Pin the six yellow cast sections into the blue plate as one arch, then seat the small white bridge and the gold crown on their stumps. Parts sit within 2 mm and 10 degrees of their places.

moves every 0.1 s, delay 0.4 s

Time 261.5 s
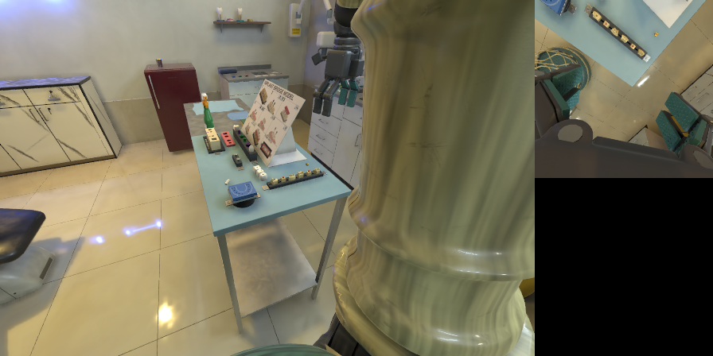C536 R550549400500600500574500567112e519454289

hold
R498502500500498500500
R496506500500495500500e494502503
R491514501500490500500e485504507
R485522503500484500460e478506511
R479531504500477500460e473508514
R475538505500471500460e470511517
R471541506501466500460e468513519
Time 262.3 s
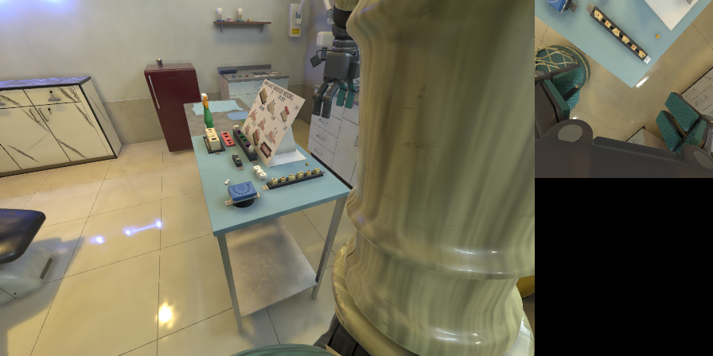C536 R549551400500600500571500571112e518454290

R469543506501463500460e483509518
R469543506501463500466e505502516
R472542505500464500500
R474542505500469500500
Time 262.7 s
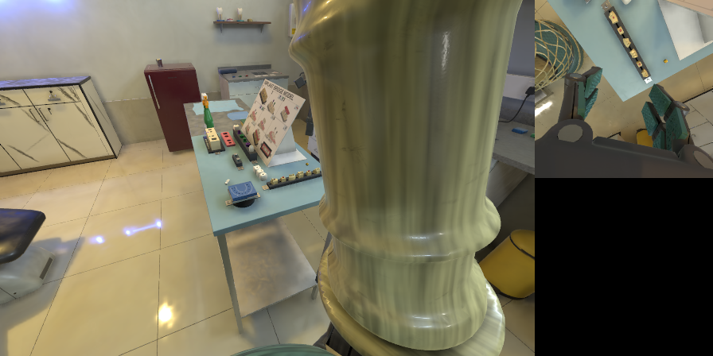C536 R540565402500600499540500592069e507458296

R478542504500475501500e517503524
R484539502501482501500
R491532502501489501500
R495523500500494500500
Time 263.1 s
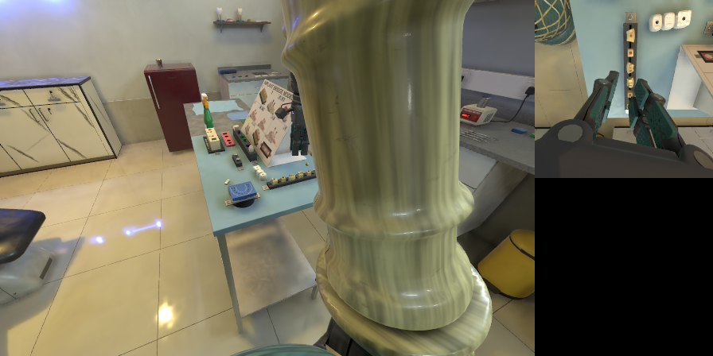C536 R527584404501600499486501599027e505460304

R498515500
R499508500
R500502500501500501500
hold
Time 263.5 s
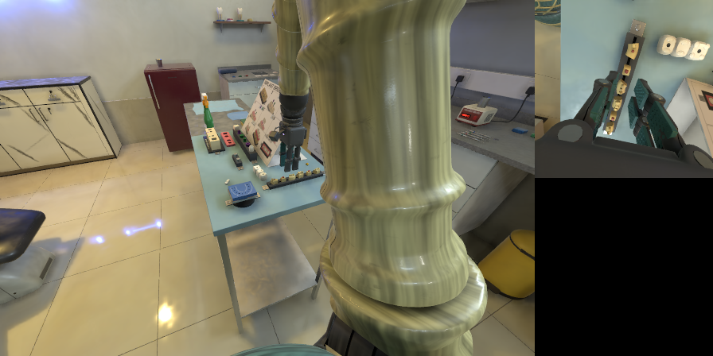C536 R521600405500600500463500593027e511462314

hold
R499500499
R499505498499500499500
R500511498
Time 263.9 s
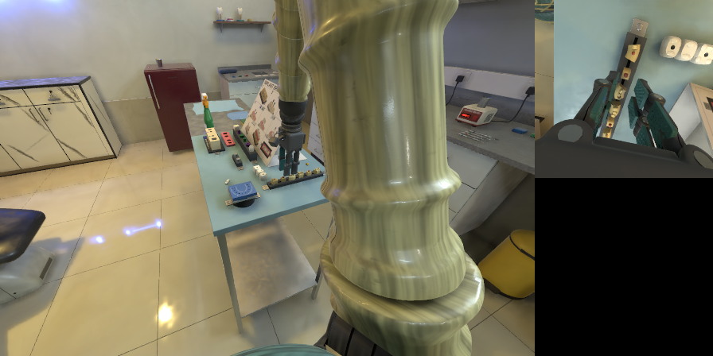C536 R521603405500600500462500593027e512463317

R500513499
R500512500e497504509
R500511499
R499509499
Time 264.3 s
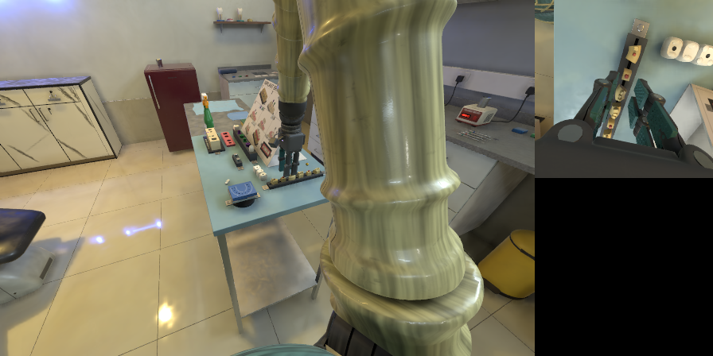C536 R520604405501600499462501593027e511463318

R500506500
R500503500
hold
hold
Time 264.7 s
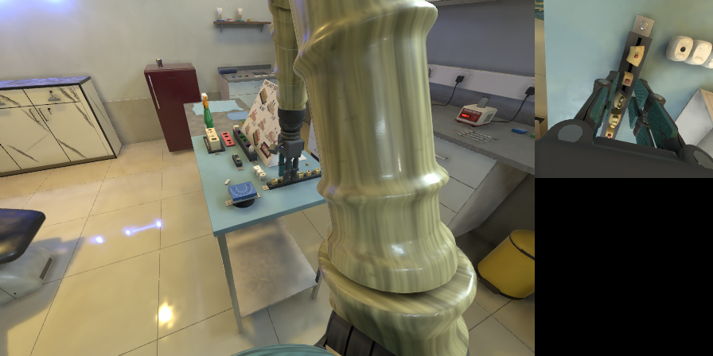C536 R521610405501600499462501593027e511465321

R500499500500500500473
hold
hold
hold
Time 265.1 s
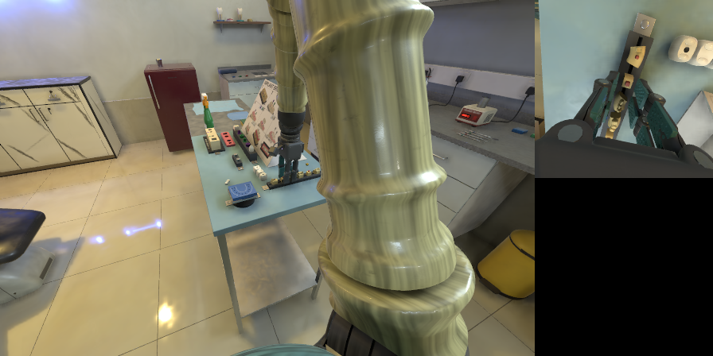C536 R520611405501600499462501593027e511465323

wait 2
R500495499
R500489499
R498479498
R496471496500499500500e497492478
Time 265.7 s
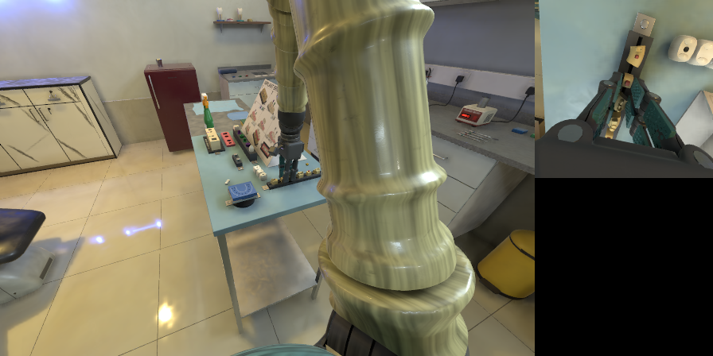C536 R520611405501600499462501593018e511465323

R490467491500496500500e496490471
R482467485500493500500e496489466
R472475478500489500500e496490465
R464485471500486500500e496492466
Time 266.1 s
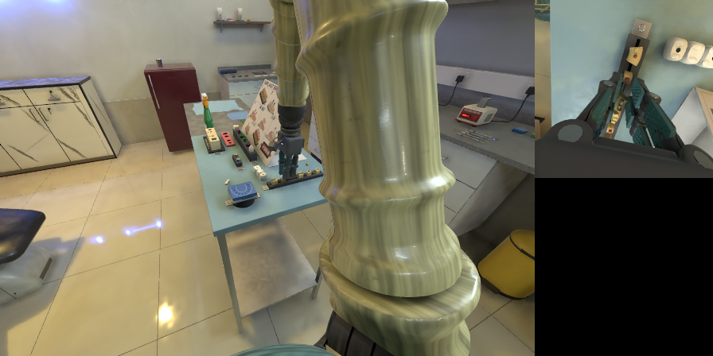C536 R520605404500600499462501593018e511464319

R458493466499484500500e495493468
R454497463499482500500e496494469
R454500463500482501500e497496472
R458501467500484501500e499497477
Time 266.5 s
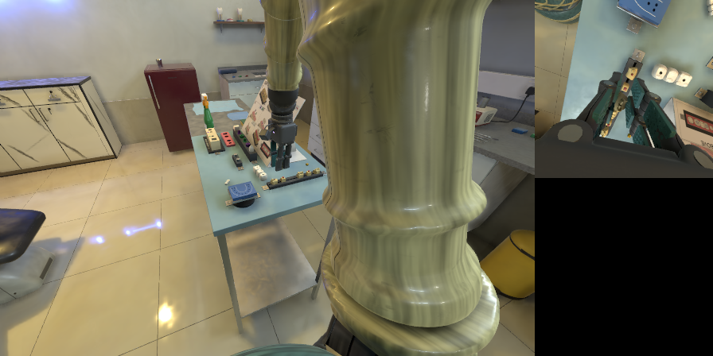C536 R511593397501600500451500587018e509459305

R467505474499487501500e500498487
R476510481499491501500e499499495
R485514488499494501500e499500503
R492514494500497501500
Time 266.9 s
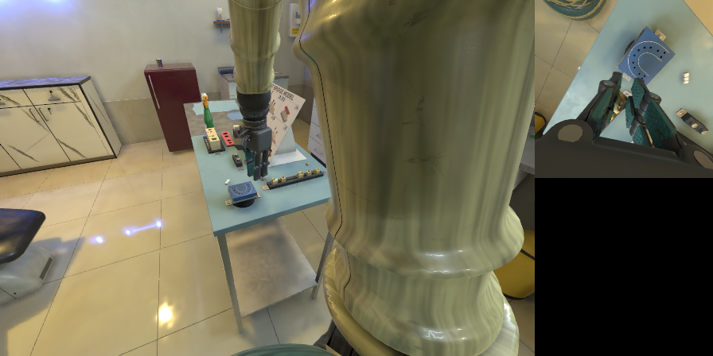C536 R492592381501600501430500571018e506457291

R497509498
R500504500
hold
hold
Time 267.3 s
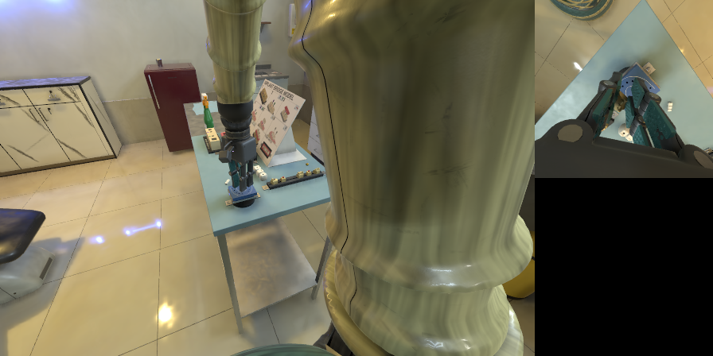C536 R483596374501600500422501562018e505457287

hold
R500501499
R500503498
R500504499
R500503500
R500502500
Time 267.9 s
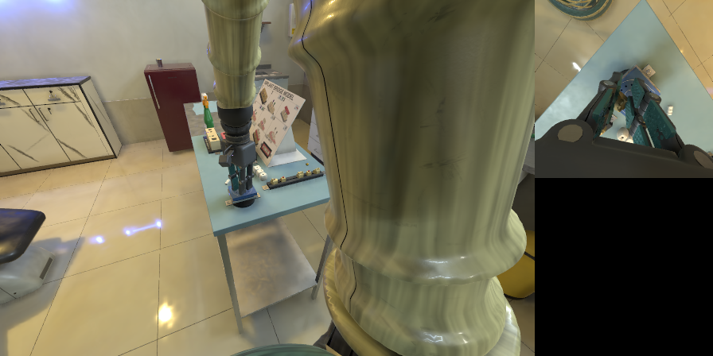C536 R483598374500600500422500562018e505457289

R500502500
R500503500
R500504500
hold
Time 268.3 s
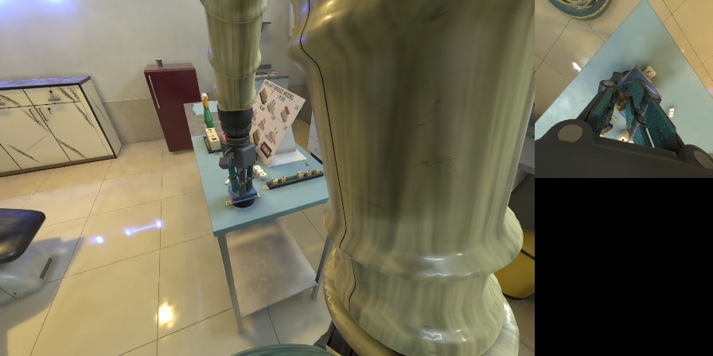C536 R483599373500600500422500562018e505457290

hold
hold
R500502500
R500504500
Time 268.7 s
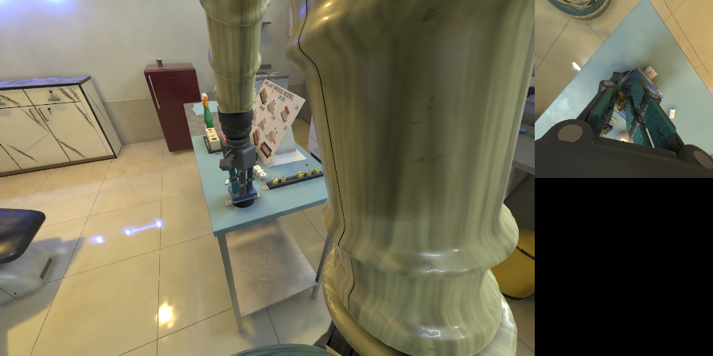C536 R483601373500600500422500562018e504457291

R500505500
R499504499
hold
hold
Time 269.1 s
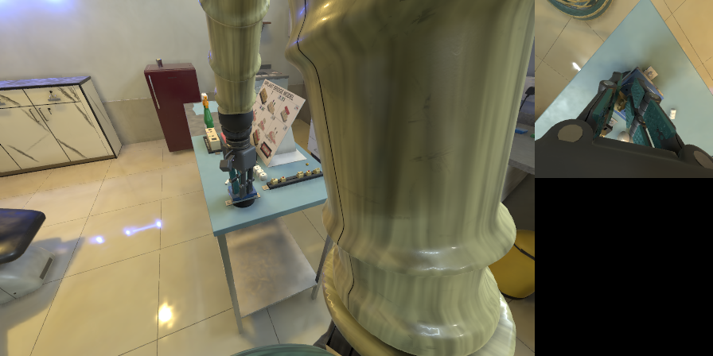C536 R483601374500600500422500562018e504457292

R500500500
hold
R500500500500500500510
hold
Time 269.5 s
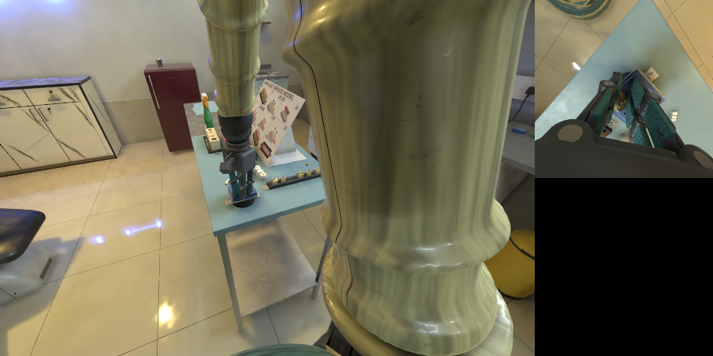C536 R483603373500600500422500562018e504458293

hold
hold
hold
hold
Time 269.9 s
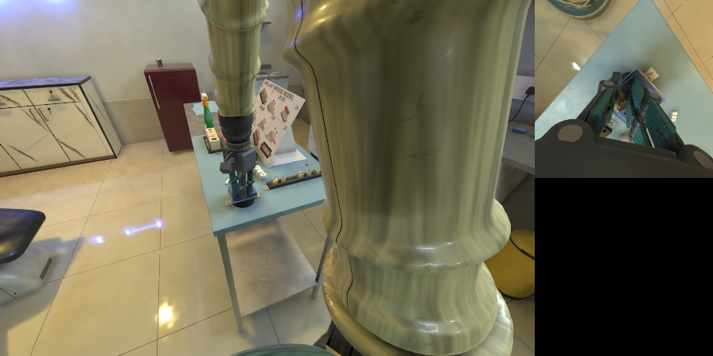C536 R483603373500600500422500562024e504458293

R500495499
R500490500
R502483501e501498487
R505479504500502500500
R512482509500504500500
R521489515500506500500
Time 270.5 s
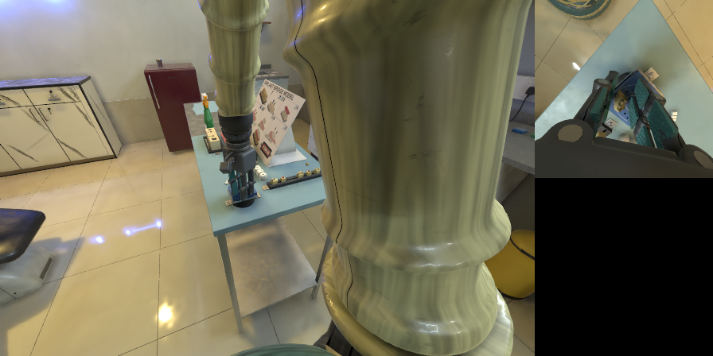C536 R483602373500600500422500562028e504458292

R532496523500510500500e505500514
R539499529500513500500e504502521
R544500532500514499500e507503526
R548500535500515499500e508505529
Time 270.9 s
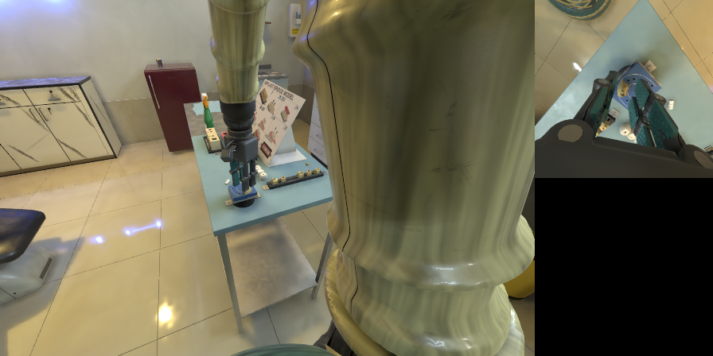C536 R485594376500600500423500564028e506456288

R550501537500516500500e508506531
R548502535500516500500e508507532
R542508531500514499500e508508532
R535514526501511499500e507509531
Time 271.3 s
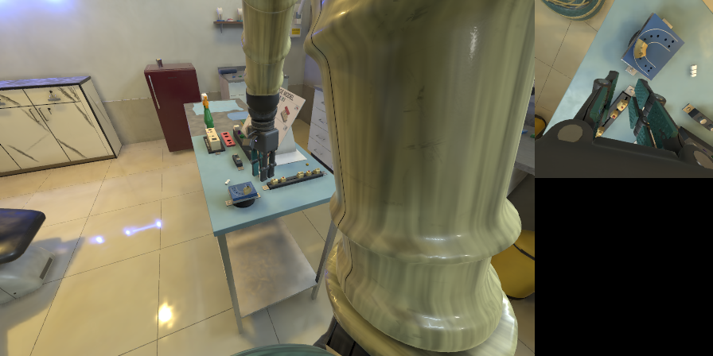C536 R501593387500600500436500577028e510457296

R526520519501508499500e504509528
R517521512501505499500e502508524
R508518506501503499500
R502510502
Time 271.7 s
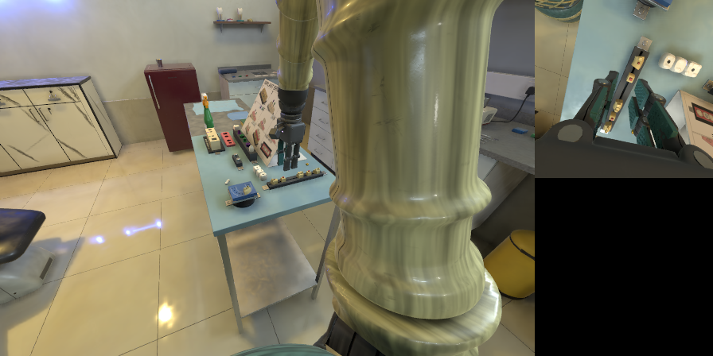C536 R521595402499600499455501589028e514460310

R500504499
R500501499
hold
hold
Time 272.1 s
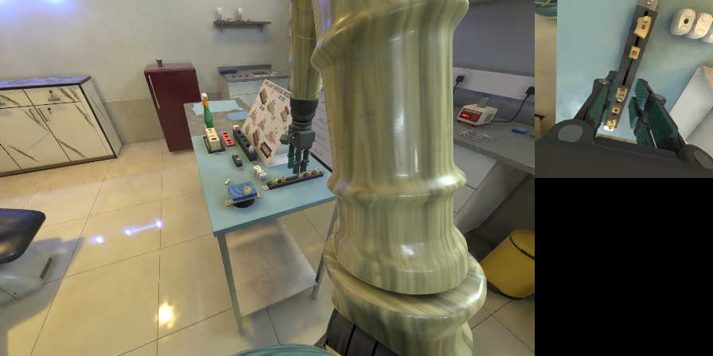C536 R529603408500600500463500593028e516463320

R499504500499500500500
R499509500
R500512500
R500510500
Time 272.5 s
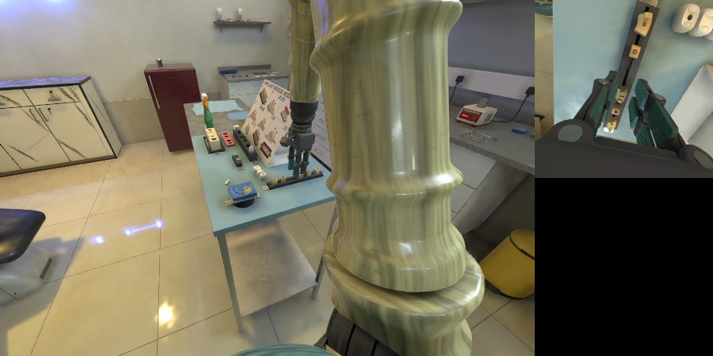C536 R529604408500600500463500593028e516463321

R499508499
R499507499
R500506500
hold
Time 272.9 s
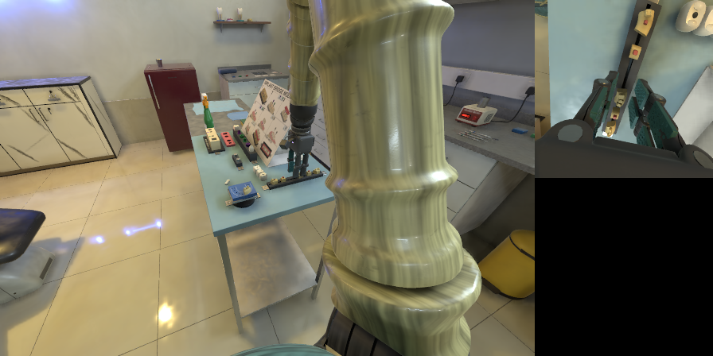C536 R529608408500600499463501593028e517465324

hold
R500499500500500500472
R500500500
hold
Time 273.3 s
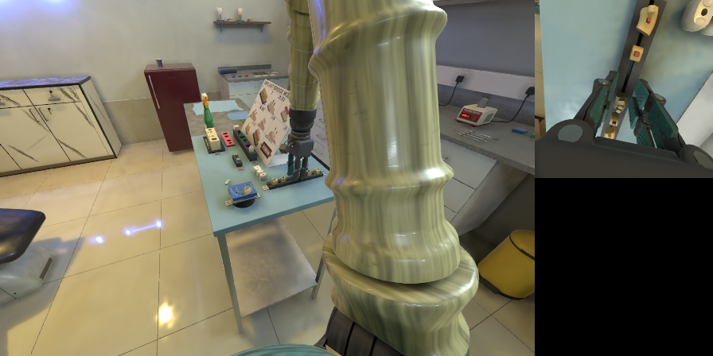C536 R529611408500600499463501593028e517466326

hold
hold
hold
Re507499500
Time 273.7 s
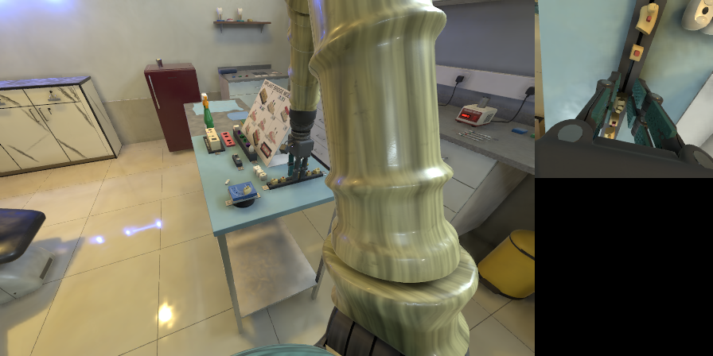C536 R529611408500600499463501593018e517466327

R500500499e522497501
Re534496502
Re539496502
Re539498503
Re538500503
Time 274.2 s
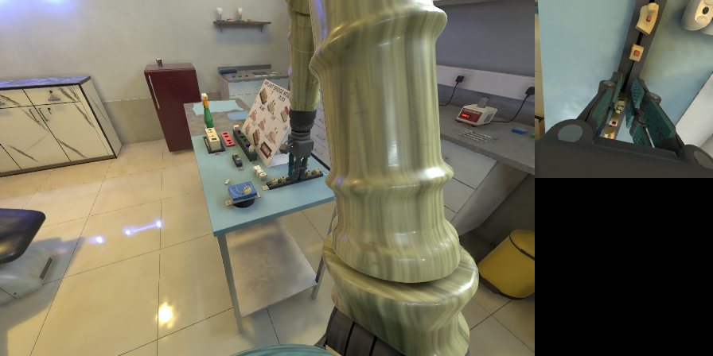C536 R529611408500600499463501593017e518466327

Re538501503
Re538503504
Re538504504
Re538505504
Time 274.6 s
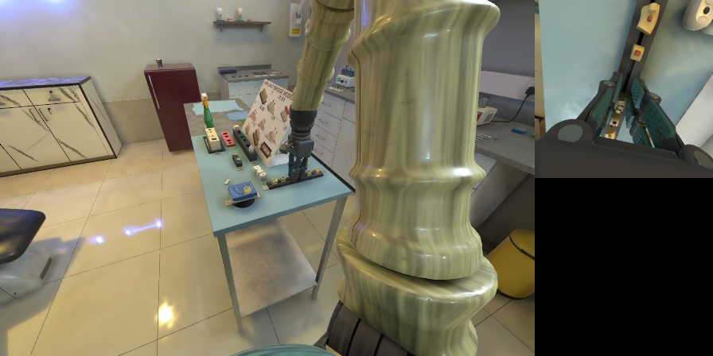C536 R529611408500600499463501593017e533464327

R500497499e529504501
R500492499
R496483498500504500500
R491473496500509500500
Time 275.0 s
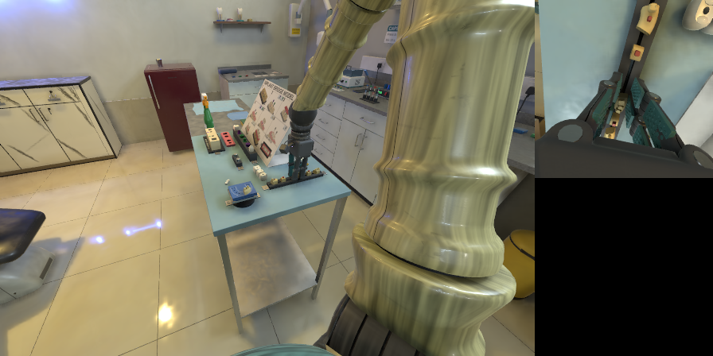C536 R529611408500600499463501593017e549465329

R484466492500518500500
R477465488500527500500
R469471485500535500500
R463480483500541500500
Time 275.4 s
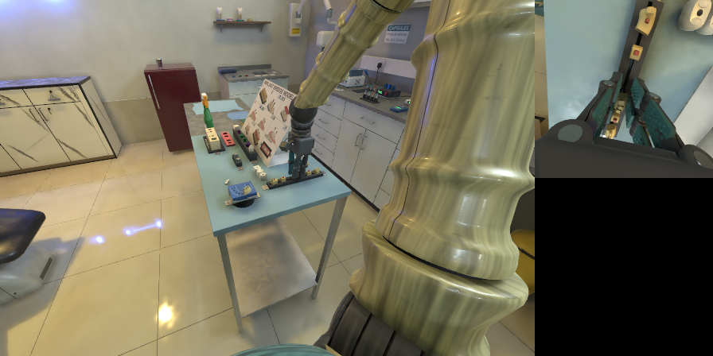C536 R529608408500600499465501594017e556465327

R461490482500545500500e431494472
R460496481499546500500e429500474
R460499481499547501500e430505474
R460500481500546501500
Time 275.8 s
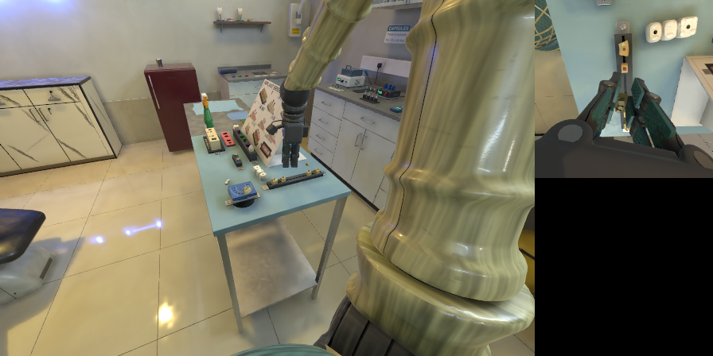C536 R519594404500600500503500600017e542458314

R463501482500544501500
R467501484500539500500
R474505488500531500500
R482512492500522501500
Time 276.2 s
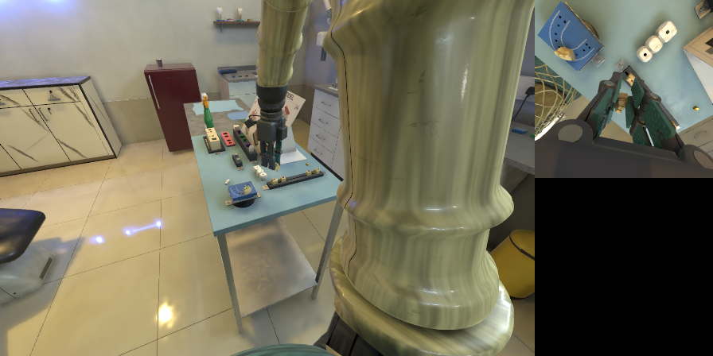C536 R503591395500600500565500576017e512458302

R490516496499513501500e481509502
R496517498
R499512499500501500500
R501506499
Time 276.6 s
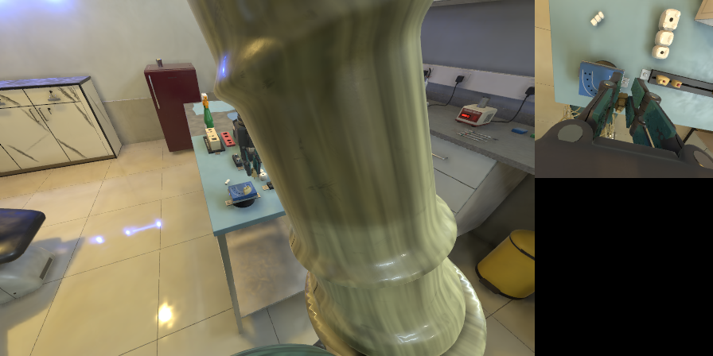C536 R489592389501600501596499527017e488463291

hold
R500500500
hold
hold
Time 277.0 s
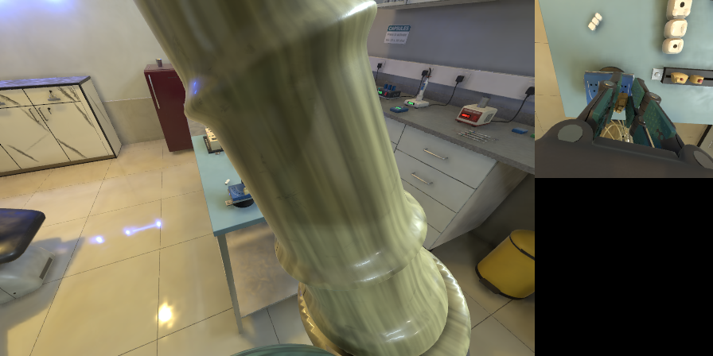C536 R486599387500600500599500516017e482466292

hold
R500500499500501500500
R501501498499501500500
R501501498
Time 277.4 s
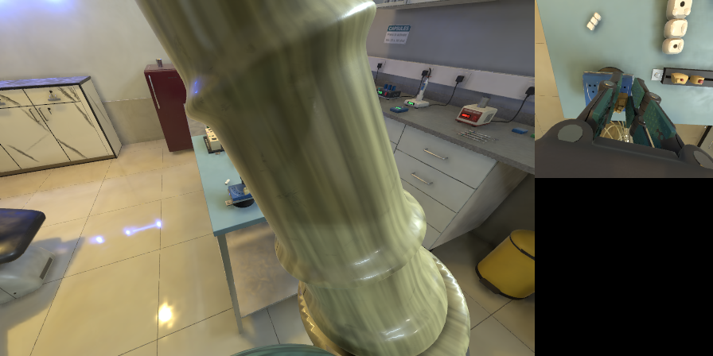C536 R486599387500600500599500516017e482466293

R501501499
R500502499
R500502499
R500503500
R500503500
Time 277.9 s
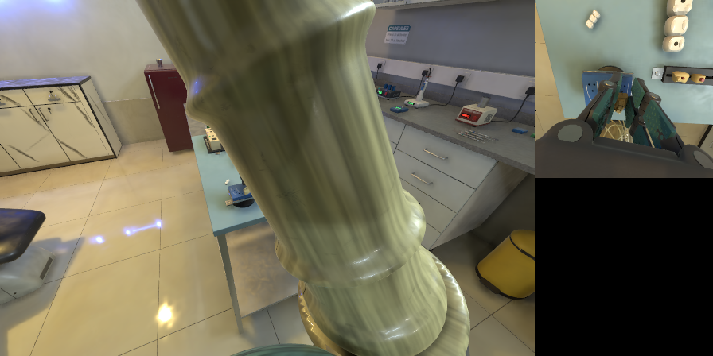C536 R486599387500600499599500515017e482466293

hold
hold
hold
R500502500
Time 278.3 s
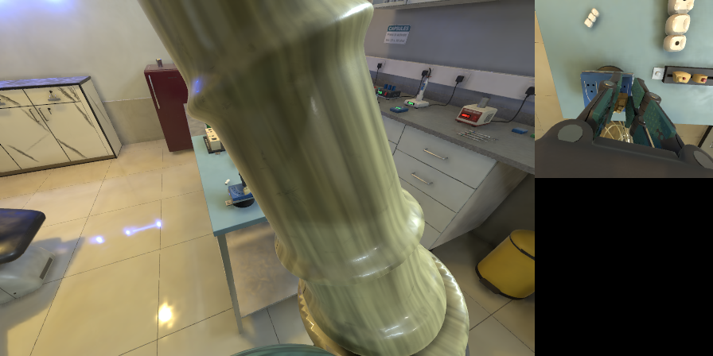C536 R486601387500600499599500515017e482467294

R499505500
R499505500
R500504500
hold
hold
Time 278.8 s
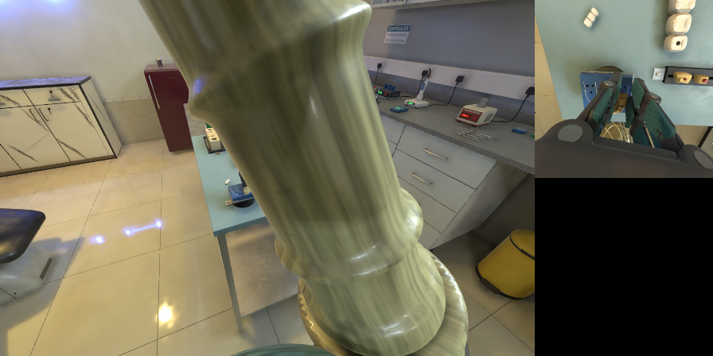C536 R486602387500600499599500515017e482467294

R500501500500501500510
hold
R500501500500500500500
hold
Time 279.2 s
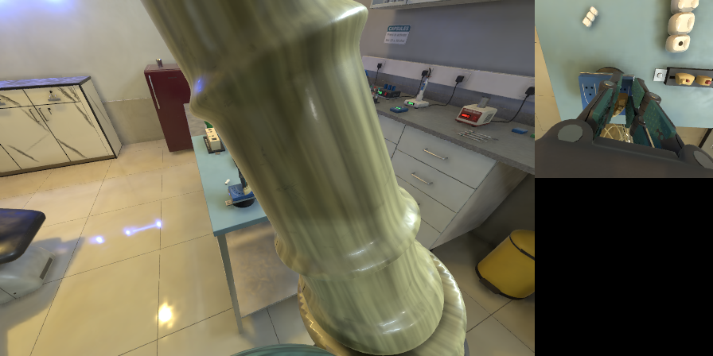C536 R486603387500600499599500515017e482467295

hold
hold
R500494499
R500488499
R502480500500501500500
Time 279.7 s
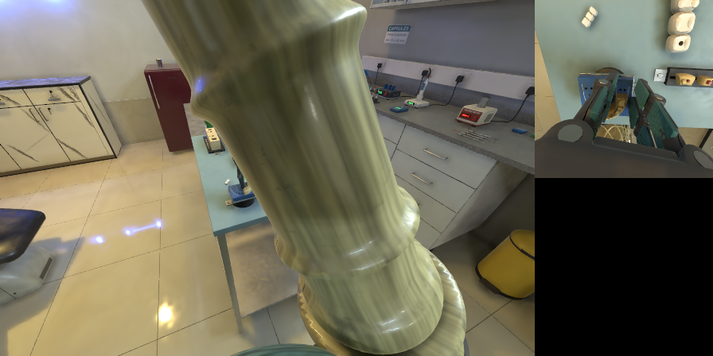C536 R486603387500600499599500515028e482467296

R504475502500502500500e510493488
R512478506500507500500e517491495
R523485510500513500500e513494504
R535493516500519500500e505499512
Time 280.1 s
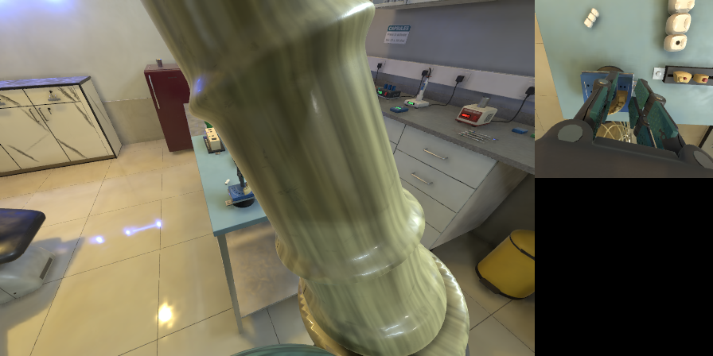C536 R486600387500600499599500514028e483466294

R544498520500525500500e500504520
R552500524500529500500
R558501527500532499500e493512532
R560501527500533499500e490515535
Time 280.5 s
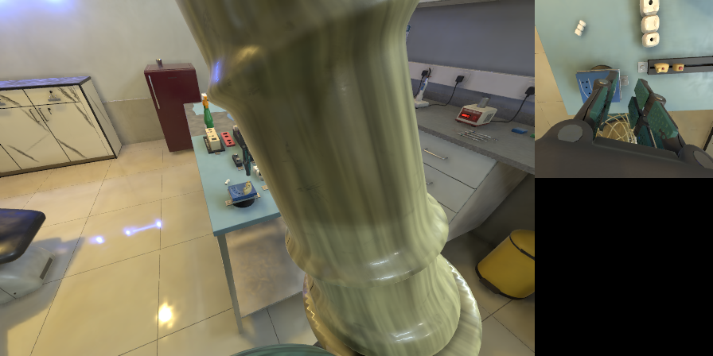C536 R493592390499600499600501500028e488464292

R559500527501534499500e496515538
R559500527501533499500e503514541
R559503526500532499500e506515543
R552511524500529499500e507517543
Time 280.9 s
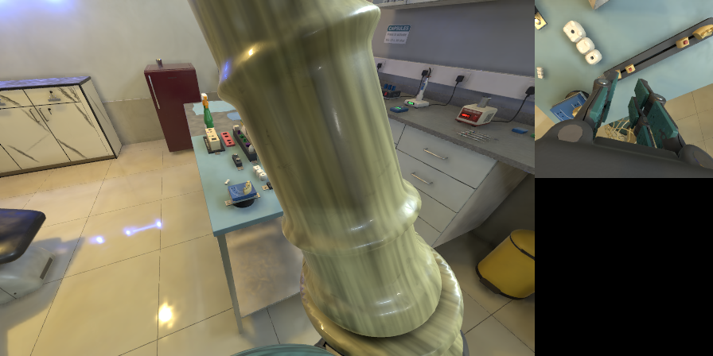C536 R516592401499600499590500457028e488466303

R544517521501525499500e508518541
R533522515501519499500
R522524510500513499500
R511520505500506499500
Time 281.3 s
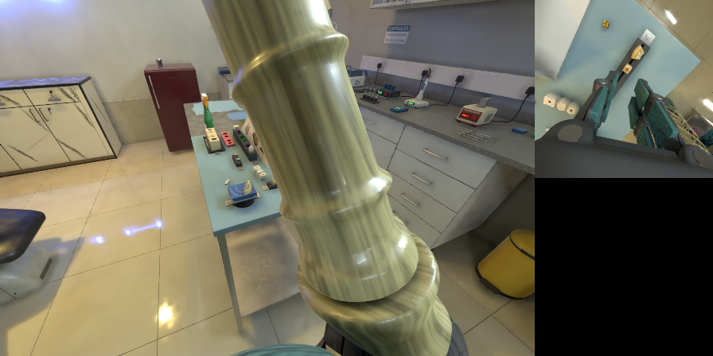C536 R541593412499600499560500420028e489472320

R504512501501502499500
R501505499
hold
hold
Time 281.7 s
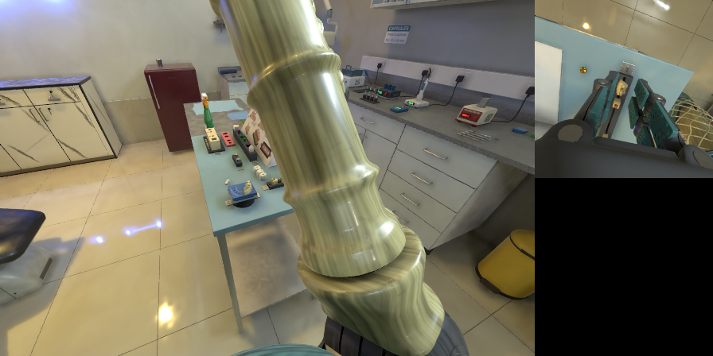C536 R554602418500600499538500407028e493479336

hold
R500504500
R501509500500500501500
R501511500
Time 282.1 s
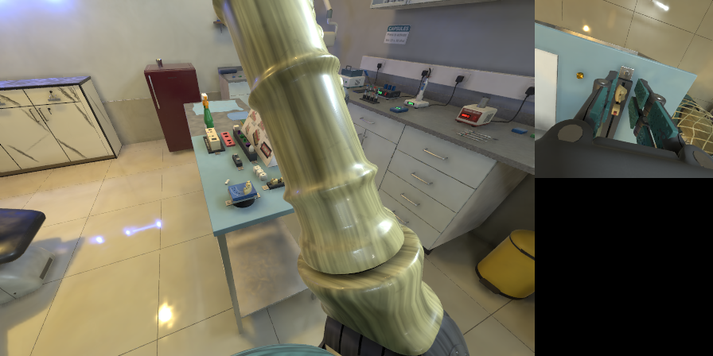C536 R555604418500600500537500407028e494480338

R501510500
R499508499
R499508499
R500505500
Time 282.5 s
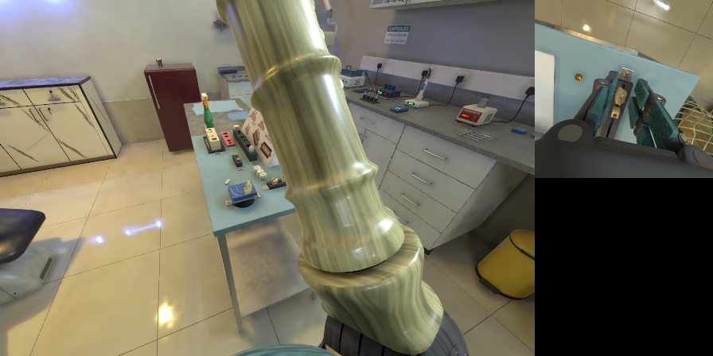C536 R555607419499600500537500407028e495480339

R501503500
hold
R499499499500500500473
hold
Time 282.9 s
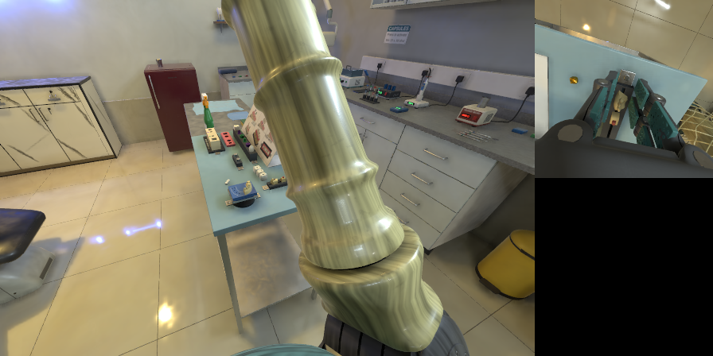C536 R555611418499600500537500407028e496481341

hold
hold
hold
R500500500
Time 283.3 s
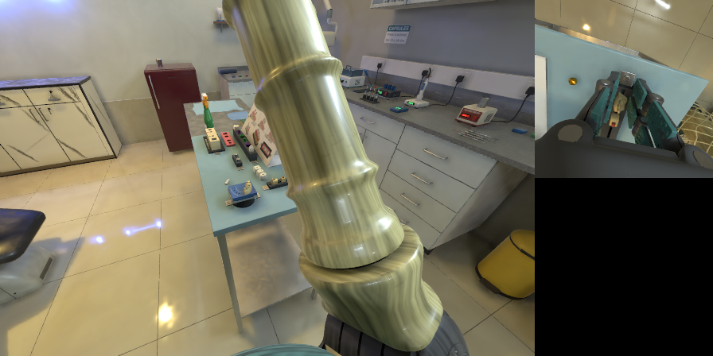C536 R555611418499600500537500407018e496481342

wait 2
R500495500
R500488499
R497478497500497500500e493494486
R491469495500493500500e492489479
R482464491500484500500e494482468
R473463485500475500500
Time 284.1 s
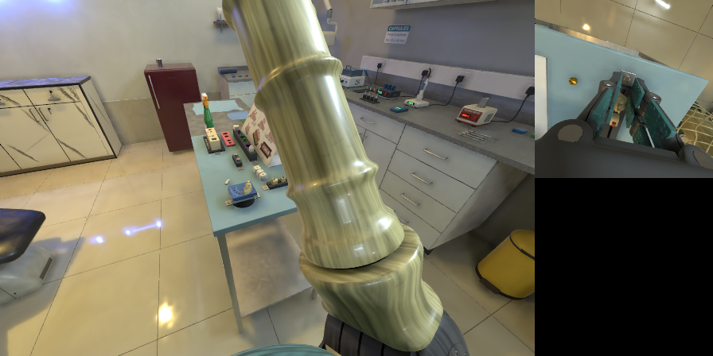C536 R555611419499600500537500407017e496481341

R463470479500466500500
R456479476500459499500
R452490475500456499500
R450497474499454500500
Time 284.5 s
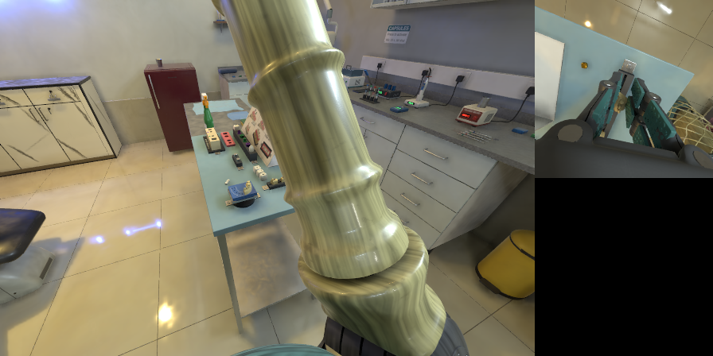C536 R551599417499600500548501413017e494476332

R451499474499454501500e515483467
R451500474499453501500
R450500473500453500500
R450500474500454500500
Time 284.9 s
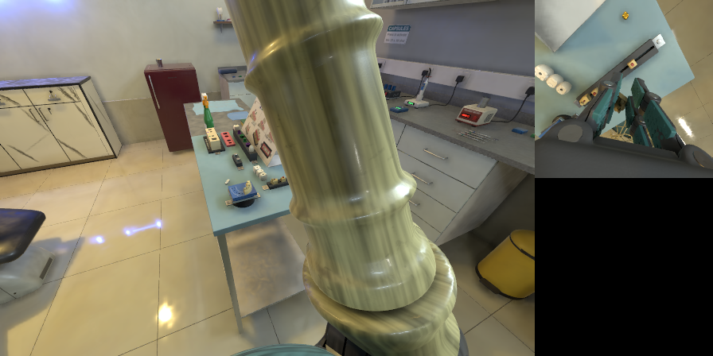C536 R533589407501600501589500454017e495466312

R450500474499453501500
R450500474499453501500
R450500474499454501500e523493491
R452500475499456501500e520495496
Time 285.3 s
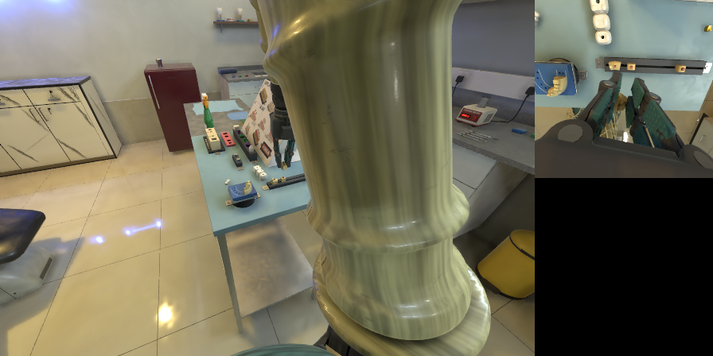C536 R512589396501600500598499522017e501460299

R458503479500462501500
R467506483500470501500
R478513489499480501500
R487519493499488501500
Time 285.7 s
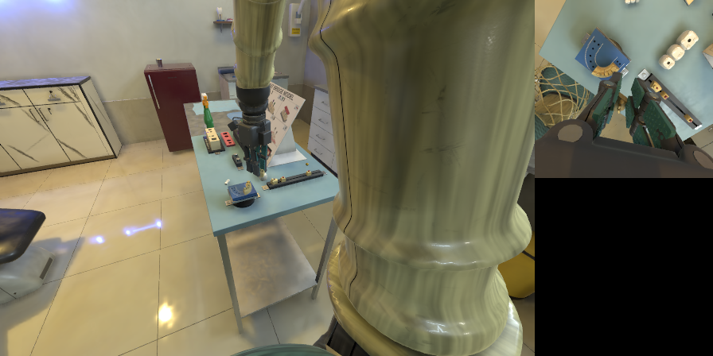C536 R491589384501600500560499580017e510456292

R494521498499494501500
R498517499
R499510499
R500504500
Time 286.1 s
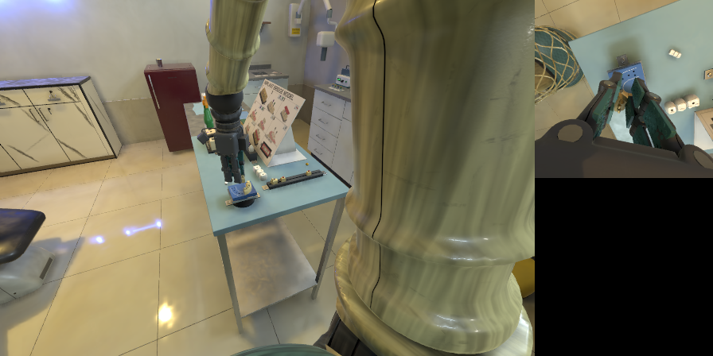C536 R476592377501600500518499598017e515455294

hold
hold
hold
hold
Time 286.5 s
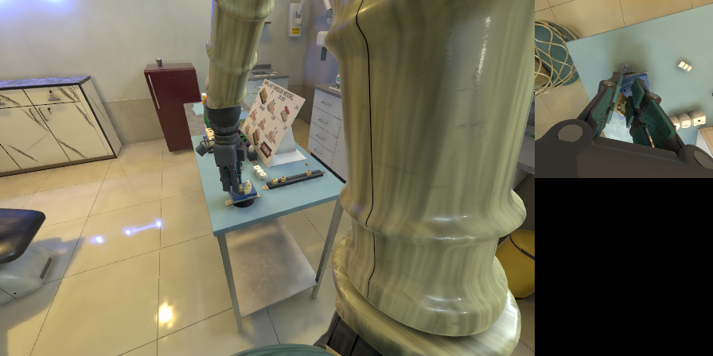C536 R475599376500600499513501599017e514457299

R501500499501501499500
hold
R501500498
R502501499
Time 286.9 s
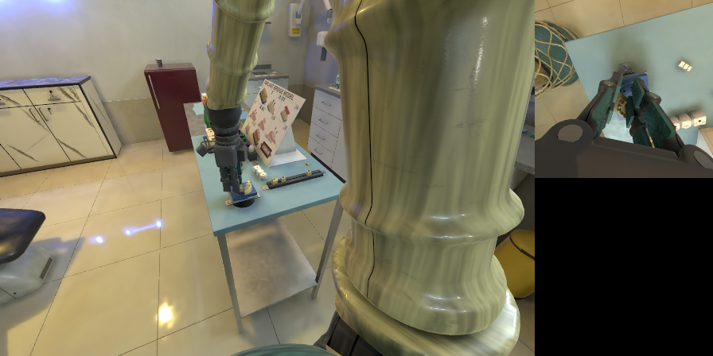C536 R475599376500600500513500599017e515457300

hold
R500502500
R500503499
R500504499
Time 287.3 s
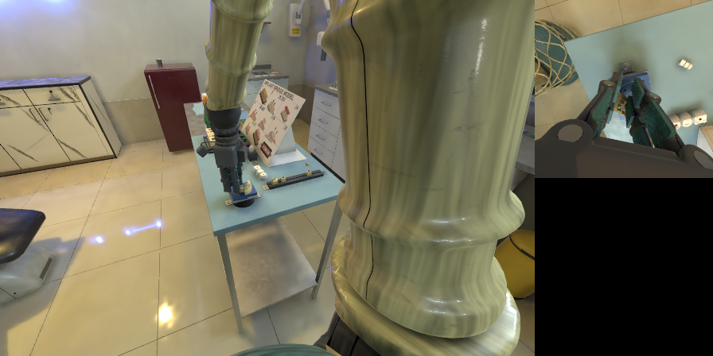C536 R475599376501600501514499599017e514457299

hold
hold
hold
R500502500
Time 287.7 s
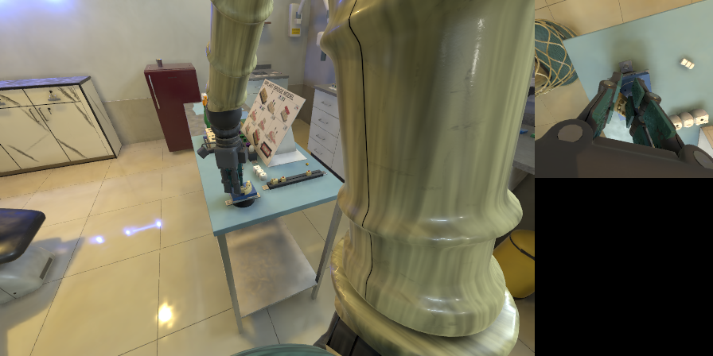C536 R476600376501600500514499599017e513457299

R500504500
R499505500
R499504500
hold
hold
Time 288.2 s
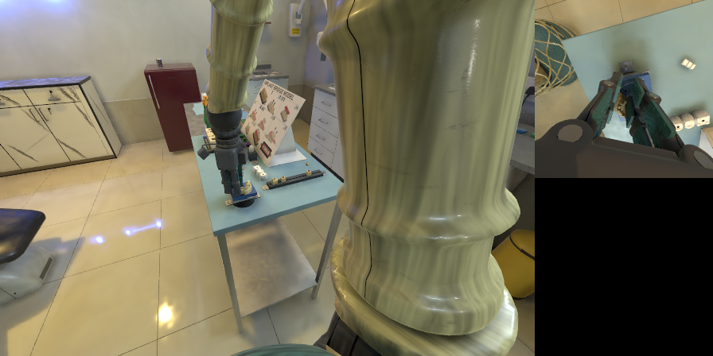C536 R476601376501600500514499599017e513457300

R500501499500500500510
hold
hold
hold
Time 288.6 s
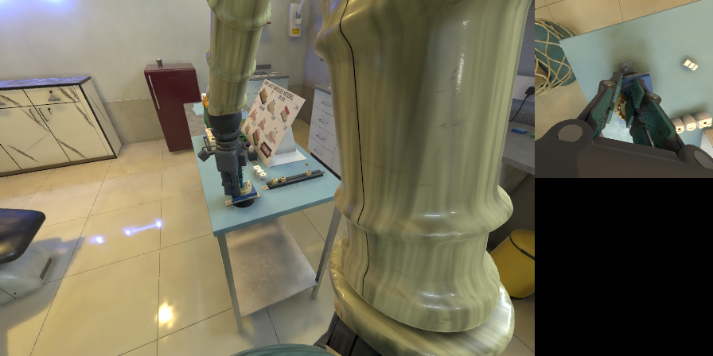C536 R476603376501600500514499599017e512457301

hold
hold
R500495500
R500488500
R501480501500503500500
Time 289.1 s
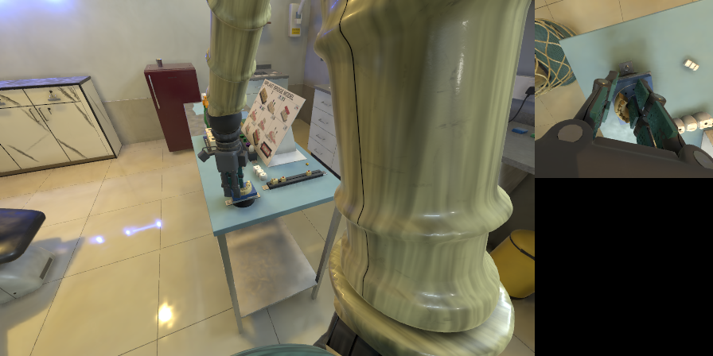C536 R476603375501600500514499599028e512457301

R504477502500509500500e500496483
R509483506500518500500e491498484
R513491510500527500500e483502489
R517498513500537500500e475505492
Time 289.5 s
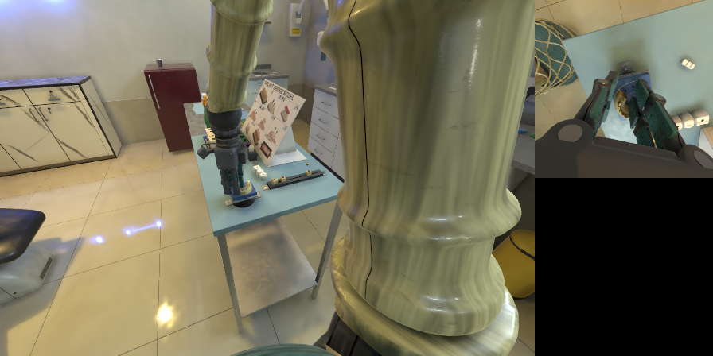C536 R476600376501600500514499599028e513457300

R522500515500544500500e468508494
R524499516500548500500e465510496
R524500517500549500500e464512499
R524500517500549500500e463514502
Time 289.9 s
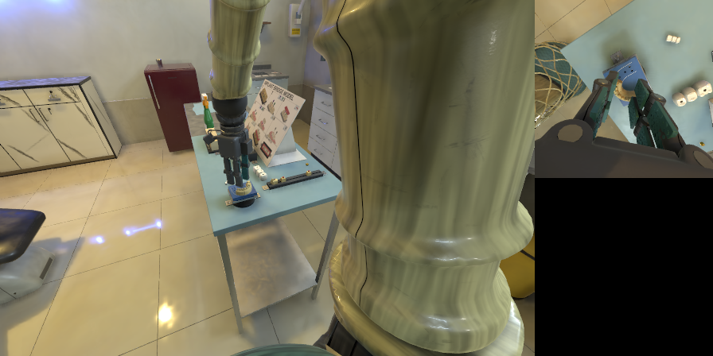C536 R480593379501600500545500589028e511456293

R523500517500549500500
R523500516501548500500
R524500516500547499500e474514511
R523500516500547499500e483511514
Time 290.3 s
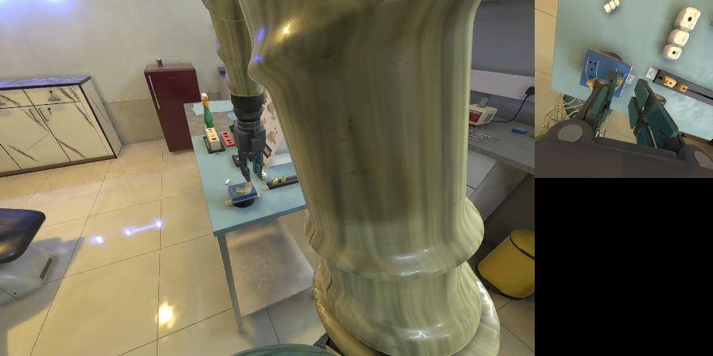C536 R491594386500600499593500537028e497460292

R523501516500547500500e483513516
R522504515500545500500e491510518
R520510514500542499500e492511521
R517517512500534499500e488513523
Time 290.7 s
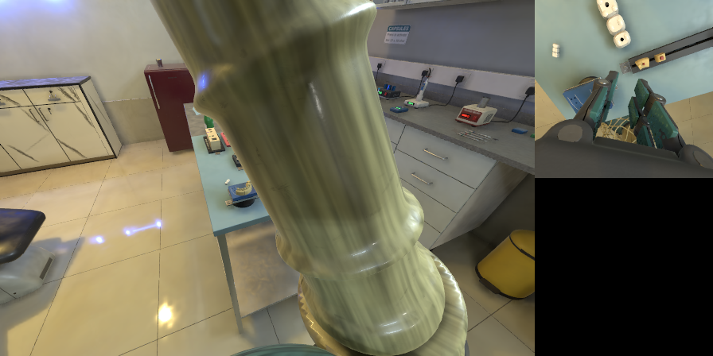C536 R501593393500600499594500466028e484466295

R512523508501524499500e486515522
R506520504501514500500e491511516
R503514501e496506510
R501506500500501500500e499502504
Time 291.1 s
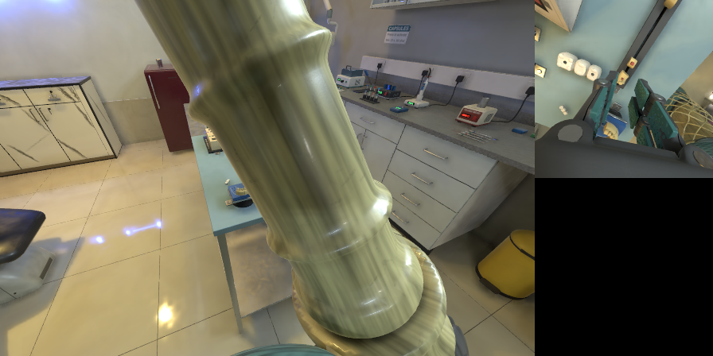C536 R510596400500600499554500416028e479471304

Re500501501
R499500500
hold
R500500499
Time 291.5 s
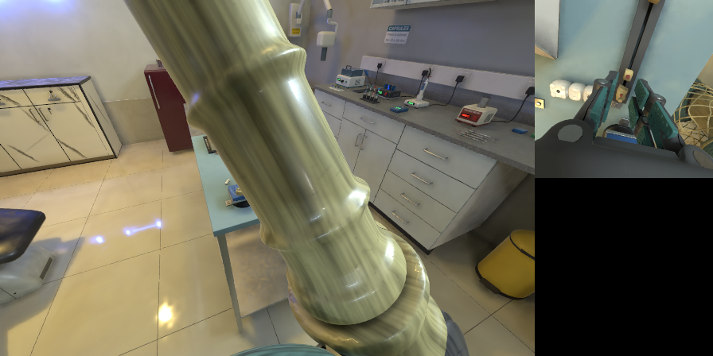C536 R513604402500600500539500408028e475476311

R500504499
R500508499501501499500
R501510499
R500510499
R500509499
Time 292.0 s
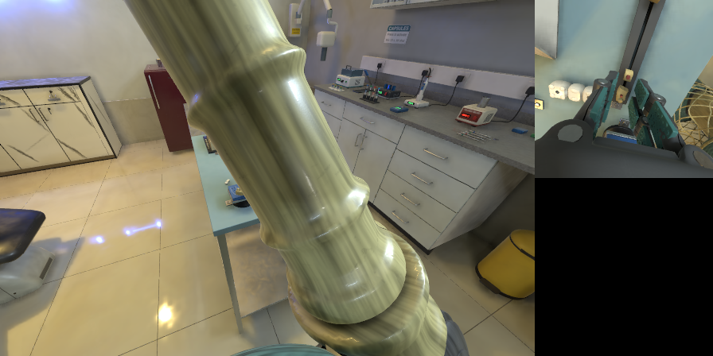C536 R513604402500600500539500408028e475476311

R500508500
R499506500
hold
hold
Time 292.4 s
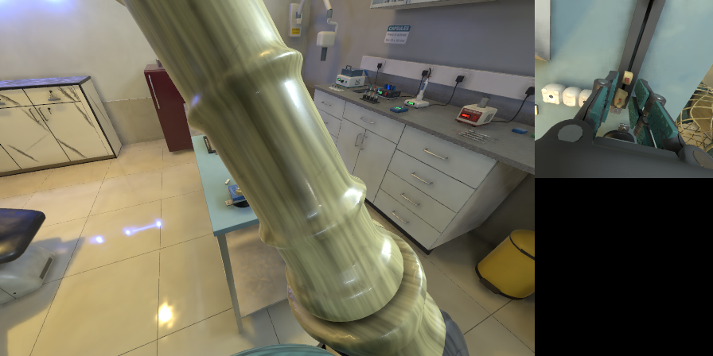C536 R513608401501600501538500407028e475477313

R500500499500500500472
hold
R500500500
hold
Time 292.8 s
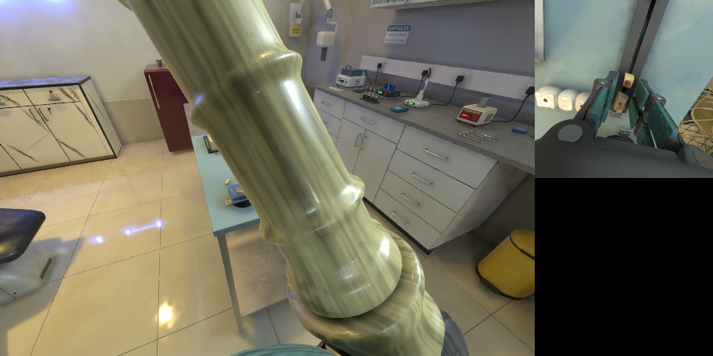C536 R513611401501600501538500407028e475477315

hold
hold
R500495500
R500489499
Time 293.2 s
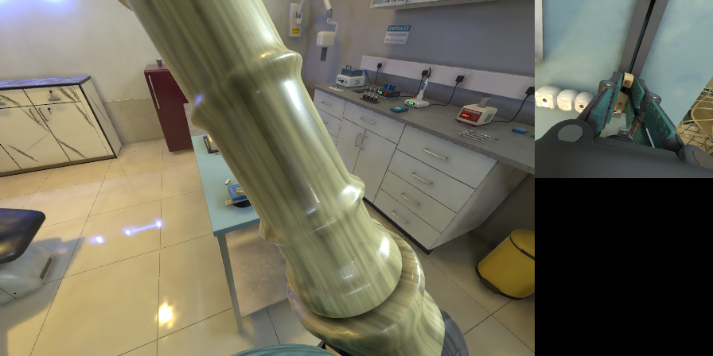C536 R513611401501600500538500407017e475477315

R498479498500497500500
R495470497500493500500
R489464494500485500500
R482464491500477500500
R475470487500468500500e513483469
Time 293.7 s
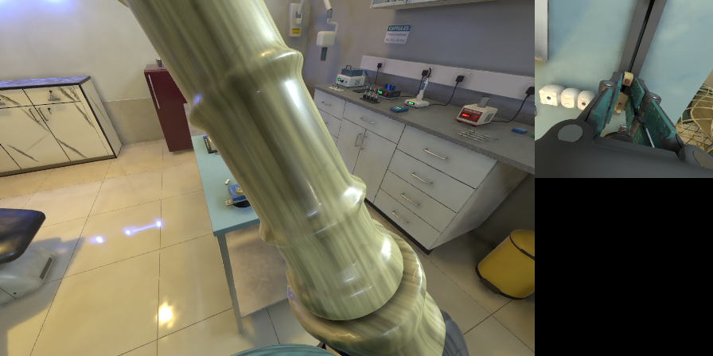C536 R513608401501600500538500408017e475477313

R470479485499461500500e518483473
R467488484499456500500e523484479
R466496484499455500500
R465499484500455500500
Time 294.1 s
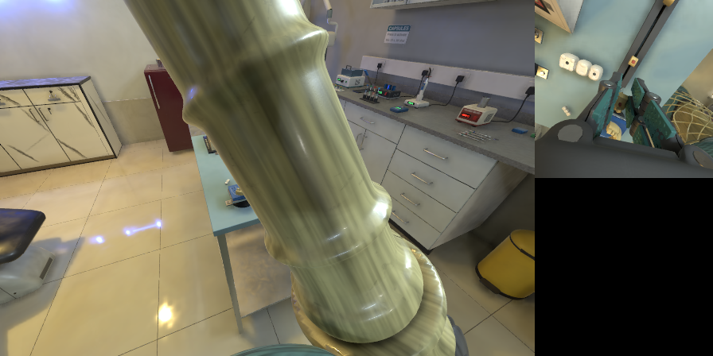C536 R507593398501600501561501421017e478471302

R465500484500455501500
R467500483499456501500
R469500484499458500500
R472503487499464500500
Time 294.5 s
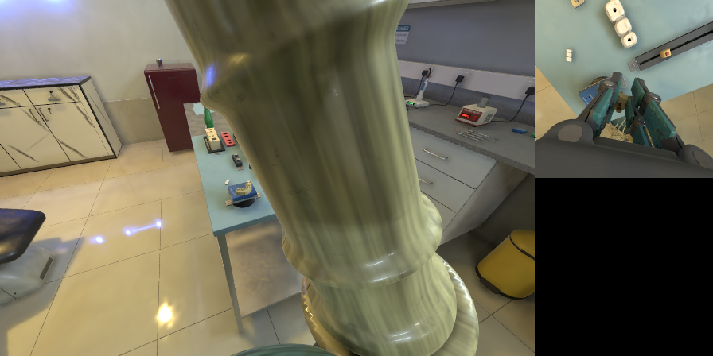C536 R492589391501600501597499475017e486464292

R478506490500472501500
R486513493500481501500
R493519496500489501500e500502513
R496520498500495500500e495504512
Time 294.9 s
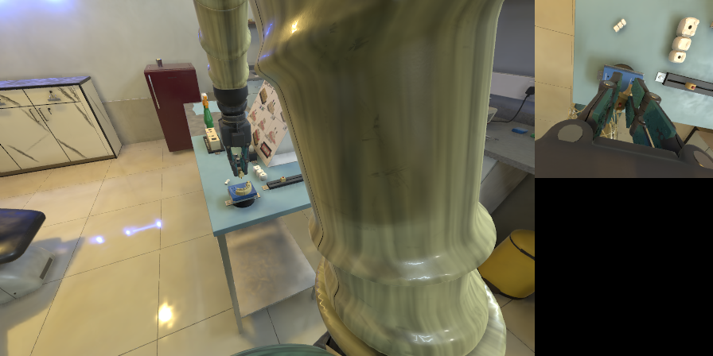C536 R478589384501600500592499539017e498459290

R498516500e496504510
R500509500e498502506
Re499501503
R500500499
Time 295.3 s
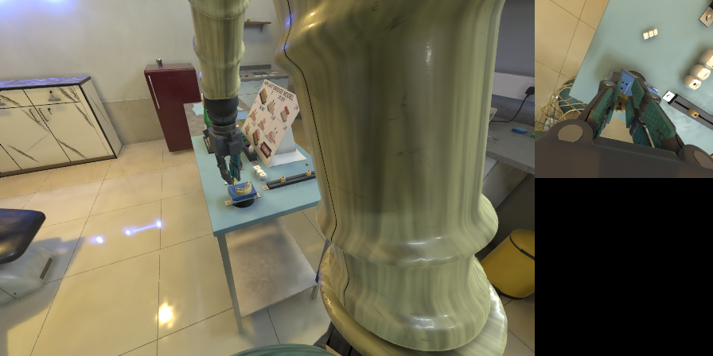C536 R473596382500600500579500561017e502459294

hold
hold
hold
R502501499
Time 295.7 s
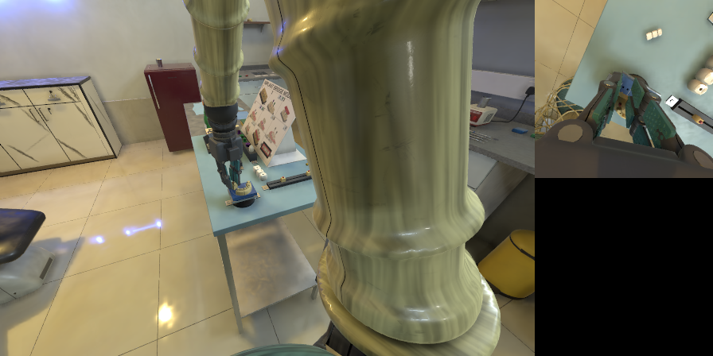C536 R472599382500600500579500561017e501460297

R503501499500501501500
R502501499
R501501498
R500502498
R500502499
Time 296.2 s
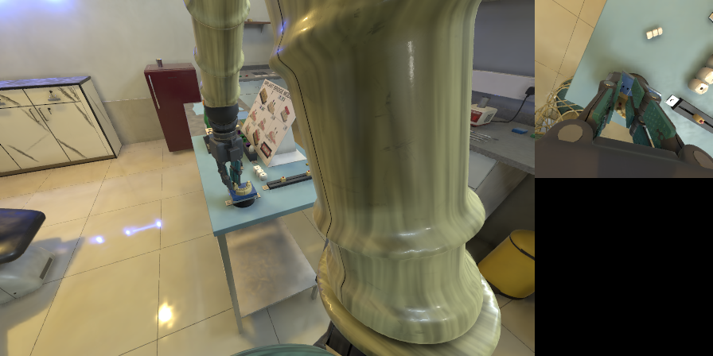C536 R473599382500600500579500561017e501460297

R500503500
R500503500
R500502500
hold
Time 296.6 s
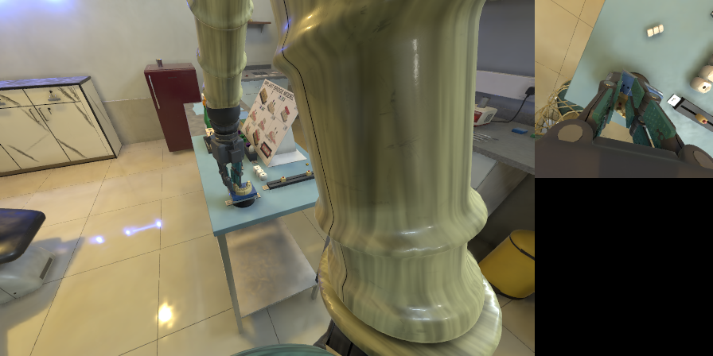C536 R474600381499600500580500560017e502459298

hold
R500502500
R500504500
R500505500
R500504500
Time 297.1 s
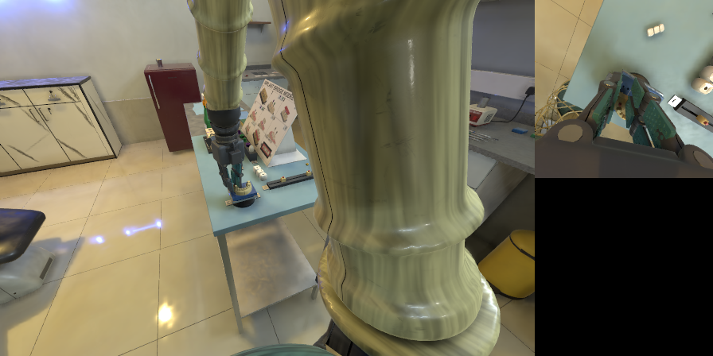C536 R474601381499600500580500560017e502460299

hold
hold
R500501500500500500510
hold
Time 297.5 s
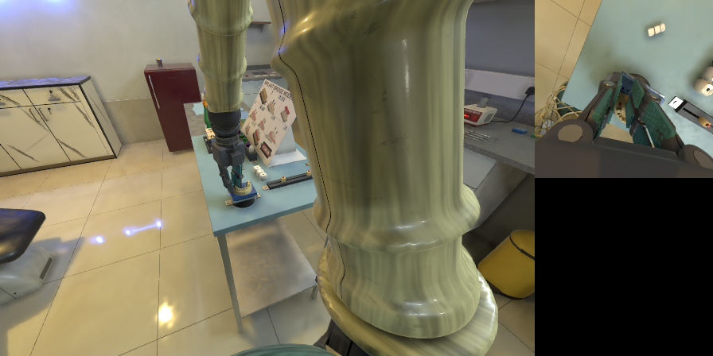C536 R474603381499600500580501560017e501460300

hold
hold
hold
hold
Re505499503
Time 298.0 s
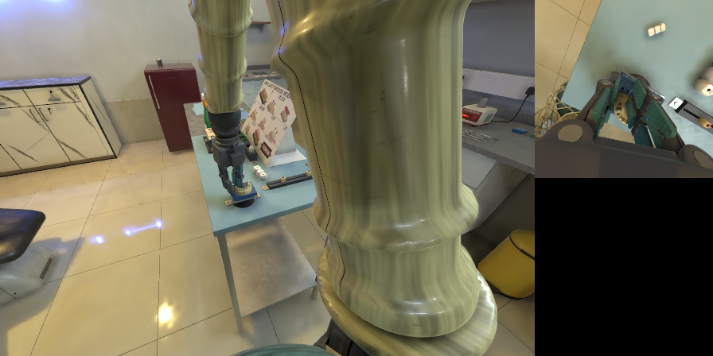C536 R474603381499600500580501560028e501460300

Re515498508
Re523497512
Re525497514
Re525498515
Re525499515
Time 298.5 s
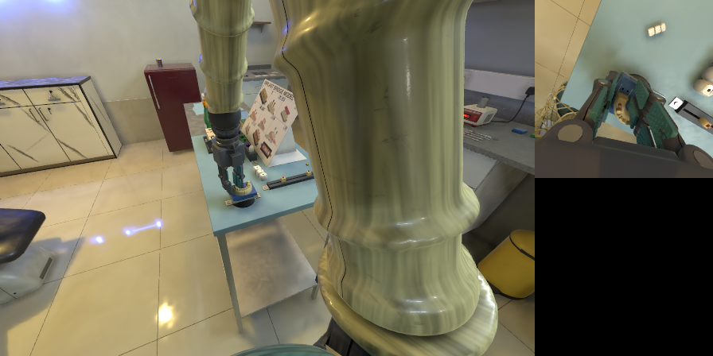C536 R474603381499600500580500560028e502460301

Re525500514
Re524500515
Re524501515
Re524502515
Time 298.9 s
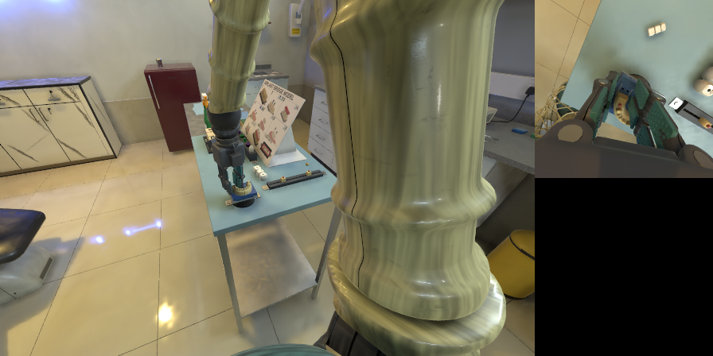C536 R474603381499600500580500560028e512459306

Re525503516
Re525504516
Re524505516
R500500499e524505516
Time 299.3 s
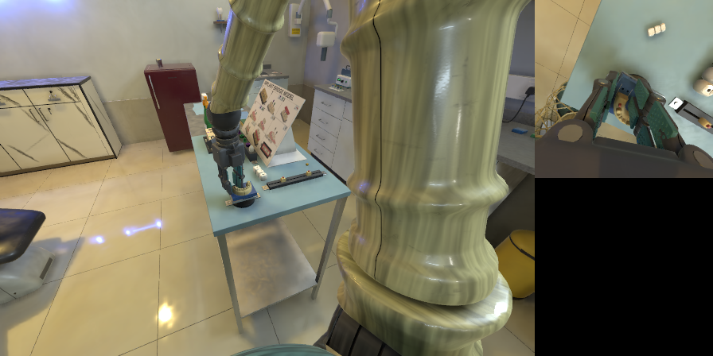C536 R474603381499600500580500560028e523459312

Re524506517
Re524508517
Re525509518
Re525510518
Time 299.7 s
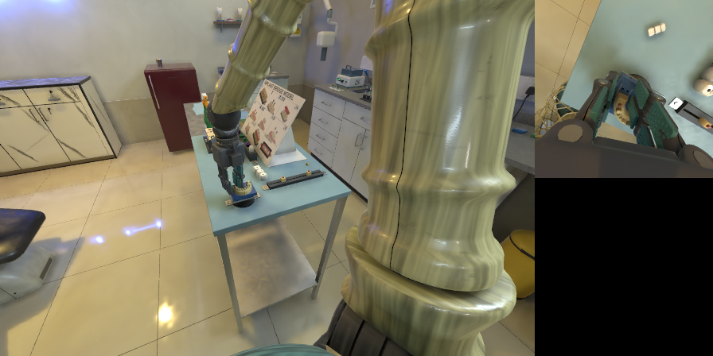C536 R473603381499600500580501560028e533460319

Re524511519
Re524512519
Re525513520
Re524515520
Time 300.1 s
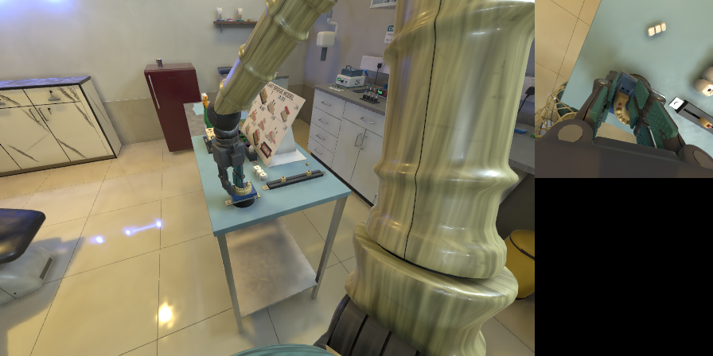C536 R473603381499600500580501560028e544463326

Re524516520
Re524518520
R500500500e524519520
Re523521521
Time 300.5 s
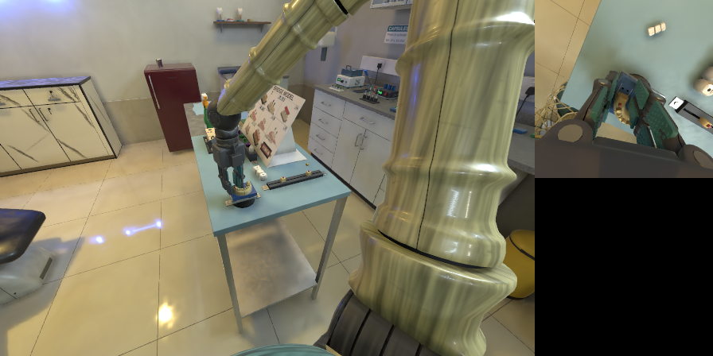C536 R473603381499600500580501560028e554468334

Re523522521
Re522524521
Re521525521
Re521526522
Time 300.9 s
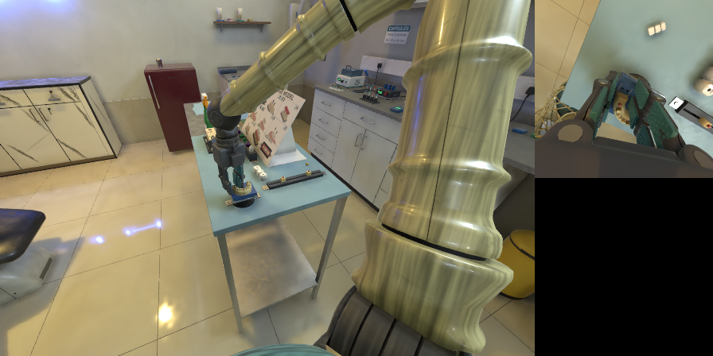C536 R473603381499600500580501560028e565476343

Re520527521
Re518528520
Re517529520
Re516530520
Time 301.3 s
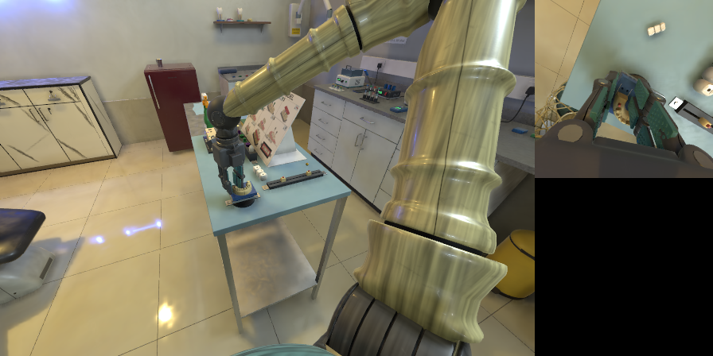C536 R473603381499600500580501560028e574485352

Re514531519
Re513531518
Re511531517
Re510530516
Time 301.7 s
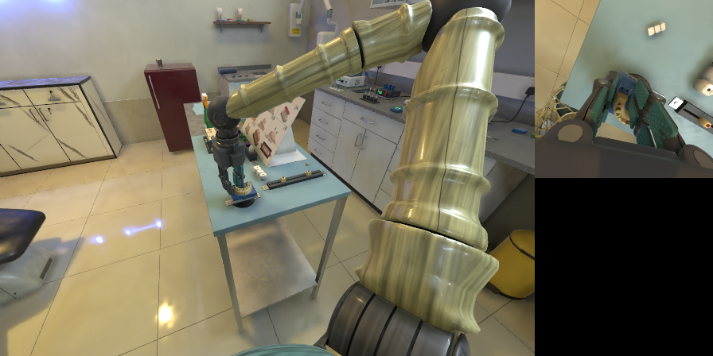C536 R473603381499600501580501560028e583497361

R500501499e509531516
Re507530515
R499500499e505529514
R499499499500499500500e506535516
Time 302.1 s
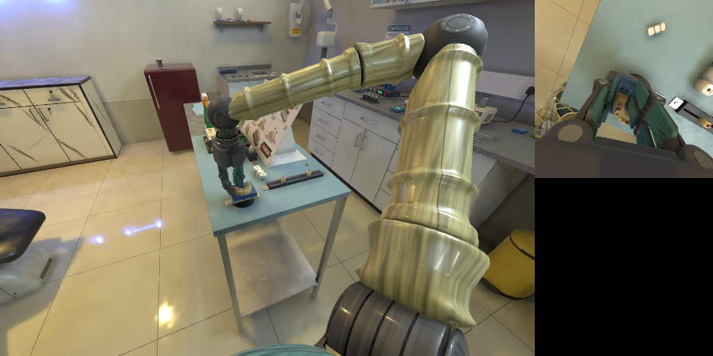C536 R473603381499600501580501560028e588510369

Re505532514
R500498500e503520508
R498492498500500500500e502515506
R500486499500499499500e502504501
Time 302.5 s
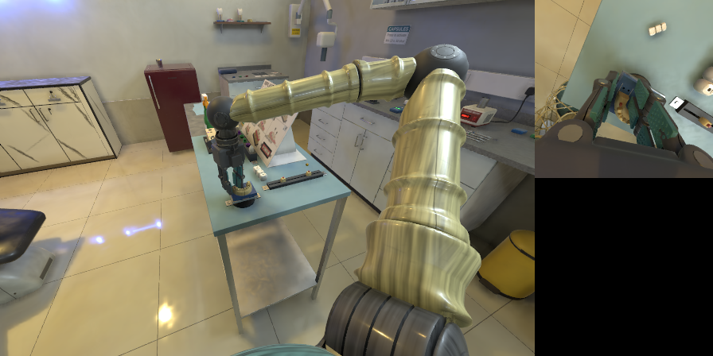C536 R473603381499600501580501560028e592522375

R503479501500496500500e504497496
R506479501500488500500e508500496
R511486503500479500500e512507497
R517494506499469499500e516516499
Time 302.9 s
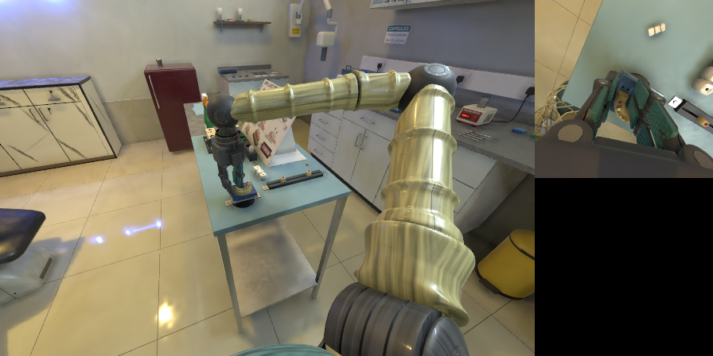C536 R473601381499600500579501561028e594531378

R522499508499460499500
R524500509500455500500
R525500509500452500500
R526500509500452500500
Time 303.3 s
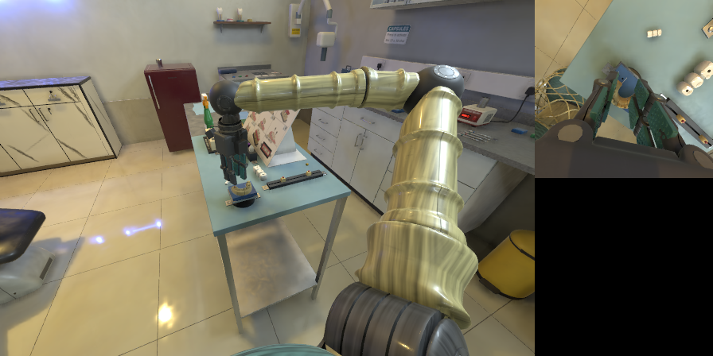C536 R477594383499600500563501578028e597531377

R526500509500453500500e521527495
R525500509501453500500e519527495
R524499509501454499500e519523494
R524500508500454499500e516523494
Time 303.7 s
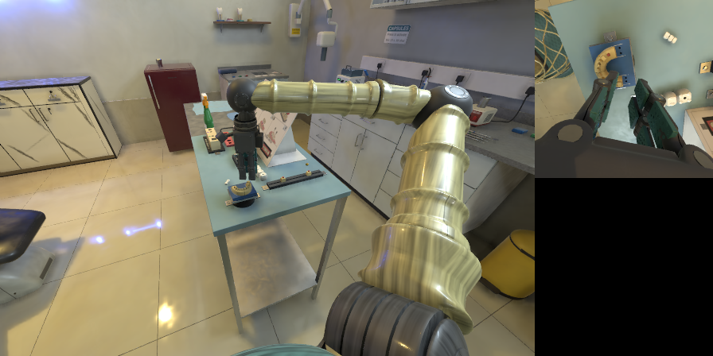C536 R488594387499600499500501600028e606541376

R525499508500453499500
R525500509500453500500
R524500509500454500500
R524501509500454499500
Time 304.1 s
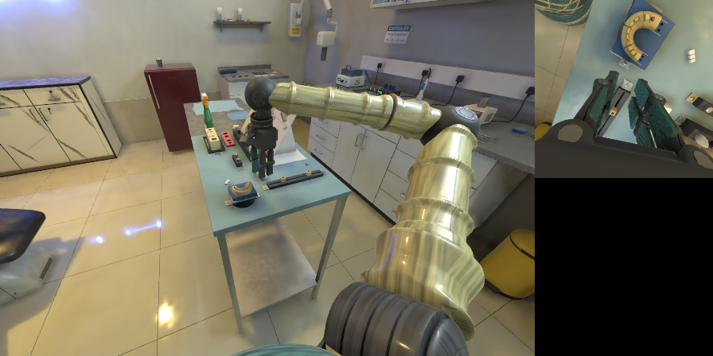C536 R499594391500600500437500577028e615553373

R523506508500457499500
R520512507500462500500
R515519505500471500500
R510522503500480500500
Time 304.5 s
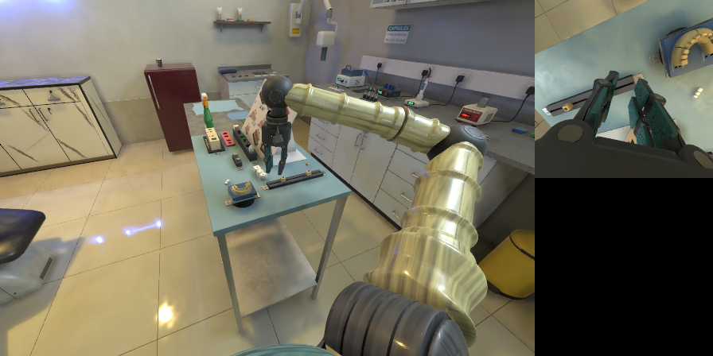C536 R510594395500600500402500518028e623563369

R504518501501489500500
R501511500
hold
hold
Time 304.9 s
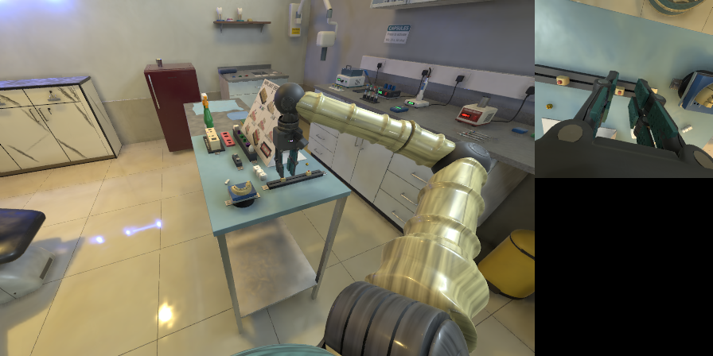C536 R518600398500600499405500468028e628573366

hold
hold
hold
hold
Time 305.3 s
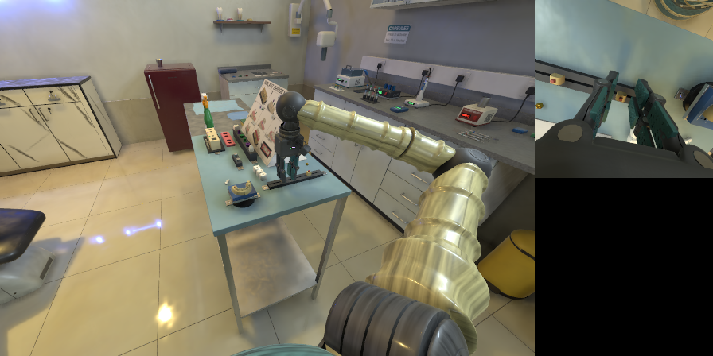C536 R519604398500600500407500462028e630577365

hold
R499503499
R498508499
R498510500
R499509500
R499508499
R500507499
R500505499
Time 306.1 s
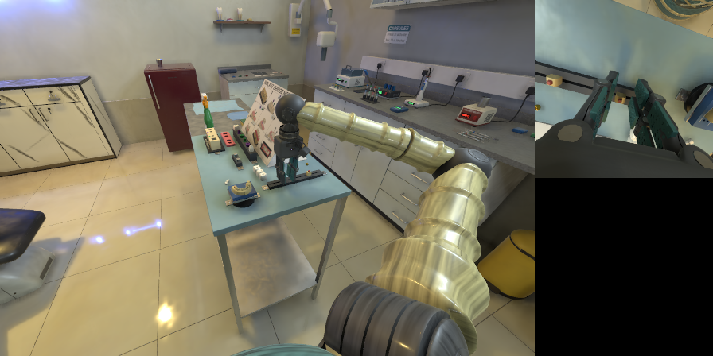C536 R518606398500600500407500462028e630577365

hold
R499500500
R499499500500501500473
hold
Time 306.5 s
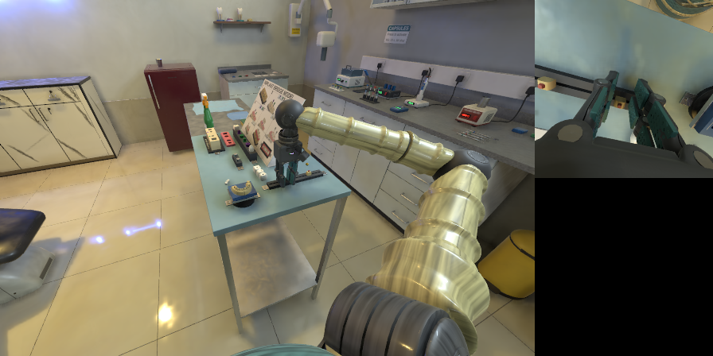C536 R518610398500600500407500462028e630578364

hold
hold
hold
hold
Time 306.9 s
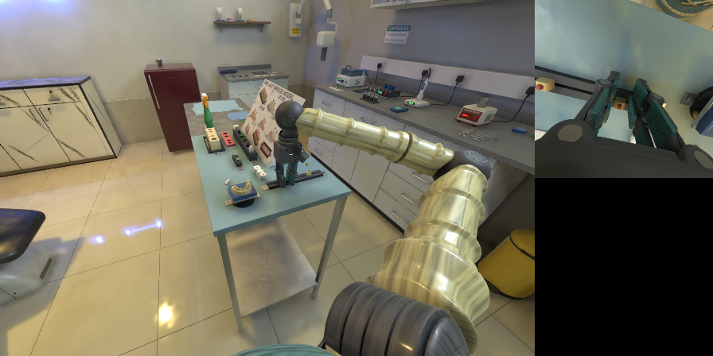C536 R518610398500600500407500463017e631578364

R500495499
R499488499500501500500
R497476499500506500500
R494468499500514500500
R490467498500524499500
R487471497500533499500
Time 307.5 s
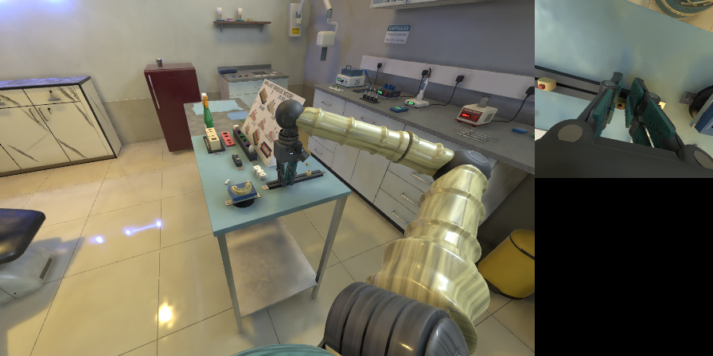C536 R518609398500600500407500463016e630578364

R483481497500541500500
R482491497500546500500
R482497497500548500500
R481499496501549500500
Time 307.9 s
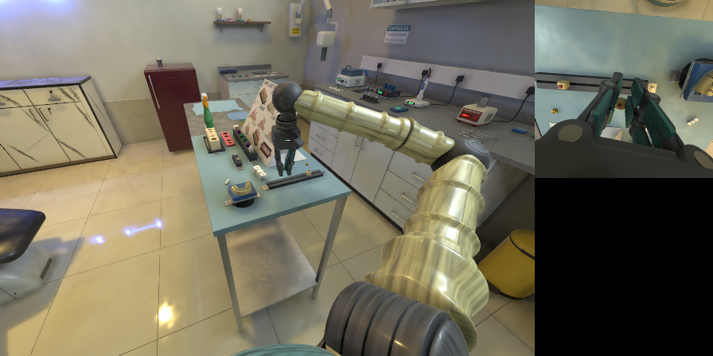C536 R515596398500600500401500490016e627571367

R481499496501549500500
R481499496500548500500e487485507
R481499497500548501500
R481500497500549501500
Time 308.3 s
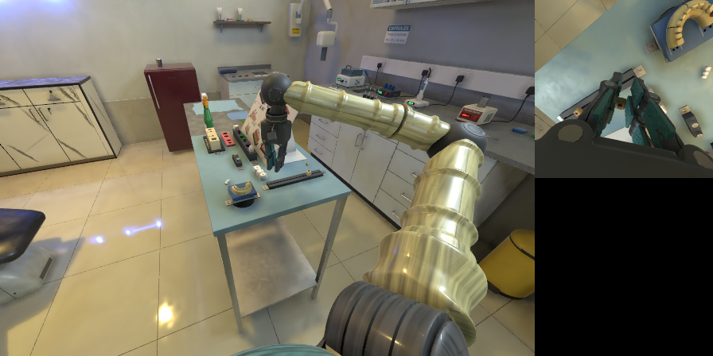C536 R508593397500600500416500555016e622561370

R481499496501549500500
R481500496501549500500
R481499496500549500500e486484505
R482499497500548501500
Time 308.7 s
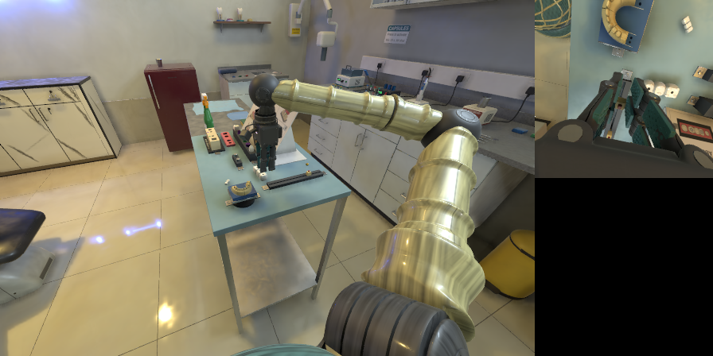C536 R499593395500600500474500596016e616554372

R482500497500547500500
R483500496500546500500
R485503497501539500500e487488503
R489507498501529500500
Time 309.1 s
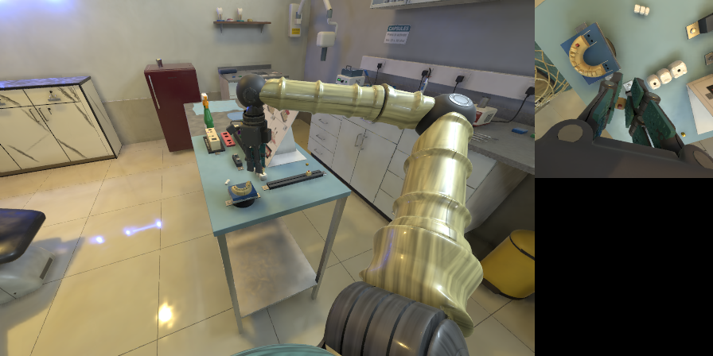C536 R491593394500600500545500589016e610546375

R493512499500519501500
R496514499500510501500
R499510499500504500500
hold
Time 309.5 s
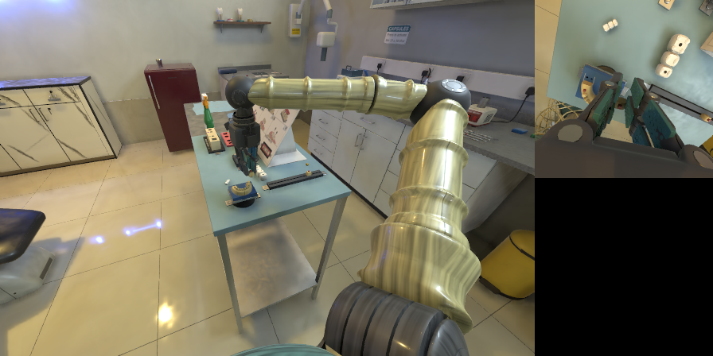C536 R485594393501600500588499547016e604538376

R500501500
hold
hold
R499499499
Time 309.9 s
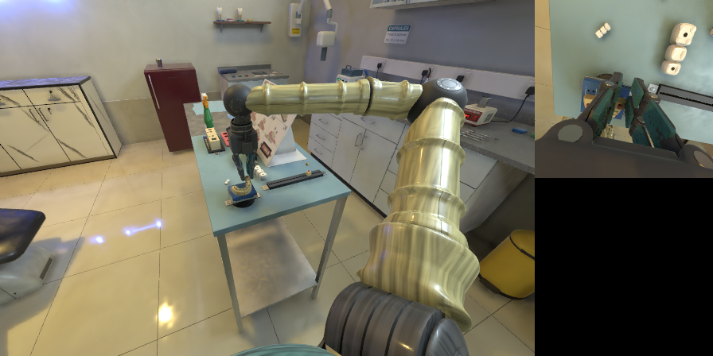C536 R483599392500600500594500534016e602538377

hold
hold
R500500499500500501500
R500500498501500502500
R501501498
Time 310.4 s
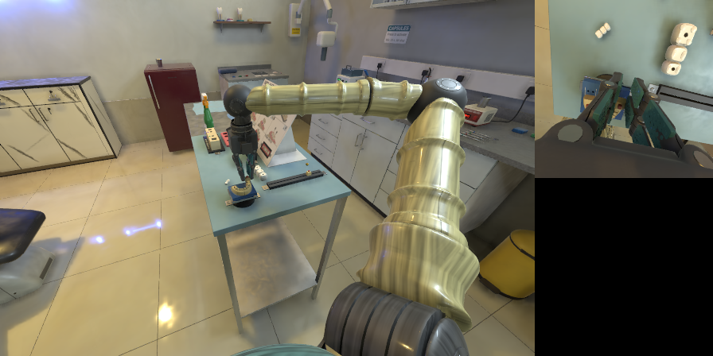C536 R483599392500600500594500534016e602538377

R500501498
R500502498
R500502499
R500503499
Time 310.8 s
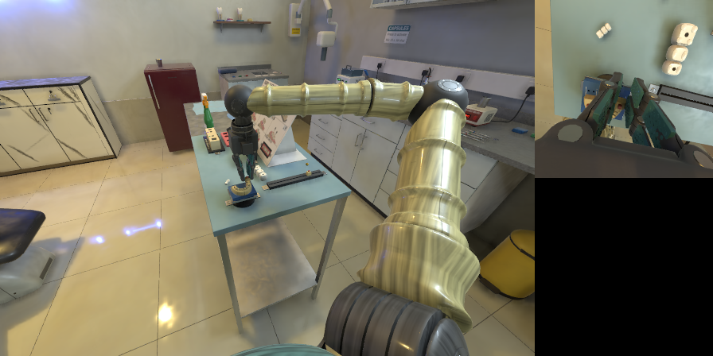C536 R483599392499600501594501534016e603539376

R499503499
R499502500
hold
hold
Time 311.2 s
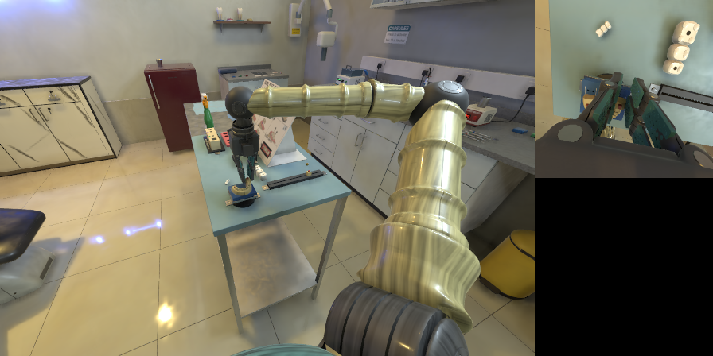C536 R484600392499600501594501534016e603539376

hold
R500502499
R500504499
R500504500
R499503500
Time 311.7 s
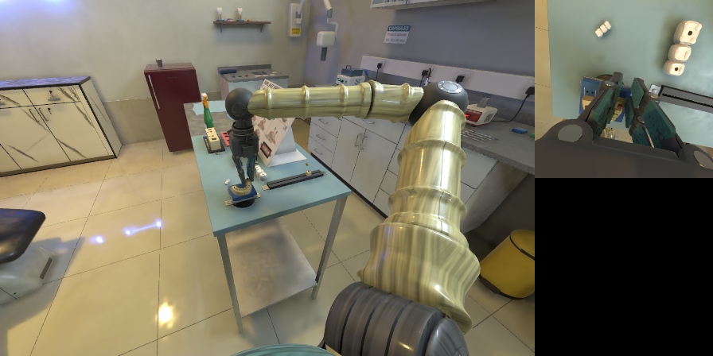C536 R483601392499600501594501534016e603539376

hold
hold
hold
R500501499500501500511
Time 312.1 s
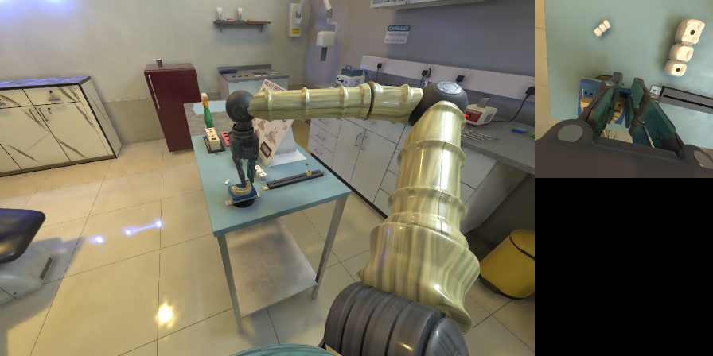C536 R483602392499600501594501534016e603540377

hold
hold
hold
hold
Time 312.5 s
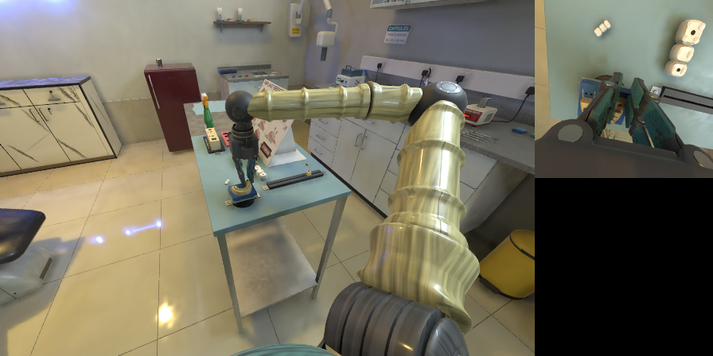C536 R483602392499600501594501534017e603540377

hold
R500494500
R500488500
R501480500
R504475501
R513478505500499500500e511505495
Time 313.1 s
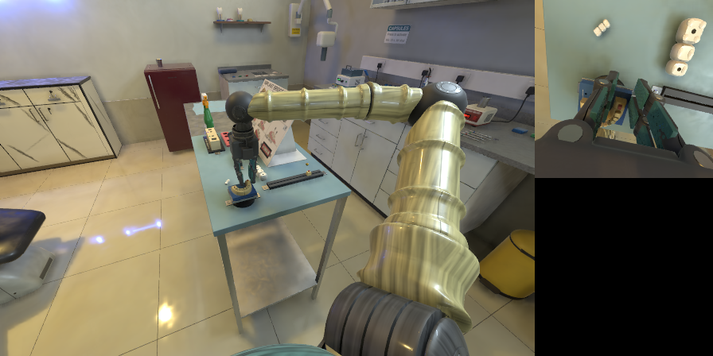C536 R483603392499600501594501533027e603540377

R523486510e518517495
R535494516e527528492
R545498521500499499500e533536489
R553499524e535545487
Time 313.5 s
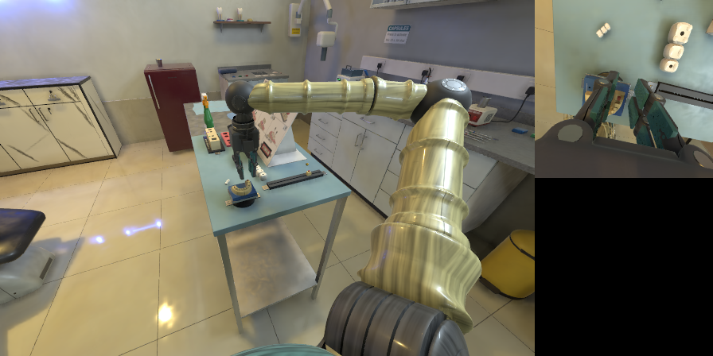C536 R484595392499600501594501533027e604538375

R558500526500499499500
R559502527500499499500
R558504526500499499500
R553510523500499498500
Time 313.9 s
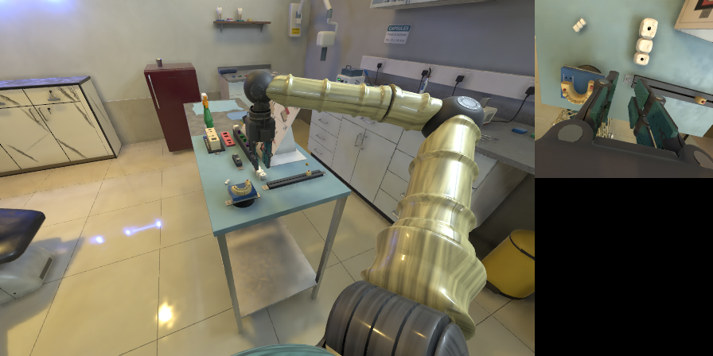C536 R499591399498600501594501535027e615549372

R545516520500499498500
R533522515e513529488
R522524510
R513522505
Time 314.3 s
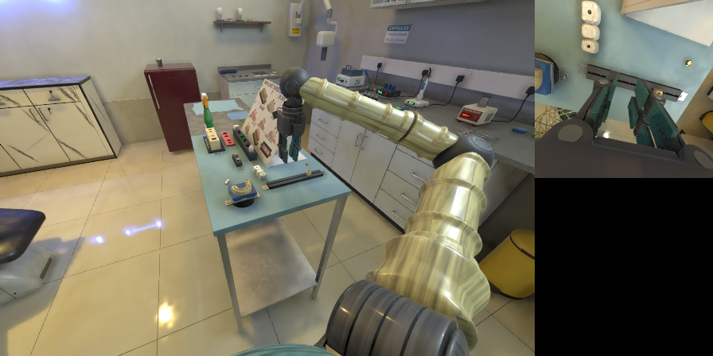C536 R523591410498600500593502536027e629572365

R505514501
R499504499
hold
hold
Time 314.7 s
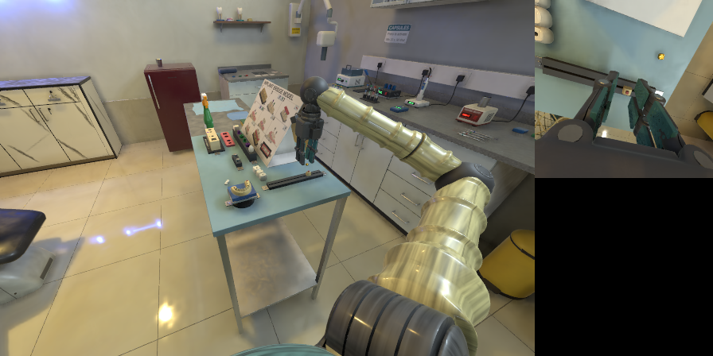C536 R538600417499600500593501537027e634587360

hold
hold
hold
hold
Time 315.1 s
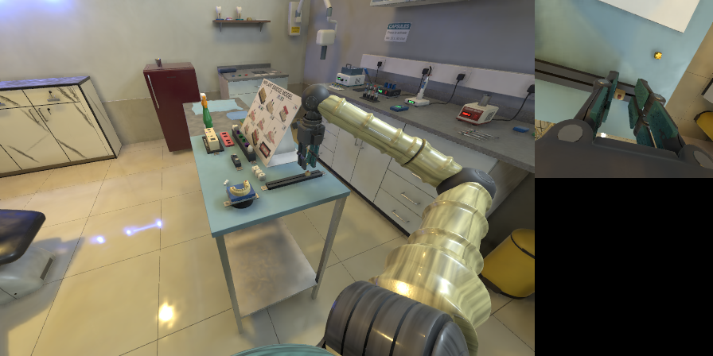C536 R539604417500600500593500537027e634588358

R500501500
hold
hold
hold
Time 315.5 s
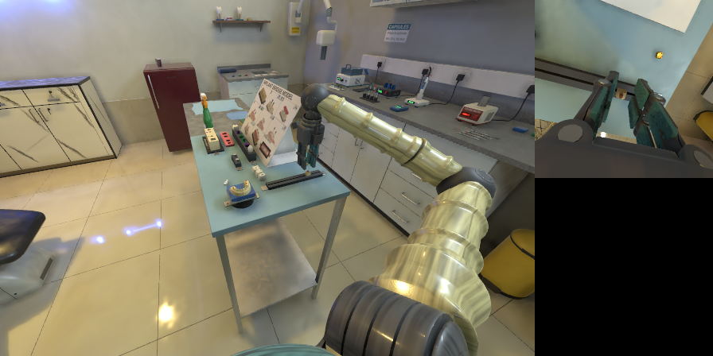C536 R539604417500600500593500537027e634588358

R500504502499499500500
R500506502499498500500
R499509501
R499510499
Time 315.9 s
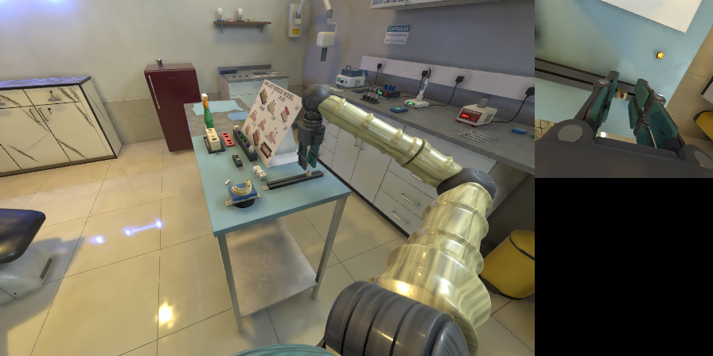C536 R540604418500600500593500537027e636589359

R499510498
R499509499
R499506499
R499503500
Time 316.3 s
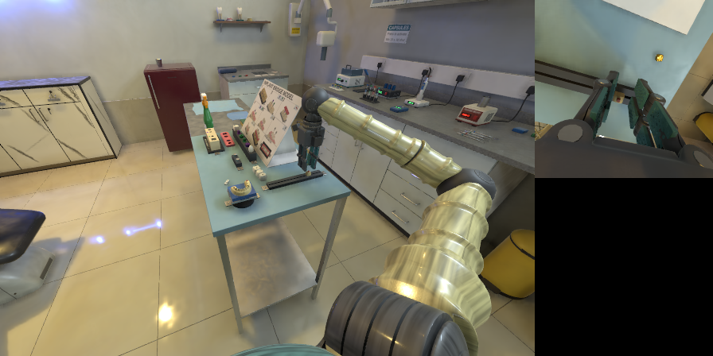C536 R540607418500600499592501538027e635589358

R500501500
hold
hold
R500500500500500500473
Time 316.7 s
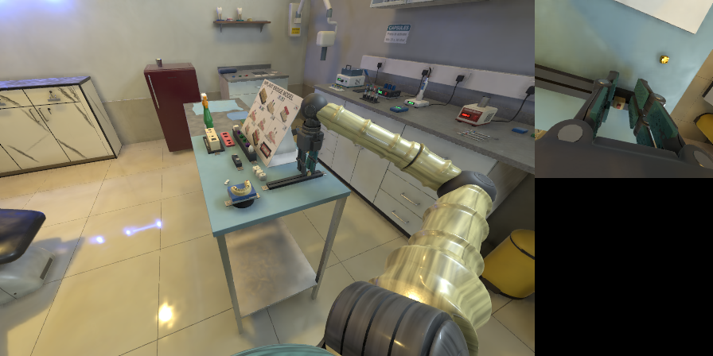C536 R539611418500600499592500539027e636591358

hold
hold
hold
hold
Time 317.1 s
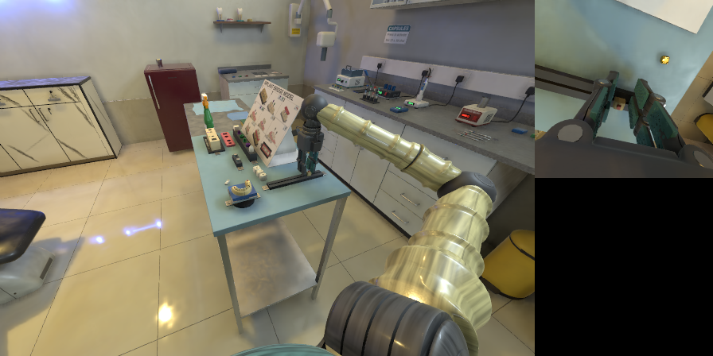C536 R540611419500600499592500538027e636591358

hold
R499499499
hold
R499498499
hold
R500499499
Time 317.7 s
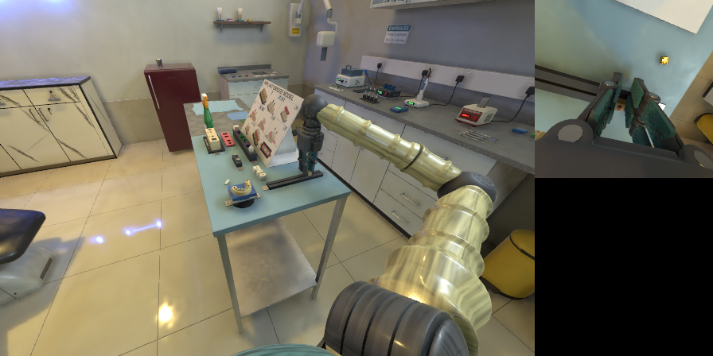C536 R540611419500600499592500538016e636591358

hold
hold
R499494499
R497487498
R491475496
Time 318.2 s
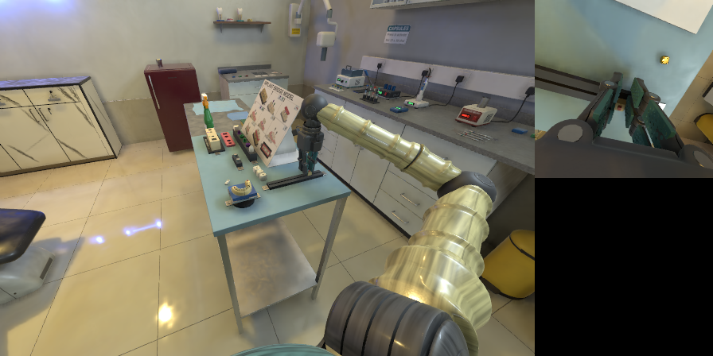C536 R540611419500600499592500538016e636591358

R483466492
R470463486
R457466480
R446476475500499499500
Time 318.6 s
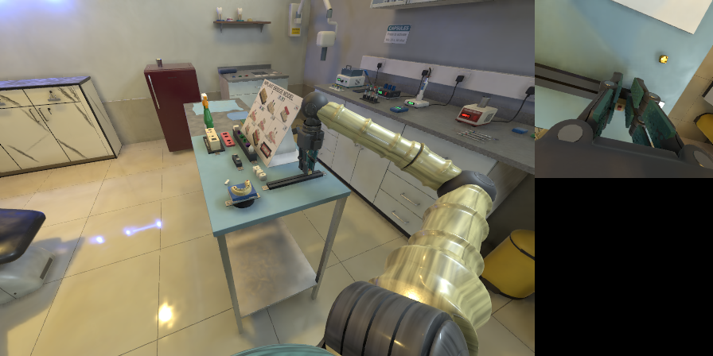C536 R539609418500600499592501538016e636590358

R439486472
R436495471
R435498471500499501500e466462518
R436501472
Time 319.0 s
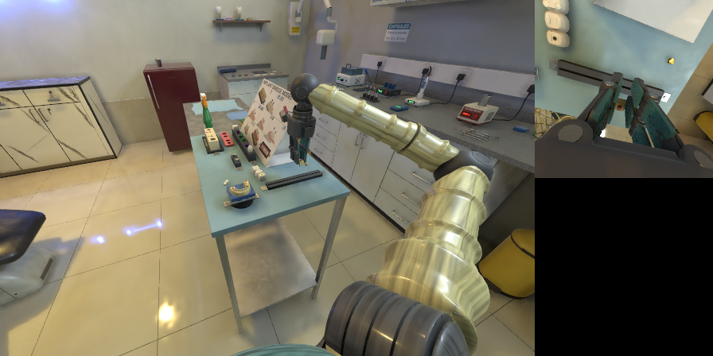C536 R527595412500600499592500539016e628575363

R439502474
R446502478500500502500
R455504482
R465508485e471484509
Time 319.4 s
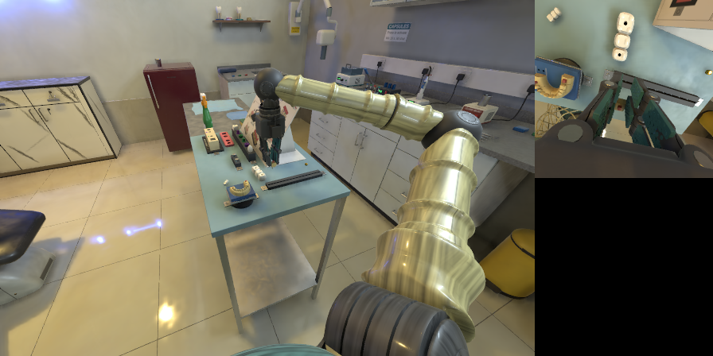C536 R501591400502600500592499540016e614553372

R474512488e479493508
R486517494e489499505
R495518499e496504503
R499512500
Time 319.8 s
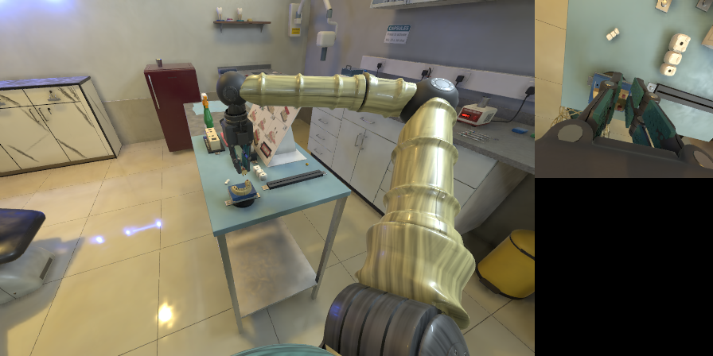C536 R478591391501600500592499540016e597537379

R499504499
R499501499
hold
hold
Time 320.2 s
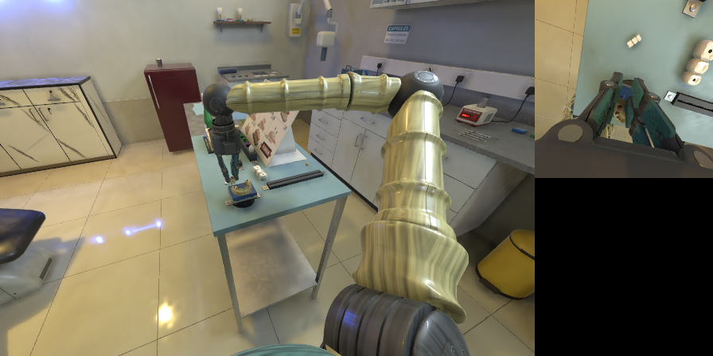C536 R471598388500600500592500540016e591535381

hold
hold
hold
R501500500
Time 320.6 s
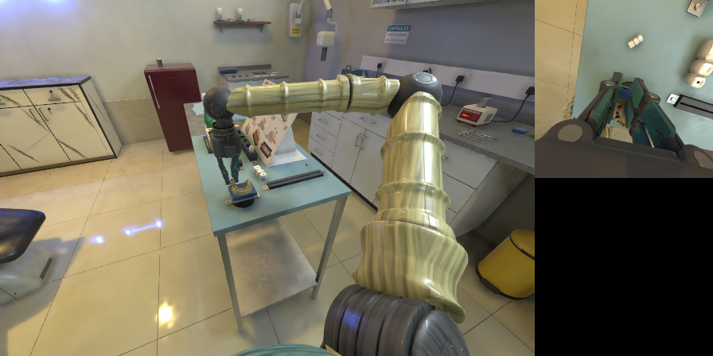C536 R471599388500600500592500540016e591536382

hold
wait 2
R499499497501499500500
R500499495501498500500
R500500496
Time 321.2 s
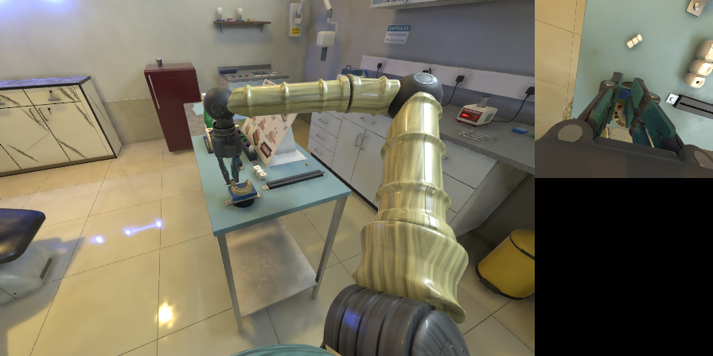C536 R471599388500600500592500540016e591536382

R500500498
R500501499
R500502499
R500503499
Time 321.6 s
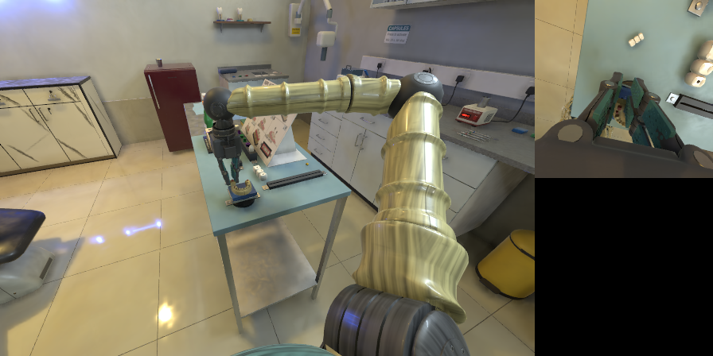C536 R471599387500600501591500542016e591536381

R500503499
R500502499
hold
hold
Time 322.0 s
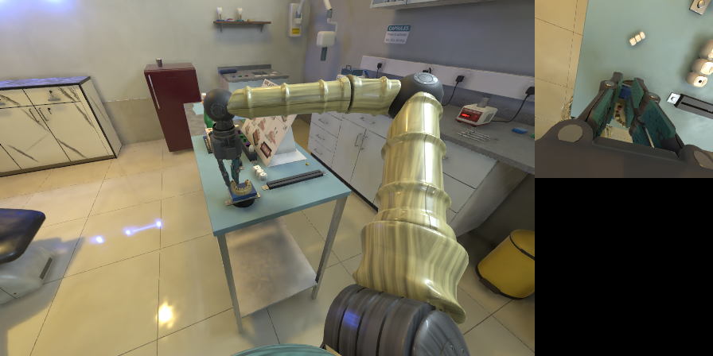C536 R471600387500600501591500542016e591536381

R499502499
R499504500
R500505500
R500504500
hold
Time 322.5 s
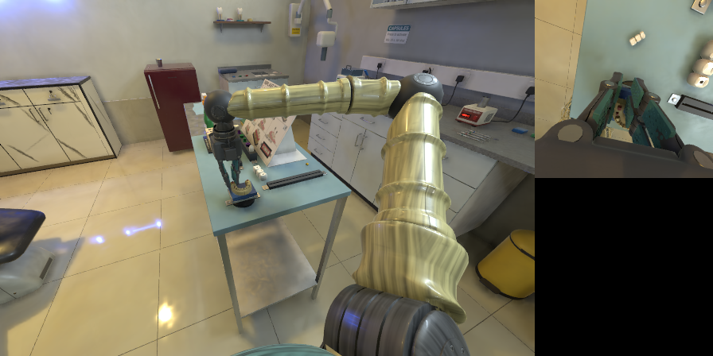C536 R471601387500600501591500542016e591536381

hold
hold
R500500499500500500511
hold
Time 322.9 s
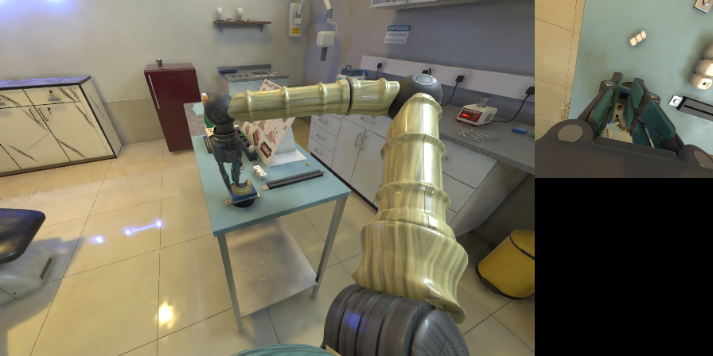C536 R471602387500600500591500542016e591537382

hold
hold
hold
hold
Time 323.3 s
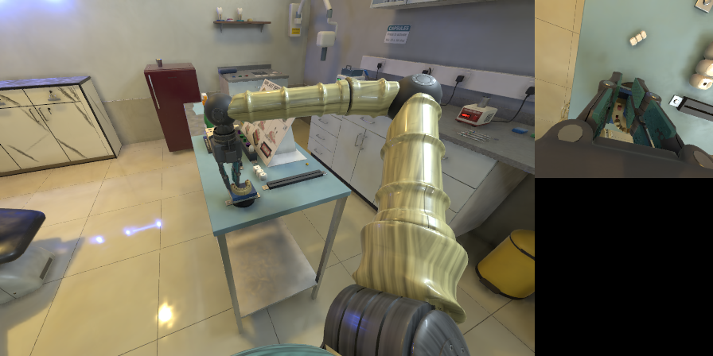C536 R471603387500600500591500542025e591537382

R499495500
R499489500
R499483500500497500500
R499481500500494500497e501498499
R498487502500486500500e499501501
R497495504500477500500e497504503
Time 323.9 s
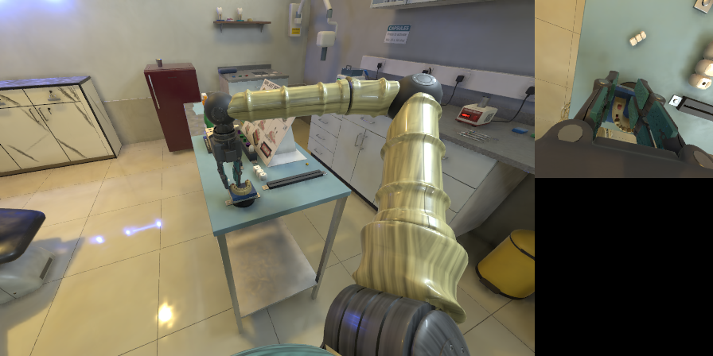C536 R471601387500600500591500542027e591536382

R495499507500467500500
R494499508500459500500
R494500509500455500500
R494500509500453500500e494506505
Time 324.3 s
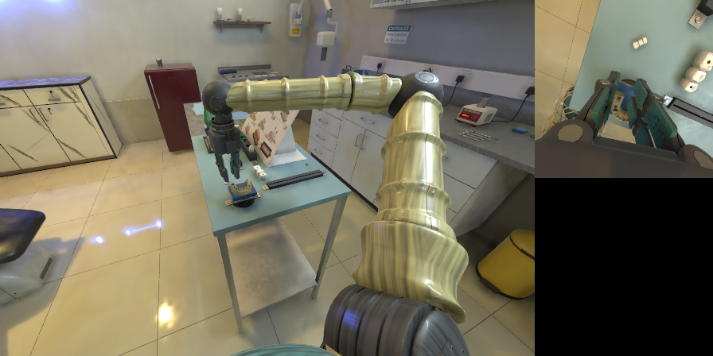C536 R471595388500600500583500556024e591535381

R494500509500452500500e492508506
R494500509500452500500e493506505
R493500508500452500500e493504504
R493500508500453500500e493504504
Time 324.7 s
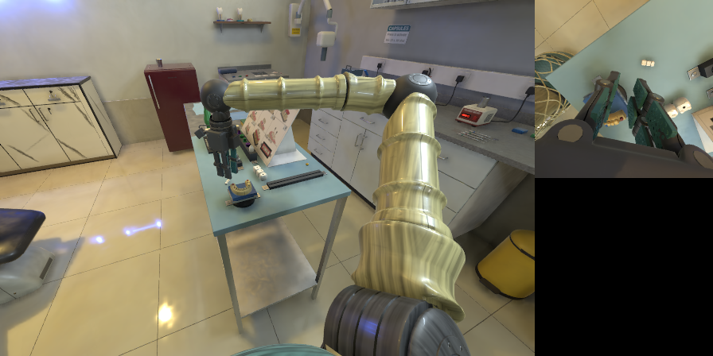C536 R468595391500600500536500593024e589536383

R494503509500453500500e493506505
R494509509500453500500e494507505
R494518508500456500500e494510506
R494524507500462500500
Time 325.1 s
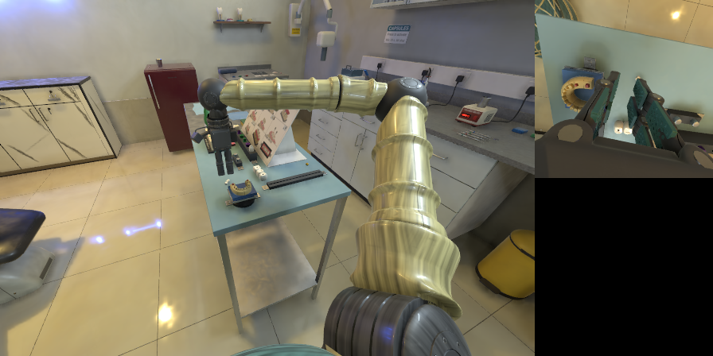C536 R466595395500600500465500594024e586539385

R496527505500471500500
R498527504501480501500
R499519502501489501500
R499511500
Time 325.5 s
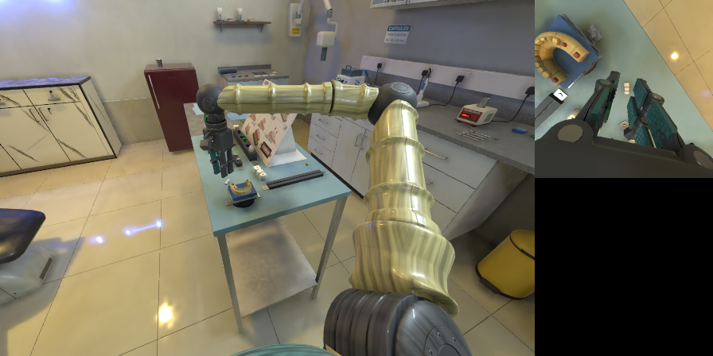C536 R463601399500600500415501553024e583542387

R499504499
R500501499500500500500
hold
hold
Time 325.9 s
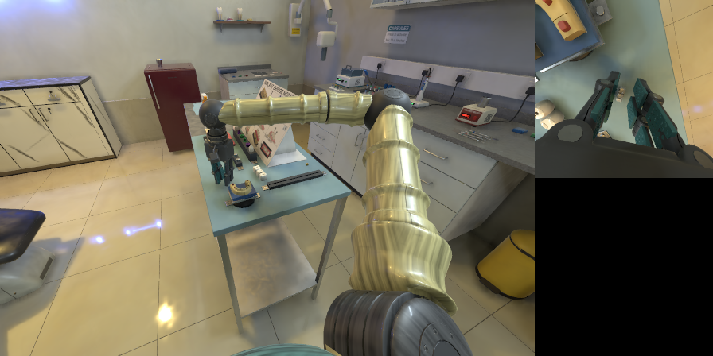C536 R462611401500600500404500529024e581546389

R500503498500502500500
R501507497500503500500
R501508498
R500507499
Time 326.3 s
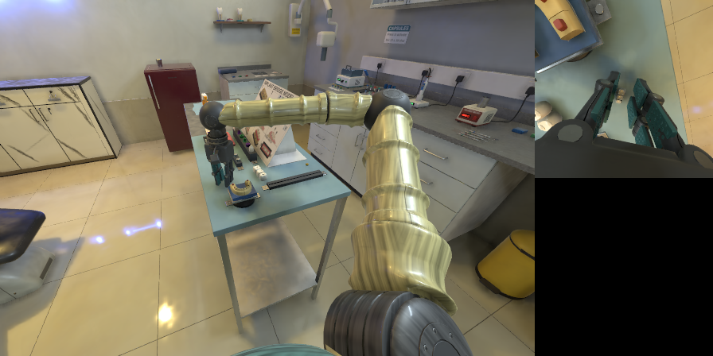C536 R462612401500600500404500529024e581546389

R499505500
Re499504501
R500502500500500500476
hold
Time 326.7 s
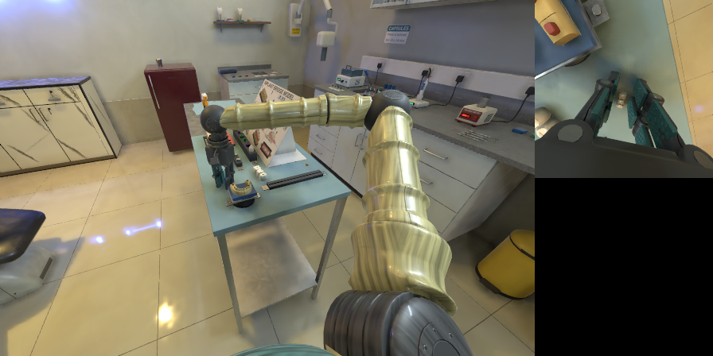C536 R463614400500600500405500531024e582547389

hold
hold
hold
hold
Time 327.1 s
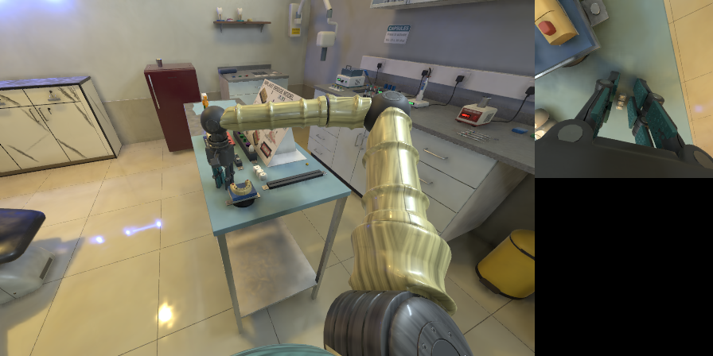C536 R463615400500600500405500531020e582548389

R500496499
R500490499500502499500
R500479498500508500500
R501470495500516500500
R504463493500525500500e504488495
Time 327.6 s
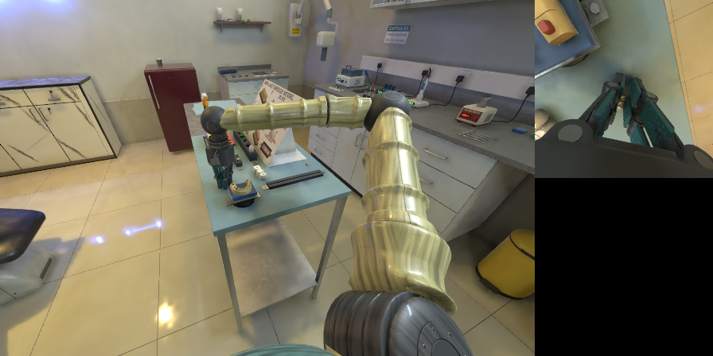C536 R463615400500600500405500531011e582548389

R505463491500533499500e505488495
R505470490500540499500e505487494
R505479489500544500500e505489494
R506488489500545500500e507492494
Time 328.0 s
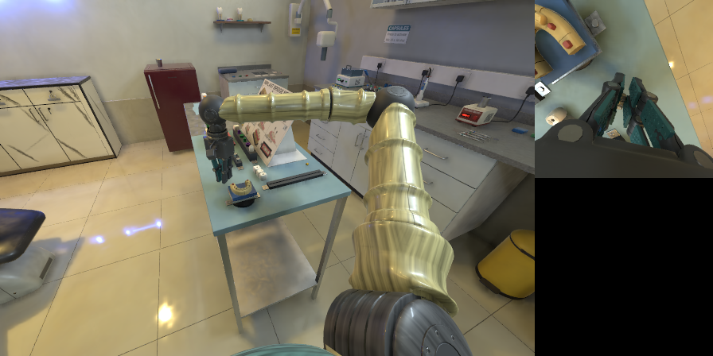C536 R463605399500600500412500547011e583545388

R507495489500546500500e507494495
R506499489500547500500e507495495
R506499489500546500500e506494495
R506499488500546499500e506496496
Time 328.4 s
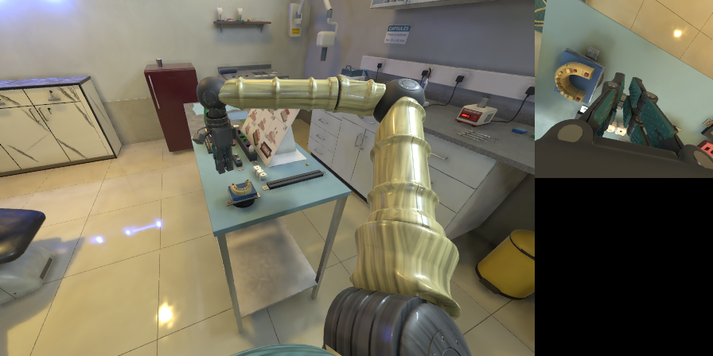C536 R466594395500600500454500589011e585540386

R507499488500546500500
R506500489500544500500
R506500490500542500500
R504502491500535500500e504498497
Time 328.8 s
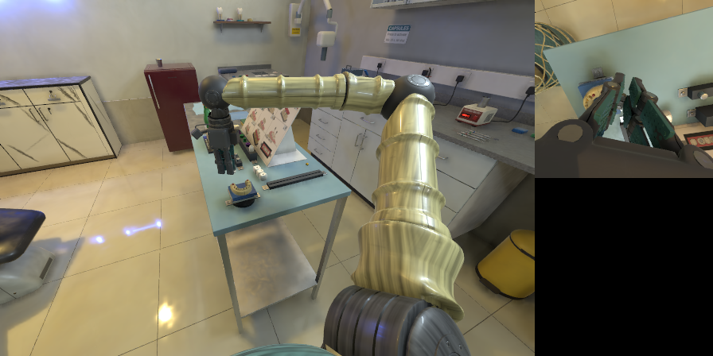C536 R469593390500600500521500598011e588537383

R503504493500525500500e503502499
R502508496499515500500
R501510498499508500500
R500508499
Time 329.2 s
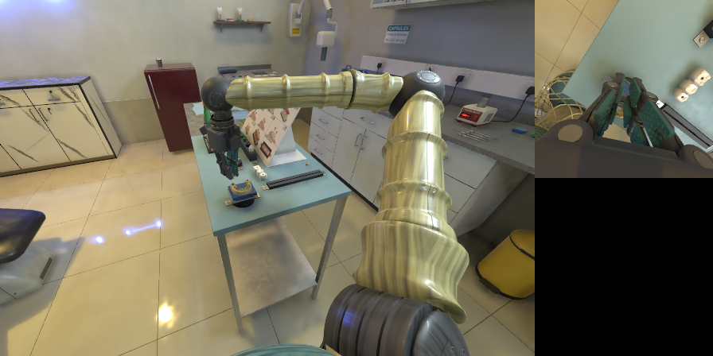C536 R471593386500600500575500566011e591535381

R500504499501501500500
hold
R499500500500500500500
R499499500
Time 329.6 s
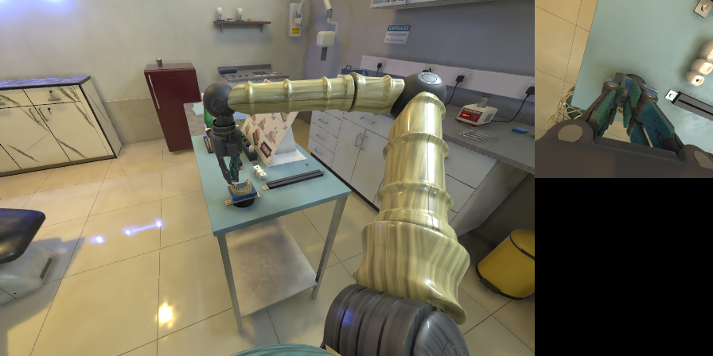C536 R472596384500600500587500549011e592536381

hold
hold
R500500499
R500501499500501500500
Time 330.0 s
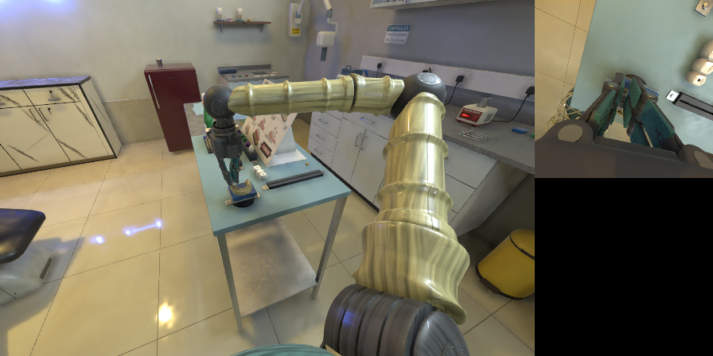C536 R472597384500600500587500549011e592536381

R501502499
hold
R500501499
R499501499
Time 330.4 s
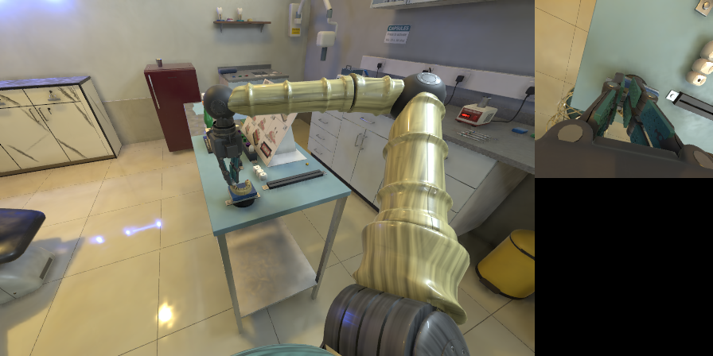C536 R472597384500600500587500548011e592536381

R500502499
R500502499
R500502499
R499502500
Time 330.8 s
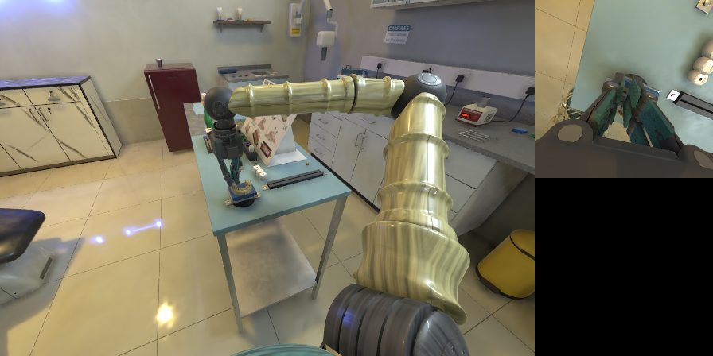C536 R473598384500600500588500548011e593536381

R499502500
R500502499
R500501499
hold
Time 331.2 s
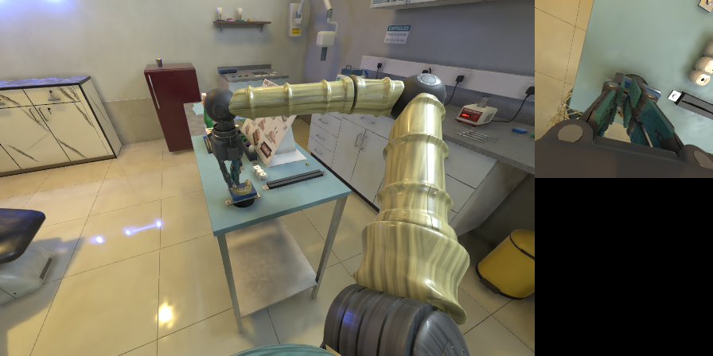C536 R473599384500600500588500548011e593536381

hold
R500500500500500500510
R500499500500500500507
hold
hold
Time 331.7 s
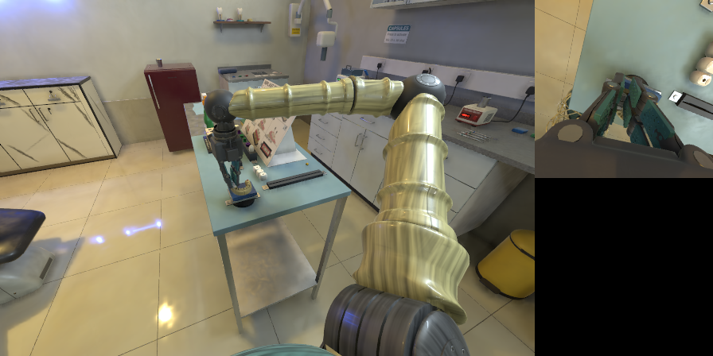C536 R472600384500600500588500548011e592536381

hold
hold
hold
R500495499
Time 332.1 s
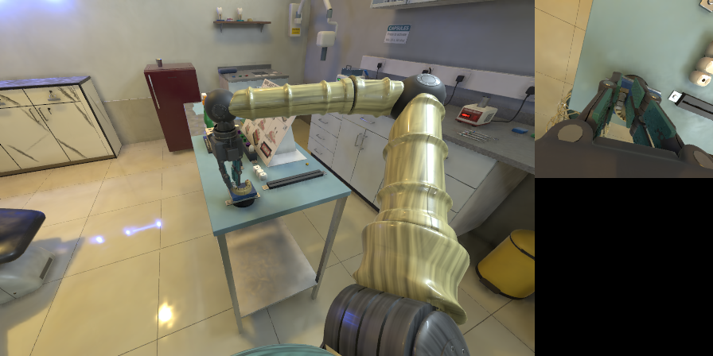C536 R473599384500600500588500548018e593536381

R500489500
R503483502501500500500
R508481505502500500504
R517485510503499501500e519511495
R526492516504499502500
R537498523505499503500
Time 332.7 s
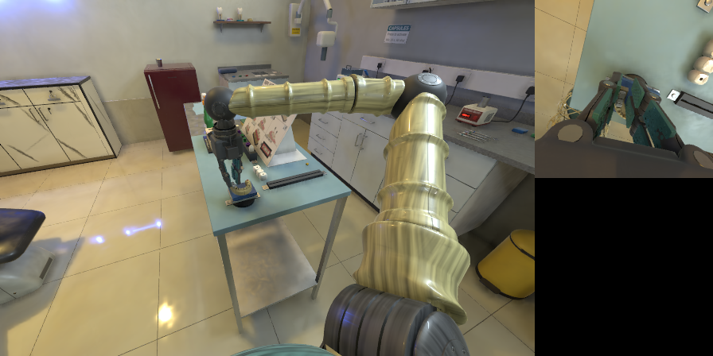C536 R473597384500600500588500548018e593536381

R543499528506498504500
R548500532507498504500
R549500534508498504500
R549500536508498503500
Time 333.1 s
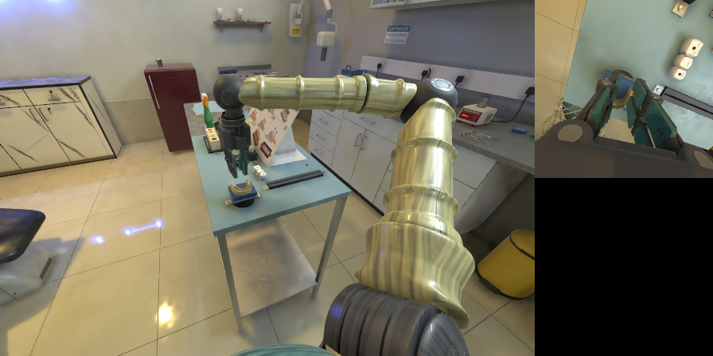C536 R480591388498600504587500549022e601540378

R549500536508498503500
R548500538508498504500
R548501539508498504500
R548506540508498504500
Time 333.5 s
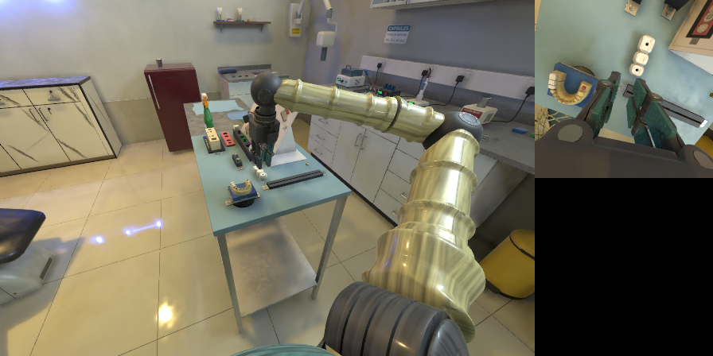C536 R500591402491599514586501551022e620559371

R546513539508499504500e517545478
R541522536507499503500
R533528530506499502500
R524530522505499502500
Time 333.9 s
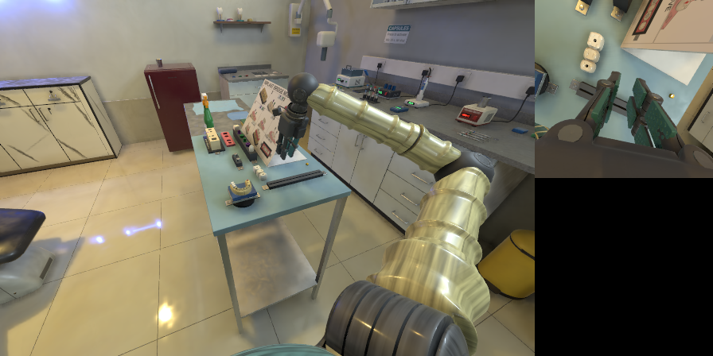C536 R520591418484596524584501554022e632581362

R516526514504499501500
R508518507
R501509501
R497503498
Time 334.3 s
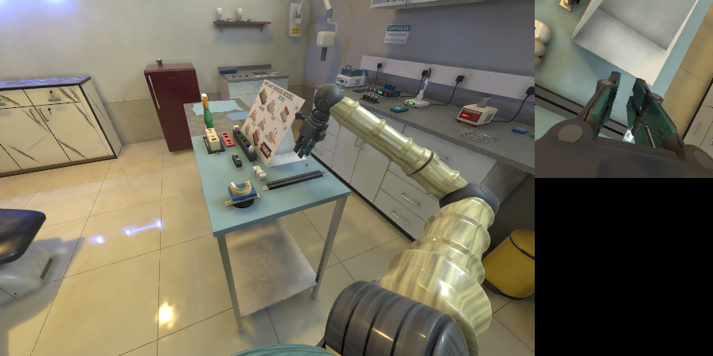C536 R538601434478592532583501556022e639600353

hold
hold
R497498498
hold
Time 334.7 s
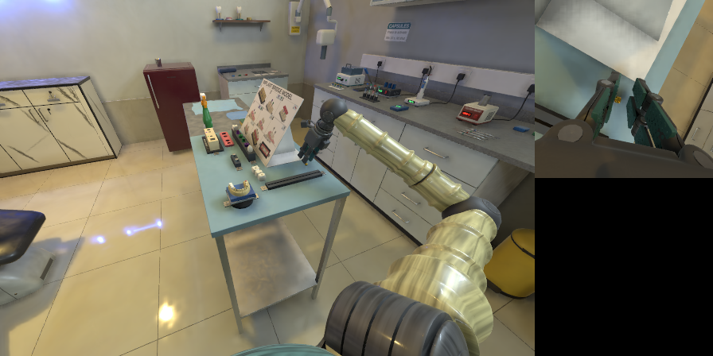C536 R541610437476591534582500557022e639606347

hold
hold
R500502500
hold
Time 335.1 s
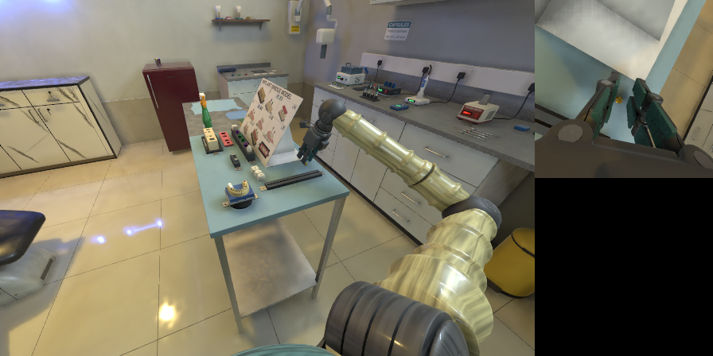C536 R540610436477591535583500556022e638605347

R501502501
hold
hold
R501504504500501501500
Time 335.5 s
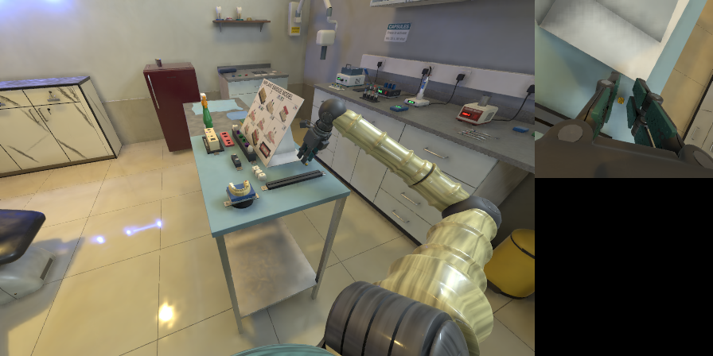C536 R541609437477591535583499557022e640605348

R500506506
R499508503
R498508500
R498506498
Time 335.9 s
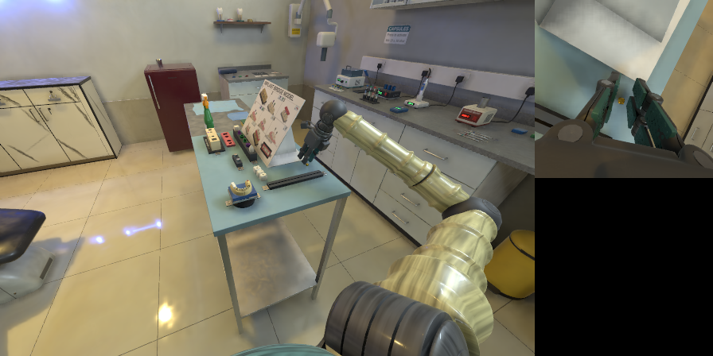C536 R542610438477591535582500557022e641606349

R498504499500500500490
R498504499500500500490
R498504499500501500490
R500504500500501500488
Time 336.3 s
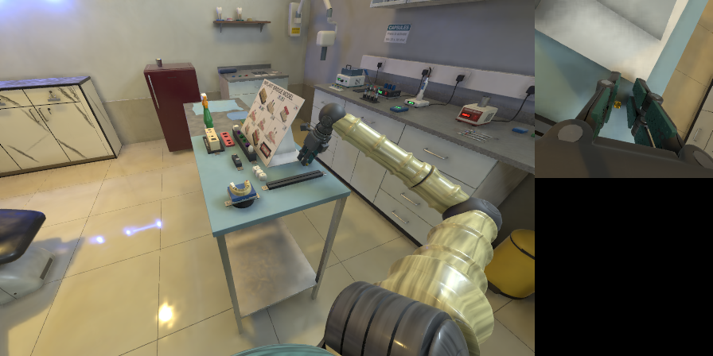C536 R542613439476591535583500556022e641606348

hold
hold
hold
hold
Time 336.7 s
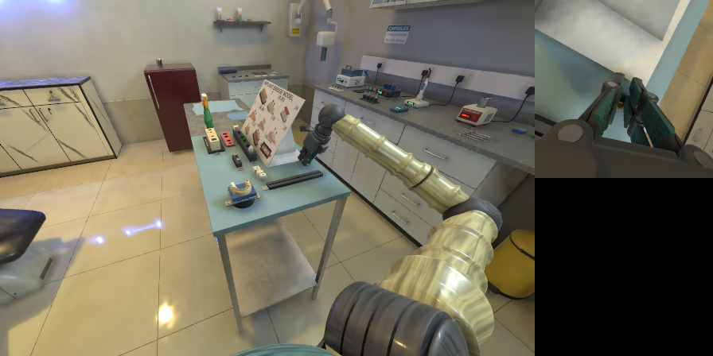C536 R542613439477590536583500555012e641606349

R501498501
R500491500
R495477495
R488464487500501500500
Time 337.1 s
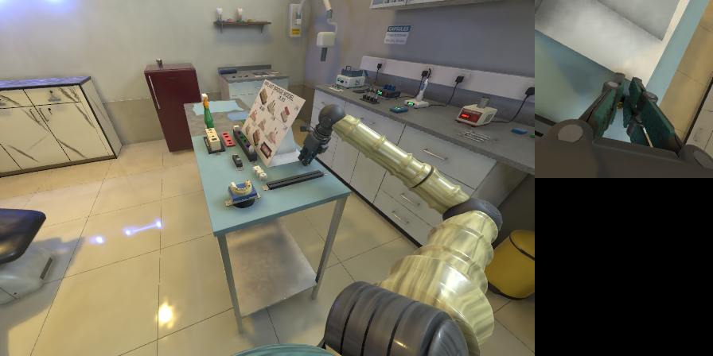C536 R542613440476590536583500555010e642606349

R478458478500502500500
R469458468500503499500
R460465459500505499500
R452475453500506500500
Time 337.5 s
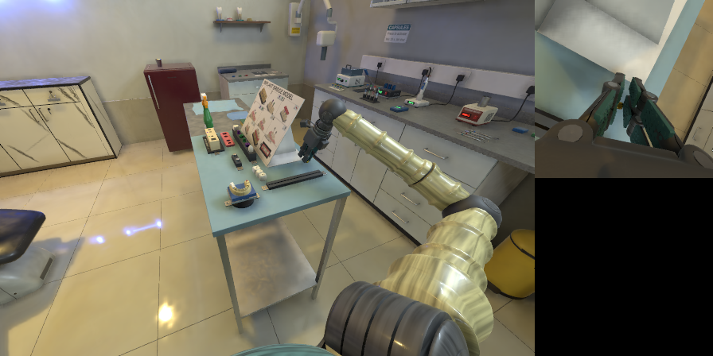C536 R540607438476590535584501555010e640605349

R448487453500505500500
R448495454500505500500
R448500458499506500500
R449501462499506500500
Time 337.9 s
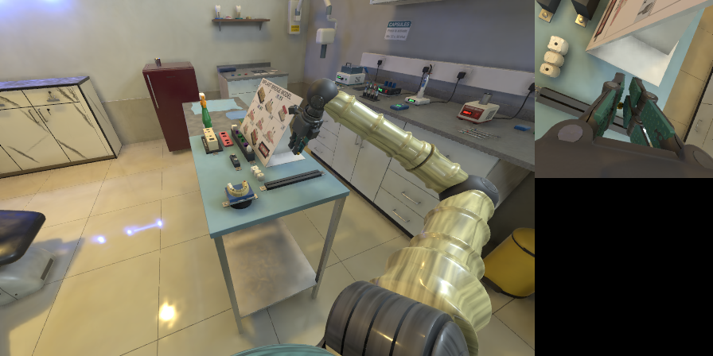C536 R525592422479590537587500549010e634593353

R451503467499505500500
R455504471499505501500
R464506478499504502500
R472509483499503501500
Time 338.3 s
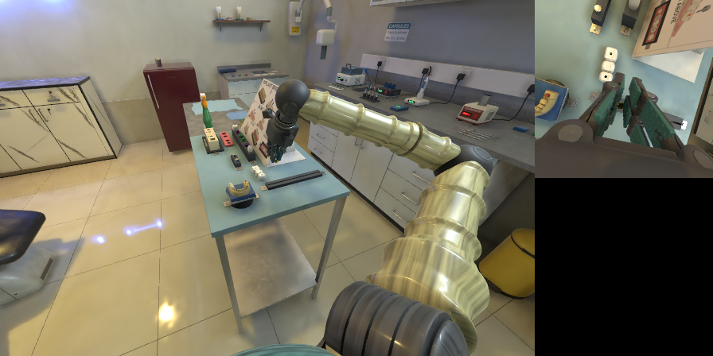C536 R505589404483590539591499542010e628575364

R481512488499502501500
R489514493
R496512498
R499506499500500500500
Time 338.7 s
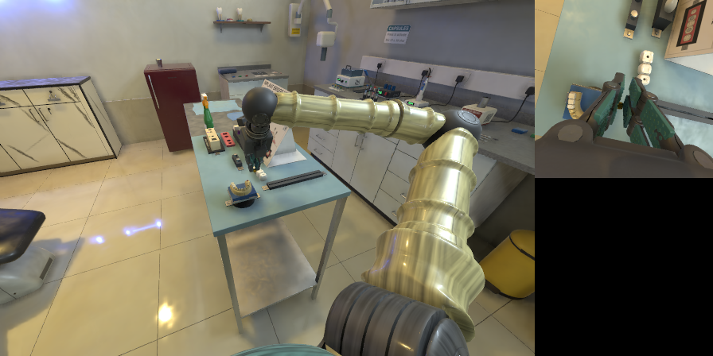C536 R488591393485590540594499535010e617555372

R499501499
hold
hold
hold
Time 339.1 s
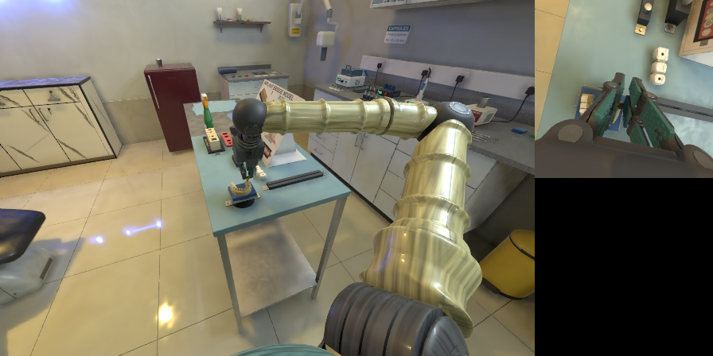C536 R484596391485591539594500534010e612550374

hold
hold
R500499499
hold
hold
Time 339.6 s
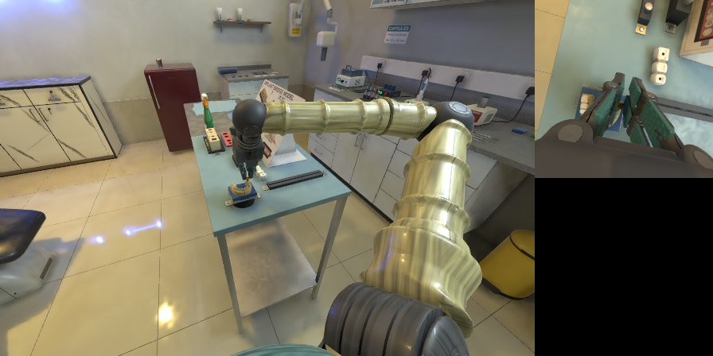C536 R484596391486591540594500534010e612550375

hold
R499499499500500501500
R498499498
R499500498501500501500
hold
R500501499
R500501499
R500502499
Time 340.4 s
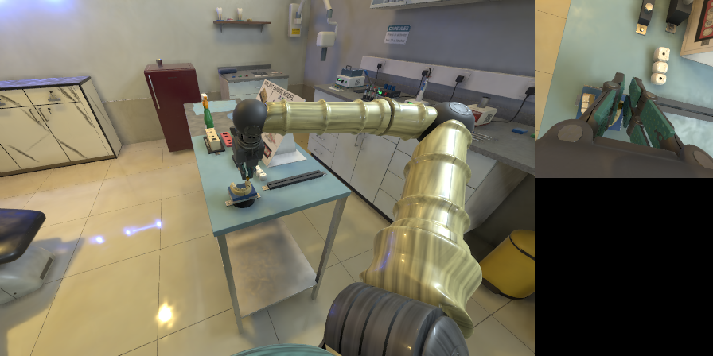C536 R484596391485591540594501534010e612551375

R500502500
R500502500
R499502500
R499502499
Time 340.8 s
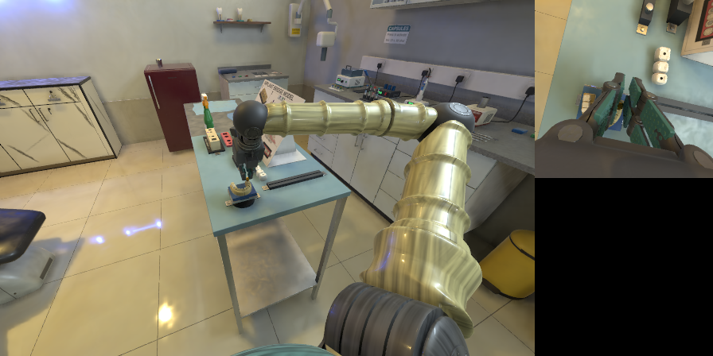C536 R484596390484590540594501534010e612551375

R500502499
hold
hold
hold
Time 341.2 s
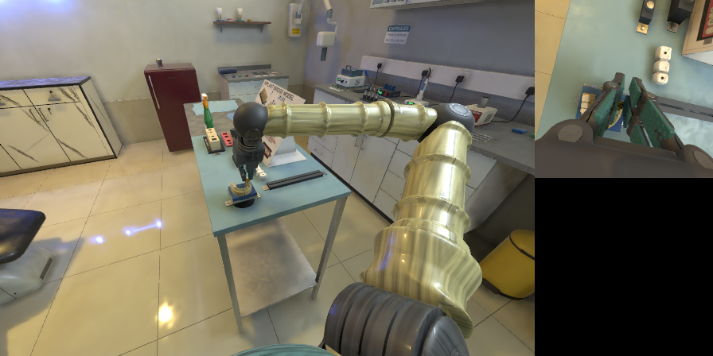C536 R484597390484590540594501534010e612551375

R499500500500500500510
R500500500500500500508
R500499500
hold
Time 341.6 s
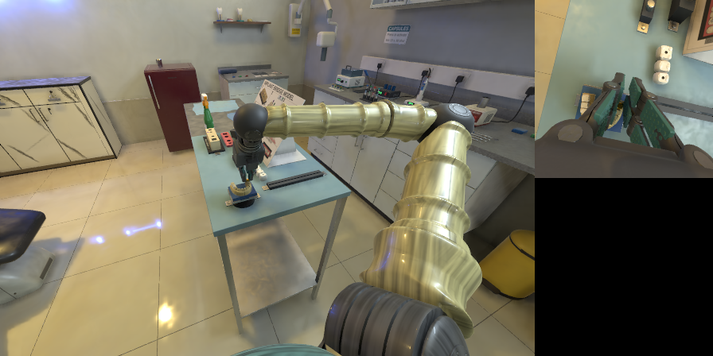C536 R484598390484590540594501534010e613551375

R499499499
hold
hold
hold
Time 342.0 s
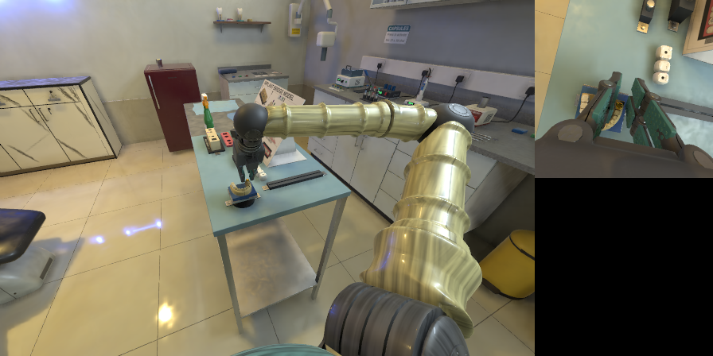C536 R484598390484590540594501534019e613552375

R500494500
R500486500499500499500
R499475502493501497500
R497468505487501495500
R496470508479500492500
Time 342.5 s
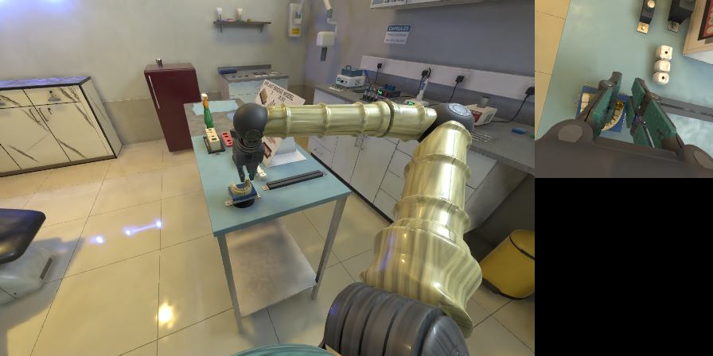C536 R484598390484590540594501534019e612551375

R495478510475500491500
R495489509478500492500e477485508
R497498505486500495500
R499501502493500497500
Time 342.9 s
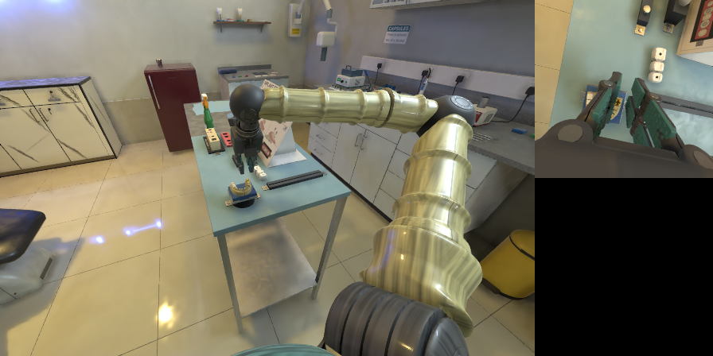C536 R484588392488594531594501533019e610545375

hold
hold
hold
hold
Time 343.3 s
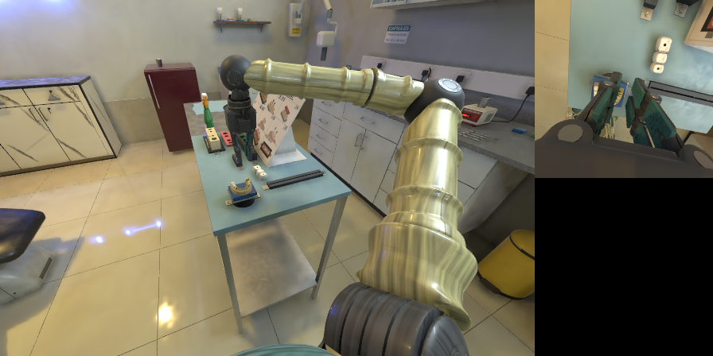C536 R482582395499600502594500533019e601538377

hold
R500500499
hold
hold
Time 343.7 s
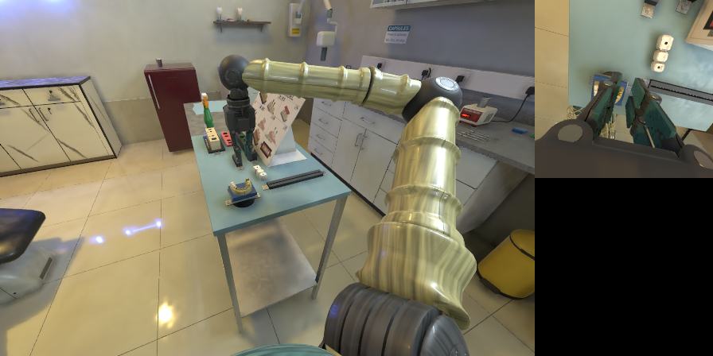C536 R482582395500600500594500533019e600537378

hold
hold
hold
hold
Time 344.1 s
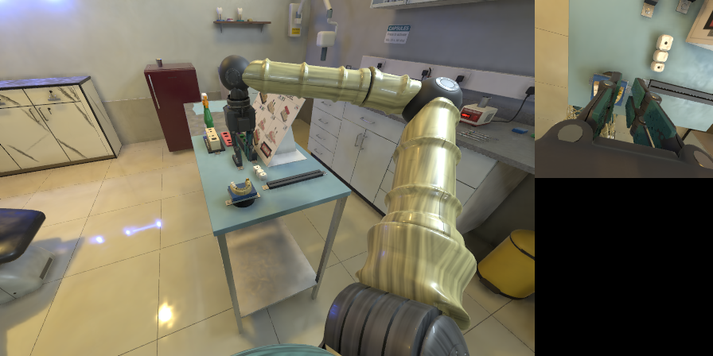C536 R482582395500600500594500533019e600538378

hold
hold
hold
hold
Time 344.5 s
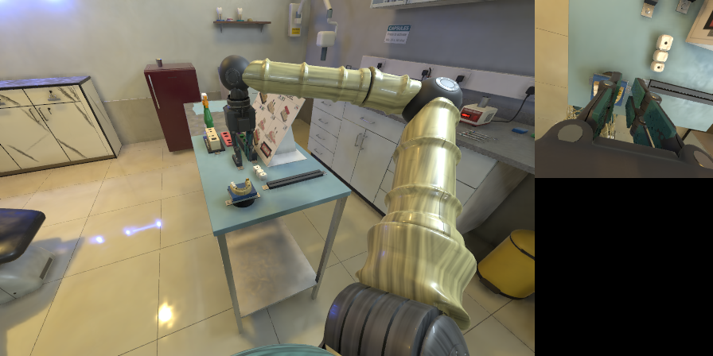C536 R482582395500600500594500533019e600538378

done
